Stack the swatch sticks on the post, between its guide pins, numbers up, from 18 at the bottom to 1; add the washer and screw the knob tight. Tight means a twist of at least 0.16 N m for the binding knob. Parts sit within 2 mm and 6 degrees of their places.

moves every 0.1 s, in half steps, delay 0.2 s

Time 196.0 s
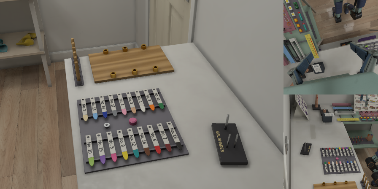C538 R437600308500600501472499596138e363531353

hold
B504501500
B513503500
B525506500
B538509500
B548512500
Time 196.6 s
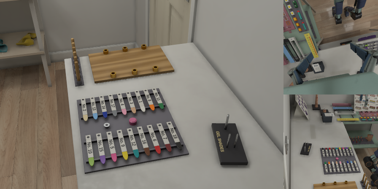C538 R440600310500600501472499596138e365531354

B555514500
B559515500
B560515500
B559514500
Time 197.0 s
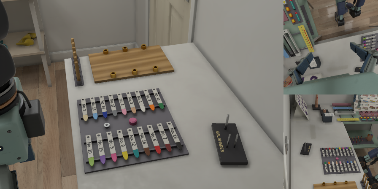C538 R459600321500600501472499596138e382531364

B555513500
B547512500
B538510500
B526506500
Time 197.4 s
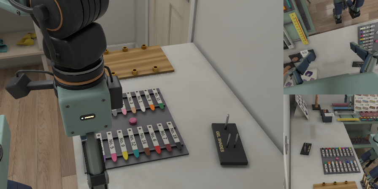C538 R484600335500600501472499596138e410531380

B514503500
hold
hold
hold
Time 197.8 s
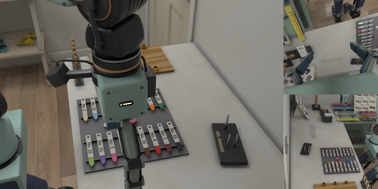C538 R491600339499600501472499596138e417531384

hold
hold
R505500516500506500500
R512500537500514500500
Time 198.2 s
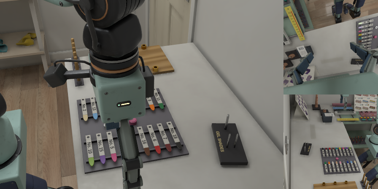C538 R491600339500600501472499596138e416531384

R523500563500524500500
R530500586500530500460
R533500598500532500460
R535500602502532498460
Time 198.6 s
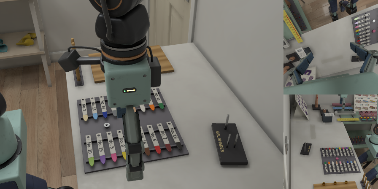C538 R494600349500600501486499599138e416531385

R535500602502532498460
R535500602502532498460
R535500600502532500460
R535500600502532500460
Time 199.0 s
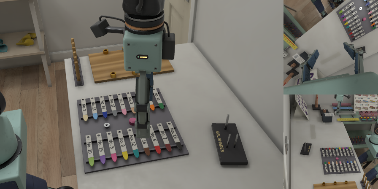C538 R501600371500600500510500599093e416530388

R535502602502534498460
R535506602502534498464
R535514600502532498500
R533526596502532498500
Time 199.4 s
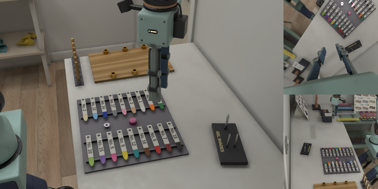C538 R510601395501600500538500593028e422532392

R529538592502532498500
R528552584502532498500
R526568573502532498500
R521582563502532498500
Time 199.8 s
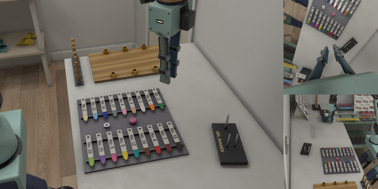C538 R516609415501600500559499581021e431534397

R516590549502532500500
R514596539502534500500
R512600531502534498500
R509600528502532498500
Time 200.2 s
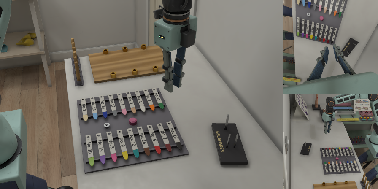C538 R520625426501600500575500566021e437537400

R507590526502532498500
R507580522502532498500
R507566518502532498500
R505554514500530498500
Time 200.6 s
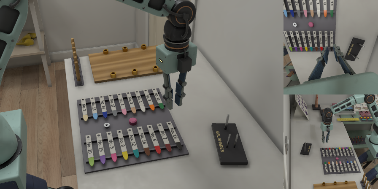C538 R522646432501600501589499545021e444542405

R503536510500524498500
R502522506500518498500e508506502
R500510502
R500504500502504500500
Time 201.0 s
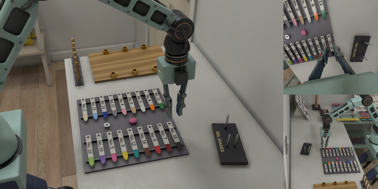C538 R523657435502600500597498525021e449546409

hold
R500500500500500500500
hold
hold
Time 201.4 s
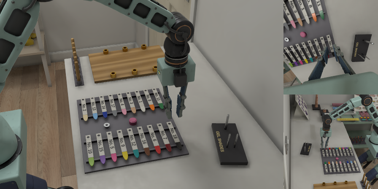C538 R523658435502600501597498523021e450546409

hold
R500514500
R500530502500498500500
R498542502
R498542502
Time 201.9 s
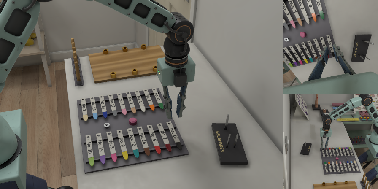C538 R523659435502600501597498523021e450546409

R498534502500500502500
R500522502
R500512500
R500504500500498500500
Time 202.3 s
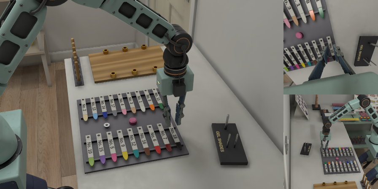C538 R523667436501600500597499524021e454549410

hold
hold
hold
R500514498
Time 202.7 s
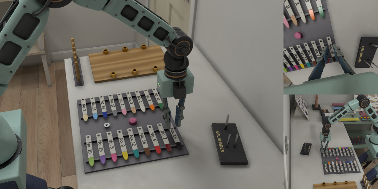C538 R523669436501600500597499525021e454550411

R500528498
R500532498
R500526500
R500514500500500498500
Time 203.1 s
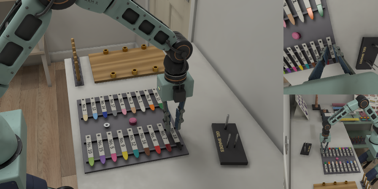C538 R523672435501600500597499525021e456551411

hold
hold
R502500500500500500489
hold
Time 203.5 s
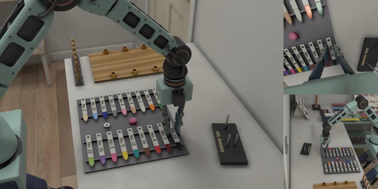C538 R523675435501600500597499525021e457552412

R500500500
hold
R500496500
R500480500
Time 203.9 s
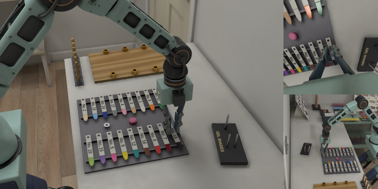C538 R523675435501600500597499525015e457552412

R502460500
R510432499500506500500
R526414493500510502500
R555426485500516502500
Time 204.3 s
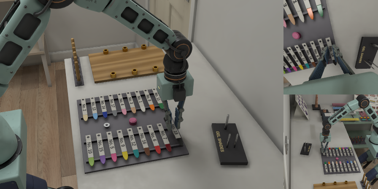C538 R523669435502600500597498524015e455550411

R585454476500520502500
R602484473498520502500
R606498471498520500500
R601506475500518500500
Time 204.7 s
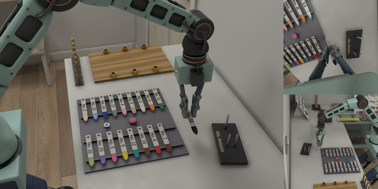C538 R537655432500600500599500512015e457552410

R591506477500514498500
R577510478
R561510483500502498500
R543508488
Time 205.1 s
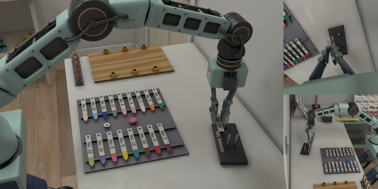C538 R560655426500600499600500500015e475573410

R526506493
R512502499
R504502500
hold
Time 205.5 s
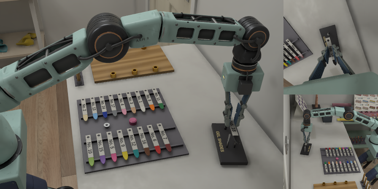C538 R566657425500600500600500500015e480581409

hold
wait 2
R501502510
R501504520
R501506522500502500500
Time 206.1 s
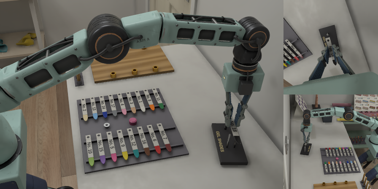C538 R567657425500600500600500500015e481582409

R501504514
R502508508
R500514506
R500524504
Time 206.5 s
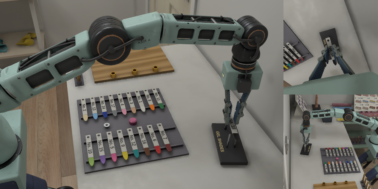C538 R567658429500600500600500499015e481584411

R500532502
R500548500
R500558500
R500552500
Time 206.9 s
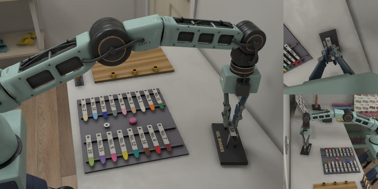C538 R567664429500600500600500499015e482586412

R500538500
R500520500
hold
hold
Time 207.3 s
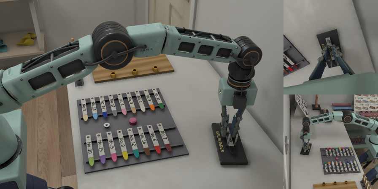C538 R567673429500600500600500499015e482588412

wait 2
R500498500500502500510
R500500500500502500506
R500500500
hold
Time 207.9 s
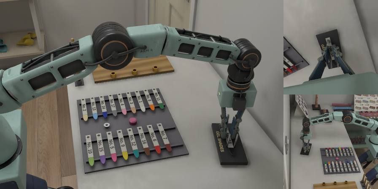C538 R567674429500600500600500499016e482588412

R500490500
R500474500
R500448500
R498422500
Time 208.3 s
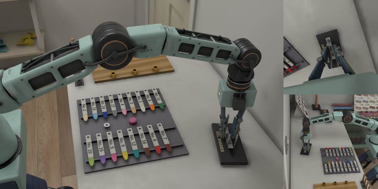C538 R567672429500600500600500498021e482587412

R477420511500498500500
R443444527
R418470540500496500500e438398507
R406486543500492500500
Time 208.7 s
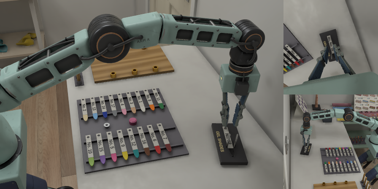C538 R563658431501600500600499499021e476575413

R404496543500492502500
R404500545500492502500
R404500545500492502500
R404500545500492502500
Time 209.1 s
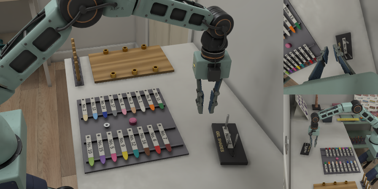C538 R543655440501600500600499504021e461557415

R404500545500494502500
R404500545500494502500
R404498545500492500500
R404500545500492500500
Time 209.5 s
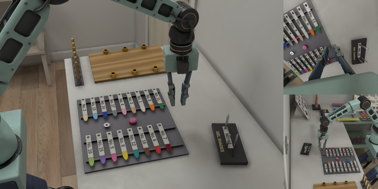C538 R522655450501600500600499509021e448547416

R402506545500492502500
R406514543500492502500
R408522543500492502500
R408528543500492502500
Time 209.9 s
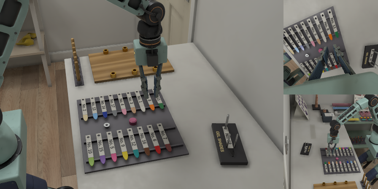C538 R503656458502600500599498515021e439542417

R414532542500492502500
R420536538500494500500
R432532531502494500500
R447526523502494502500
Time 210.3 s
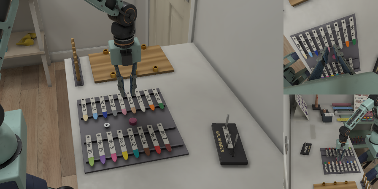C538 R481663468501600500598499521021e430539421

R461520518
R475514513
R486506507500500500500
R494502502
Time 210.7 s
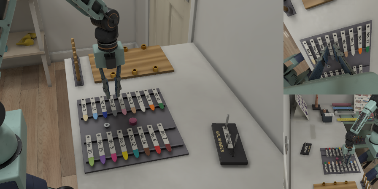C538 R471668473501600500597499524021e429539422

hold
hold
hold
hold
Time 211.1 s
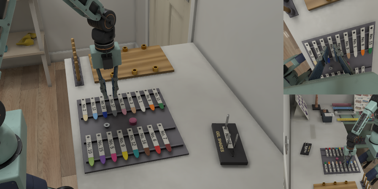C538 R469668474501600500597499524021e428539423

R504516500
R508530498
R506532498
R502524500
R500514500
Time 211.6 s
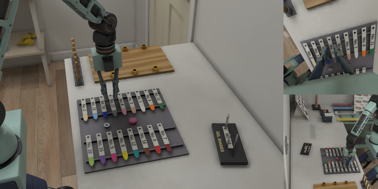C538 R470673474501600500597499524021e431541426

hold
hold
R500500500500500500489
hold
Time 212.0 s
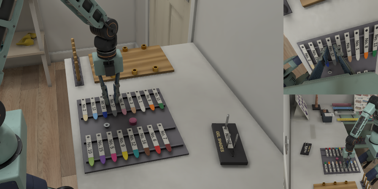C538 R470675473501600500597499524021e432542426

hold
hold
R500496500
R500480500500500500495
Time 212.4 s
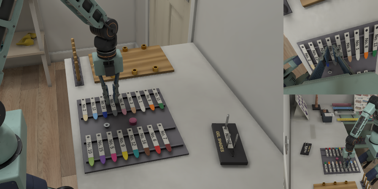C538 R470675473501600500597499524015e432542426

R502460500500502500504
R512432497
R527416487500504500500
R555428473500506500500
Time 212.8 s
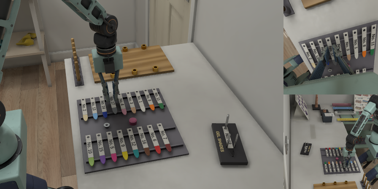C538 R471669473501600500597499523015e428539422

R580456462498506502500
R596482457498508502500
R603496453500508500500
R603502451500508498500e552520493
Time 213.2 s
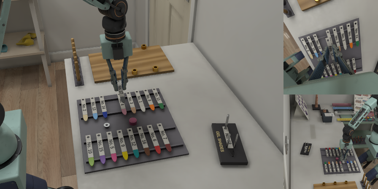C538 R481656469501600500598499520015e429538418

R601500451500508498500
R603500451500508500500
R601500453500508500500
R601502453500508498500
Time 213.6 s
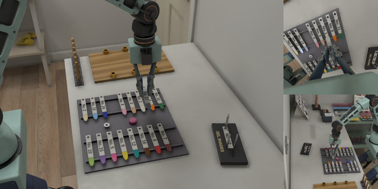C538 R504655458500600500599500514015e440542417

R601502453500508498500
R603502453500508498500
R603500451500508500500
R601500453500508498500
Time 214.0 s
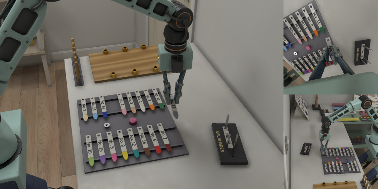C538 R526655448500600500600500508015e453550416

R598502455500508498500
R592504457498506498500
R584506458500504498500
R570506466
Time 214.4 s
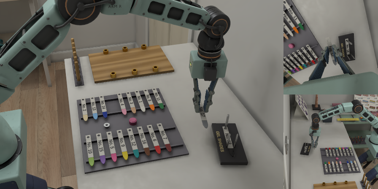C538 R550656437499600500600501502015e471567414

R555506475500502498500
R539506484
R525506489
R512502495
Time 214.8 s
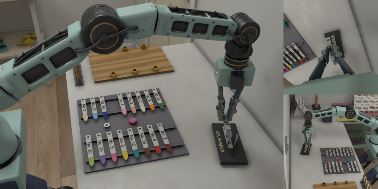C538 R563657431500600500600500500015e479579412

hold
hold
hold
hold
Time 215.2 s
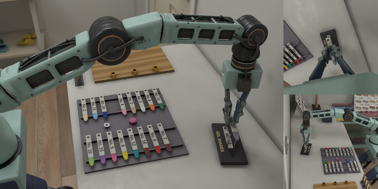C538 R567657429500600500600500500015e481584411

R502506500
R502514500
R500524500
R500530500500502500500
R500546500
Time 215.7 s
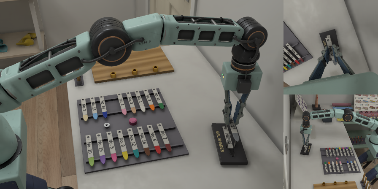C538 R567659429500600500600500500015e481585411

R500560500500500500500
R500556500
R500540500
R500520500
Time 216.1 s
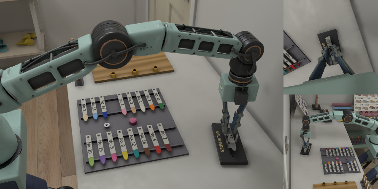C538 R567670429500600500600500499015e482587412

hold
R500502500
hold
R500502500500500500510
R500502500500500500506
hold
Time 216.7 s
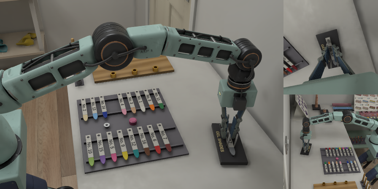C538 R567674429500600500600500499015e483588412

hold
R500498500
R500484500
R500464500
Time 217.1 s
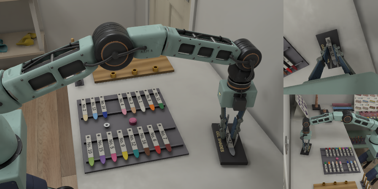C538 R567674429500600500600500499021e483588412

R500436500
R494418500
R466428500500498500500
R434454503500496502500
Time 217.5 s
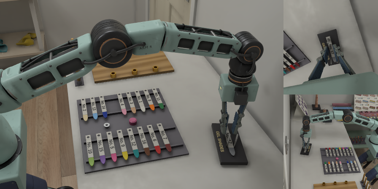C538 R567666429500600500600500499021e482586412

R412478502500492500500
R402492501500490500500
R396498501500490502500e429416486
R396504501500488502500
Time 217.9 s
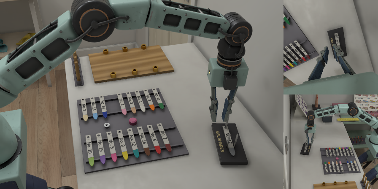C538 R555656429501600500600499502021e471566411

R398510499498488502500
R398516501498488502500
R400524501500490502500
R404530499500490502500
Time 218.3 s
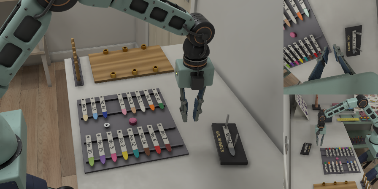C538 R532656429501600500599499511021e455550409

R412534502500488502500
R422534502500488502500
R436528501500492502500
R448522499500494502500
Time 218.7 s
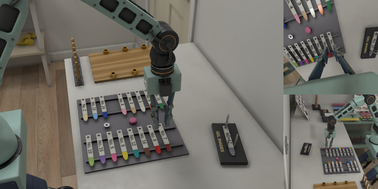C538 R509664430502600500598498521021e441540407

R464516500500496500500
R476512501
R488506501
hold
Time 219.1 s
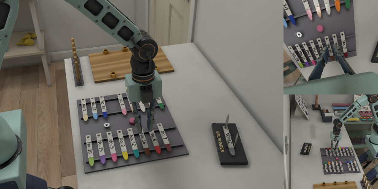C538 R499668429502600500597498525021e438539407

hold
hold
hold
R500514500
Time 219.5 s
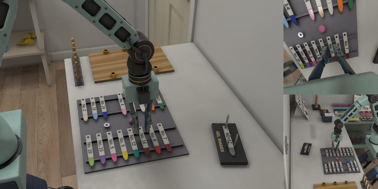C538 R498669430502600500597498524021e438539407

R500528500
R500532498
R500526500
R500514500
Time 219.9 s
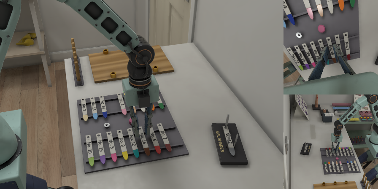C538 R498672429501600500597499524021e440540407

hold
hold
R500500500500502500489
hold
hold
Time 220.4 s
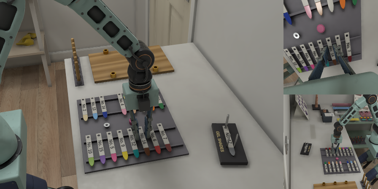C538 R498675429501600500597499524021e442541408

hold
R500496500
R500482500500498500495
R502460500500500500504
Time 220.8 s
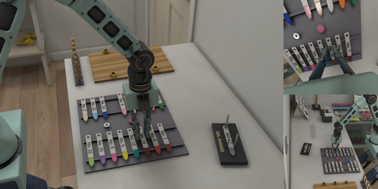C538 R498675429501600500597499523015e442541408

R512432501
R528416499500506502500
R558430499500510502500
R588456498500512502500
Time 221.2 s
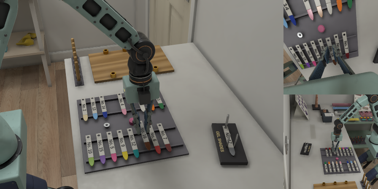C538 R499666430502600500597498524015e437538406

R604484497500512500500
R610498498500512498500e576544508
R612502498500514498500
R612502498500514498500
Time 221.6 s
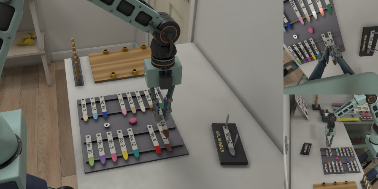C538 R516655429500600500599500516015e443542407

R610502498500512498500
R608502500500512498500
R600506499500510498500
R592506499500508498500
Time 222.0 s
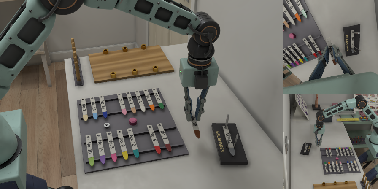C538 R540655429500600500600500506015e461555410

R578506498
R562508499
R542508500
R526506499
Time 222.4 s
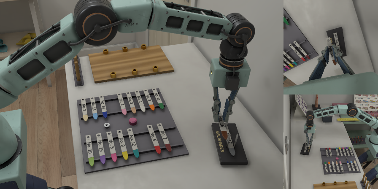C538 R562656429500600500600500500015e478578411

R514502501
R504500500500500498500
hold
hold
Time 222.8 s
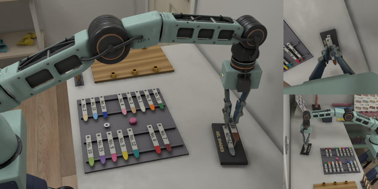C538 R567658429501600500600499500015e481583411

hold
R500508502
R500514502
R500522500500502500500
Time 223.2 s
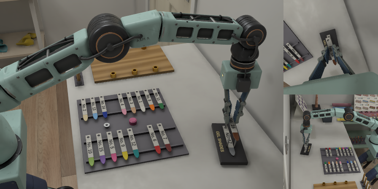C538 R567657429501600500600499500015e480583411

R500528500
R500544500
R500558500
R500554500
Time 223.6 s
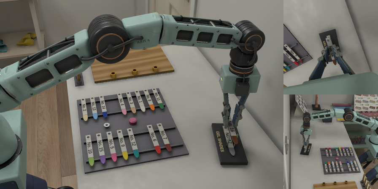C538 R567663429501600500600499499015e481584411

R500538500
R500518500
hold
hold
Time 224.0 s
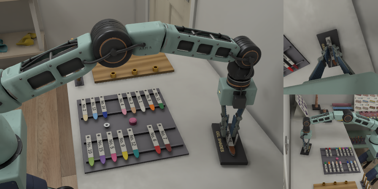C538 R567673429501600500600499499015e482586412

hold
R500502500500500500510
R500502500500500500506
hold
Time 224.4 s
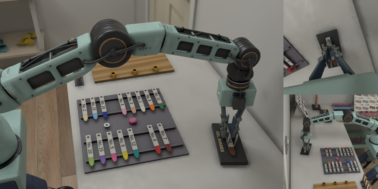C538 R567673429501600500600499499015e482586412

hold
R500492500
R500474500
R498446500
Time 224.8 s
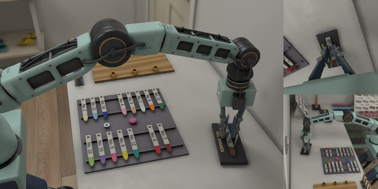C538 R567673429501600500600499499021e482586412

R492418500
R470422498500498502500
R440450495
R416476494500496500500
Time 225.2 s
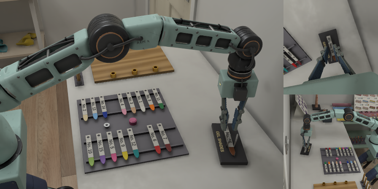C538 R566662429502600500600498499021e480582412

R400490493500494500500
R390496492500492502500
R388500492500492502500e425422482
R388498492500492502500e425432480
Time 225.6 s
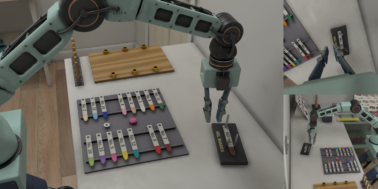C538 R550655428502600500600498502021e466561410

R388500490498492502500e427442484
R388500492498492504500
R390500492500492504500
R390502490500492502500
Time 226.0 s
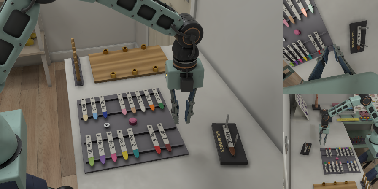C538 R522655426502600500600498509021e444542406

R388508490500492502500
R390514492500490504500
R394524493500490504500
R398532493500492502500
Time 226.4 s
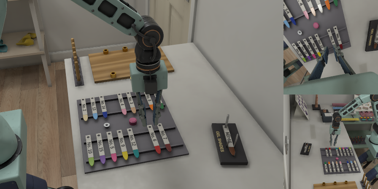C538 R498656424502600500599498515021e428534402

R404536493500492502500
R416534496500492502500
R432530495500494502500
R446524495
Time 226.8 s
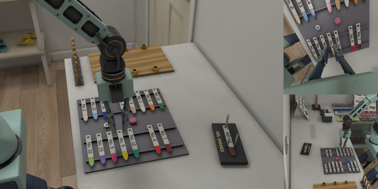C538 R478662422502600501598498521021e419531399

R464516498500498502500
R478510499
hold
R498502500
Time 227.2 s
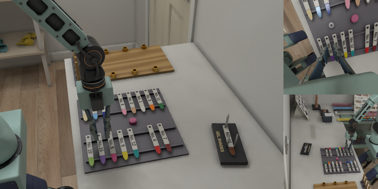C538 R466668421502600500597498524021e415530398

R500500500
hold
hold
R500516502
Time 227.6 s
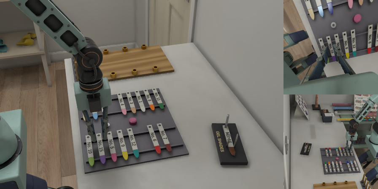C538 R465668421501600500597499524021e415530398

R498530502498502500500
R498532502
R498524500500500500500
R500514500
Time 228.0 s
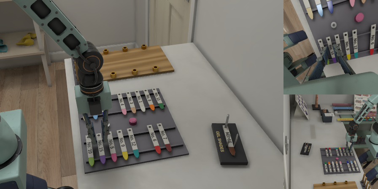C538 R465673421501600499597499524021e418531400

hold
hold
R500498500500500500489
hold
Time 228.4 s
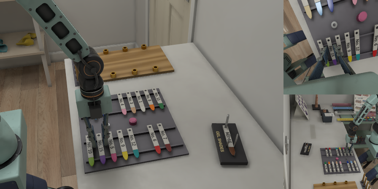C538 R465675421501600500597499524021e421532401

R500500500
hold
R500498500
R500482500500500500495
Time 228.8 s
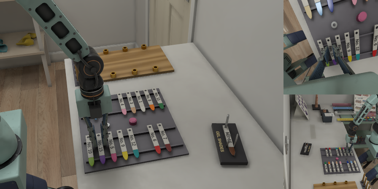C538 R465675421501600500597499524015e421532401

R502462500500500500504
R510434501500502500500
R524416501500504500500
R554428503500506502500
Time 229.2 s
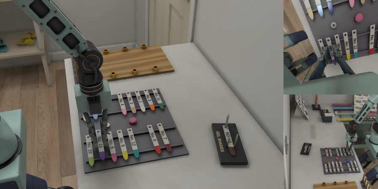C538 R465669421501600500597499524015e417531399

R586452506500508502500
R604480507498508502500
R608496508498508500500
R610502508500508498500
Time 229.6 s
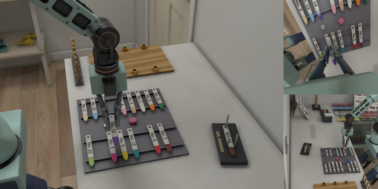C538 R482655423500600500598500518015e418531399

R610502506500508496500
R608500506500508496500
R608500508500508498500
R610502508500508498500
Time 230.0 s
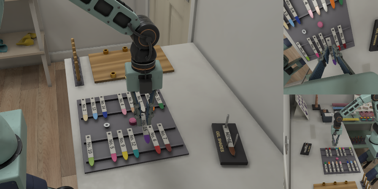C538 R502655424500600499599500513015e432535403

R608502508500508498500
R608502508502508498500
R610502508502508498500
R608502506500508496500
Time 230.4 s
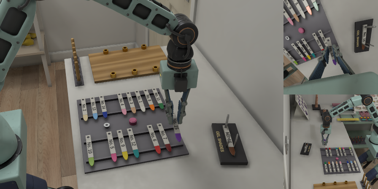C538 R526655426500600499600501507015e449545408

R604500507500508496500
R600502507500506498500
R590506507500504498500
R574508506
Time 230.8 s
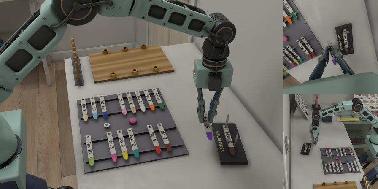C538 R552655428500600499600501501015e469565411

R560508505
R542506502
R526504501
R512502501
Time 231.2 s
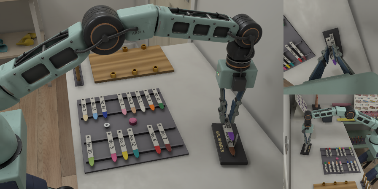C538 R564657429500600500600500500015e478578412

hold
hold
hold
hold
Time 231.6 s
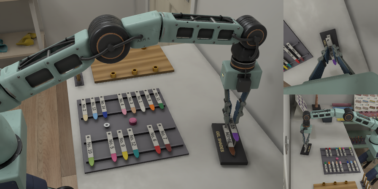C538 R567657429501600500600499500015e481583412

R500506500
R500514502
R500520502500502500500
R500526500
R500542500
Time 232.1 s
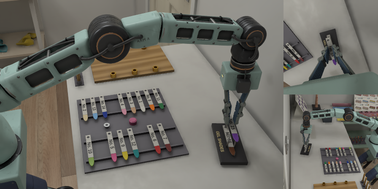C538 R567659429501600500600499500015e481584412

R500556500
R500552500
R500536500
R500516498
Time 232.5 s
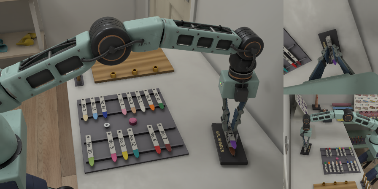C538 R567669429500600500600500499015e482586412

hold
hold
R500502500500500500510
R500502500500500500506
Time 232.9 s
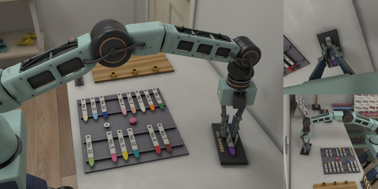C538 R567672429501600500600499499015e482587412

hold
hold
R500488500
R500472500
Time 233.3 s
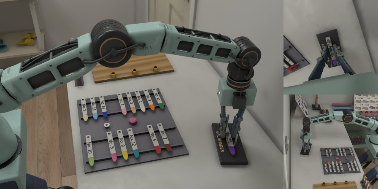C538 R567672429501600500600499499021e482587412

R498446502
R492420504
R467422514500498500500
R432454529e448408503
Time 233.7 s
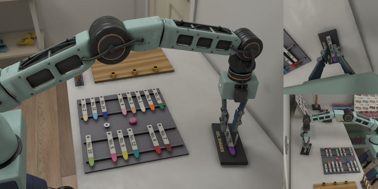C538 R566661430501600500600499499021e480582412

R406480541500496502500
R398492543500494502500
R398498543500492500500
R398500543500492502500
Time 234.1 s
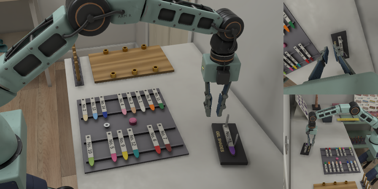C538 R548655437501600500600499502021e466562414

R398500543500492502500
R400500541500492502500
R398500541500494502500
R398498543500494502500
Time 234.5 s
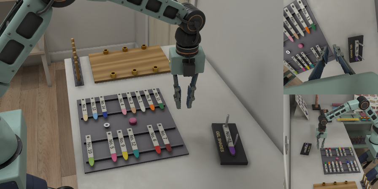C538 R529655445502600500600498508021e455551415

R398500543500492502500
R398500543500492502500
R400504541500494502500
R400512543500494502500
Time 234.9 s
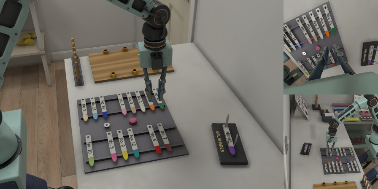C538 R506655454502600500599498513021e441543416

R402522541500492502500
R402530541500492502500
R408534537500492502500
R416536536500492502500
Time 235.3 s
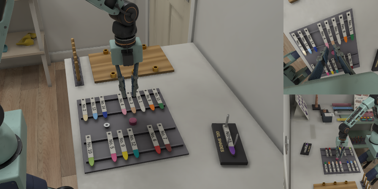C538 R485659462502600500598498518021e430538416

R430532528502494500500
R443530523502496500500
R457522518
R471516513500498502500
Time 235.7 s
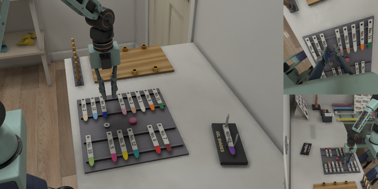C538 R467666469502600500597498523021e426537419

R486506507
R494502502
hold
hold
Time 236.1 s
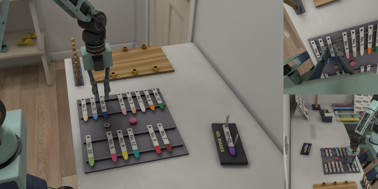C538 R462669472501600500597499524021e425538421

hold
hold
R500514500
R500528500
R500532500
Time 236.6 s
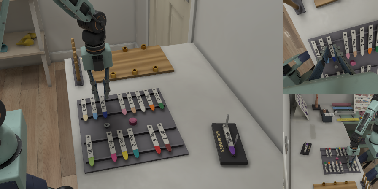C538 R462670472501600500597499524021e425538422

R500524500
R500514500
hold
hold
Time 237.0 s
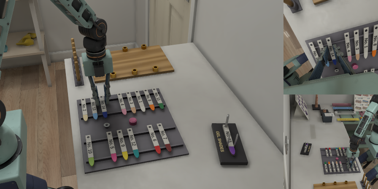C538 R462675472501600500597499524021e427540424

R500500500500502500489
hold
hold
hold
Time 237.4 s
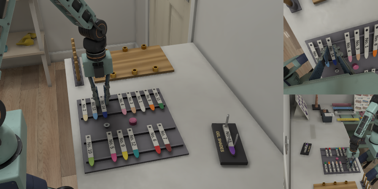C538 R462675472501600500597499523016e427540425

R500496500
R500482500500498500495
R502462500500500500500
R510434497
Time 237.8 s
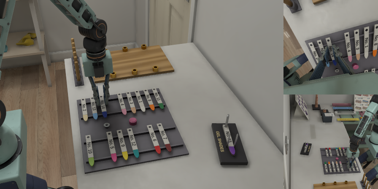C538 R462675472501600500597499523015e427540425

R522416491500504500500
R549426478500506500500
R576452468498506500500
R594476463498506502500
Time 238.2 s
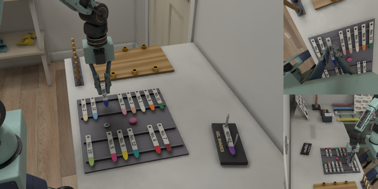C538 R465660470502600501598498522015e422536418

R602494459498508500500
R602502457500508498500
R600502457500506498500e552518497
R600500457500506498500
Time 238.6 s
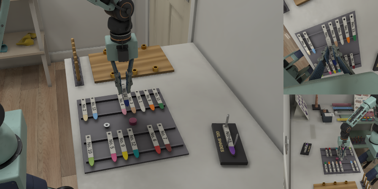C538 R486655462501600500599500517015e428537416

R600500457500508498500
R600500459500508498500
R600500459500508500500
R600502459500506500500
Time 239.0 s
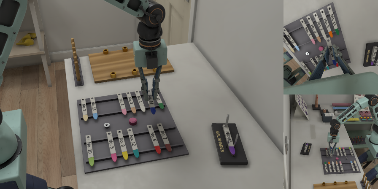C538 R508655453501600500599499511015e439542416

R600502457500506498500
R600500457500508496500
R598500459500508498500
R598502459500506498500
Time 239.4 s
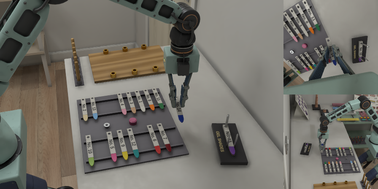C538 R530655444500600500600500506015e453550416

R598502459500506498500
R590502463500506498500
R582504466
R567508473500502498500
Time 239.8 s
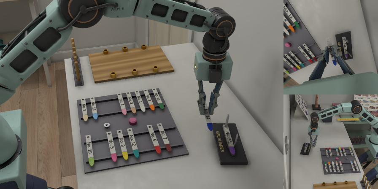C538 R551655435500600500600500501015e467563414

R553508479
R537506486
R524504491
hold
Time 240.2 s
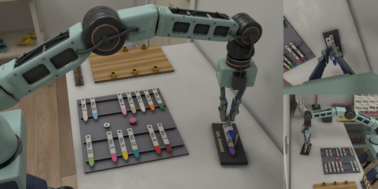C538 R565657430501600500600499500015e478578412

R504502498
hold
hold
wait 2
R500506502
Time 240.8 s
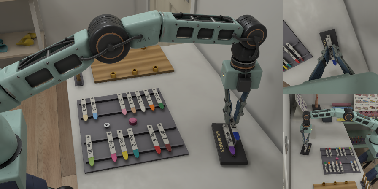C538 R567657429501600500600499500015e481583411

R500512504
R500518504
R500524500
R500540498
R500552500
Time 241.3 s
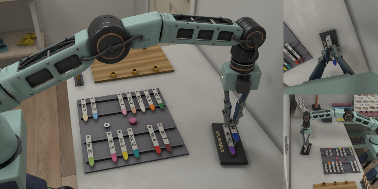C538 R567659429501600500600499500015e481584412

R500550500
R500536500
R500518500
hold
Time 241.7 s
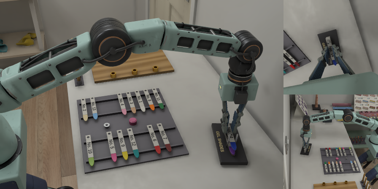C538 R567670429501600500600499500015e482586412

hold
R500500500500500500510
R500500500500500500506
hold
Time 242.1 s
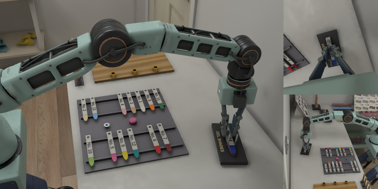C538 R567671429501600500600499500015e482586412

hold
R500498500
R500482500
R498462500
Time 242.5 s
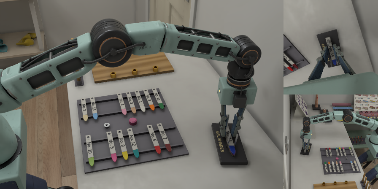C538 R567671429501600500600499500021e482586412

R494436502
R484422507
R451438520
R418468530500498500500
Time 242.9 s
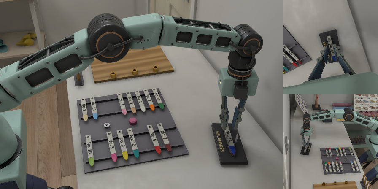C538 R565659430502600500600498500021e479580412

R404488535498496500500
R400496535498494502500
R400500537500492502500
R400500537500494502500e438440499
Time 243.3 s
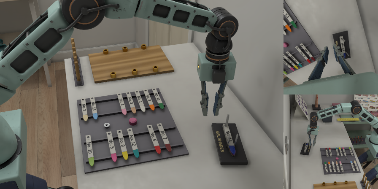C538 R546655437502600500600498503021e464560415

R400500535500494502500
R400500537500494502500
R400500537500494502500
R400498537500492502500
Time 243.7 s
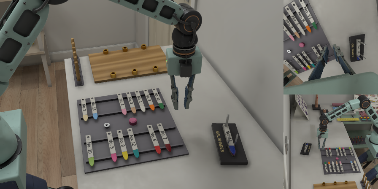C538 R527655444502600500600498507021e453550415

R400498537500494502500
R400500537500494502500
R402502537500494502500
R400504537500494502500
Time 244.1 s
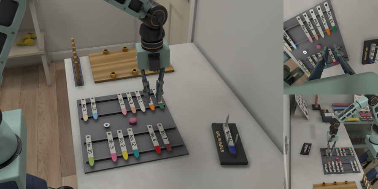C538 R505655452502600500599498512021e439541415

R402510537500494502500
R402518535500492502500
R406526533500494502500
R408532533502494502500
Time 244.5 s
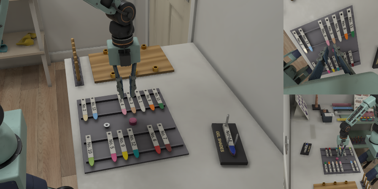C538 R480657460502600500598498518021e426536414

R416534532502494502500
R426534528500494502500
R439530523500494502500
R451524516
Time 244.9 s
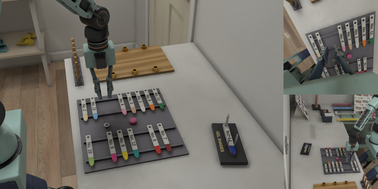C538 R464664466502600500598498521021e422535416

R467516510
R480510509
R490506505
R496502500500498500500
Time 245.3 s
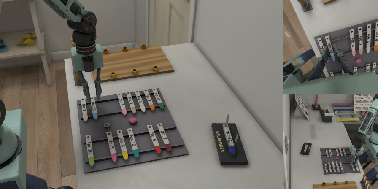C538 R454668469501600500597499523021e421535418

hold
hold
hold
R502514500
R502528500
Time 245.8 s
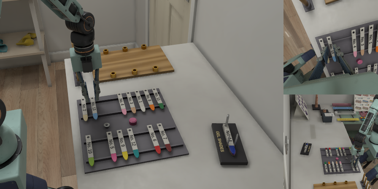C538 R454669469501600500597499524021e420535419

R500532500
R500524500
R500514498
hold
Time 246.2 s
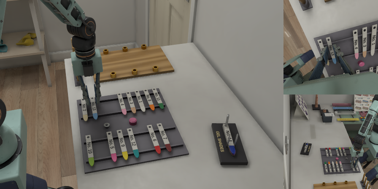C538 R454673470501600500597499524021e423537422

hold
R500500500500500500489
hold
hold
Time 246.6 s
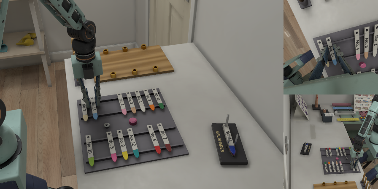C538 R454675469501600500597499524021e423538423

hold
R500496500
R500480500
R502460500
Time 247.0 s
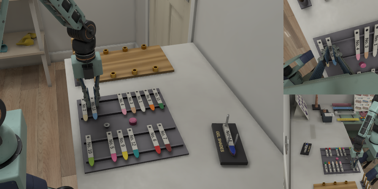C538 R454675469501600500597499524015e423538423

R512430497
R526412491500502500500
R557426479500506500500
R586456468498508502500
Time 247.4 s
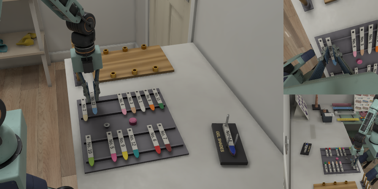C538 R455667469502600500597498524015e420535417

R604482463498508502500
R606496461500506500500
R608500459500508498500
R608500459500508498500
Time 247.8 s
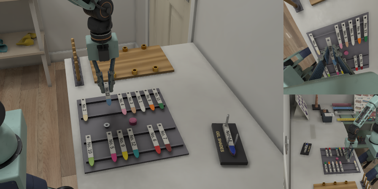C538 R471655463500600500598500519015e421534413

R606502459500508498500
R606502459498506498500
R608500461500506498500e560530501
R606500461500508498500e562532497
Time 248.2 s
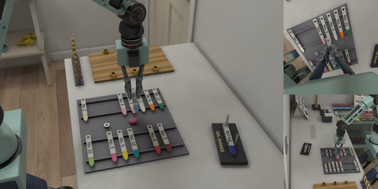C538 R494655455500600500599500514015e433538415

R606502459500508498500
R606502461500508498500
R606502461500508498500
R604500461500506498500
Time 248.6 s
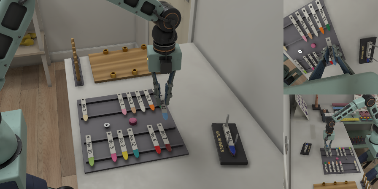C538 R521655445500600500600500508015e450548415

R606500461500506498500
R606502461500508498500
R600504463500506498500
R590504467500504498500
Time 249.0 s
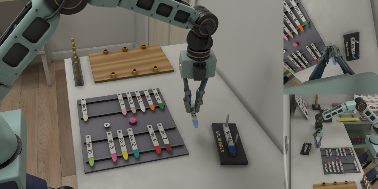C538 R541655438500600500600500503015e462557415

R575506474
R559508479
R541506486
R526504491
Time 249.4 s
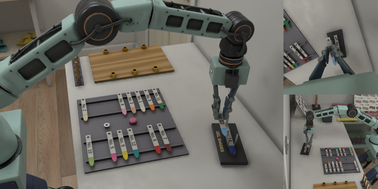C538 R562656431500600500600500500015e478578412

R512502497
R504502498
hold
hold
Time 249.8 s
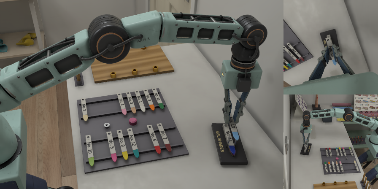C538 R567657429501600500600499500015e481584411

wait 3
R500504502
R500512502
R500518502
R500524500500500498500
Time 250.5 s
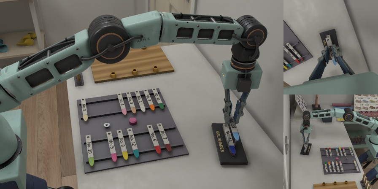C538 R567658429501600500600499500015e481584412

R500538500
R500548500
R500546500
R500534500
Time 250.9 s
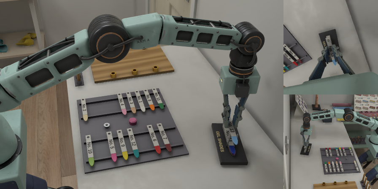C538 R567663429502600500600498500015e481584412

R500516500
R500506500
hold
hold
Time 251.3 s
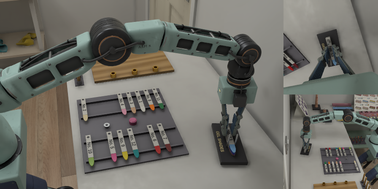C538 R567671429502600500600498500015e481585412

R500500500500500500510
R500500500500500500506
hold
hold
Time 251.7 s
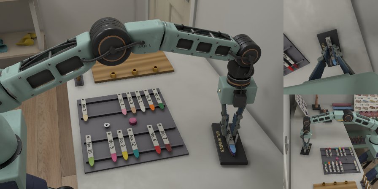C538 R567671429502600500600498500020e481585412

R500498500
R500482500
R498462500
R488436499
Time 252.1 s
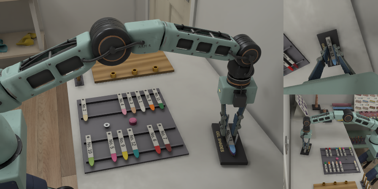C538 R567670429502600500600498500021e481585412

R474424499
R446442499
R418474500500496502500
R400492499500492502500
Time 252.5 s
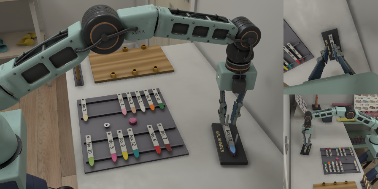C538 R563657429502600500600498500021e478578412

R392496498498490502500
R390498498498490502500e425424486
R392502498500490502500
R394508497500490502500
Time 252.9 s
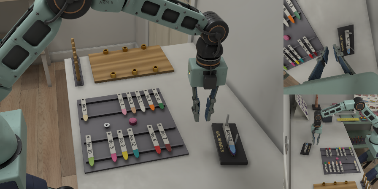C538 R538655429502600500600498507021e458552410

R394516499500488502500
R394524501500488502500
R396530499500490504500
R406536499500490504500
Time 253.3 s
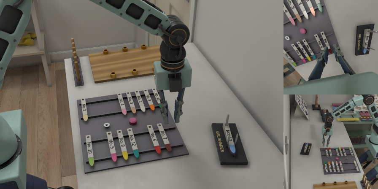C538 R518657428503600500599497514021e446543408

R418536500500490502500
R430532498500492502500
R444524499500494502500
R460518500500496502500
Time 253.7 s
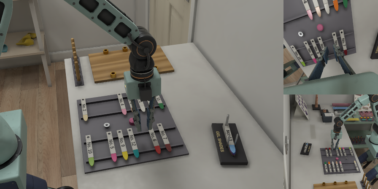C538 R496666428502600501598498522021e434537406

R474512499
R488506499
R496502500
hold
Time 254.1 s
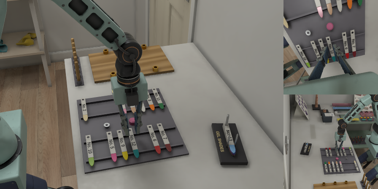C538 R490669428501600500597498524021e432536405

hold
hold
R500516500
R500530500
R500532500
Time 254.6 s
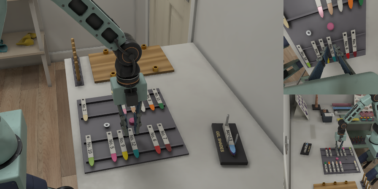C538 R490669428501600501597499524021e432536405

R498524498
R500512498
R500504500
hold
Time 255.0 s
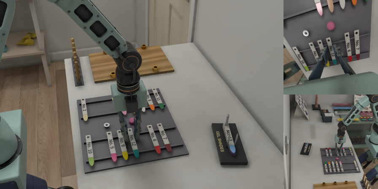C538 R490675427501600500597499524021e436538407

R500500500500500500489
R500500500
hold
hold
R500498500
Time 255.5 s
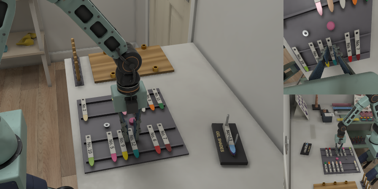C538 R490675427501600500597499524015e437538407

R500482500
R502462500
R510434501498502500500
R522416499498504500500
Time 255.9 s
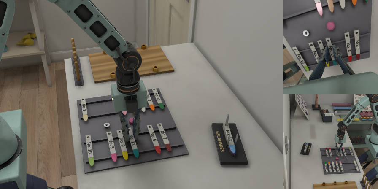C538 R490673428501600501597499524015e434537406

R552426501500508500500
R582450502500510500500
R600478503500510502500
R608494502500510500500
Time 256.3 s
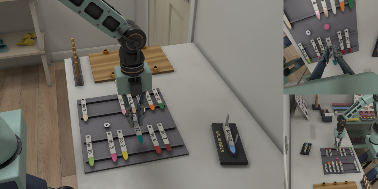C538 R495658428502600500598498521015e429535404

R610502500500512498500
R606502501500512498500
R606502501500510498500e576550508
R608502502500510498500
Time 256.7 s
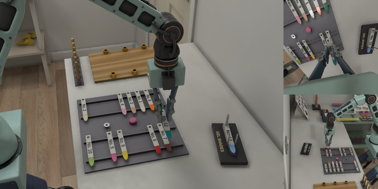C538 R518655428500600500599500513015e444542408

R610502502500510498500
R604502501500510498500
R598504501500508496500
R588506502502506496500
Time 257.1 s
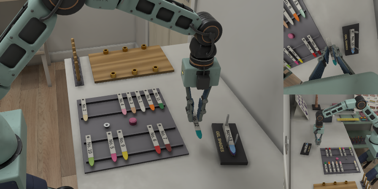C538 R541655429500600499600500505015e461556411

R574506502
R558508501
R540506502500500498500
R526504501
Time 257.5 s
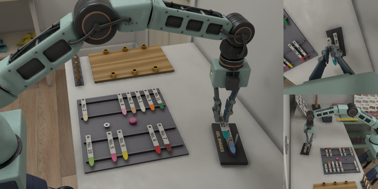C538 R562656429501600500600499500015e478577412

hold
R504500500
hold
hold
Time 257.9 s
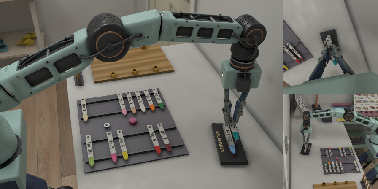C538 R567657429501600500600499500015e480583412

hold
hold
R500506500
R502512502500502500500
R502516502
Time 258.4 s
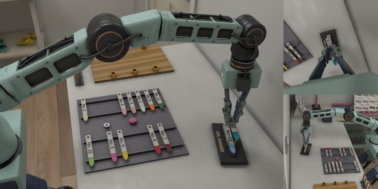C538 R567657429501600500600499500015e480583412

R500520500
R500534500
R500548500
R500546500
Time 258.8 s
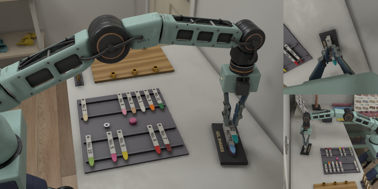C538 R567661429501600500600499499015e481584412

R500532500
R500516500
hold
hold
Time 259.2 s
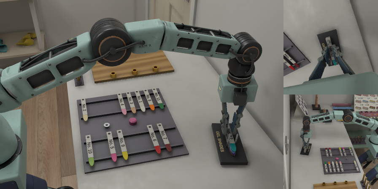C538 R567670429501600500600499499015e481586412

R500500500500500500510
R500500500500500500506
hold
hold
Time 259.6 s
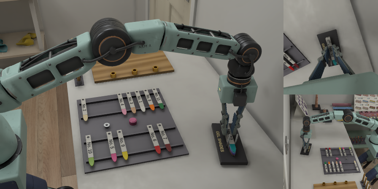C538 R567670429501600500600499499018e481586412

R500498500
R500482500
R498462502
R492438510
R479428521
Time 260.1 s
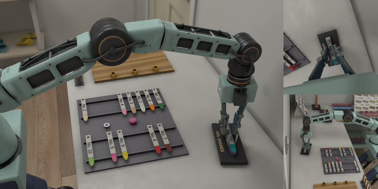C538 R567669429501600500600499499021e481585412

R456446546500498500500
R433476567500496500500
R422494576500492500500
R422498576500490502500
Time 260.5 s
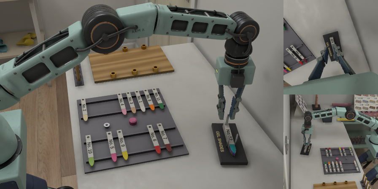C538 R560655437502600500600498500021e473572416

R422500576500488502500
R424502578500488502500
R424508576500490500500
R424518576500490500500
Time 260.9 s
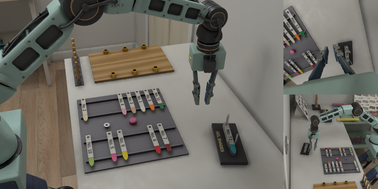C538 R543655453502600500600498508021e462561423

R424526574500488502500e471486523
R428532572500488502500
R435536565500490500500
R441536557500490500500
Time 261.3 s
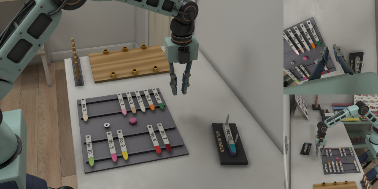C538 R528659468502600500599498515021e456558427

R452530546500492502500
R462526536502494502500
R473518527502496500500
R483510517
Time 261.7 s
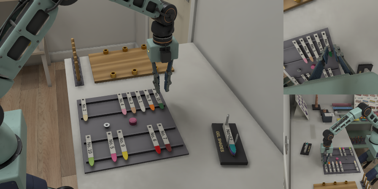C538 R515666480501600499597499522021e452558433

R492504508
R498502502
hold
hold
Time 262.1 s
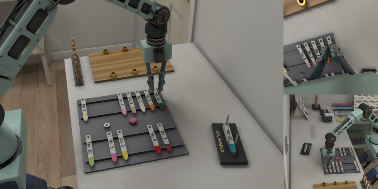C538 R511669484501600500597498524021e450558435

hold
R502514500
R502528500
R502532500
R502524500
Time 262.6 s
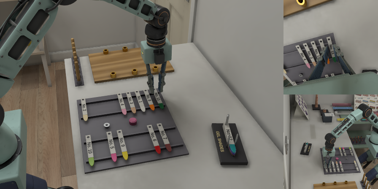C538 R511671484501600500597499524021e451558435

R500512500
hold
R500500500
R500500500500500500489
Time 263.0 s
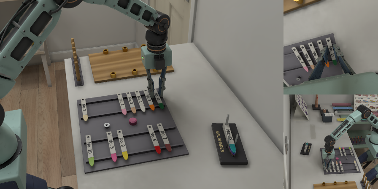C538 R511675484501600500597499524021e452561436

hold
hold
hold
R500496500
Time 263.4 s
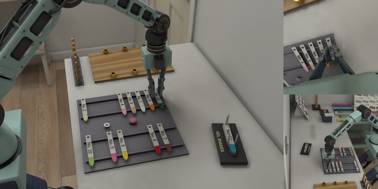C538 R511675484501600500597499524015e452561436

R500482500
R502462498
R508434492500502500500
R517416483500506500500
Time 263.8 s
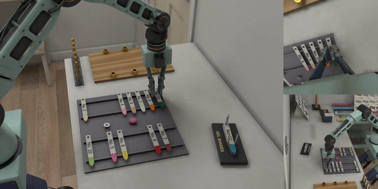C538 R511673484501600500597499524015e452560436

R538426462498508502500
R559450441498510502500
R574478428500510502500
R576494424500510500500
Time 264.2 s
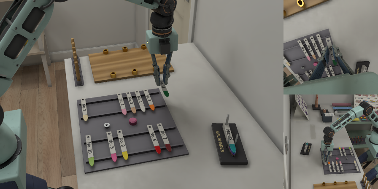C538 R517657478501600500598499520015e450555432

R578502424500510500500
R576502422500512500500
R578500422500512498500
R576500424500510498500
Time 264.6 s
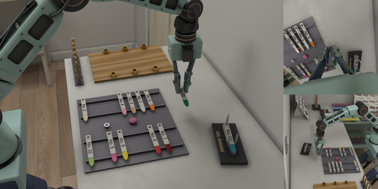C538 R534655462500600500599500512015e458559426

R576502424498510498500
R576502424500510498500
R570502429500508498500
R561504437500506500500
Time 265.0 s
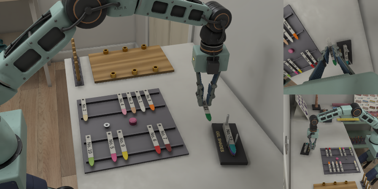C538 R551655445501600500600499504015e467566420

R551508451
R540510460
R527506471
R519504481
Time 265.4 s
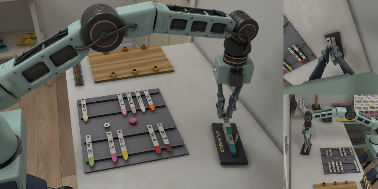C538 R563656432500600500600500500015e477578414

hold
hold
R500498500
hold
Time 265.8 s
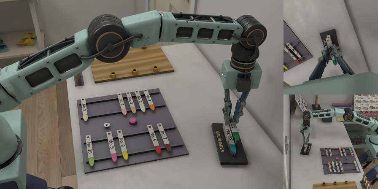C538 R567657429501600500600499500015e480583412

hold
hold
R500506502500502500500
R502512502
R502516502
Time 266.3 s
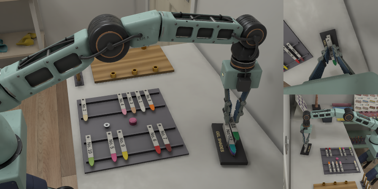C538 R567657429501600500600499500015e480583412

R500520500
R500532500
R500544500
R500542500
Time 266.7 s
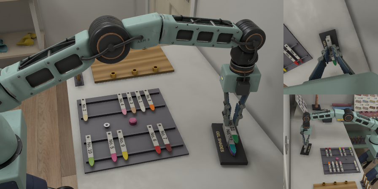C538 R567662429501600500600499499015e481585412

R500530500
R500516500
hold
hold
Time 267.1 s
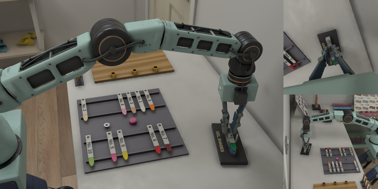C538 R567669429501600500600499499015e481586413

R500500500500500500510
R500500500500500500506
hold
hold
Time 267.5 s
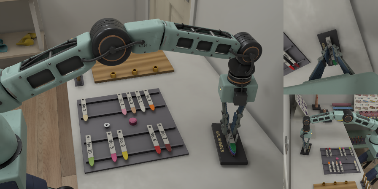C538 R567669429501600500600499499018e481586413

R500492500
R500474500
R494452500
R480432499
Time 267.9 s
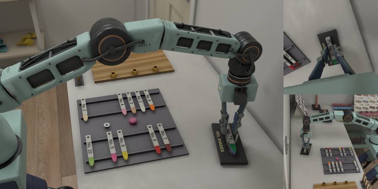C538 R567667429501600500600499499021e481585413

R456436496e460420492
R426462494500498500500e440396491
R404488493500496502500e430398492
R396496493498494504500e428412492
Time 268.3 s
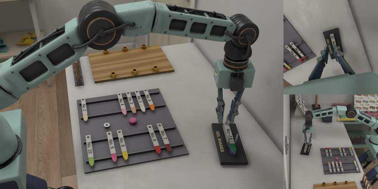C538 R560656429502600500600498499021e476575412

R394498491498492504500
R394500491500492506500
R394500491500494506500
R394500491500494506500
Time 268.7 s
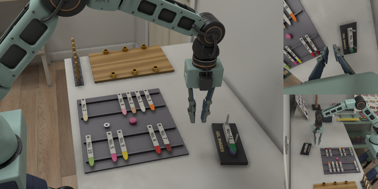C538 R538655427501600500600499504021e460554410

R394498491500492506500
R394498491500492506500
R394500493498492504500
R396502493498494504500
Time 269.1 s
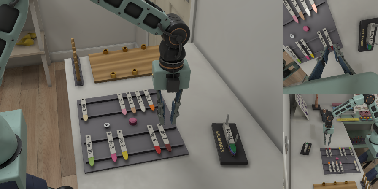C538 R512655424498600500599502511021e441540406

R396506493500494506500
R396514491500492506500
R398522491500492506500
R400530491500492506500
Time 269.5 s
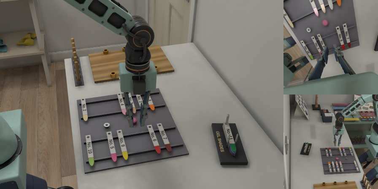C538 R492656423496600499599504515021e429535403

R408534493500494504500
R416534494500494504500
R428532494500492504500
R444526495500494504500
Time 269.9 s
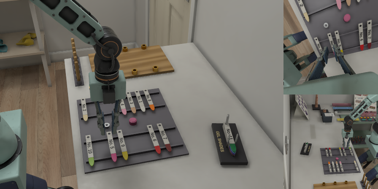C538 R470663421494600498598506520021e418531399

R456520496
R470514496
R484508499
R492504500
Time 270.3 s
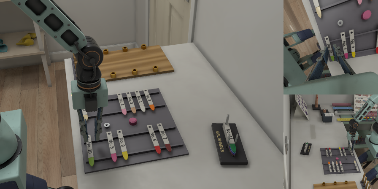C538 R458668420493600498597508524021e414530398

hold
hold
hold
hold
R500516500
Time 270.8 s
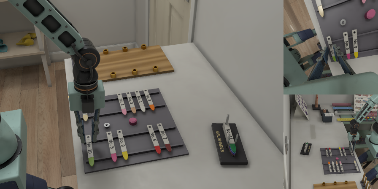C538 R457669420492600498597508524021e414530398

R498530502
R498532502
R498524500
R500514498
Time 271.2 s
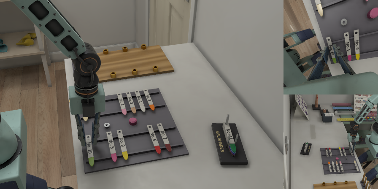C538 R457673420492600498597508524021e417531400

hold
R500500500
R500500500500500500489
hold
hold
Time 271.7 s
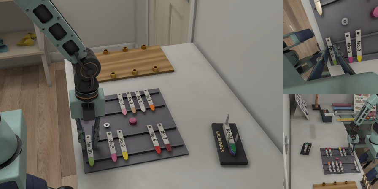C538 R457676419492600498597508524021e420532401

hold
R500496502
R500482502
R500462500
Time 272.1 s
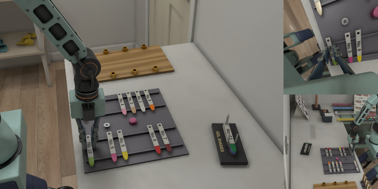C538 R457676419492600498597508524015e420532401

R508436500
R522418501500502500500
R548428502498506500500
R578448506498508500500
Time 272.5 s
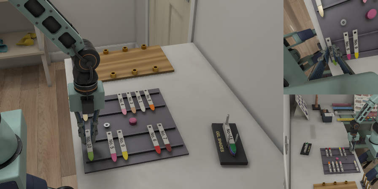C538 R458665420493600498597508523015e409530396

R598474507498508500500
R606494507500506498500
R608502508500506496500
R608502508500508496500
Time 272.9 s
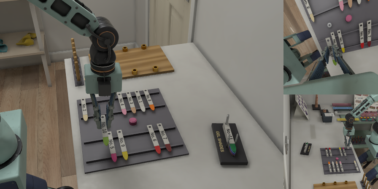C538 R473655421492600498598508519015e415530398

R608502508500508496500
R608502510500506496500
R606502509500506494500
R606502509500508494500
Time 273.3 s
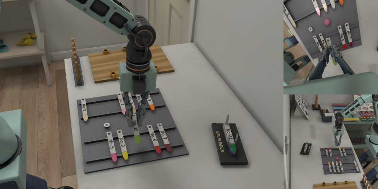C538 R496655423493600498599507514015e432536404

R606500507502508496500
R606502507500506496500
R608502508500506496500
R606502509500508496500
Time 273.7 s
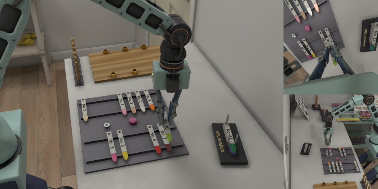C538 R522655425495600499600505508015e452547409

R604502509502508496500
R602502509500506494500
R596504507500506496500
R588506508
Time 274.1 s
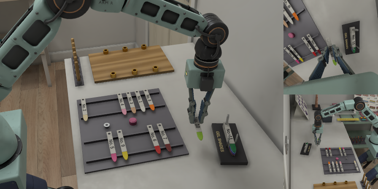C538 R542655427496600499600504503015e464558411

R572508506
R556508505
R538506504
R524504503
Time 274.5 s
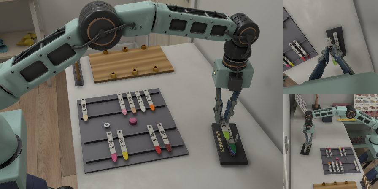C538 R561656429497600499600503500015e478578412

R512502501500500498500
hold
hold
hold
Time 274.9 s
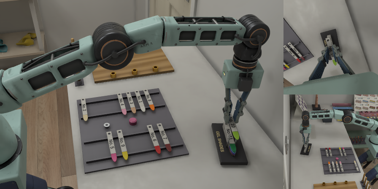C538 R567657429498600499600502500015e482588412

hold
R500504500500502500500
R500510500
R500516502500502500500
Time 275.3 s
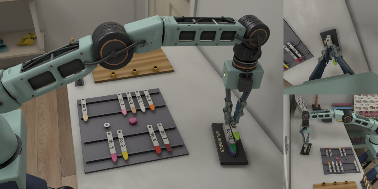C538 R567658429498600500600502500015e482588412

R500520502
R500530500
R500540498
R500540500
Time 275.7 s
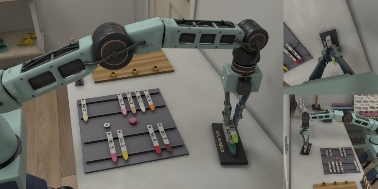C538 R567661429498600499600502499015e482588412

R500528500
R500514500
hold
hold
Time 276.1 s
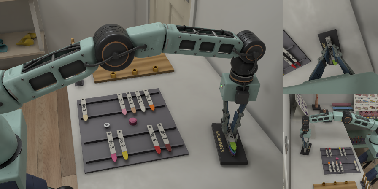C538 R567669429498600500600502499015e483589413

R500502500500500500510
R500502500500500500506
hold
hold
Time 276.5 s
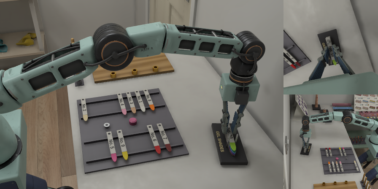C538 R567669429499600500600501499024e483589413

R502490500
R502474500
R492454500
R476436499
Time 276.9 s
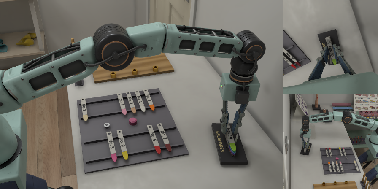C538 R567666429498600500600502499021e483589413

R454440500
R432466499500498500500e442394493
R414488498500494500500
R402496495500492500500
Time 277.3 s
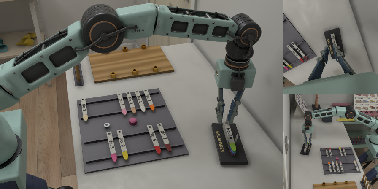C538 R560656429499600500600501499021e477577413

R396498497500492500500
R396498497500492502500
R396500497500490502500
R394502495500490502500
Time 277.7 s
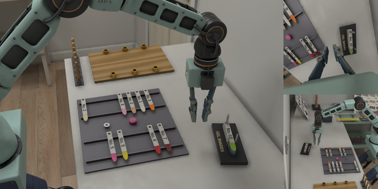C538 R539655428501600500600499505021e461555411

R394506495500490502500
R398514497500490502500
R398522497500490502500
R402528497500490502500
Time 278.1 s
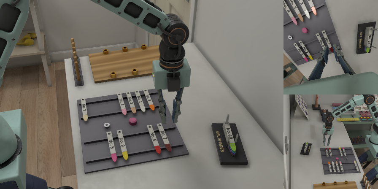C538 R516656427501600500599499512021e445542408

R408532495500492500500
R414534496500492500500
R426530498500492502500
R440526497498492502500
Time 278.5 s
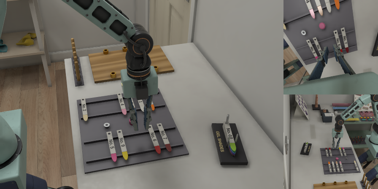C538 R495663426502600501598498519021e433536405

R456522498
R470516500500498502500
R482510499
R492504500
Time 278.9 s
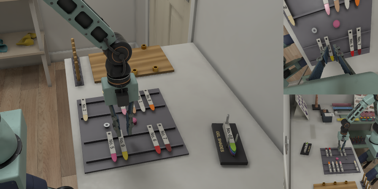C538 R483668426502600500597498524021e427534404

R496500500500500500500
hold
hold
hold
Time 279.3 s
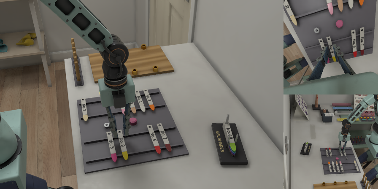C538 R481669426501600500597499524021e427534404

R500514500
R500528500
R500532500
R500526500
R500514500
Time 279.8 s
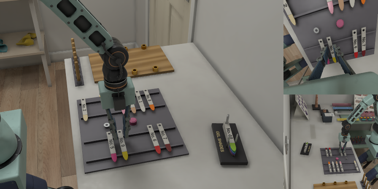C538 R481673426501600500597499524021e430535406

hold
hold
R500500500500500500489
hold
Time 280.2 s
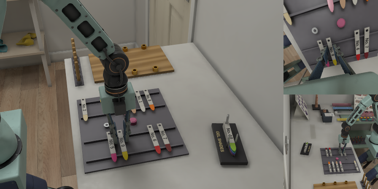C538 R481675426501600500597499524021e432536406

hold
hold
R500498500
R500484500
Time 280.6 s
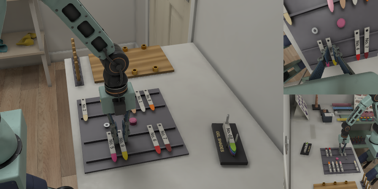C538 R481675426501600500597499524015e432536406

R502464500
R510436499500502500500
R522418499500504500500
R548426500500506500500
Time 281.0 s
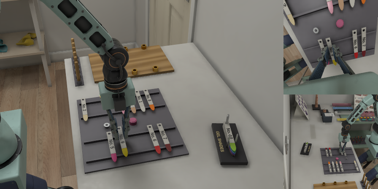C538 R482668426502600500597498523015e426533404

R576448502500508502500
R596476505500510502500
R604494505500510500500
R604502503500510498500
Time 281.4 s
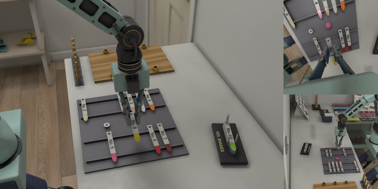C538 R494656426501600500598499519015e425533403

R606502501500510498500e573538512
R606502503500508498500
R606502503500508498500
R604502505500510498500
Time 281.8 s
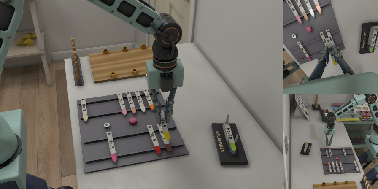C538 R517655427500600500599500511015e442541407

R604500505500510498500
R604500503500508498500
R602502503500508496500
R594504503500508496500
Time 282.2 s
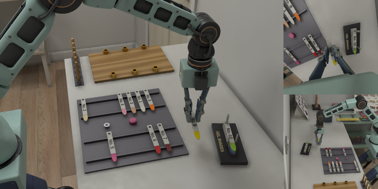C538 R543655428500600500600500504015e462557411

R586506504
R570506504500502498500
R554508503
R538506502
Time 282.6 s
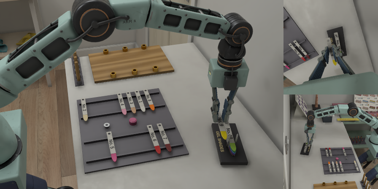C538 R560656429500600499600500500015e473570412

R524504501
R512502501
R504500500
hold
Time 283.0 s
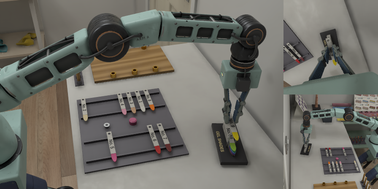C538 R567657429501600499600499500015e480583412

hold
hold
R500504502
R500510502502502500500
R500516502
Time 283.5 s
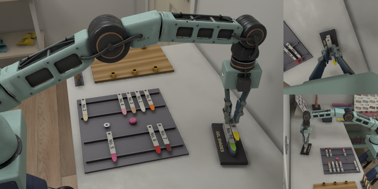C538 R567657429501600500600499500015e481583412

R500518500
R500528500
R500538500
R500536500
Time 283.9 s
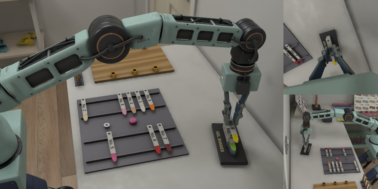C538 R567660430501600500600499499015e481584412

R500526500
R500514500
hold
hold
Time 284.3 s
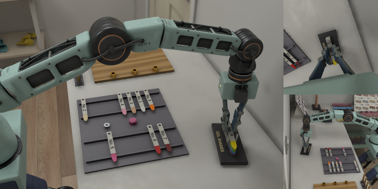C538 R567667430501600500600499499015e481585412

R500500500500500500510
R500500500500500500506
hold
hold
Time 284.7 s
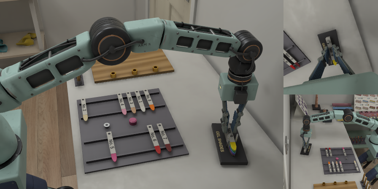C538 R567668430501600500600499499017e481585412

R500498500
R500482500
R498462502
R481444515500498500500
R462438532500496500500
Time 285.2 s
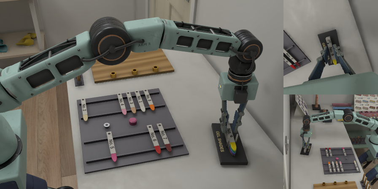C538 R567665430501600500600499499021e481584412

R439454553498492500500
R423482564498492500500
R414498572500492502500
R416500570500490502500
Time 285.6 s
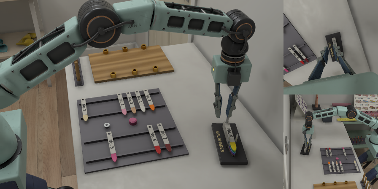C538 R559655436502600500600498502021e474573415

R416500570500490502500
R414502572500490500500
R416506570500490500500e455466516
R416514570500490502500
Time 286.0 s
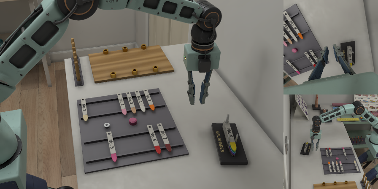C538 R541655451501600500600499509021e461560421

R416526570500492502500
R420532568500492502500
R427536560502490502500
R435536553502490500500
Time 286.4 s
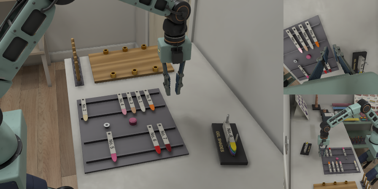C538 R522658466502600500599498516021e452554426

R448530543500492500500
R458524536
R471518525
R481512515
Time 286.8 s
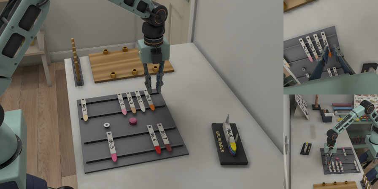C538 R508666478502600500597498523021e447553431

R492506506
hold
hold
R500500500500498500500
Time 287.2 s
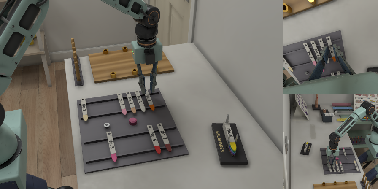C538 R503669482501600500597499523021e446553433

hold
hold
R500514500
R502526500
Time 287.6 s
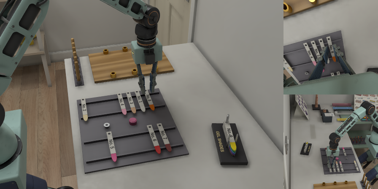C538 R503669482501600500597499524021e446553433

R502530500
R500524500
R498514500
hold
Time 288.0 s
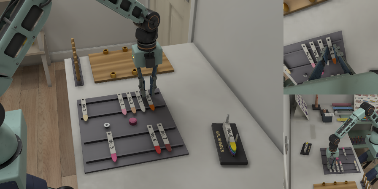C538 R503674482501600500597499524021e447556435

R500500500
R500500500502500500489
hold
hold
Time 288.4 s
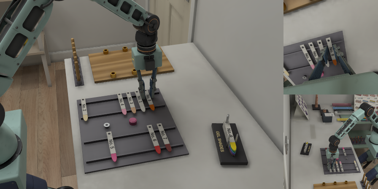C538 R503675482501600500597499524021e448556435

R500500500
R500498500
R500482500
R502460498
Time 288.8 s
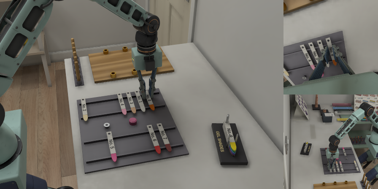C538 R503675482501600501597499524015e448556435

R510430493500502500500
R523414481498504502500
R548426460498508502500
R571454442500510500500
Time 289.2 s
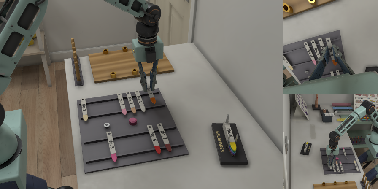C538 R505661480501600501597499523015e445551431

R582482430500510500500
R586496428500512500500
R586502428500512500500
R586502426498510500500
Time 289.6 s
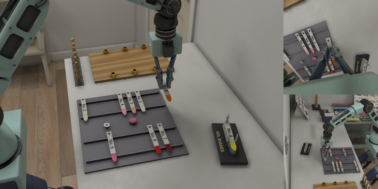C538 R520655468501600501599499516015e449552427

R586502426500510500500
R588502428500510498500
R586502428500512498500
R584500428500510498500
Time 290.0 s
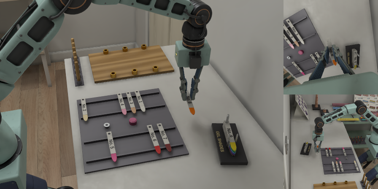C538 R541655451500600501600500507015e462561421

R580504432500508498500
R575504438500506498500
R561508451
R548508460
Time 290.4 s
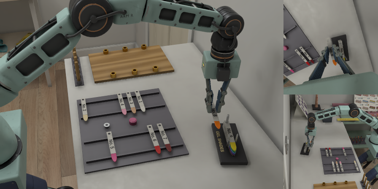C538 R557656437501600501600499501015e471570417

R533506472
R521504481
R508502492
R502502498498502500500
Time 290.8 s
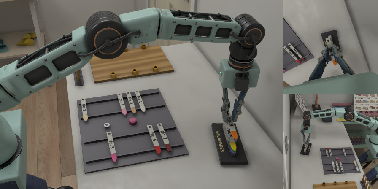C538 R567657429501600501600499500015e480582412

hold
R500500502500500500500
hold
R500500500
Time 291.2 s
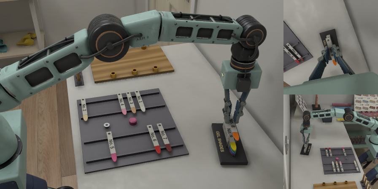C538 R567657429501600500600499500015e480583412

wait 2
R500504500
R502510502
R502514502
R500516502
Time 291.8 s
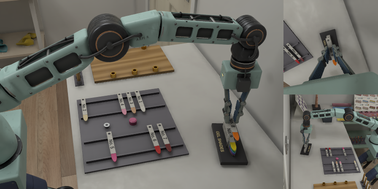C538 R567658429501600500600499500015e480583412

R500526500
R500534500
R500534500
R500526500
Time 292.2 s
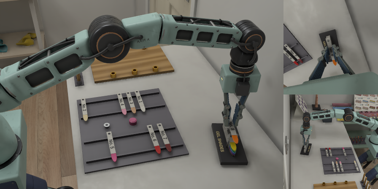C538 R567662429501600500600499500015e481584413

R500514500
hold
hold
hold
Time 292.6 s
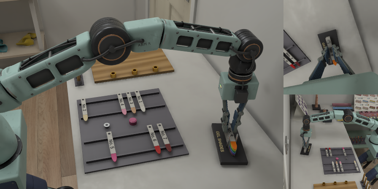C538 R567667429501600500600499500015e481585413

R500502500500500500510
R500502500500500500506
hold
hold
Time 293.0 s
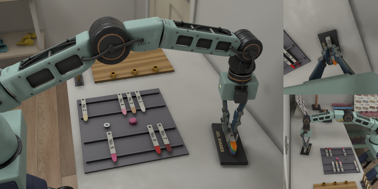C538 R567667429501600500600499500018e481585413

R500496500
R500482500
R498466500
R480448501500498500500
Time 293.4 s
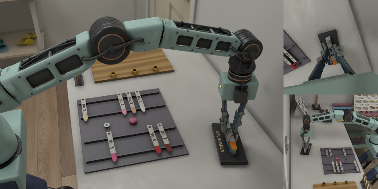C538 R567666429501600500600499500021e481585413

R458440504500494500500
R432458507500492500500e444404495
R410486507498488502500e434402495
R397506509500486502500
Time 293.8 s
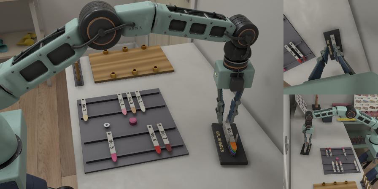C538 R561656430502600501600498503021e476575413

R399516511500486502500
R401528509500488502500
R403534509500488502500
R412534507500486502500
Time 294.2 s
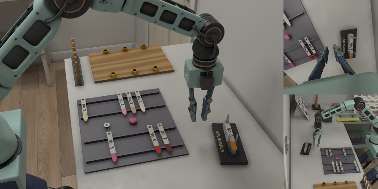C538 R539658432502600500599498512021e462556412

R426532504500488502500
R440528503500490502500
R452524504500492502500
R466516504
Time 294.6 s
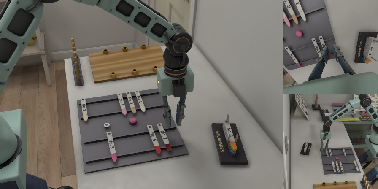C538 R521665433502600501598498521021e451547411

R480510503
R490504501
hold
hold
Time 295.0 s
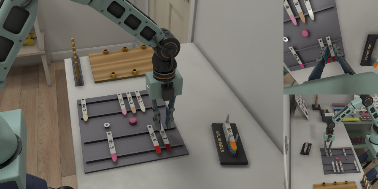C538 R515669433501600501597499524021e448545411

hold
hold
R500516500
R500530500
R500532500
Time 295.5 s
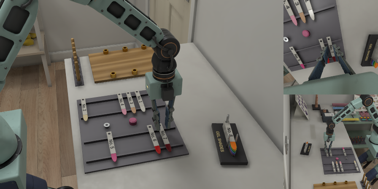C538 R515670434501600501597499524021e449546411

R500524500
R500514500
hold
hold
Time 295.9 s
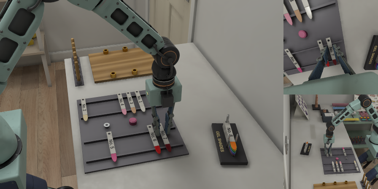C538 R515675434501600501597499524021e451548412

R500500500498500500489
hold
R500500500
hold
R500496500
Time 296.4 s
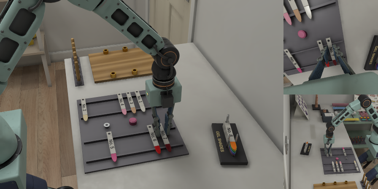C538 R515675434501600500597499524015e452548413

R500482500500500500495
R502462500
R510436499500504500500
R522420497500508500500
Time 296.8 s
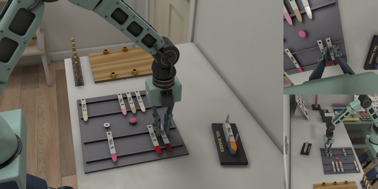C538 R515674434501600500597499524015e451547413

R550428495500512500500
R581450492500514500500
R599478491500516502500
R603496491500516500500
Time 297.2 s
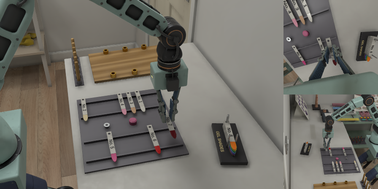C538 R523657433502600500598498517015e450546411

R607504489500516498500
R605504489500516498500
R597504491500512498500
R586506492500508498500
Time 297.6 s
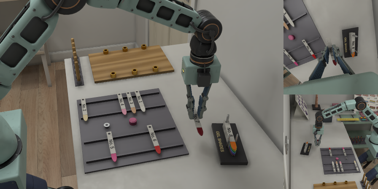C538 R542655431500600500600500507015e462557413

R570508494
R556510495
R538508496
R524506497
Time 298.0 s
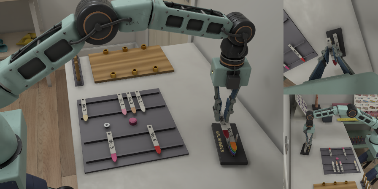C538 R561656430500600499600500500015e476575413

R512502501
hold
hold
hold
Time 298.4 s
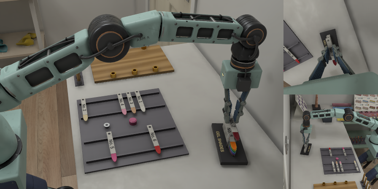C538 R567657429501600500600499500015e481584412

hold
R500506500500502500500
R500514502
R500522502500502500500
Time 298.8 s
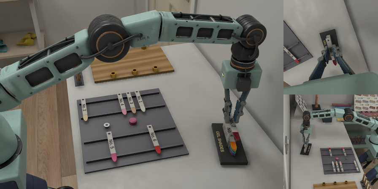C538 R567657429501600500600499500015e480583412

R500528502
R500534500
R500534500
R500522500
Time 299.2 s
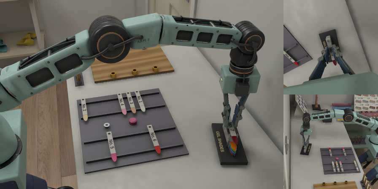C538 R567663430501600499600499499015e481584413

hold
hold
R500500500500500498510
R500500500500500500506
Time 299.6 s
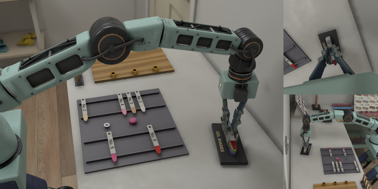C538 R567666430501600500600499499015e481585413

hold
hold
R500496500
R500482500
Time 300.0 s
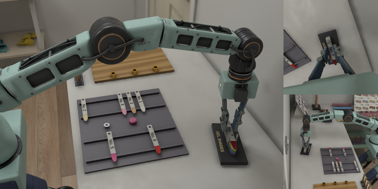C538 R567666430501600500600499499021e481585413

R496464500
R472448501500498500500
R442446503500494500500
R412462506500490500500e428386492
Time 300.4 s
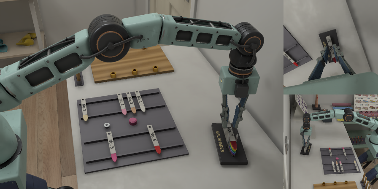C538 R566661429501600500600499499021e480584413

R396490505500488500500
R388508504500486500500
R388518504500486502500
R392528502500488504500
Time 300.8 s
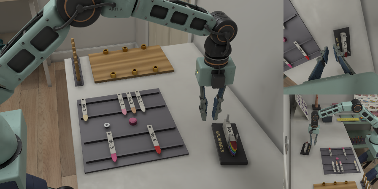C538 R547656430503600500600497507021e466561412

R394534505500488504500
R404536503500486502500
R414534504500486502500
R428530502500490502500
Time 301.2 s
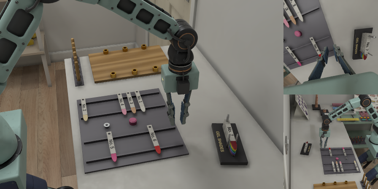C538 R521663431502600501598498518021e449545410

R442524501500494502500
R462516502
R476510503
hold
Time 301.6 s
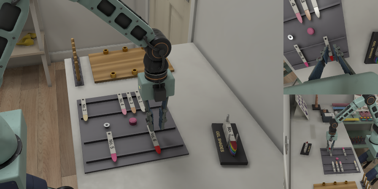C538 R508668431502600501597498523021e444542410

hold
hold
R500500500
hold
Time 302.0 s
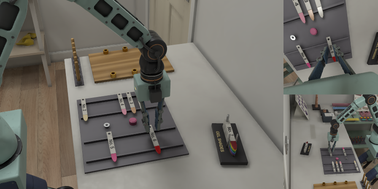C538 R506669432501600501597498523021e443542410

hold
R500516498
R500530498498498500500
R500532498
R500524500500500500500
R500514500
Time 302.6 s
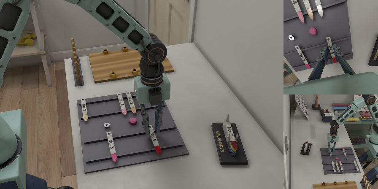C538 R506672431501600500597499524021e445543411

hold
hold
R500500500500500500489
hold
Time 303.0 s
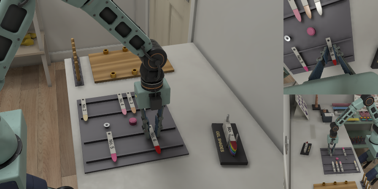C538 R506675431501600500597499524021e447544411

hold
hold
R500496500
R500484500
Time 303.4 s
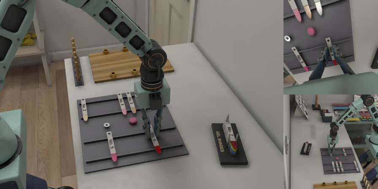C538 R506675431501600500597499524015e447544411

R502466500
R506438500500502500500
R518420499500506500500
R544426496500510500500
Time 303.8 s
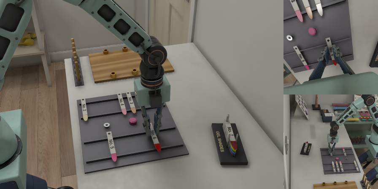C538 R507670431501600500597499524015e443542410

R574446498500512502500
R592474497500512502500
R602494495500512500500
R602502495500512498500
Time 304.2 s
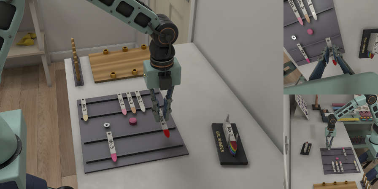C538 R516656431501600500598499518015e443542409

R602502495500514498500
R602502495500514498500
R600504495500512498500
R590504495500510498500
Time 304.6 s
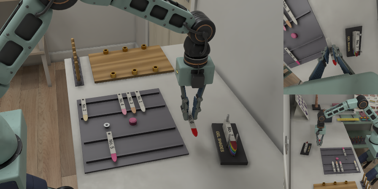C538 R538655430500600500600500508015e458553412

R580506498500506498500
R566506497500504498500
R552508499
R536506498
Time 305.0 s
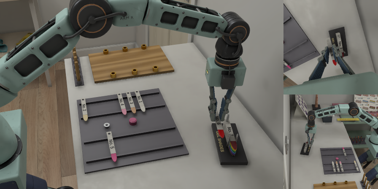C538 R558656430500600500600500501015e473571413

R524506499
R512502501
hold
R500498500500500498500
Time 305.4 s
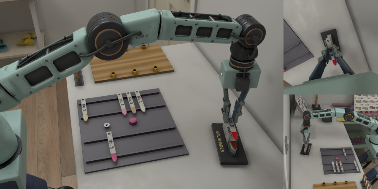C538 R566657429501600500600499500015e480583413

hold
R500500500
hold
hold
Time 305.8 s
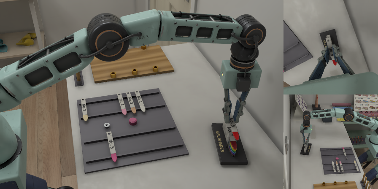C538 R567657429501600500600499500015e480583413

hold
R500506502
R502514502
R502522502
R500526500
R500530500
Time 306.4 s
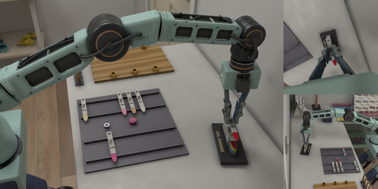C538 R567659429501600500600499500015e481584413

R500532500
R500522500
hold
hold
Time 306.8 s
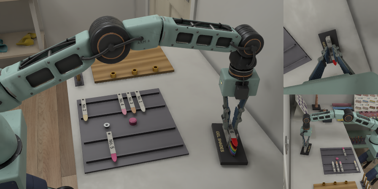C538 R567666429501600500600499500015e481585413

hold
R500502500500500500510
R500502500500500500506
hold
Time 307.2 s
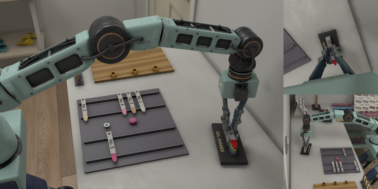C538 R567666429501600500600499500015e481585413

hold
R500490500
R500472500
R484456499
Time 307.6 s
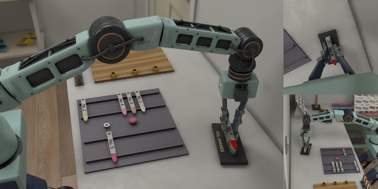C538 R567666429501600500600499500021e481585413

R456448498500498500500
R428456496500496500500e440396491
R406478493500494500500
R394494493500492502500
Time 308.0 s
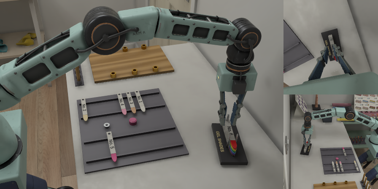C538 R563658429502600500600498500021e476576413

R390498494500490502500
R390500494500492502500
R390500492500492502500
R392500492500492504500
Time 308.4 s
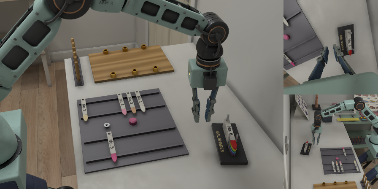C538 R538655428502600500600498507021e455550410

R390500494498492504500
R392506492498492502500
R392512492500492502500
R396522493500492504500
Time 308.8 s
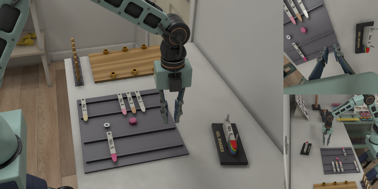C538 R517655426502600500599498512021e443541407

R398530495500492504500
R402534495500492502500
R412534496500492502500
R426532496500492502500
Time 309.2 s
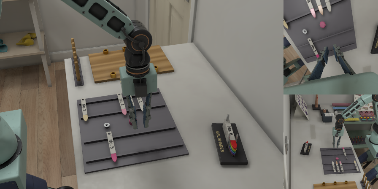C538 R494660425502600500598498518021e429535404

R440528497500494502500
R456520496
R470514498
R484508499
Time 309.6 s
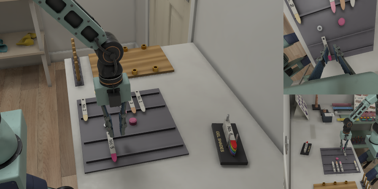C538 R476667424502600500597498524021e421532401

R494504500
hold
hold
hold
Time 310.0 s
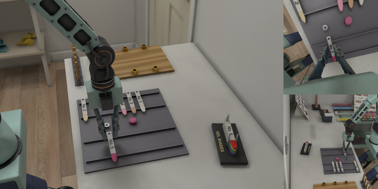C538 R473669423501600500597499524021e421532402

hold
R500514500
R500528500
R502532500
R500526500
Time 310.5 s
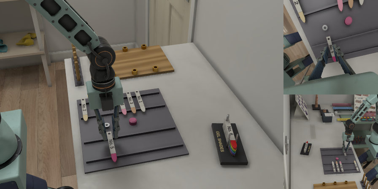C538 R473671423501600500597499524021e423533403

R498514500
hold
R500500500
R500500500500500500489
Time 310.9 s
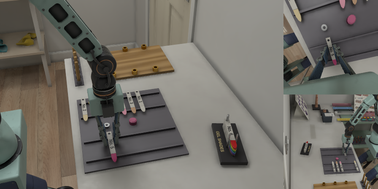C538 R473675423501600500597499524021e426534404

hold
hold
hold
R500496500
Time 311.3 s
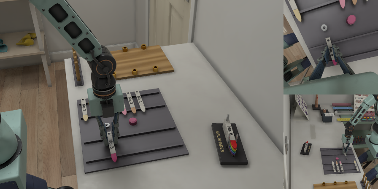C538 R473675423501600500597499524015e426534404

R500482500
R502460500
R512432501500502500500
R528414501500504500500
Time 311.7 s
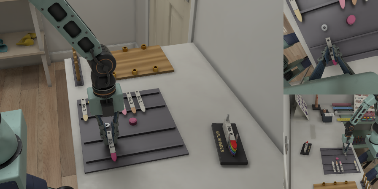C538 R473674423501600500597499524015e425533404

R560426503498506500500
R590452507498508500500
R606480507500508502500
R612496506500510500500
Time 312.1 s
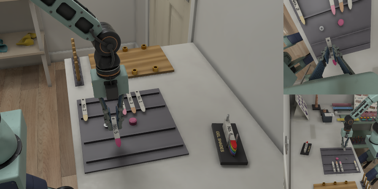C538 R480658424502600500598498521015e417531399

R612502506500510498500
R612502508500508498500
R612502506500508498500
R614502506500510498500
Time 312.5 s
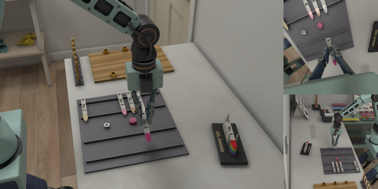C538 R503655425500600500599500514015e434537405

R612500508500510498500e578550510
R612500508500510496500e576556508
R612502506502508496500
R610502506500508498500
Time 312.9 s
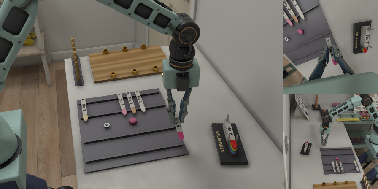C538 R531655427500600499600500507015e456551410

R604504505500508498500
R594506507
R578506506
R562508505500502498500
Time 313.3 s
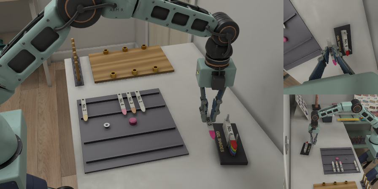C538 R551656428500600499600500501015e469564412

R544506504
R528504503
hold
R504500500
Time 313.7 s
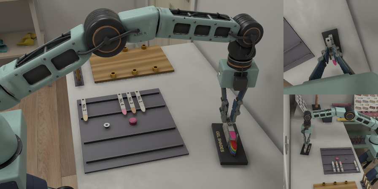C538 R565657429500600499600500500015e479581412

hold
hold
hold
hold
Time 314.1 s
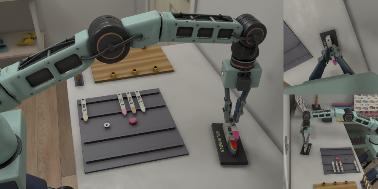C538 R567657430501600499600499500015e481584412

R498506500
R498514498
R500520498
R500524500
R500528500
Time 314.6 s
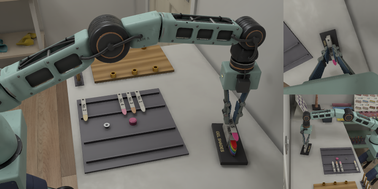C538 R567659429501600499600499500015e481584412

R500528500
R500520500502500498500
hold
R500500500500500500500
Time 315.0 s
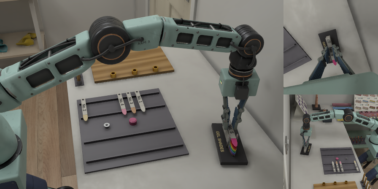C538 R567665429501600500600499500015e481585413

hold
hold
R500502500500500500510
R500502500500500500506
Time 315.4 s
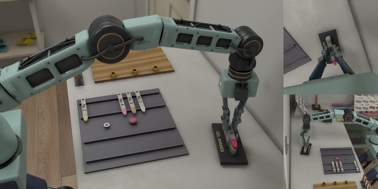C538 R567665429501600500600499500015e481584412

hold
hold
R500496500
R500480500
R496462504
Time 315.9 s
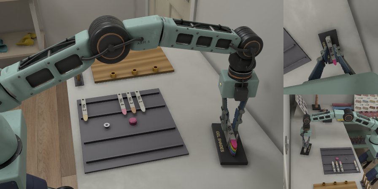C538 R567665429501600500600499500021e481584412

R469454516500498500500
R436456533500496500500
R414470546500494500500
R405490551500492500500
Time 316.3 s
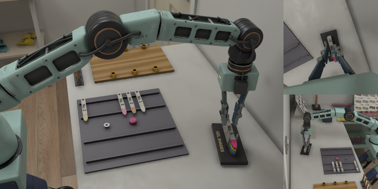C538 R562658432501600500600499501021e474573414

R401500553500492502500
R401500553500492502500
R399500553500492502500
R401498551500492502500
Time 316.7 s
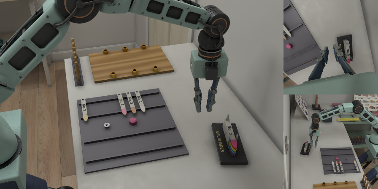C538 R544655441502600500600498506021e463559417

R399498553500492502500
R401500553500492502500
R403508551500492502500
R401516551500492502500
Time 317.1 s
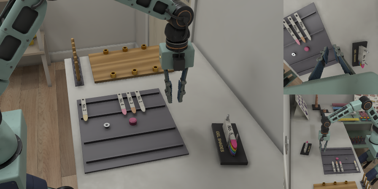C538 R522655453502600501599498512021e449548420

R401524551500492502500
R405530551500492502500
R413536548500492502500
R422538542500492500500
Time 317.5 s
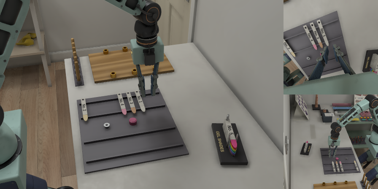C538 R501658464502600500598498518021e438543422

R436534533500494500500
R449526525500496502500
R465518518
R477512511
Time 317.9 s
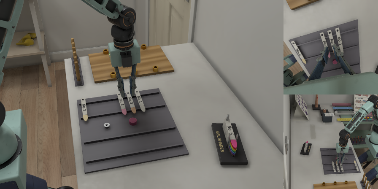C538 R484666472502600500597498523021e432542425

R490506505
R498502502
hold
R500500500500498500500
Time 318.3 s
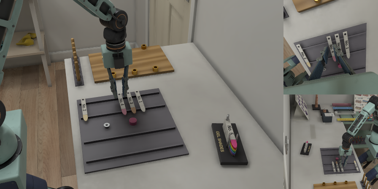C538 R478669475501600500597499524021e431542427

hold
hold
R502514500
R502526502e518510507
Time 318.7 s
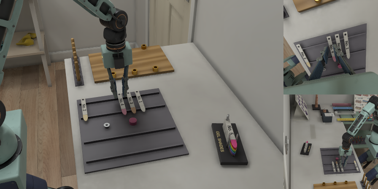C538 R478669475501600500597499525021e431542427

R502530502
R500524500
R500514498
R500504500
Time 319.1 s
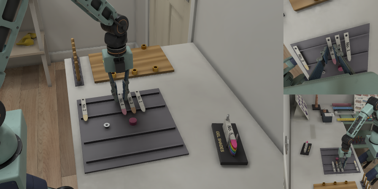C538 R478674476501600500597499525021e434544429

hold
R500500500500500500489
hold
hold
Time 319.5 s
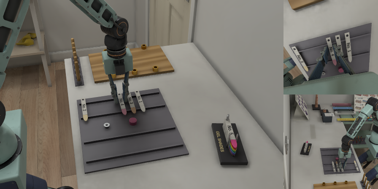C538 R478675476501600500597499525021e435545429

hold
R500498500
R500482500
R502462500
R508434496500502500500
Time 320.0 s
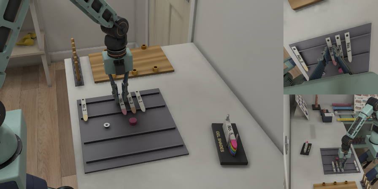C538 R478675475501600500597499525015e435545429

R521418489500504500500
R547428474500506500500
R572452462500508500500
R586476454500508502500
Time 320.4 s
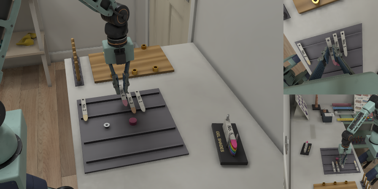C538 R482660474502600501597498523015e430540422

R593492451500508500500
R595502449500508500500
R595502449498508498500
R595500449498508498500
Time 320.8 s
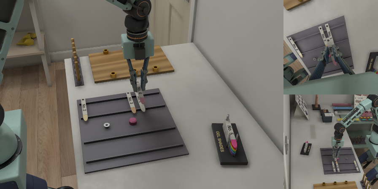C538 R498655465501600501598499518015e436542421

R595500449500508498500
R595502449500508498500
R595502449500508498500
R595500451500508500500
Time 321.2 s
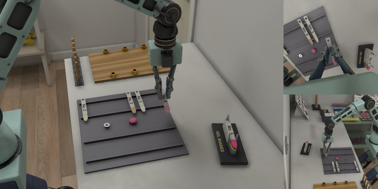C538 R521655453501600500599499511015e450550420

R593500451500508500500
R593502449500508498500
R591502451500508498500
R586502454500508498500
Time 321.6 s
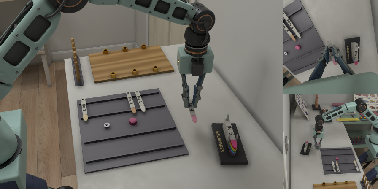C538 R540655444500600500600500505015e461558418

R578506460
R564506467500502498500
R549508474
R535506482
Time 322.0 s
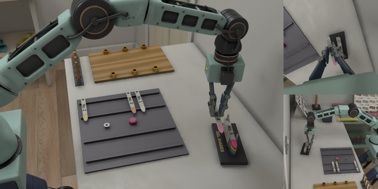C538 R560656433500600500600500501015e476576414

R523504487
R510502495
hold
hold
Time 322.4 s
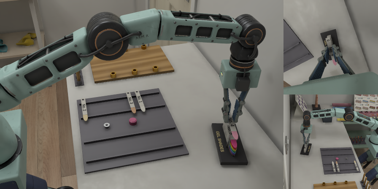C538 R567657429501600500600499500015e480583412

hold
hold
R500506500
R500512502500502500500
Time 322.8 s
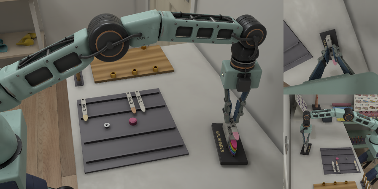C538 R567657429501600500600499500015e480583412

R500518502
R500522500
R500526500
R500524500
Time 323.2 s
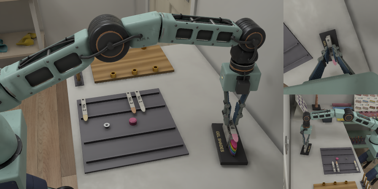C538 R567660429501600500600499499015e480583413

R500516500
hold
hold
R500500500500500500510
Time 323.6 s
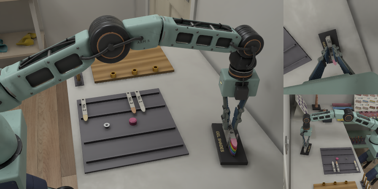C538 R567664429501600500600499499015e481584413

R500500500500500500506
hold
hold
R500498500
R500484500
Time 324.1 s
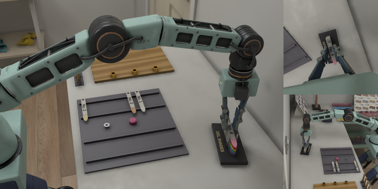C538 R567664429501600500600499499021e481584413

R496466504
R471456519500498500500
R444458537500496500500
R421472548500494500500
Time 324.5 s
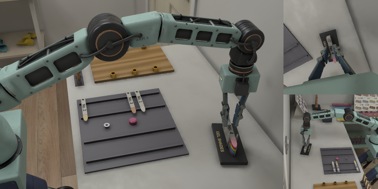C538 R566660430501600500600499499021e480583413

R413492552498492500500
R409500555498492500500
R407498557500492502500
R407498555500492502500e445450509
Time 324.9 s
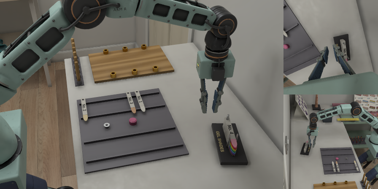C538 R546655442502600500600498505021e464561419

R409500555500492502500
R409502557500492502500
R409504557500492502500
R409510555500492502500
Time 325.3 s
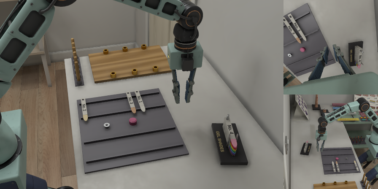C538 R526655454502600500599498511021e452551421

R409516555500492502500
R411526556500492502500
R415532554500492500500
R424536546502492500500
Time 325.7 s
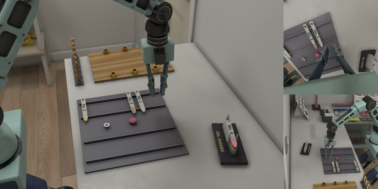C538 R509658464502600500599498517021e444547423

R432534541502492502500
R444530533500494502500
R457524528500494500500
R469518518
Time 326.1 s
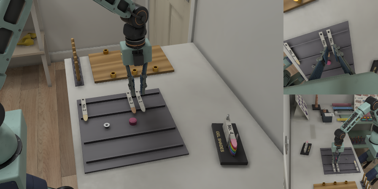C538 R491666475502600500597498523021e437545428

R481512511
R490506505
hold
hold
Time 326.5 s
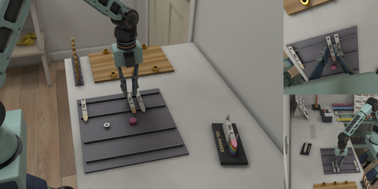C538 R487669478502600500597498524021e436546430

hold
hold
R502514500500500502500
R502526500
R500530500
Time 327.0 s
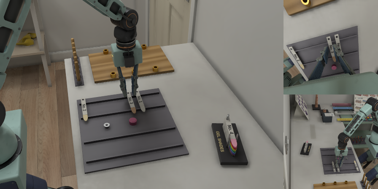C538 R487669478502600500597498524021e436545430

R498524500
R500514500
hold
hold
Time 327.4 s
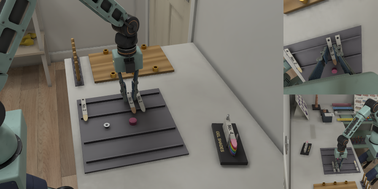C538 R487675478501600500597499524021e438548432

R500500500500500500489
hold
hold
hold
hold
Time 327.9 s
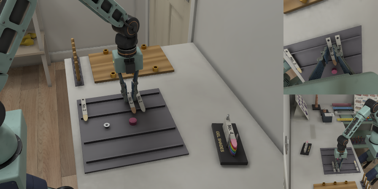C538 R487675478501600500597499524015e439548432

hold
R500488500
R500470500
R506446496500502500500
R516422491500504500500
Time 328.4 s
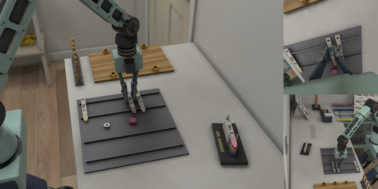C538 R487674478501600500597499524015e438548432

R537420478500506500500
R564440461500508500500
R585470448498508502500
R593490443498508502500
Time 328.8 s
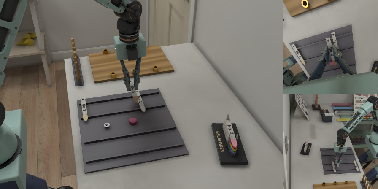C538 R491659475502600501598498521015e434543426

R595500443500510500500
R597502441500510498500
R595502439500508498500
R595500441500508498500
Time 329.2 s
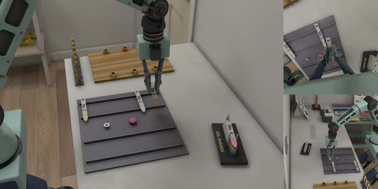C538 R513655462500600500599500514015e446548423

R595500443500510498500
R595502443500510498500
R593502441500508498500
R593500441500508498500
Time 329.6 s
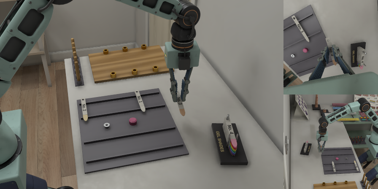C538 R531655451500600500600500508015e455554421

R591502445500508498500
R585504448500508500500
R572506456
R560508463
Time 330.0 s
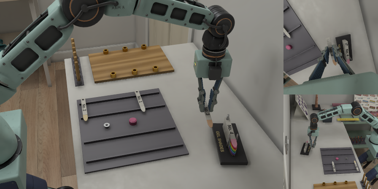C538 R551655439501600500600499502015e468566418

R545508474
R531506484
R516504491
hold
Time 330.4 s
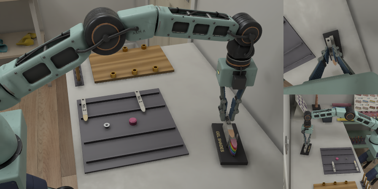C538 R565657430500600500600500500015e479581413

hold
hold
hold
hold
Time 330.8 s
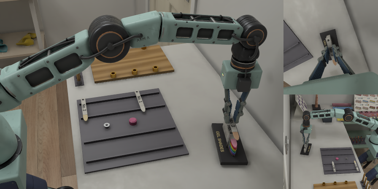C538 R567657429501600500600499500015e481584413

R500504500
R502510500500502498500
R502518500
R500518500
R500522500
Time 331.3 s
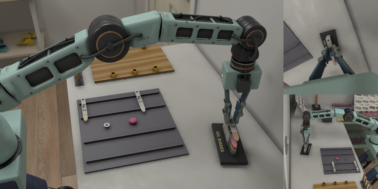C538 R567659429501600500600499499015e480583413

R500522500
R500516500
hold
hold
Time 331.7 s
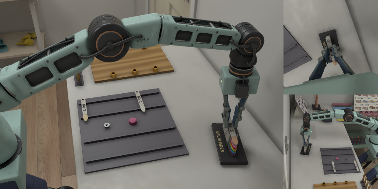C538 R567663429502600500600498499015e480584413

R500500500500500500510
R500500500500500500506
hold
hold
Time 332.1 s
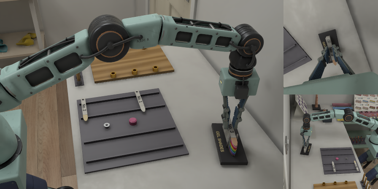C538 R567663429502600500600498499017e480584413

R500490500
R498472502
R478460509
R441460519500498500500
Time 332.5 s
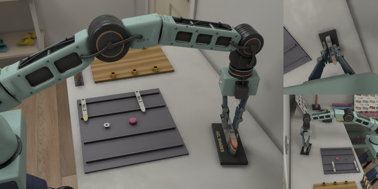C538 R567663429502600500600498499021e480584413

R410472529498496500500e431394509
R394486533498494500500e424398506
R392498535500494502500e425416508
R390500534500492502500
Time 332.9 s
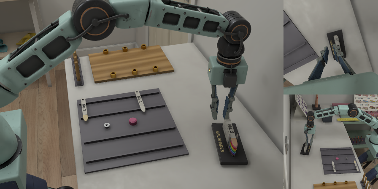C538 R553655434502600500600498501021e466562415

R390500534500492502500
R390500534500494502500
R390500536500494504500
R392500535500494504500
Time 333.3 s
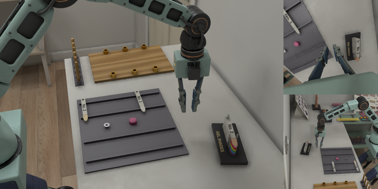C538 R529655441503600500600497507021e450548416

R394500535500494502500
R392500535500494502500
R392500537500494502500
R392500535500494502500
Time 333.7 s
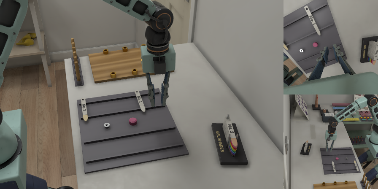C538 R505655449502600500599498511021e435539415

R392502535500492502500
R392510535500492502500
R392520535500494502500
R396528535500494502500
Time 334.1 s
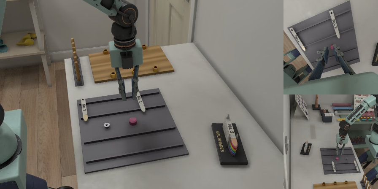C538 R484655455502600500599498516021e425535413

R400534533500494502500
R408538529500494502500
R423536526502494502500
R439530521502494502500
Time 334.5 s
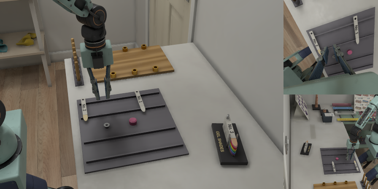C538 R462661462502600500598498520021e418533413

R453524516
R467516510
R482508505
hold
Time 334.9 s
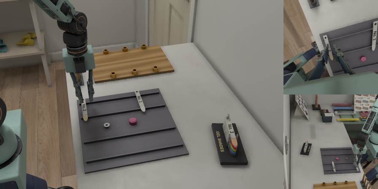C538 R448668467502600500597498524021e416534416

R498502500
hold
R500500500
hold
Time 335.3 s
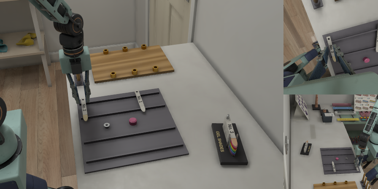C538 R445669467502600500597498524021e416534417

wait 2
R502514500
R502528500
R502530502
R500522500
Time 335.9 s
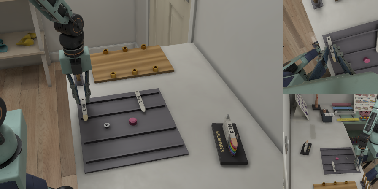C538 R445670467501600500597499524021e416534418

R500512500
hold
hold
R500500500500500500489
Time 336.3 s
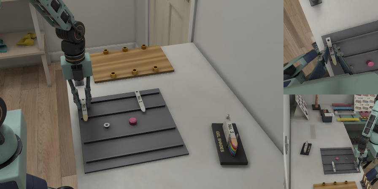C538 R446675467501600500597499524021e419536421

hold
hold
hold
R500496500
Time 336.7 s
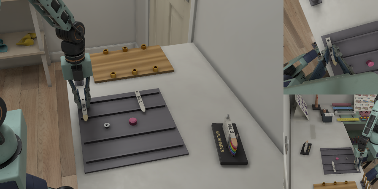C538 R446675467501600500597499524015e419536421

R500482500
R502462500
R510434497500502500500
R524416493
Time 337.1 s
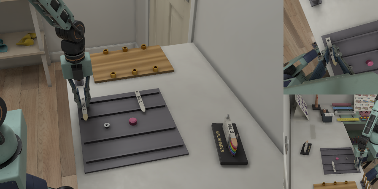C538 R446674468501600500597499524015e418535420

R553426483498504500500
R582452472498506500500
R600478467498508502500
R606494465500508500500
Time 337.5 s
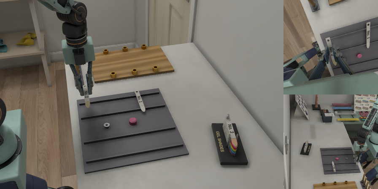C538 R451658466502600500597498522015e413532410

R606502467500506498500
R604500465498506498500
R606500465498506498500
R606500465500506498500
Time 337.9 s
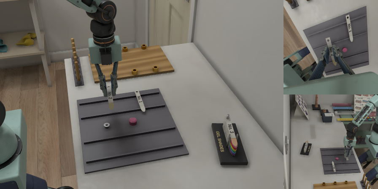C538 R476655458501600500599499517015e423535413

R604500465500506498500
R602500465500506498500
R604502467500506498500
R604502465500508498500
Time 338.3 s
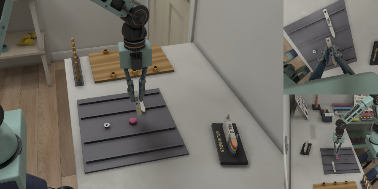C538 R496655451501600500599500512015e432538415

R604502465500508498500
R604500467500506498500
R606500465500506498500
R604500465500506498500e569552491
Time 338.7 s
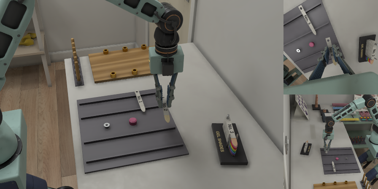C538 R522655443501600500600499507015e450548417

R604502467500506498500e571560488
R602502467500506498500
R596504469500506498500
R588504470
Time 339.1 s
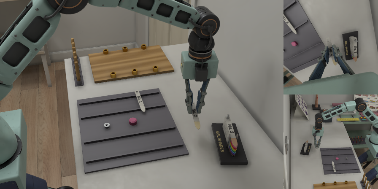C538 R542655437500600500600500503015e462558416

R573506478500502498500
R557508483
R539506488
R524504491
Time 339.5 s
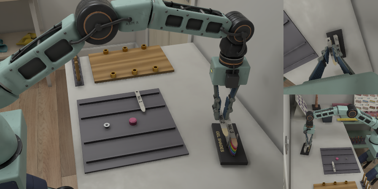C538 R561656431500600500600500500015e476575414

R512502497
hold
hold
hold
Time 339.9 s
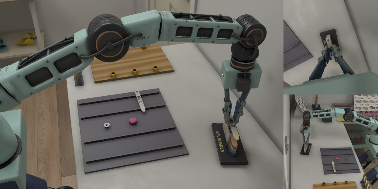C538 R567657429501600500600499500015e480583412

hold
R500504502
R500510502
R500516502
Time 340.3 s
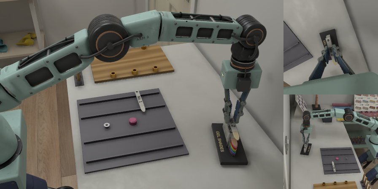C538 R567657429501600500600499500015e480583413

R500516500
R500518500
R500520500
hold
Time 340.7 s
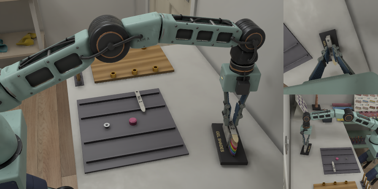C538 R567661429501600500600499500015e481584413

R500504500
hold
hold
R500500500500500500510
R500500500500500500506
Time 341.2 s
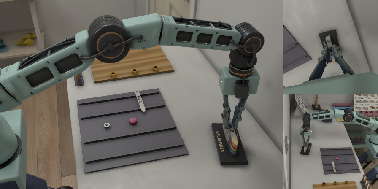C538 R567663429501600500600499500015e481584413

hold
hold
R498490500
R498474502
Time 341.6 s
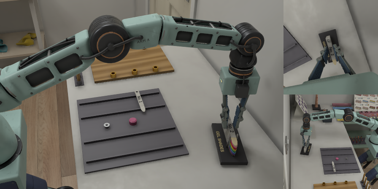C538 R567663429501600500600499500021e481584413

R479464517
R448464537500498500500
R423474554500494500500
R413488562500492500500
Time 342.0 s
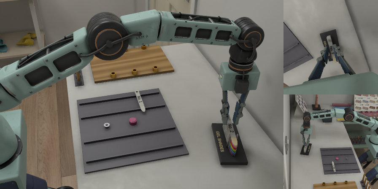C538 R565658431501600500600499500021e479580414

R411498566500492500500
R411500566500492500500
R409500565500490502500
R409500563500490502500
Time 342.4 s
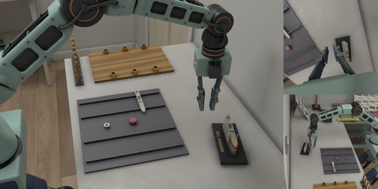C538 R547655443502600500600498505021e465563419

R411504564500490502500
R411510564500490502500
R411520564500492502500
R413528562500492502500
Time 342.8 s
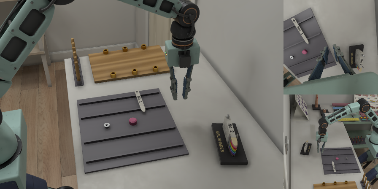C538 R527656457502600500599498512021e452553423

R419534558500490502500
R425538554502490500500
R436536547502492500500
R448530535500494502500
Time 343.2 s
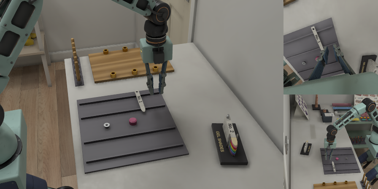C538 R506662472502600500598498520021e442549429

R463522526500496502500
R475514519
R486508509
hold
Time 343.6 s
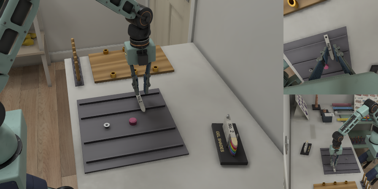C538 R497668479501600500597499524021e440549432

hold
hold
hold
hold
R500514500
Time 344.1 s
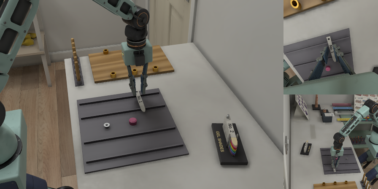C538 R495669480501600500597499524021e440549433

R500528500
R500530500
R502524500
R500514500
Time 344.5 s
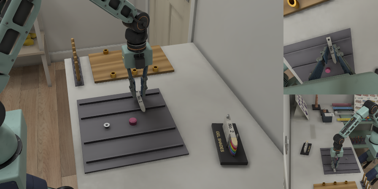C538 R495673480501600500597499524021e441550434

hold
hold
R500500500500500500489
hold
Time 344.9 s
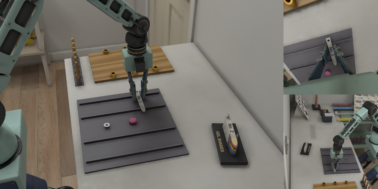C538 R495675480501600500597499524021e442552435

hold
hold
R500498500
R500482500
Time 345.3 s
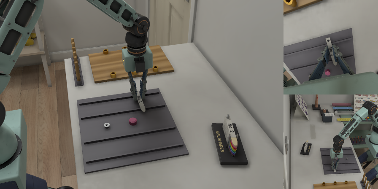C538 R495675480501600500597499524015e442552435

R502462500
R508434494500502500500
R519418487500504500500
R542428470500506500500
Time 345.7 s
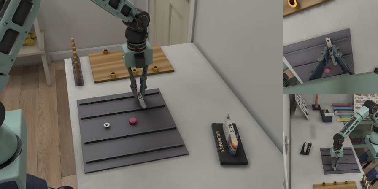C538 R495669480501600500597499524015e441550433

R564450453498508500500e521498473
R581476442498510502500
R587492436500510500500
R587502438500510500500
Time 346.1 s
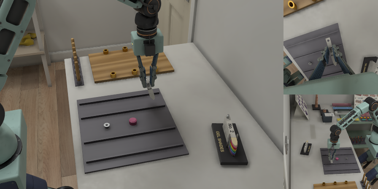C538 R506655472501600500598499519015e440547427

R587500438500508498500
R587502438500508498500
R587500436500510498500
R587502438500510500500
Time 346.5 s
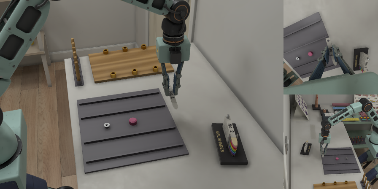C538 R525655459501600500599499512015e450551424

R587502438500510500500
R585502438500508498500
R583500438500508498500
R579502442500508498500
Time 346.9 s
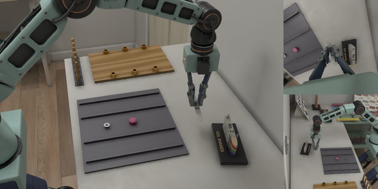C538 R544655446500600500600500505015e462560421

R571506450
R558506461500502498500
R546508468
R531506478
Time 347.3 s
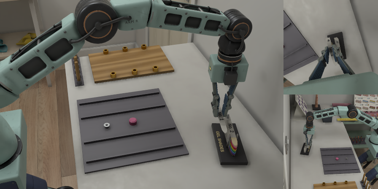C538 R562656433501600500600499500015e476576415

R519504487
R508502494
hold
hold
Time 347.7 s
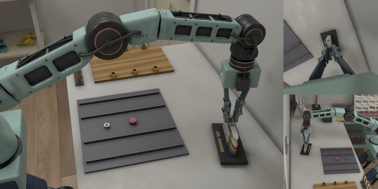C538 R567657429501600500600499500015e480582413

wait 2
R502504500498502500500
R504510502
R502514502
R500514500
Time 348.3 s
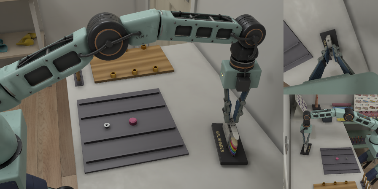C538 R567657429502600500600498499015e480583413

R500516500
R500516500
R500510500
hold
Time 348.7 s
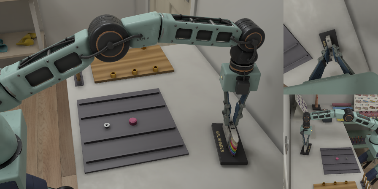C538 R567661430502600499600498499015e480584413

R500502500
hold
hold
hold
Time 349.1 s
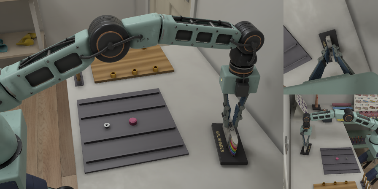C538 R567662430502600499600498499015e480584413

R500500500500500500510
R500500500500500500506
hold
hold
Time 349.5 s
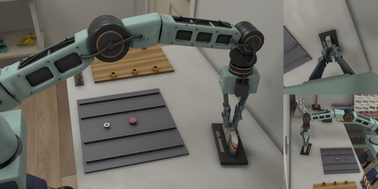C538 R567662430502600499600498499021e480584413

R500496500
R496482500
R488468501
R458466506
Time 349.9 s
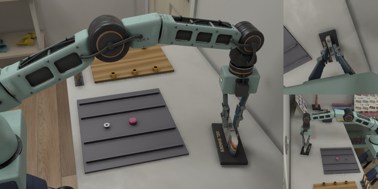C538 R567661430501600499600499499021e480583413

R427474510500498500509
R403482513500494500500
R395492515500492500500
R391500514500492502500
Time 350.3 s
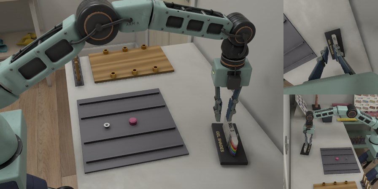C538 R558656431502600500600498500023e472570414

R389500514500492502500
R389500514500492502500
R389500514500492502500
R391502514500492502500
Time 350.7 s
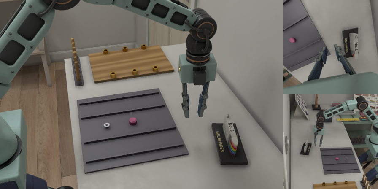C538 R532655434503600500600497507030e450548414

R391500514498492502500
R391506514498492502500
R391514514500492502500
R395524513500492502500
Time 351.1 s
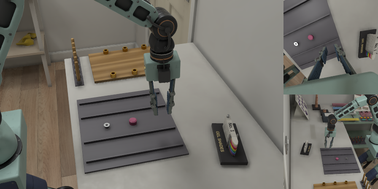C538 R511655437503600500599497512030e438540412

R397532515500490502500
R403538515500490502500
R415536512500492502500
R427534508500494502500
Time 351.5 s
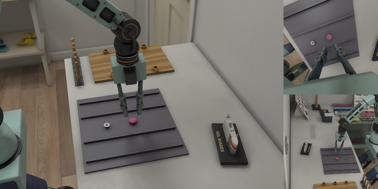C538 R487660440504600500598496519030e425534409

R444528507500496502500
R460520506
R474512505
R486506501
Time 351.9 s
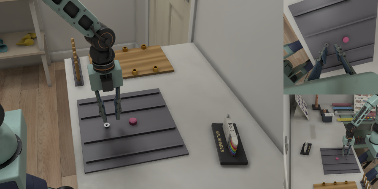C538 R472667442503600500597497523030e421533408

hold
hold
hold
hold
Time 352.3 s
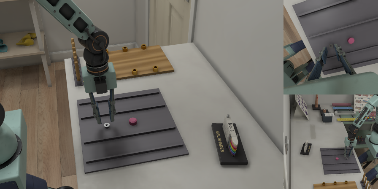C538 R468669442503600500597497523030e420533409

R502516500502498500500
R502530498
R502532498
R500524500
R500514500
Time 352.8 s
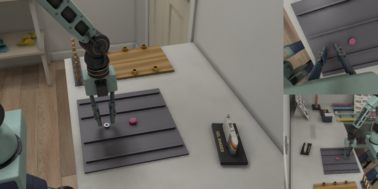C538 R468672442502600501597497524030e422534410

hold
hold
R500500500500500500484
hold
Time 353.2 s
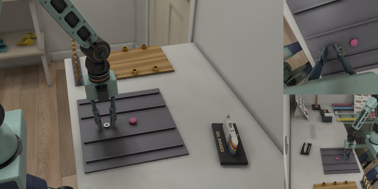C538 R468676442503600501597497524030e425535412

hold
hold
R500496500
R500482500500500500494
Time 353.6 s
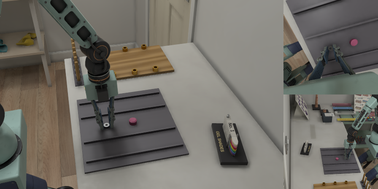C538 R468676442503600501597497524019e425535412

R502462500
R508434500500502500500
R518416499500504500500
R546426496498506500500
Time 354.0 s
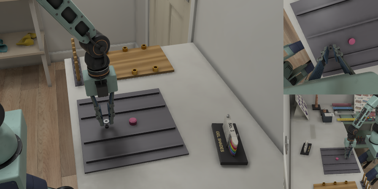C538 R469670442503600501597497524019e422534410

R578446496498508500500
R598474495500508502500
R606492493500508500500
R606502493500508498500
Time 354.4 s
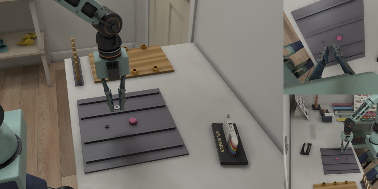C538 R484655441502600501598498519019e421533407

R606502493500508498500e569528520
R608500494500508498500
R608500494500508498500
R606502495500508498500
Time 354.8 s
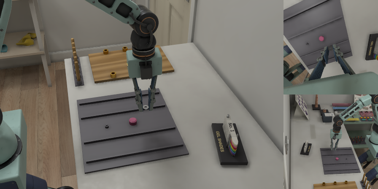C538 R507655440502600500599498513019e437539412

R606502493500508498500
R606502493500508498500
R604500495500508496500
R606500495500508498500
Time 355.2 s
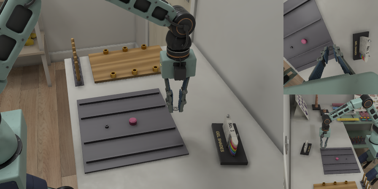C538 R530655439502600500600498507019e453550416

R604502493500508498500
R596504495502506498500
R586504496502504496500
R572506498500502496500
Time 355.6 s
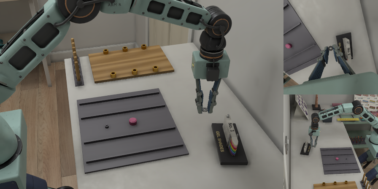C538 R553655438502600500600498501019e469566417

R558508497
R540506498
R524504499
R510502501
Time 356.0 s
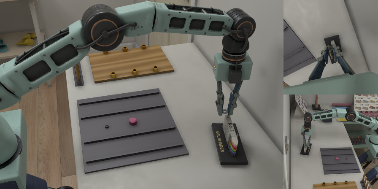C538 R565657437503600500600497500019e477579417

hold
hold
hold
hold
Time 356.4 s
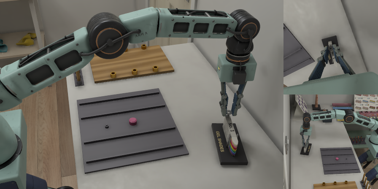C538 R567657437503600500600497500019e479584417

R502504502
R502510502
R502514500
R500516500
R500516500
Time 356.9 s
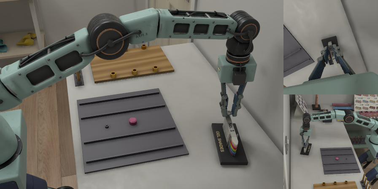C538 R567658438503600500600497500019e480584417

R500514500
R500508500
hold
hold
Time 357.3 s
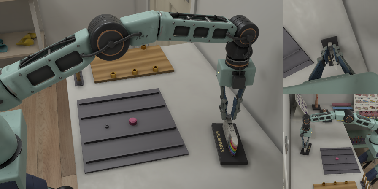C538 R567661437503600500600497500019e480585417

R500500502500500502510
R500500502500500502507
hold
hold
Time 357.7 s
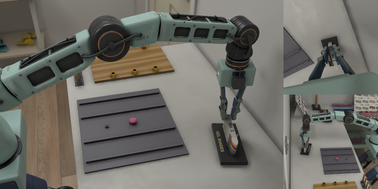C538 R567662438503600500600497501021e480586417

R498496498
R494482500
R486468501500500498510
R458468508
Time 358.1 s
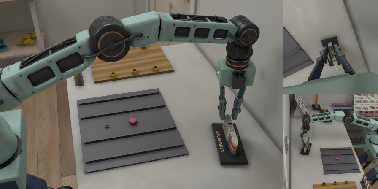C538 R567661438502600500600498500026e480586417

R427476512500496500500
R405486515500492500500
R395494515500492500500
R389498514500490500500
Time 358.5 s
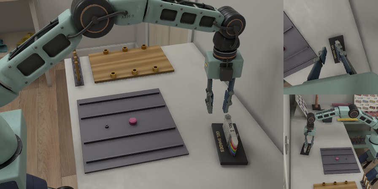C538 R553655440504600500600496503036e467565418

R387500514500490502500
R387506514500490502500
R389512514500490502500
R391520514498488502500
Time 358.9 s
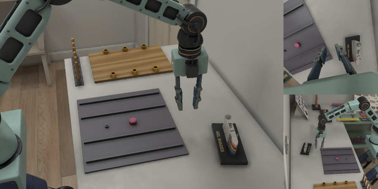C538 R531655443505600501599495510036e454552418

R393528515498488502500
R399532515500490502500
R409534513500490502500
R423532512500492502500
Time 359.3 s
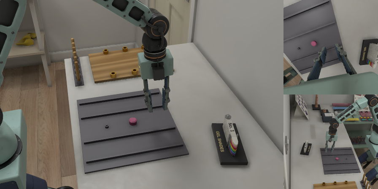C538 R505661446505600501598495519036e437540416

R439526511500494500500
R456518506500496500500
R472512503
R484508501
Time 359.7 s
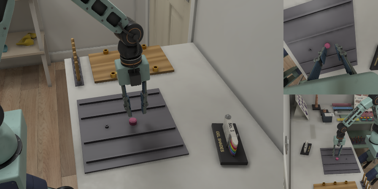C538 R492666448506600501597494523036e432538415

hold
hold
hold
hold
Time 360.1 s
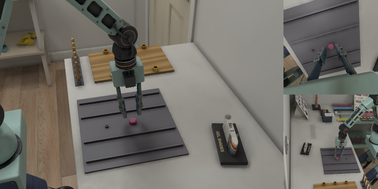C538 R489668448505600501597495524036e431538415

R502520500
R504538500e528512507
R502540500e528514507
R502530498e518512509
R500516500
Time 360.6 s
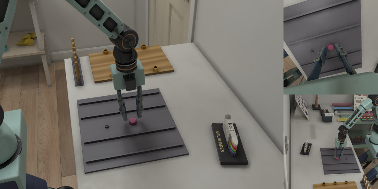C538 R490672448505600501597495524036e434539417

hold
hold
R500500500500500500484
hold
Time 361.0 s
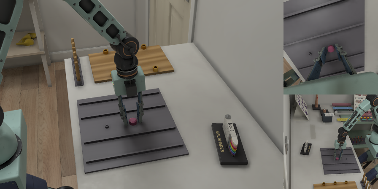C538 R490676448505600501597495524036e436541418

hold
hold
R500496500
R500482500
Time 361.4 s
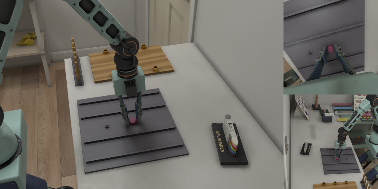C538 R490676448505600501597495524026e436541418

R502460500
R506432500500502500500
R516412497500504500500
R546420492500508500500
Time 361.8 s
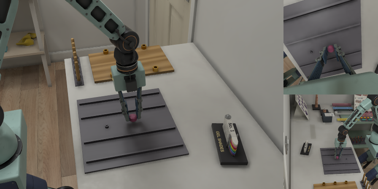C538 R490670448505600501597495524026e434539416

R577442488500510502500
R599470487500510502500
R607492485500510500500
R609502484498512498500
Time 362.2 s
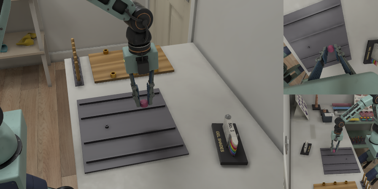C538 R505654446504600501598495517026e434539413

R609502484500512498500
R609502486500510498500
R607502483500510498500
R609502484500510498500
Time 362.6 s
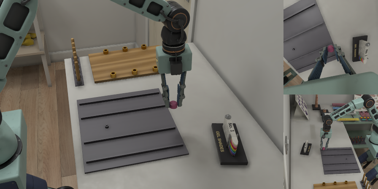C538 R526654443504600500599496510026e446546417

R607502485500510498500
R601504487500508498500
R591506489500506498500
R575506490
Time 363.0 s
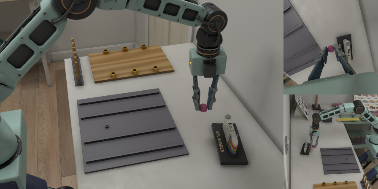C538 R549654440504600500600496502026e463560419

R558508493
R542506496
R526504497
R512502499
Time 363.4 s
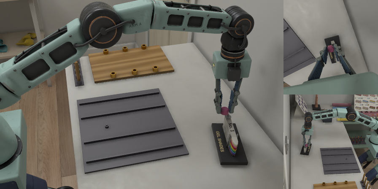C538 R564655438504600500600496500026e476578418

R504500500500500498500
hold
hold
hold
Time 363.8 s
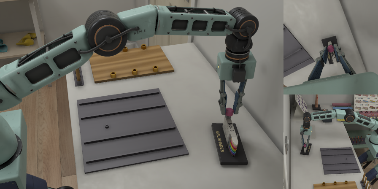C538 R567656438505600500600495500026e478582417

R500504502
R500508502
R500510502
R502510500502500500500
hold
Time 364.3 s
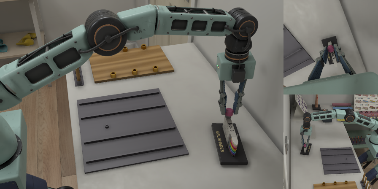C538 R567656438505600500600495500026e478582418

hold
hold
R500502500
R500504500500502500500
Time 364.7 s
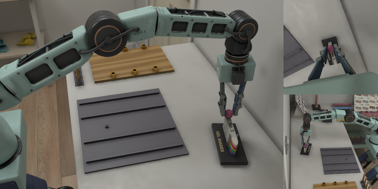C538 R567658438505600500600495500026e479583417

R500504500500514500500
R500506502500528500500
R500506502500534500500
R500506502500536500500
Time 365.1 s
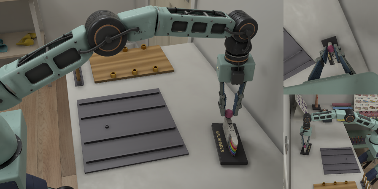C538 R567658438505600500599495490026e478583418

R500506500500536500500
R500506502500534500500
R500506502500534500500
R500506502500534500500
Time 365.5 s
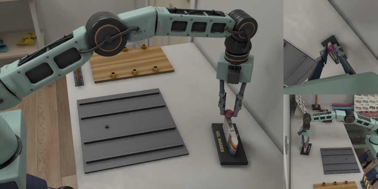C538 R567658438505600498593495465026e479584419

R500506502500522500500
hold
hold
R500500500
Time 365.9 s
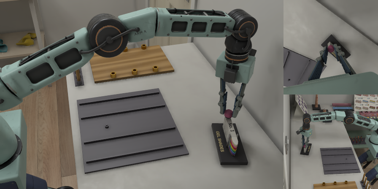C538 R567658438505600497587495450026e479585420

hold
hold
hold
R500500500500500500510
R500500500500500500508
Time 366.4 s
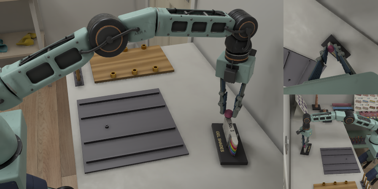C538 R567658438504600497587495450026e479585420

hold
hold
hold
R500502500502500504500
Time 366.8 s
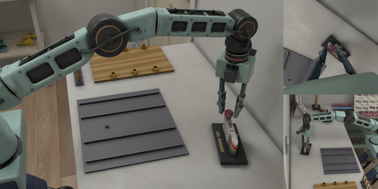C538 R567658438504600497587495450034e479585420

R500504500506498508500
R500504498506482508500
R500500498502460504500
R498500500500432502500
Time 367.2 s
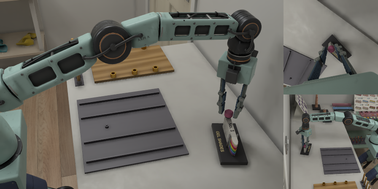C538 R567658438500600500589500455034e482590417

R500500500500408500500
R500500498500396500500
R500498498498394500500
R500500500500392500500
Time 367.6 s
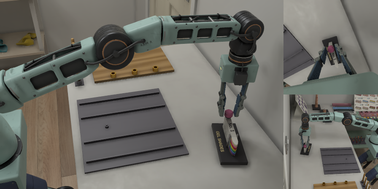C538 R567658438500600500599500516034e482591416

R500500502500392500500
R500500500500394500500
R500500500500394500500
R500500498498394500500
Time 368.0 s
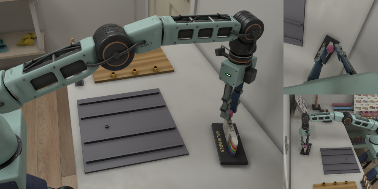C538 R567658438500600500564500577034e482591416

R500500500498394500500
R500500502500394500500
R500502500500392500500
R500500498500394500500
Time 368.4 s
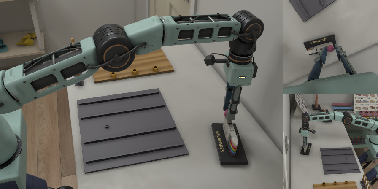C538 R567658438500600500489500599034e483591415

R500500500500394500500
R500500500498394500500
R500498500498394500500
R500500500500392500500
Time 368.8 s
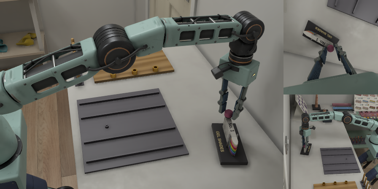C538 R567658438500600500415500553034e483591413

R500502500500394500500
R500500500500394500500
R500500500500394500500
R500500498498394500500
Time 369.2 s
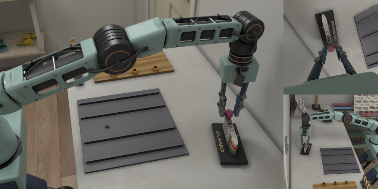C538 R567658438500600500401500485034e483591412

R500498500498392500500
R500500502500394500500
R500502500500396500500
R500500498500412500500
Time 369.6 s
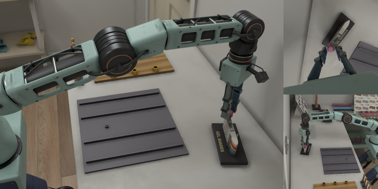C538 R567658438499600500451500413034e484592411

R500500500500434500500
R500500500500462500500
R500500500500486500500
hold
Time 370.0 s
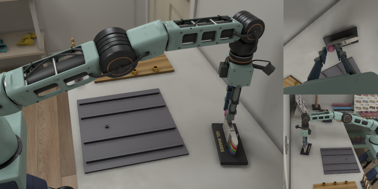C538 R567658438500600500499500400034e484592410

R500500500500500500485
R500500500
hold
hold
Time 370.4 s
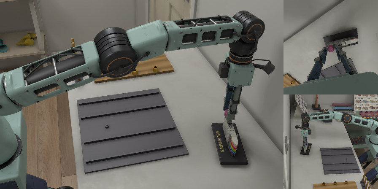C538 R567658438500600500501500400030e484592410

R500500502500502500500
R500500502500518500500
R500500502500540500500
R500500500500570500500
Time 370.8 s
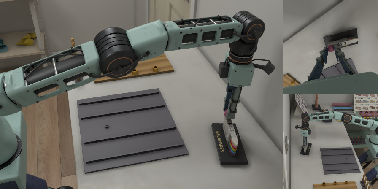C538 R567658438500600500498500400025e484592410

R500500500500594500500
R500500502500604500500
R500500502500606500500
R500500502500606500500
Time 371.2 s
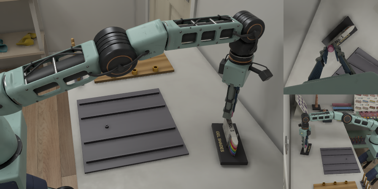C538 R567658438499600500444500417025e484592411

R500500502500604500500
R500500502502604498500
R500500502502606498500
R500500502500608500500
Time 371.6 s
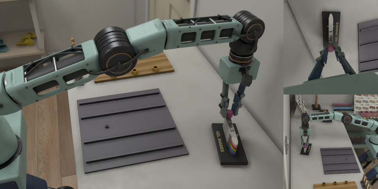C538 R567658438500600500400500492025e483591412

R500500502500606500500
R500500502502606500500
R500500502502608500500
R500500502500608500500
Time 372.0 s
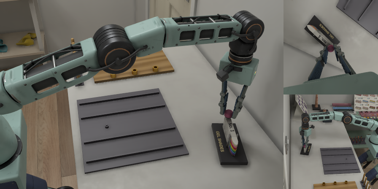C538 R567658438500600500419500558025e483591413

R500500502500606500500
R500502502502606500500
R500502502502606500500
R500502502500606500500
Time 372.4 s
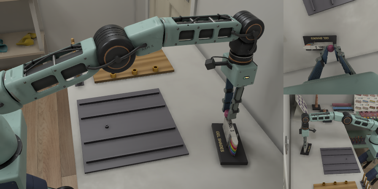C538 R567658438500600500486500599025e483591414

R500502502500606500500
R500502502502606500500
R500502502502608500500
R500502504502608500500
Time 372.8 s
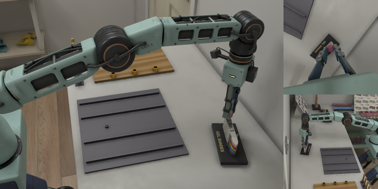C538 R567658438500600500569500572025e483592416

R500502504500606498500
R500502504500606498500
R500502504502604500500
R500502504502570500500
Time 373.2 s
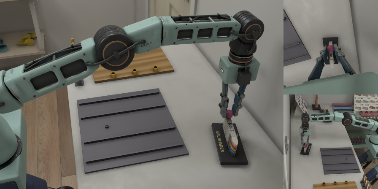C538 R567658438500600499600500509025e482592417

R500502504502528500500
hold
hold
R500502504500522500500
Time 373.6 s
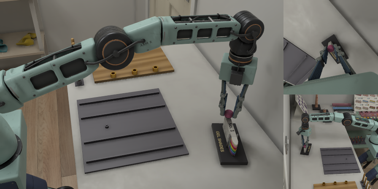C538 R567658438499600500595500468025e482592417

R500502504500540500500
R500502504502528500500
hold
hold
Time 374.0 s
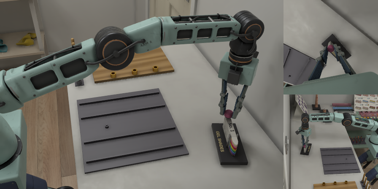C538 R567658438499600500587500451025e482592417

R500500500500500500500
hold
hold
hold
R500500500500500500500
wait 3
R500500500500500500510
R500500500500500500508
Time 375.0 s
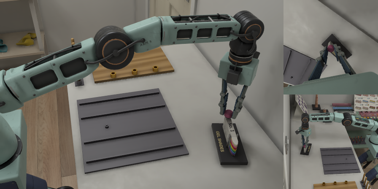C538 R567658438499600500586500450025e482592417

hold
hold
hold
R500500500500486500500
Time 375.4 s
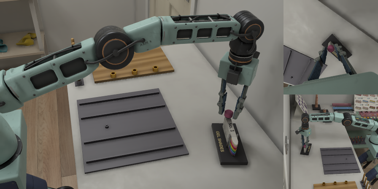C538 R567658438499600500586500450034e482592417

R500500502500464500500
R500500502500436500500
R500500502500410500500
R500500500500398500500
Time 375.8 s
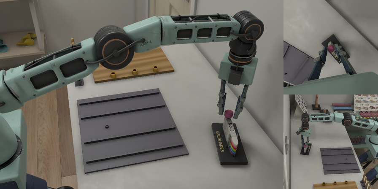C538 R567658438500600500594500467034e482592417

R500500500500394500500
R500500498500394500500
R500500500500394500500
R500500500500394500500
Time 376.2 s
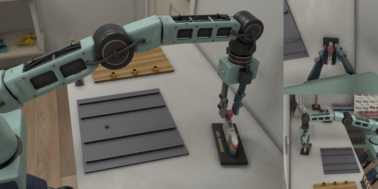C538 R567658438500600500586500551034e482591416

R500500500500394500500
R500500498498394500500
R500500500498394500500
R500500500500394500500
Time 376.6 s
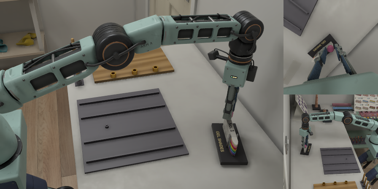C538 R567658438500600500523500597034e482590415

R500500500500394502500
R500500500498394500500
R500502500498392500500
R500498500500394500500
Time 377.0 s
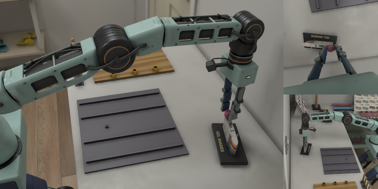C538 R567658438500600500455500589034e483591414

R500500500500394500500
R500500500500392500500
R500498500500394500500
R500502500498396500500
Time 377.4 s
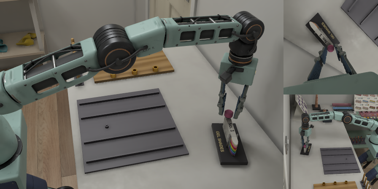C538 R567658438500600500404500529034e483591413

R500500500498394500500
R500498500500392500500
R500500498500394500500
R500500500500394500500
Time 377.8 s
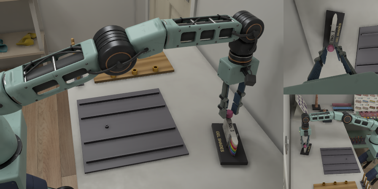C538 R567658438500600500418500443034e484592412

R500498500500394500500
R500500500500408500500
R500500500500430500500
R500500500500456500500
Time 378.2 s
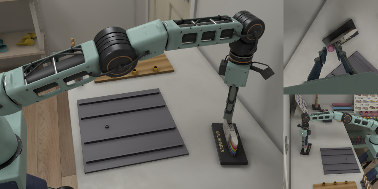C538 R567658438500600500480500402034e484592411

R500502500500482500500
hold
R500500500500500500486
hold
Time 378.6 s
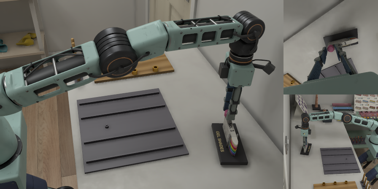C538 R567658438500600500501500400034e484592410

hold
hold
hold
R500500500500514500493
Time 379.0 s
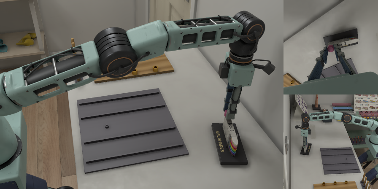C538 R567658438499600500501500400026e484592410

R500500500500536500504
R500500500500564500500
R500500502500588500500
R500500502500602500500
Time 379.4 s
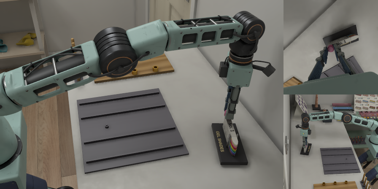C538 R567658438499600501482500402025e484592410

R500500500500606500500
R500500500500606500500
R500500500500606500500
R500500502500606500500
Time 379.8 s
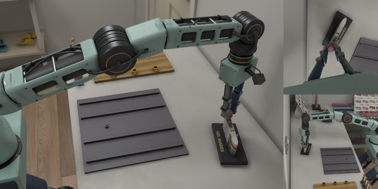C538 R567658438500600500419500442025e484591411

R500500502500608500500
R500500502500608500500
R500500500502606500500
R500500500502606500500
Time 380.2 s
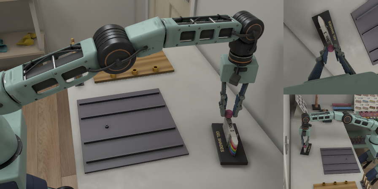C538 R567658438500600500402500518025e483591413

R500500502500606500500
R500500502500608500500
R500500502502608500500
R500500502502608500500
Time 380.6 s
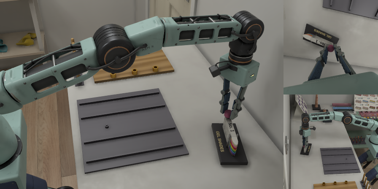C538 R567658438500600500445500583025e483591414

R500500502500606500500
R500500502502606500500
R500500502502606500500
R500500502500606500500
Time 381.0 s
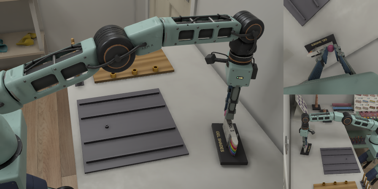C538 R567658438500600500522501597025e483592415

R500500502502606498500
R500500502502606498500
R500500502500606500500
R500500502500608500500
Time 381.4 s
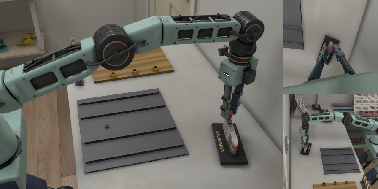C538 R567658438500600500586500552026e482591416

R500500502502608500500
R500500502502592500500
R500500504500570500500
R500500504500544500500
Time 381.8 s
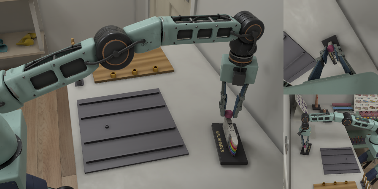C538 R567658438499600500597501475025e482592417

hold
R500500502500504498500
hold
hold
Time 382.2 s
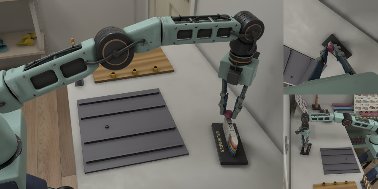C538 R567658438500600500586500450025e482592418

R500500502500498500510
R500500502500498500508
R500500502
hold
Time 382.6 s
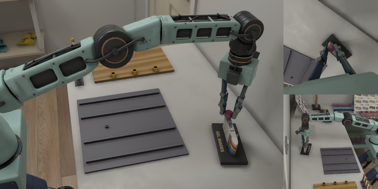C538 R567658438500600500587500450030e482591418

hold
R500500500500486500500
R500500500500464500500
R500500498500438500500
R500500498500412500500
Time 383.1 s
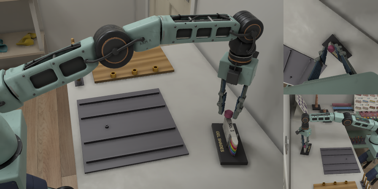C538 R567658438500600500589500454034e482591418

R500500500500398500500
R500500500500394500500
R500500498500394500500
R500500500500394500500
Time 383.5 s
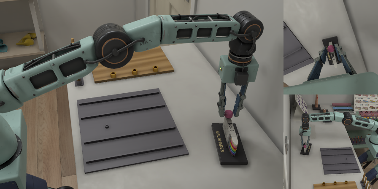C538 R567658438500600500599500513034e482591417

R500500500498394500500
R500500500498394500500
R500500500500394500500
R500500500500394500500
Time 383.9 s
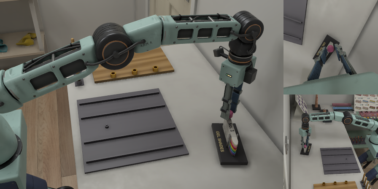C538 R567658438500600500551500586034e482590415

R500500500500392500500
R500500500498394500500
R500500500498394500500
R500500500500394500500
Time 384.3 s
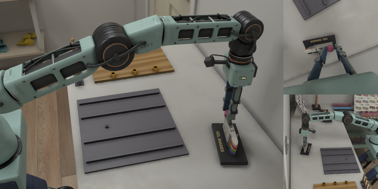C538 R567658438500600501483499599034e483590414

R500500498500394500500
R500500498498394500500
R500500502498394500500
R500500500500394500500
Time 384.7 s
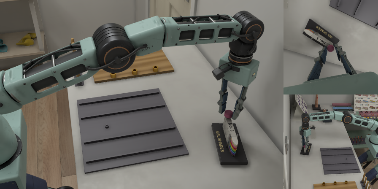C538 R567658438500600501417500556034e483590413

R500500500500394500500
R500498500500394500500
R500500500498394500500
R500500498498394500500
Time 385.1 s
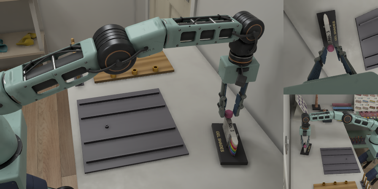C538 R567658438500600500405500470034e484591412

R500500500500392500500
R500500500500394500500
R500500500500408500500
R500498500500430500500
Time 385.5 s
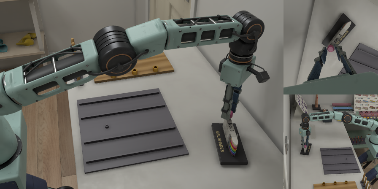C538 R567658438500600500447500415034e484591411

R502500500500458500500
R500500500500482500500
hold
R500500500500500500486
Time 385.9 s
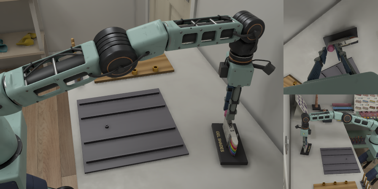C538 R567658438500600500500500400034e484592410

hold
hold
hold
hold
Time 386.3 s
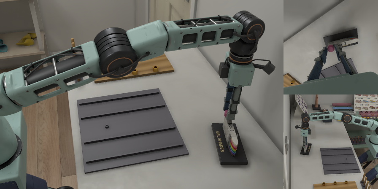C538 R567658438499600500500500400027e484592410

R500500500500514500500
R500500500500536500493
R500500500500564500504
R500500502500590500500
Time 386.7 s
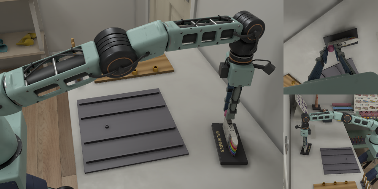C538 R567658438499600500493500400026e484592411

R500500502500602500500
R500500502500604500500
R500500502500608500500
R500500502500606500500
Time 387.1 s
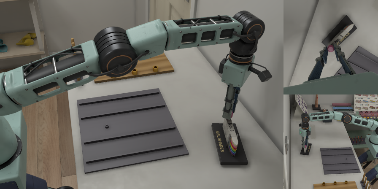C538 R567658438500600500432500427026e484592412

R500500502500606500500
R500500502500608500500
R500500502502606500500
R500500502502606500500
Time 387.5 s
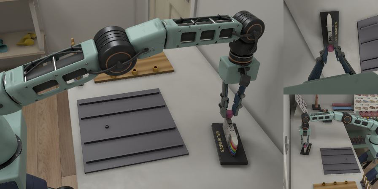C538 R567658438500600500401499488026e484592412

R500500502500606500500
R500500502500606500500
R500500502500606500500
R500500502500606500500
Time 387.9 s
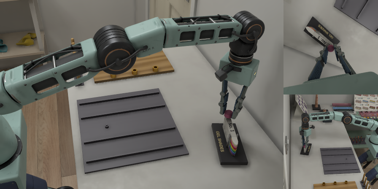C538 R567658438500600500430500571026e483591414

R500500502502606500500
R500500502502606498500
R500500502500606500500
R500500502500608500500
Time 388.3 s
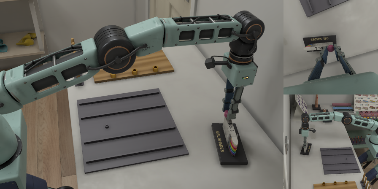C538 R567658438500600500502500600026e483591415

R500500502502608500500
R500500502502606500500
R500500502500606500500
R500500502500608498500
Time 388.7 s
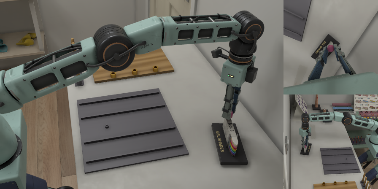C538 R567658438500600500567500575026e483591416

R500500502500608498500
R500502502502604500500
R500500502502590500500
R500500502500570500500
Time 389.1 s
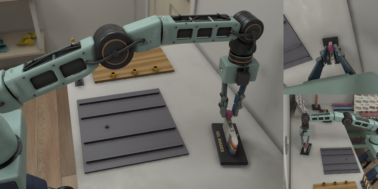C538 R567658438500600500600500503026e482591417

R500500502500544500500
R500500502500518500500
hold
hold
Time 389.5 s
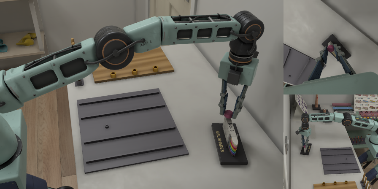C538 R567658438500600500588500452026e482592417

R500500502502500500510
R500500502500500500508
hold
hold
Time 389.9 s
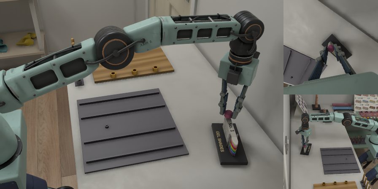C538 R567658438499600501586501450033e482592417

R500502498500494500500
R500502500500474500500
R500500500500450500500
R500498500500424500500
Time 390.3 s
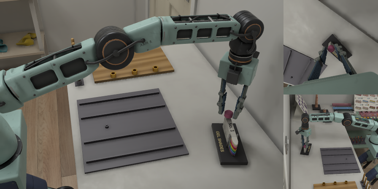C538 R567658438499600500587500451034e482592418

R500498498500404500500
R500500498500396500500
R500500498500394500500
R500500500500394500500
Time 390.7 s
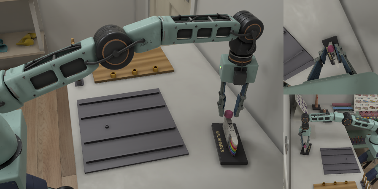C538 R567658438500600500600500503034e482591417

R500500500500394500500
R500500500500394500500
R500500500500394500500
R500500500498394500500
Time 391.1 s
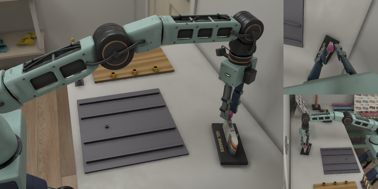C538 R567658438500600500559500580034e482590415

R500500500498392500500
R500500500500394500500
R500500500500394500500
R500500500498394500500
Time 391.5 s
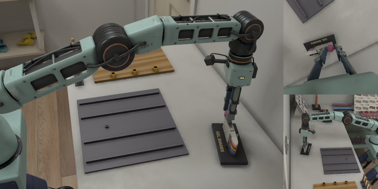C538 R567658438500600500493500600034e483590414

R500500500498394500500
R500500500500394500500
R500500500500392500500
R500500500500394500500
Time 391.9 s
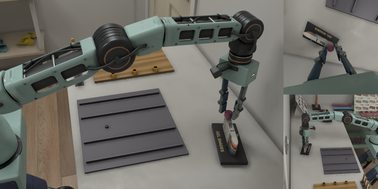C538 R567658438500600500424500565034e483591413

R500500500498396500500
R500498498498394500500
R500500500500394500500
R500500500500394500500
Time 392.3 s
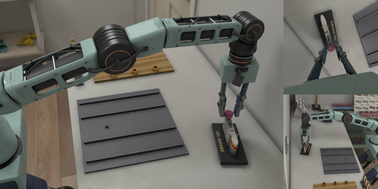C538 R567658438500600500401500489034e483591412

R500500500500394500500
R500498500500394500500
R500500500500400500500
R500500500498418500500
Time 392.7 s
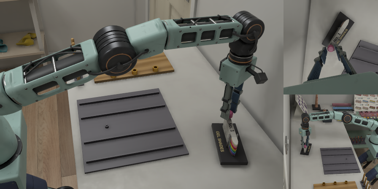C538 R567658438500600500439500421034e484591411

R500500500498442500500
R500500500500470500500
hold
hold
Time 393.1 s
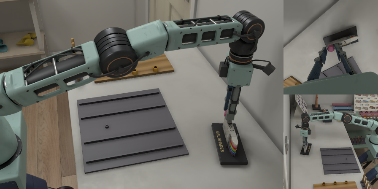C538 R567658438500600500496500400034e484592411

R500502502500500500485
hold
R500500500
hold
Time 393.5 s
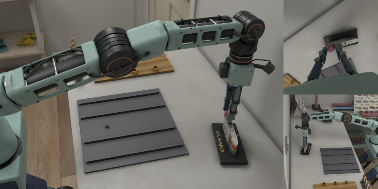C538 R567658438500600500500500400027e484592410

R500500500500506500500
R500500500500526500500
R500500500500548500500
R500500500500576500500
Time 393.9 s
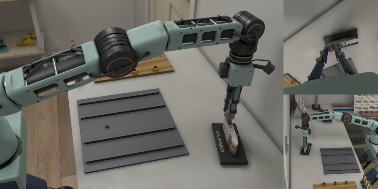C538 R567658438500600500496500400025e484592411

R500500500500598500500
R500500500500606500500
R500500502500606500500
R500500502500604500500
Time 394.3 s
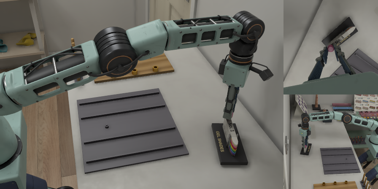C538 R567658438499600500448500415025e484592411

R500500502500606500500
R500500500500606498500
R500500500502608498500
R500500500502606500500
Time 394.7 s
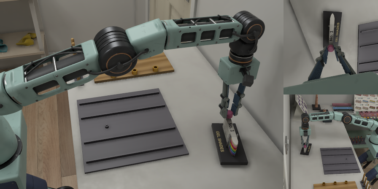C538 R567658438499600500402499478025e484592412

R500500502500606500500
R500500502500606500500
R500500502502606500500
R500500502500608500500
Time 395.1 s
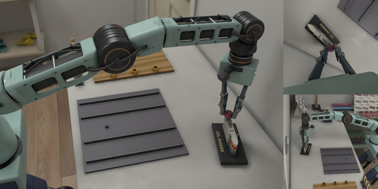C538 R567658438500600500417500555025e483591413

R500500502500608500500
R500500502502608500500
R500500502502606500500
R500500502502606500500
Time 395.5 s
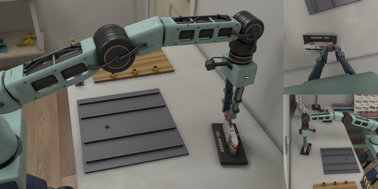C538 R567658438500600500482500598025e483591414

R500500502502606500500
R500500502502608500500
R500500502502608500500
R500500502500606500500
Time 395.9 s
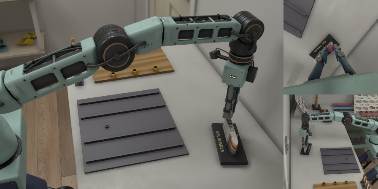C538 R567658438500600500558500581025e483592416

R500500502500606498500
R500500502500608498500
R500500502502602500500
R500500502502582500500
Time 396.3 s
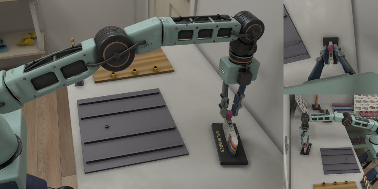C538 R567658438500600500600500504025e482592417

R500500502500558498500
R500500502500530500500
hold
hold
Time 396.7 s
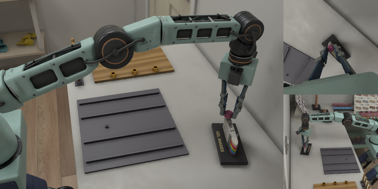C538 R567658438500600500589500454025e482591417

R500500502500500500510
R500500502500500500508
hold
hold
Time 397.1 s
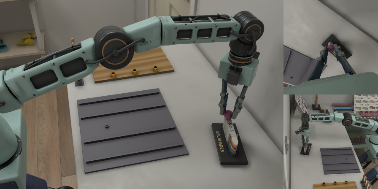C538 R567658438500600500586500450026e482592417

R500500498
R500500500500486500500
R500500500500464500500
R500500498500438500500
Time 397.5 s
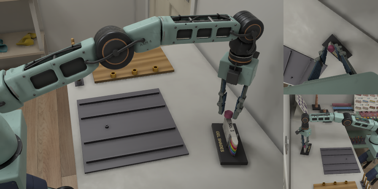C538 R567658438500600500587500450034e482592418

R500500500500414500500
R500500500500400500500
R500498500500398500500
R500498498500396500500
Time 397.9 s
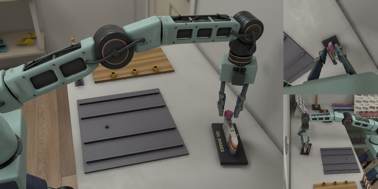C538 R567658438500600500600500492034e482591417

R500500500500396500500
R500500500500396500500
R500500500500396500500
R500500500498396500500
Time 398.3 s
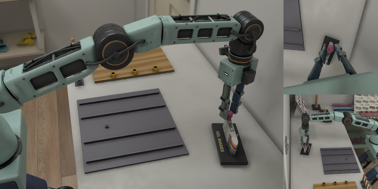C538 R567658438500600500570500572034e482591415

R500500500498396500500
R500500500500396500500
R500500498500398500500
R500500500500398500500
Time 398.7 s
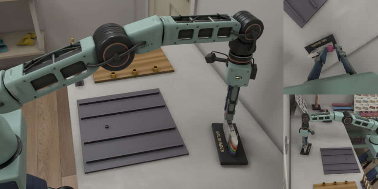C538 R567658438500600500508500600034e483591415

R500500500498396500500
R500500500498396500500
R500500500500396500500
R500500498500396500500
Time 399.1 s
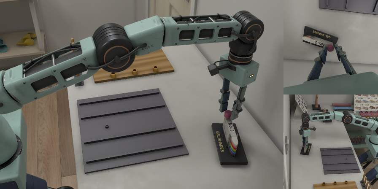C538 R567658438500600500436500577034e483590414

R500500500500396500500
R500500502498396500500
R500500500498396500500
R500500500500396500500
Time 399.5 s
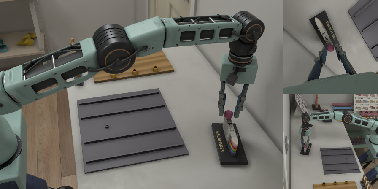C538 R567658438500600501400500509034e483591412

R500500498500398500500
R500500500500410500500
R500498502500432500500
R500500500500458500500
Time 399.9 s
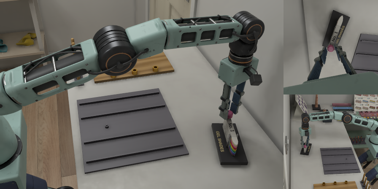C538 R567658438500600500424500435034e484591411

R500500498500482500500
hold
R500500500500500500482
hold
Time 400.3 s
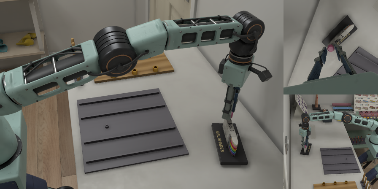C538 R567658438500600500450500413034e484591411

hold
hold
R500500500500502500500
R500500500500516500500
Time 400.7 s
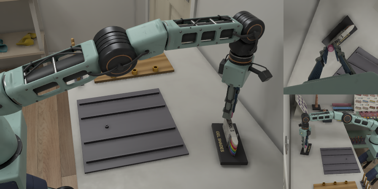C538 R567658438500600500451500413026e484591411

R500500500500536500500
R500500500500564500500
R500500500500590500500
R500500502500604500500
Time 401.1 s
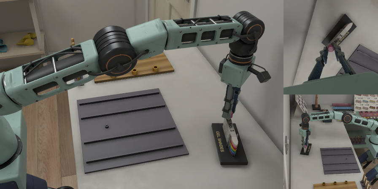C538 R567658438500600500440500420025e484591411

R500500502500606500500
R500500500500608500500
R500500500500608500500
R500500500500606500500
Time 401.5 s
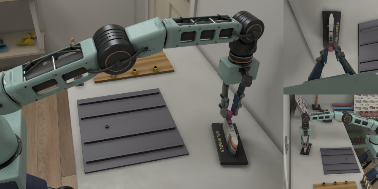C538 R567658438500600500402500481025e483591412

R500500500500608500500
R500500502502608500500
R500500502502608500500
R500500502500608500500
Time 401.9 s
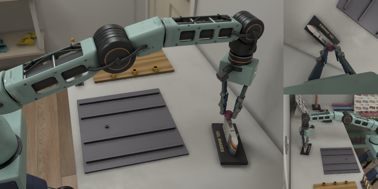C538 R567658438500600500419500558025e483591413

R500500502500608500500
R500500502502608500500
R500500502502606500500
R500500502502608500500
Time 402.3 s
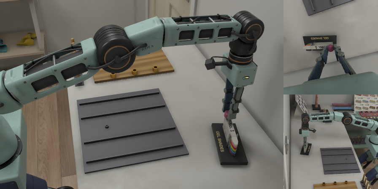C538 R567658438500600500487500599025e483592415

R500500502502608498500
R500500502502594500500
R500500502502572500500
R500500502500544500500
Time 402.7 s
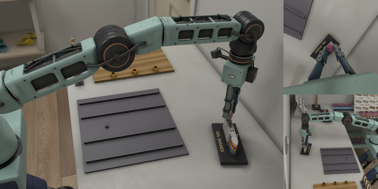C538 R567658438500600500563500577025e483591416

R500500502500520500500
hold
hold
R500500502500500498511
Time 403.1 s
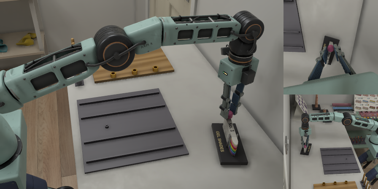C538 R567658438499600500586501550025e483592416

hold
R500500500500502500500
hold
R500496498
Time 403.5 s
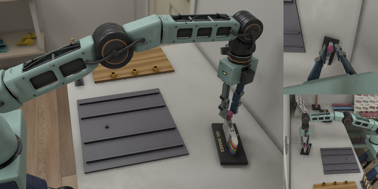C538 R567658438500600500586500551036e482590416

R498480500
R494462498500500500524
R482436495
R472418491
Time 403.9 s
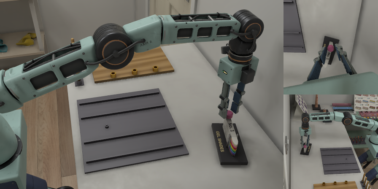C538 R567657438500600500587500550036e482590416

R460418490
R455434488
R457448488
R465458488
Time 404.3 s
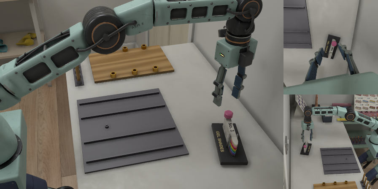C538 R561641436500600500587500550060e476577415

R476472493
R486482497
hold
R498498500
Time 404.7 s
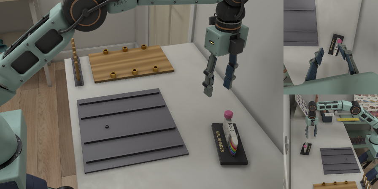C538 R554632434500600500587499550060e468564414

hold
hold
hold
hold
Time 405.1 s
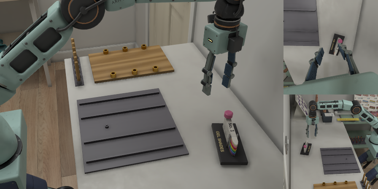C538 R553631434500600500587500550060e468564414

hold
hold
hold
hold
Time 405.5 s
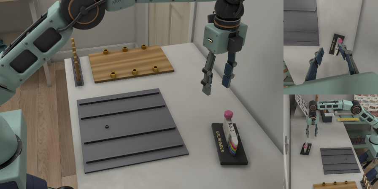C538 R553631434500600500587500550060e468564414

hold
hold
hold
hold
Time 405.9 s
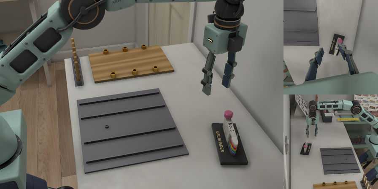C538 R553631434500600500587500550060e468564414

done
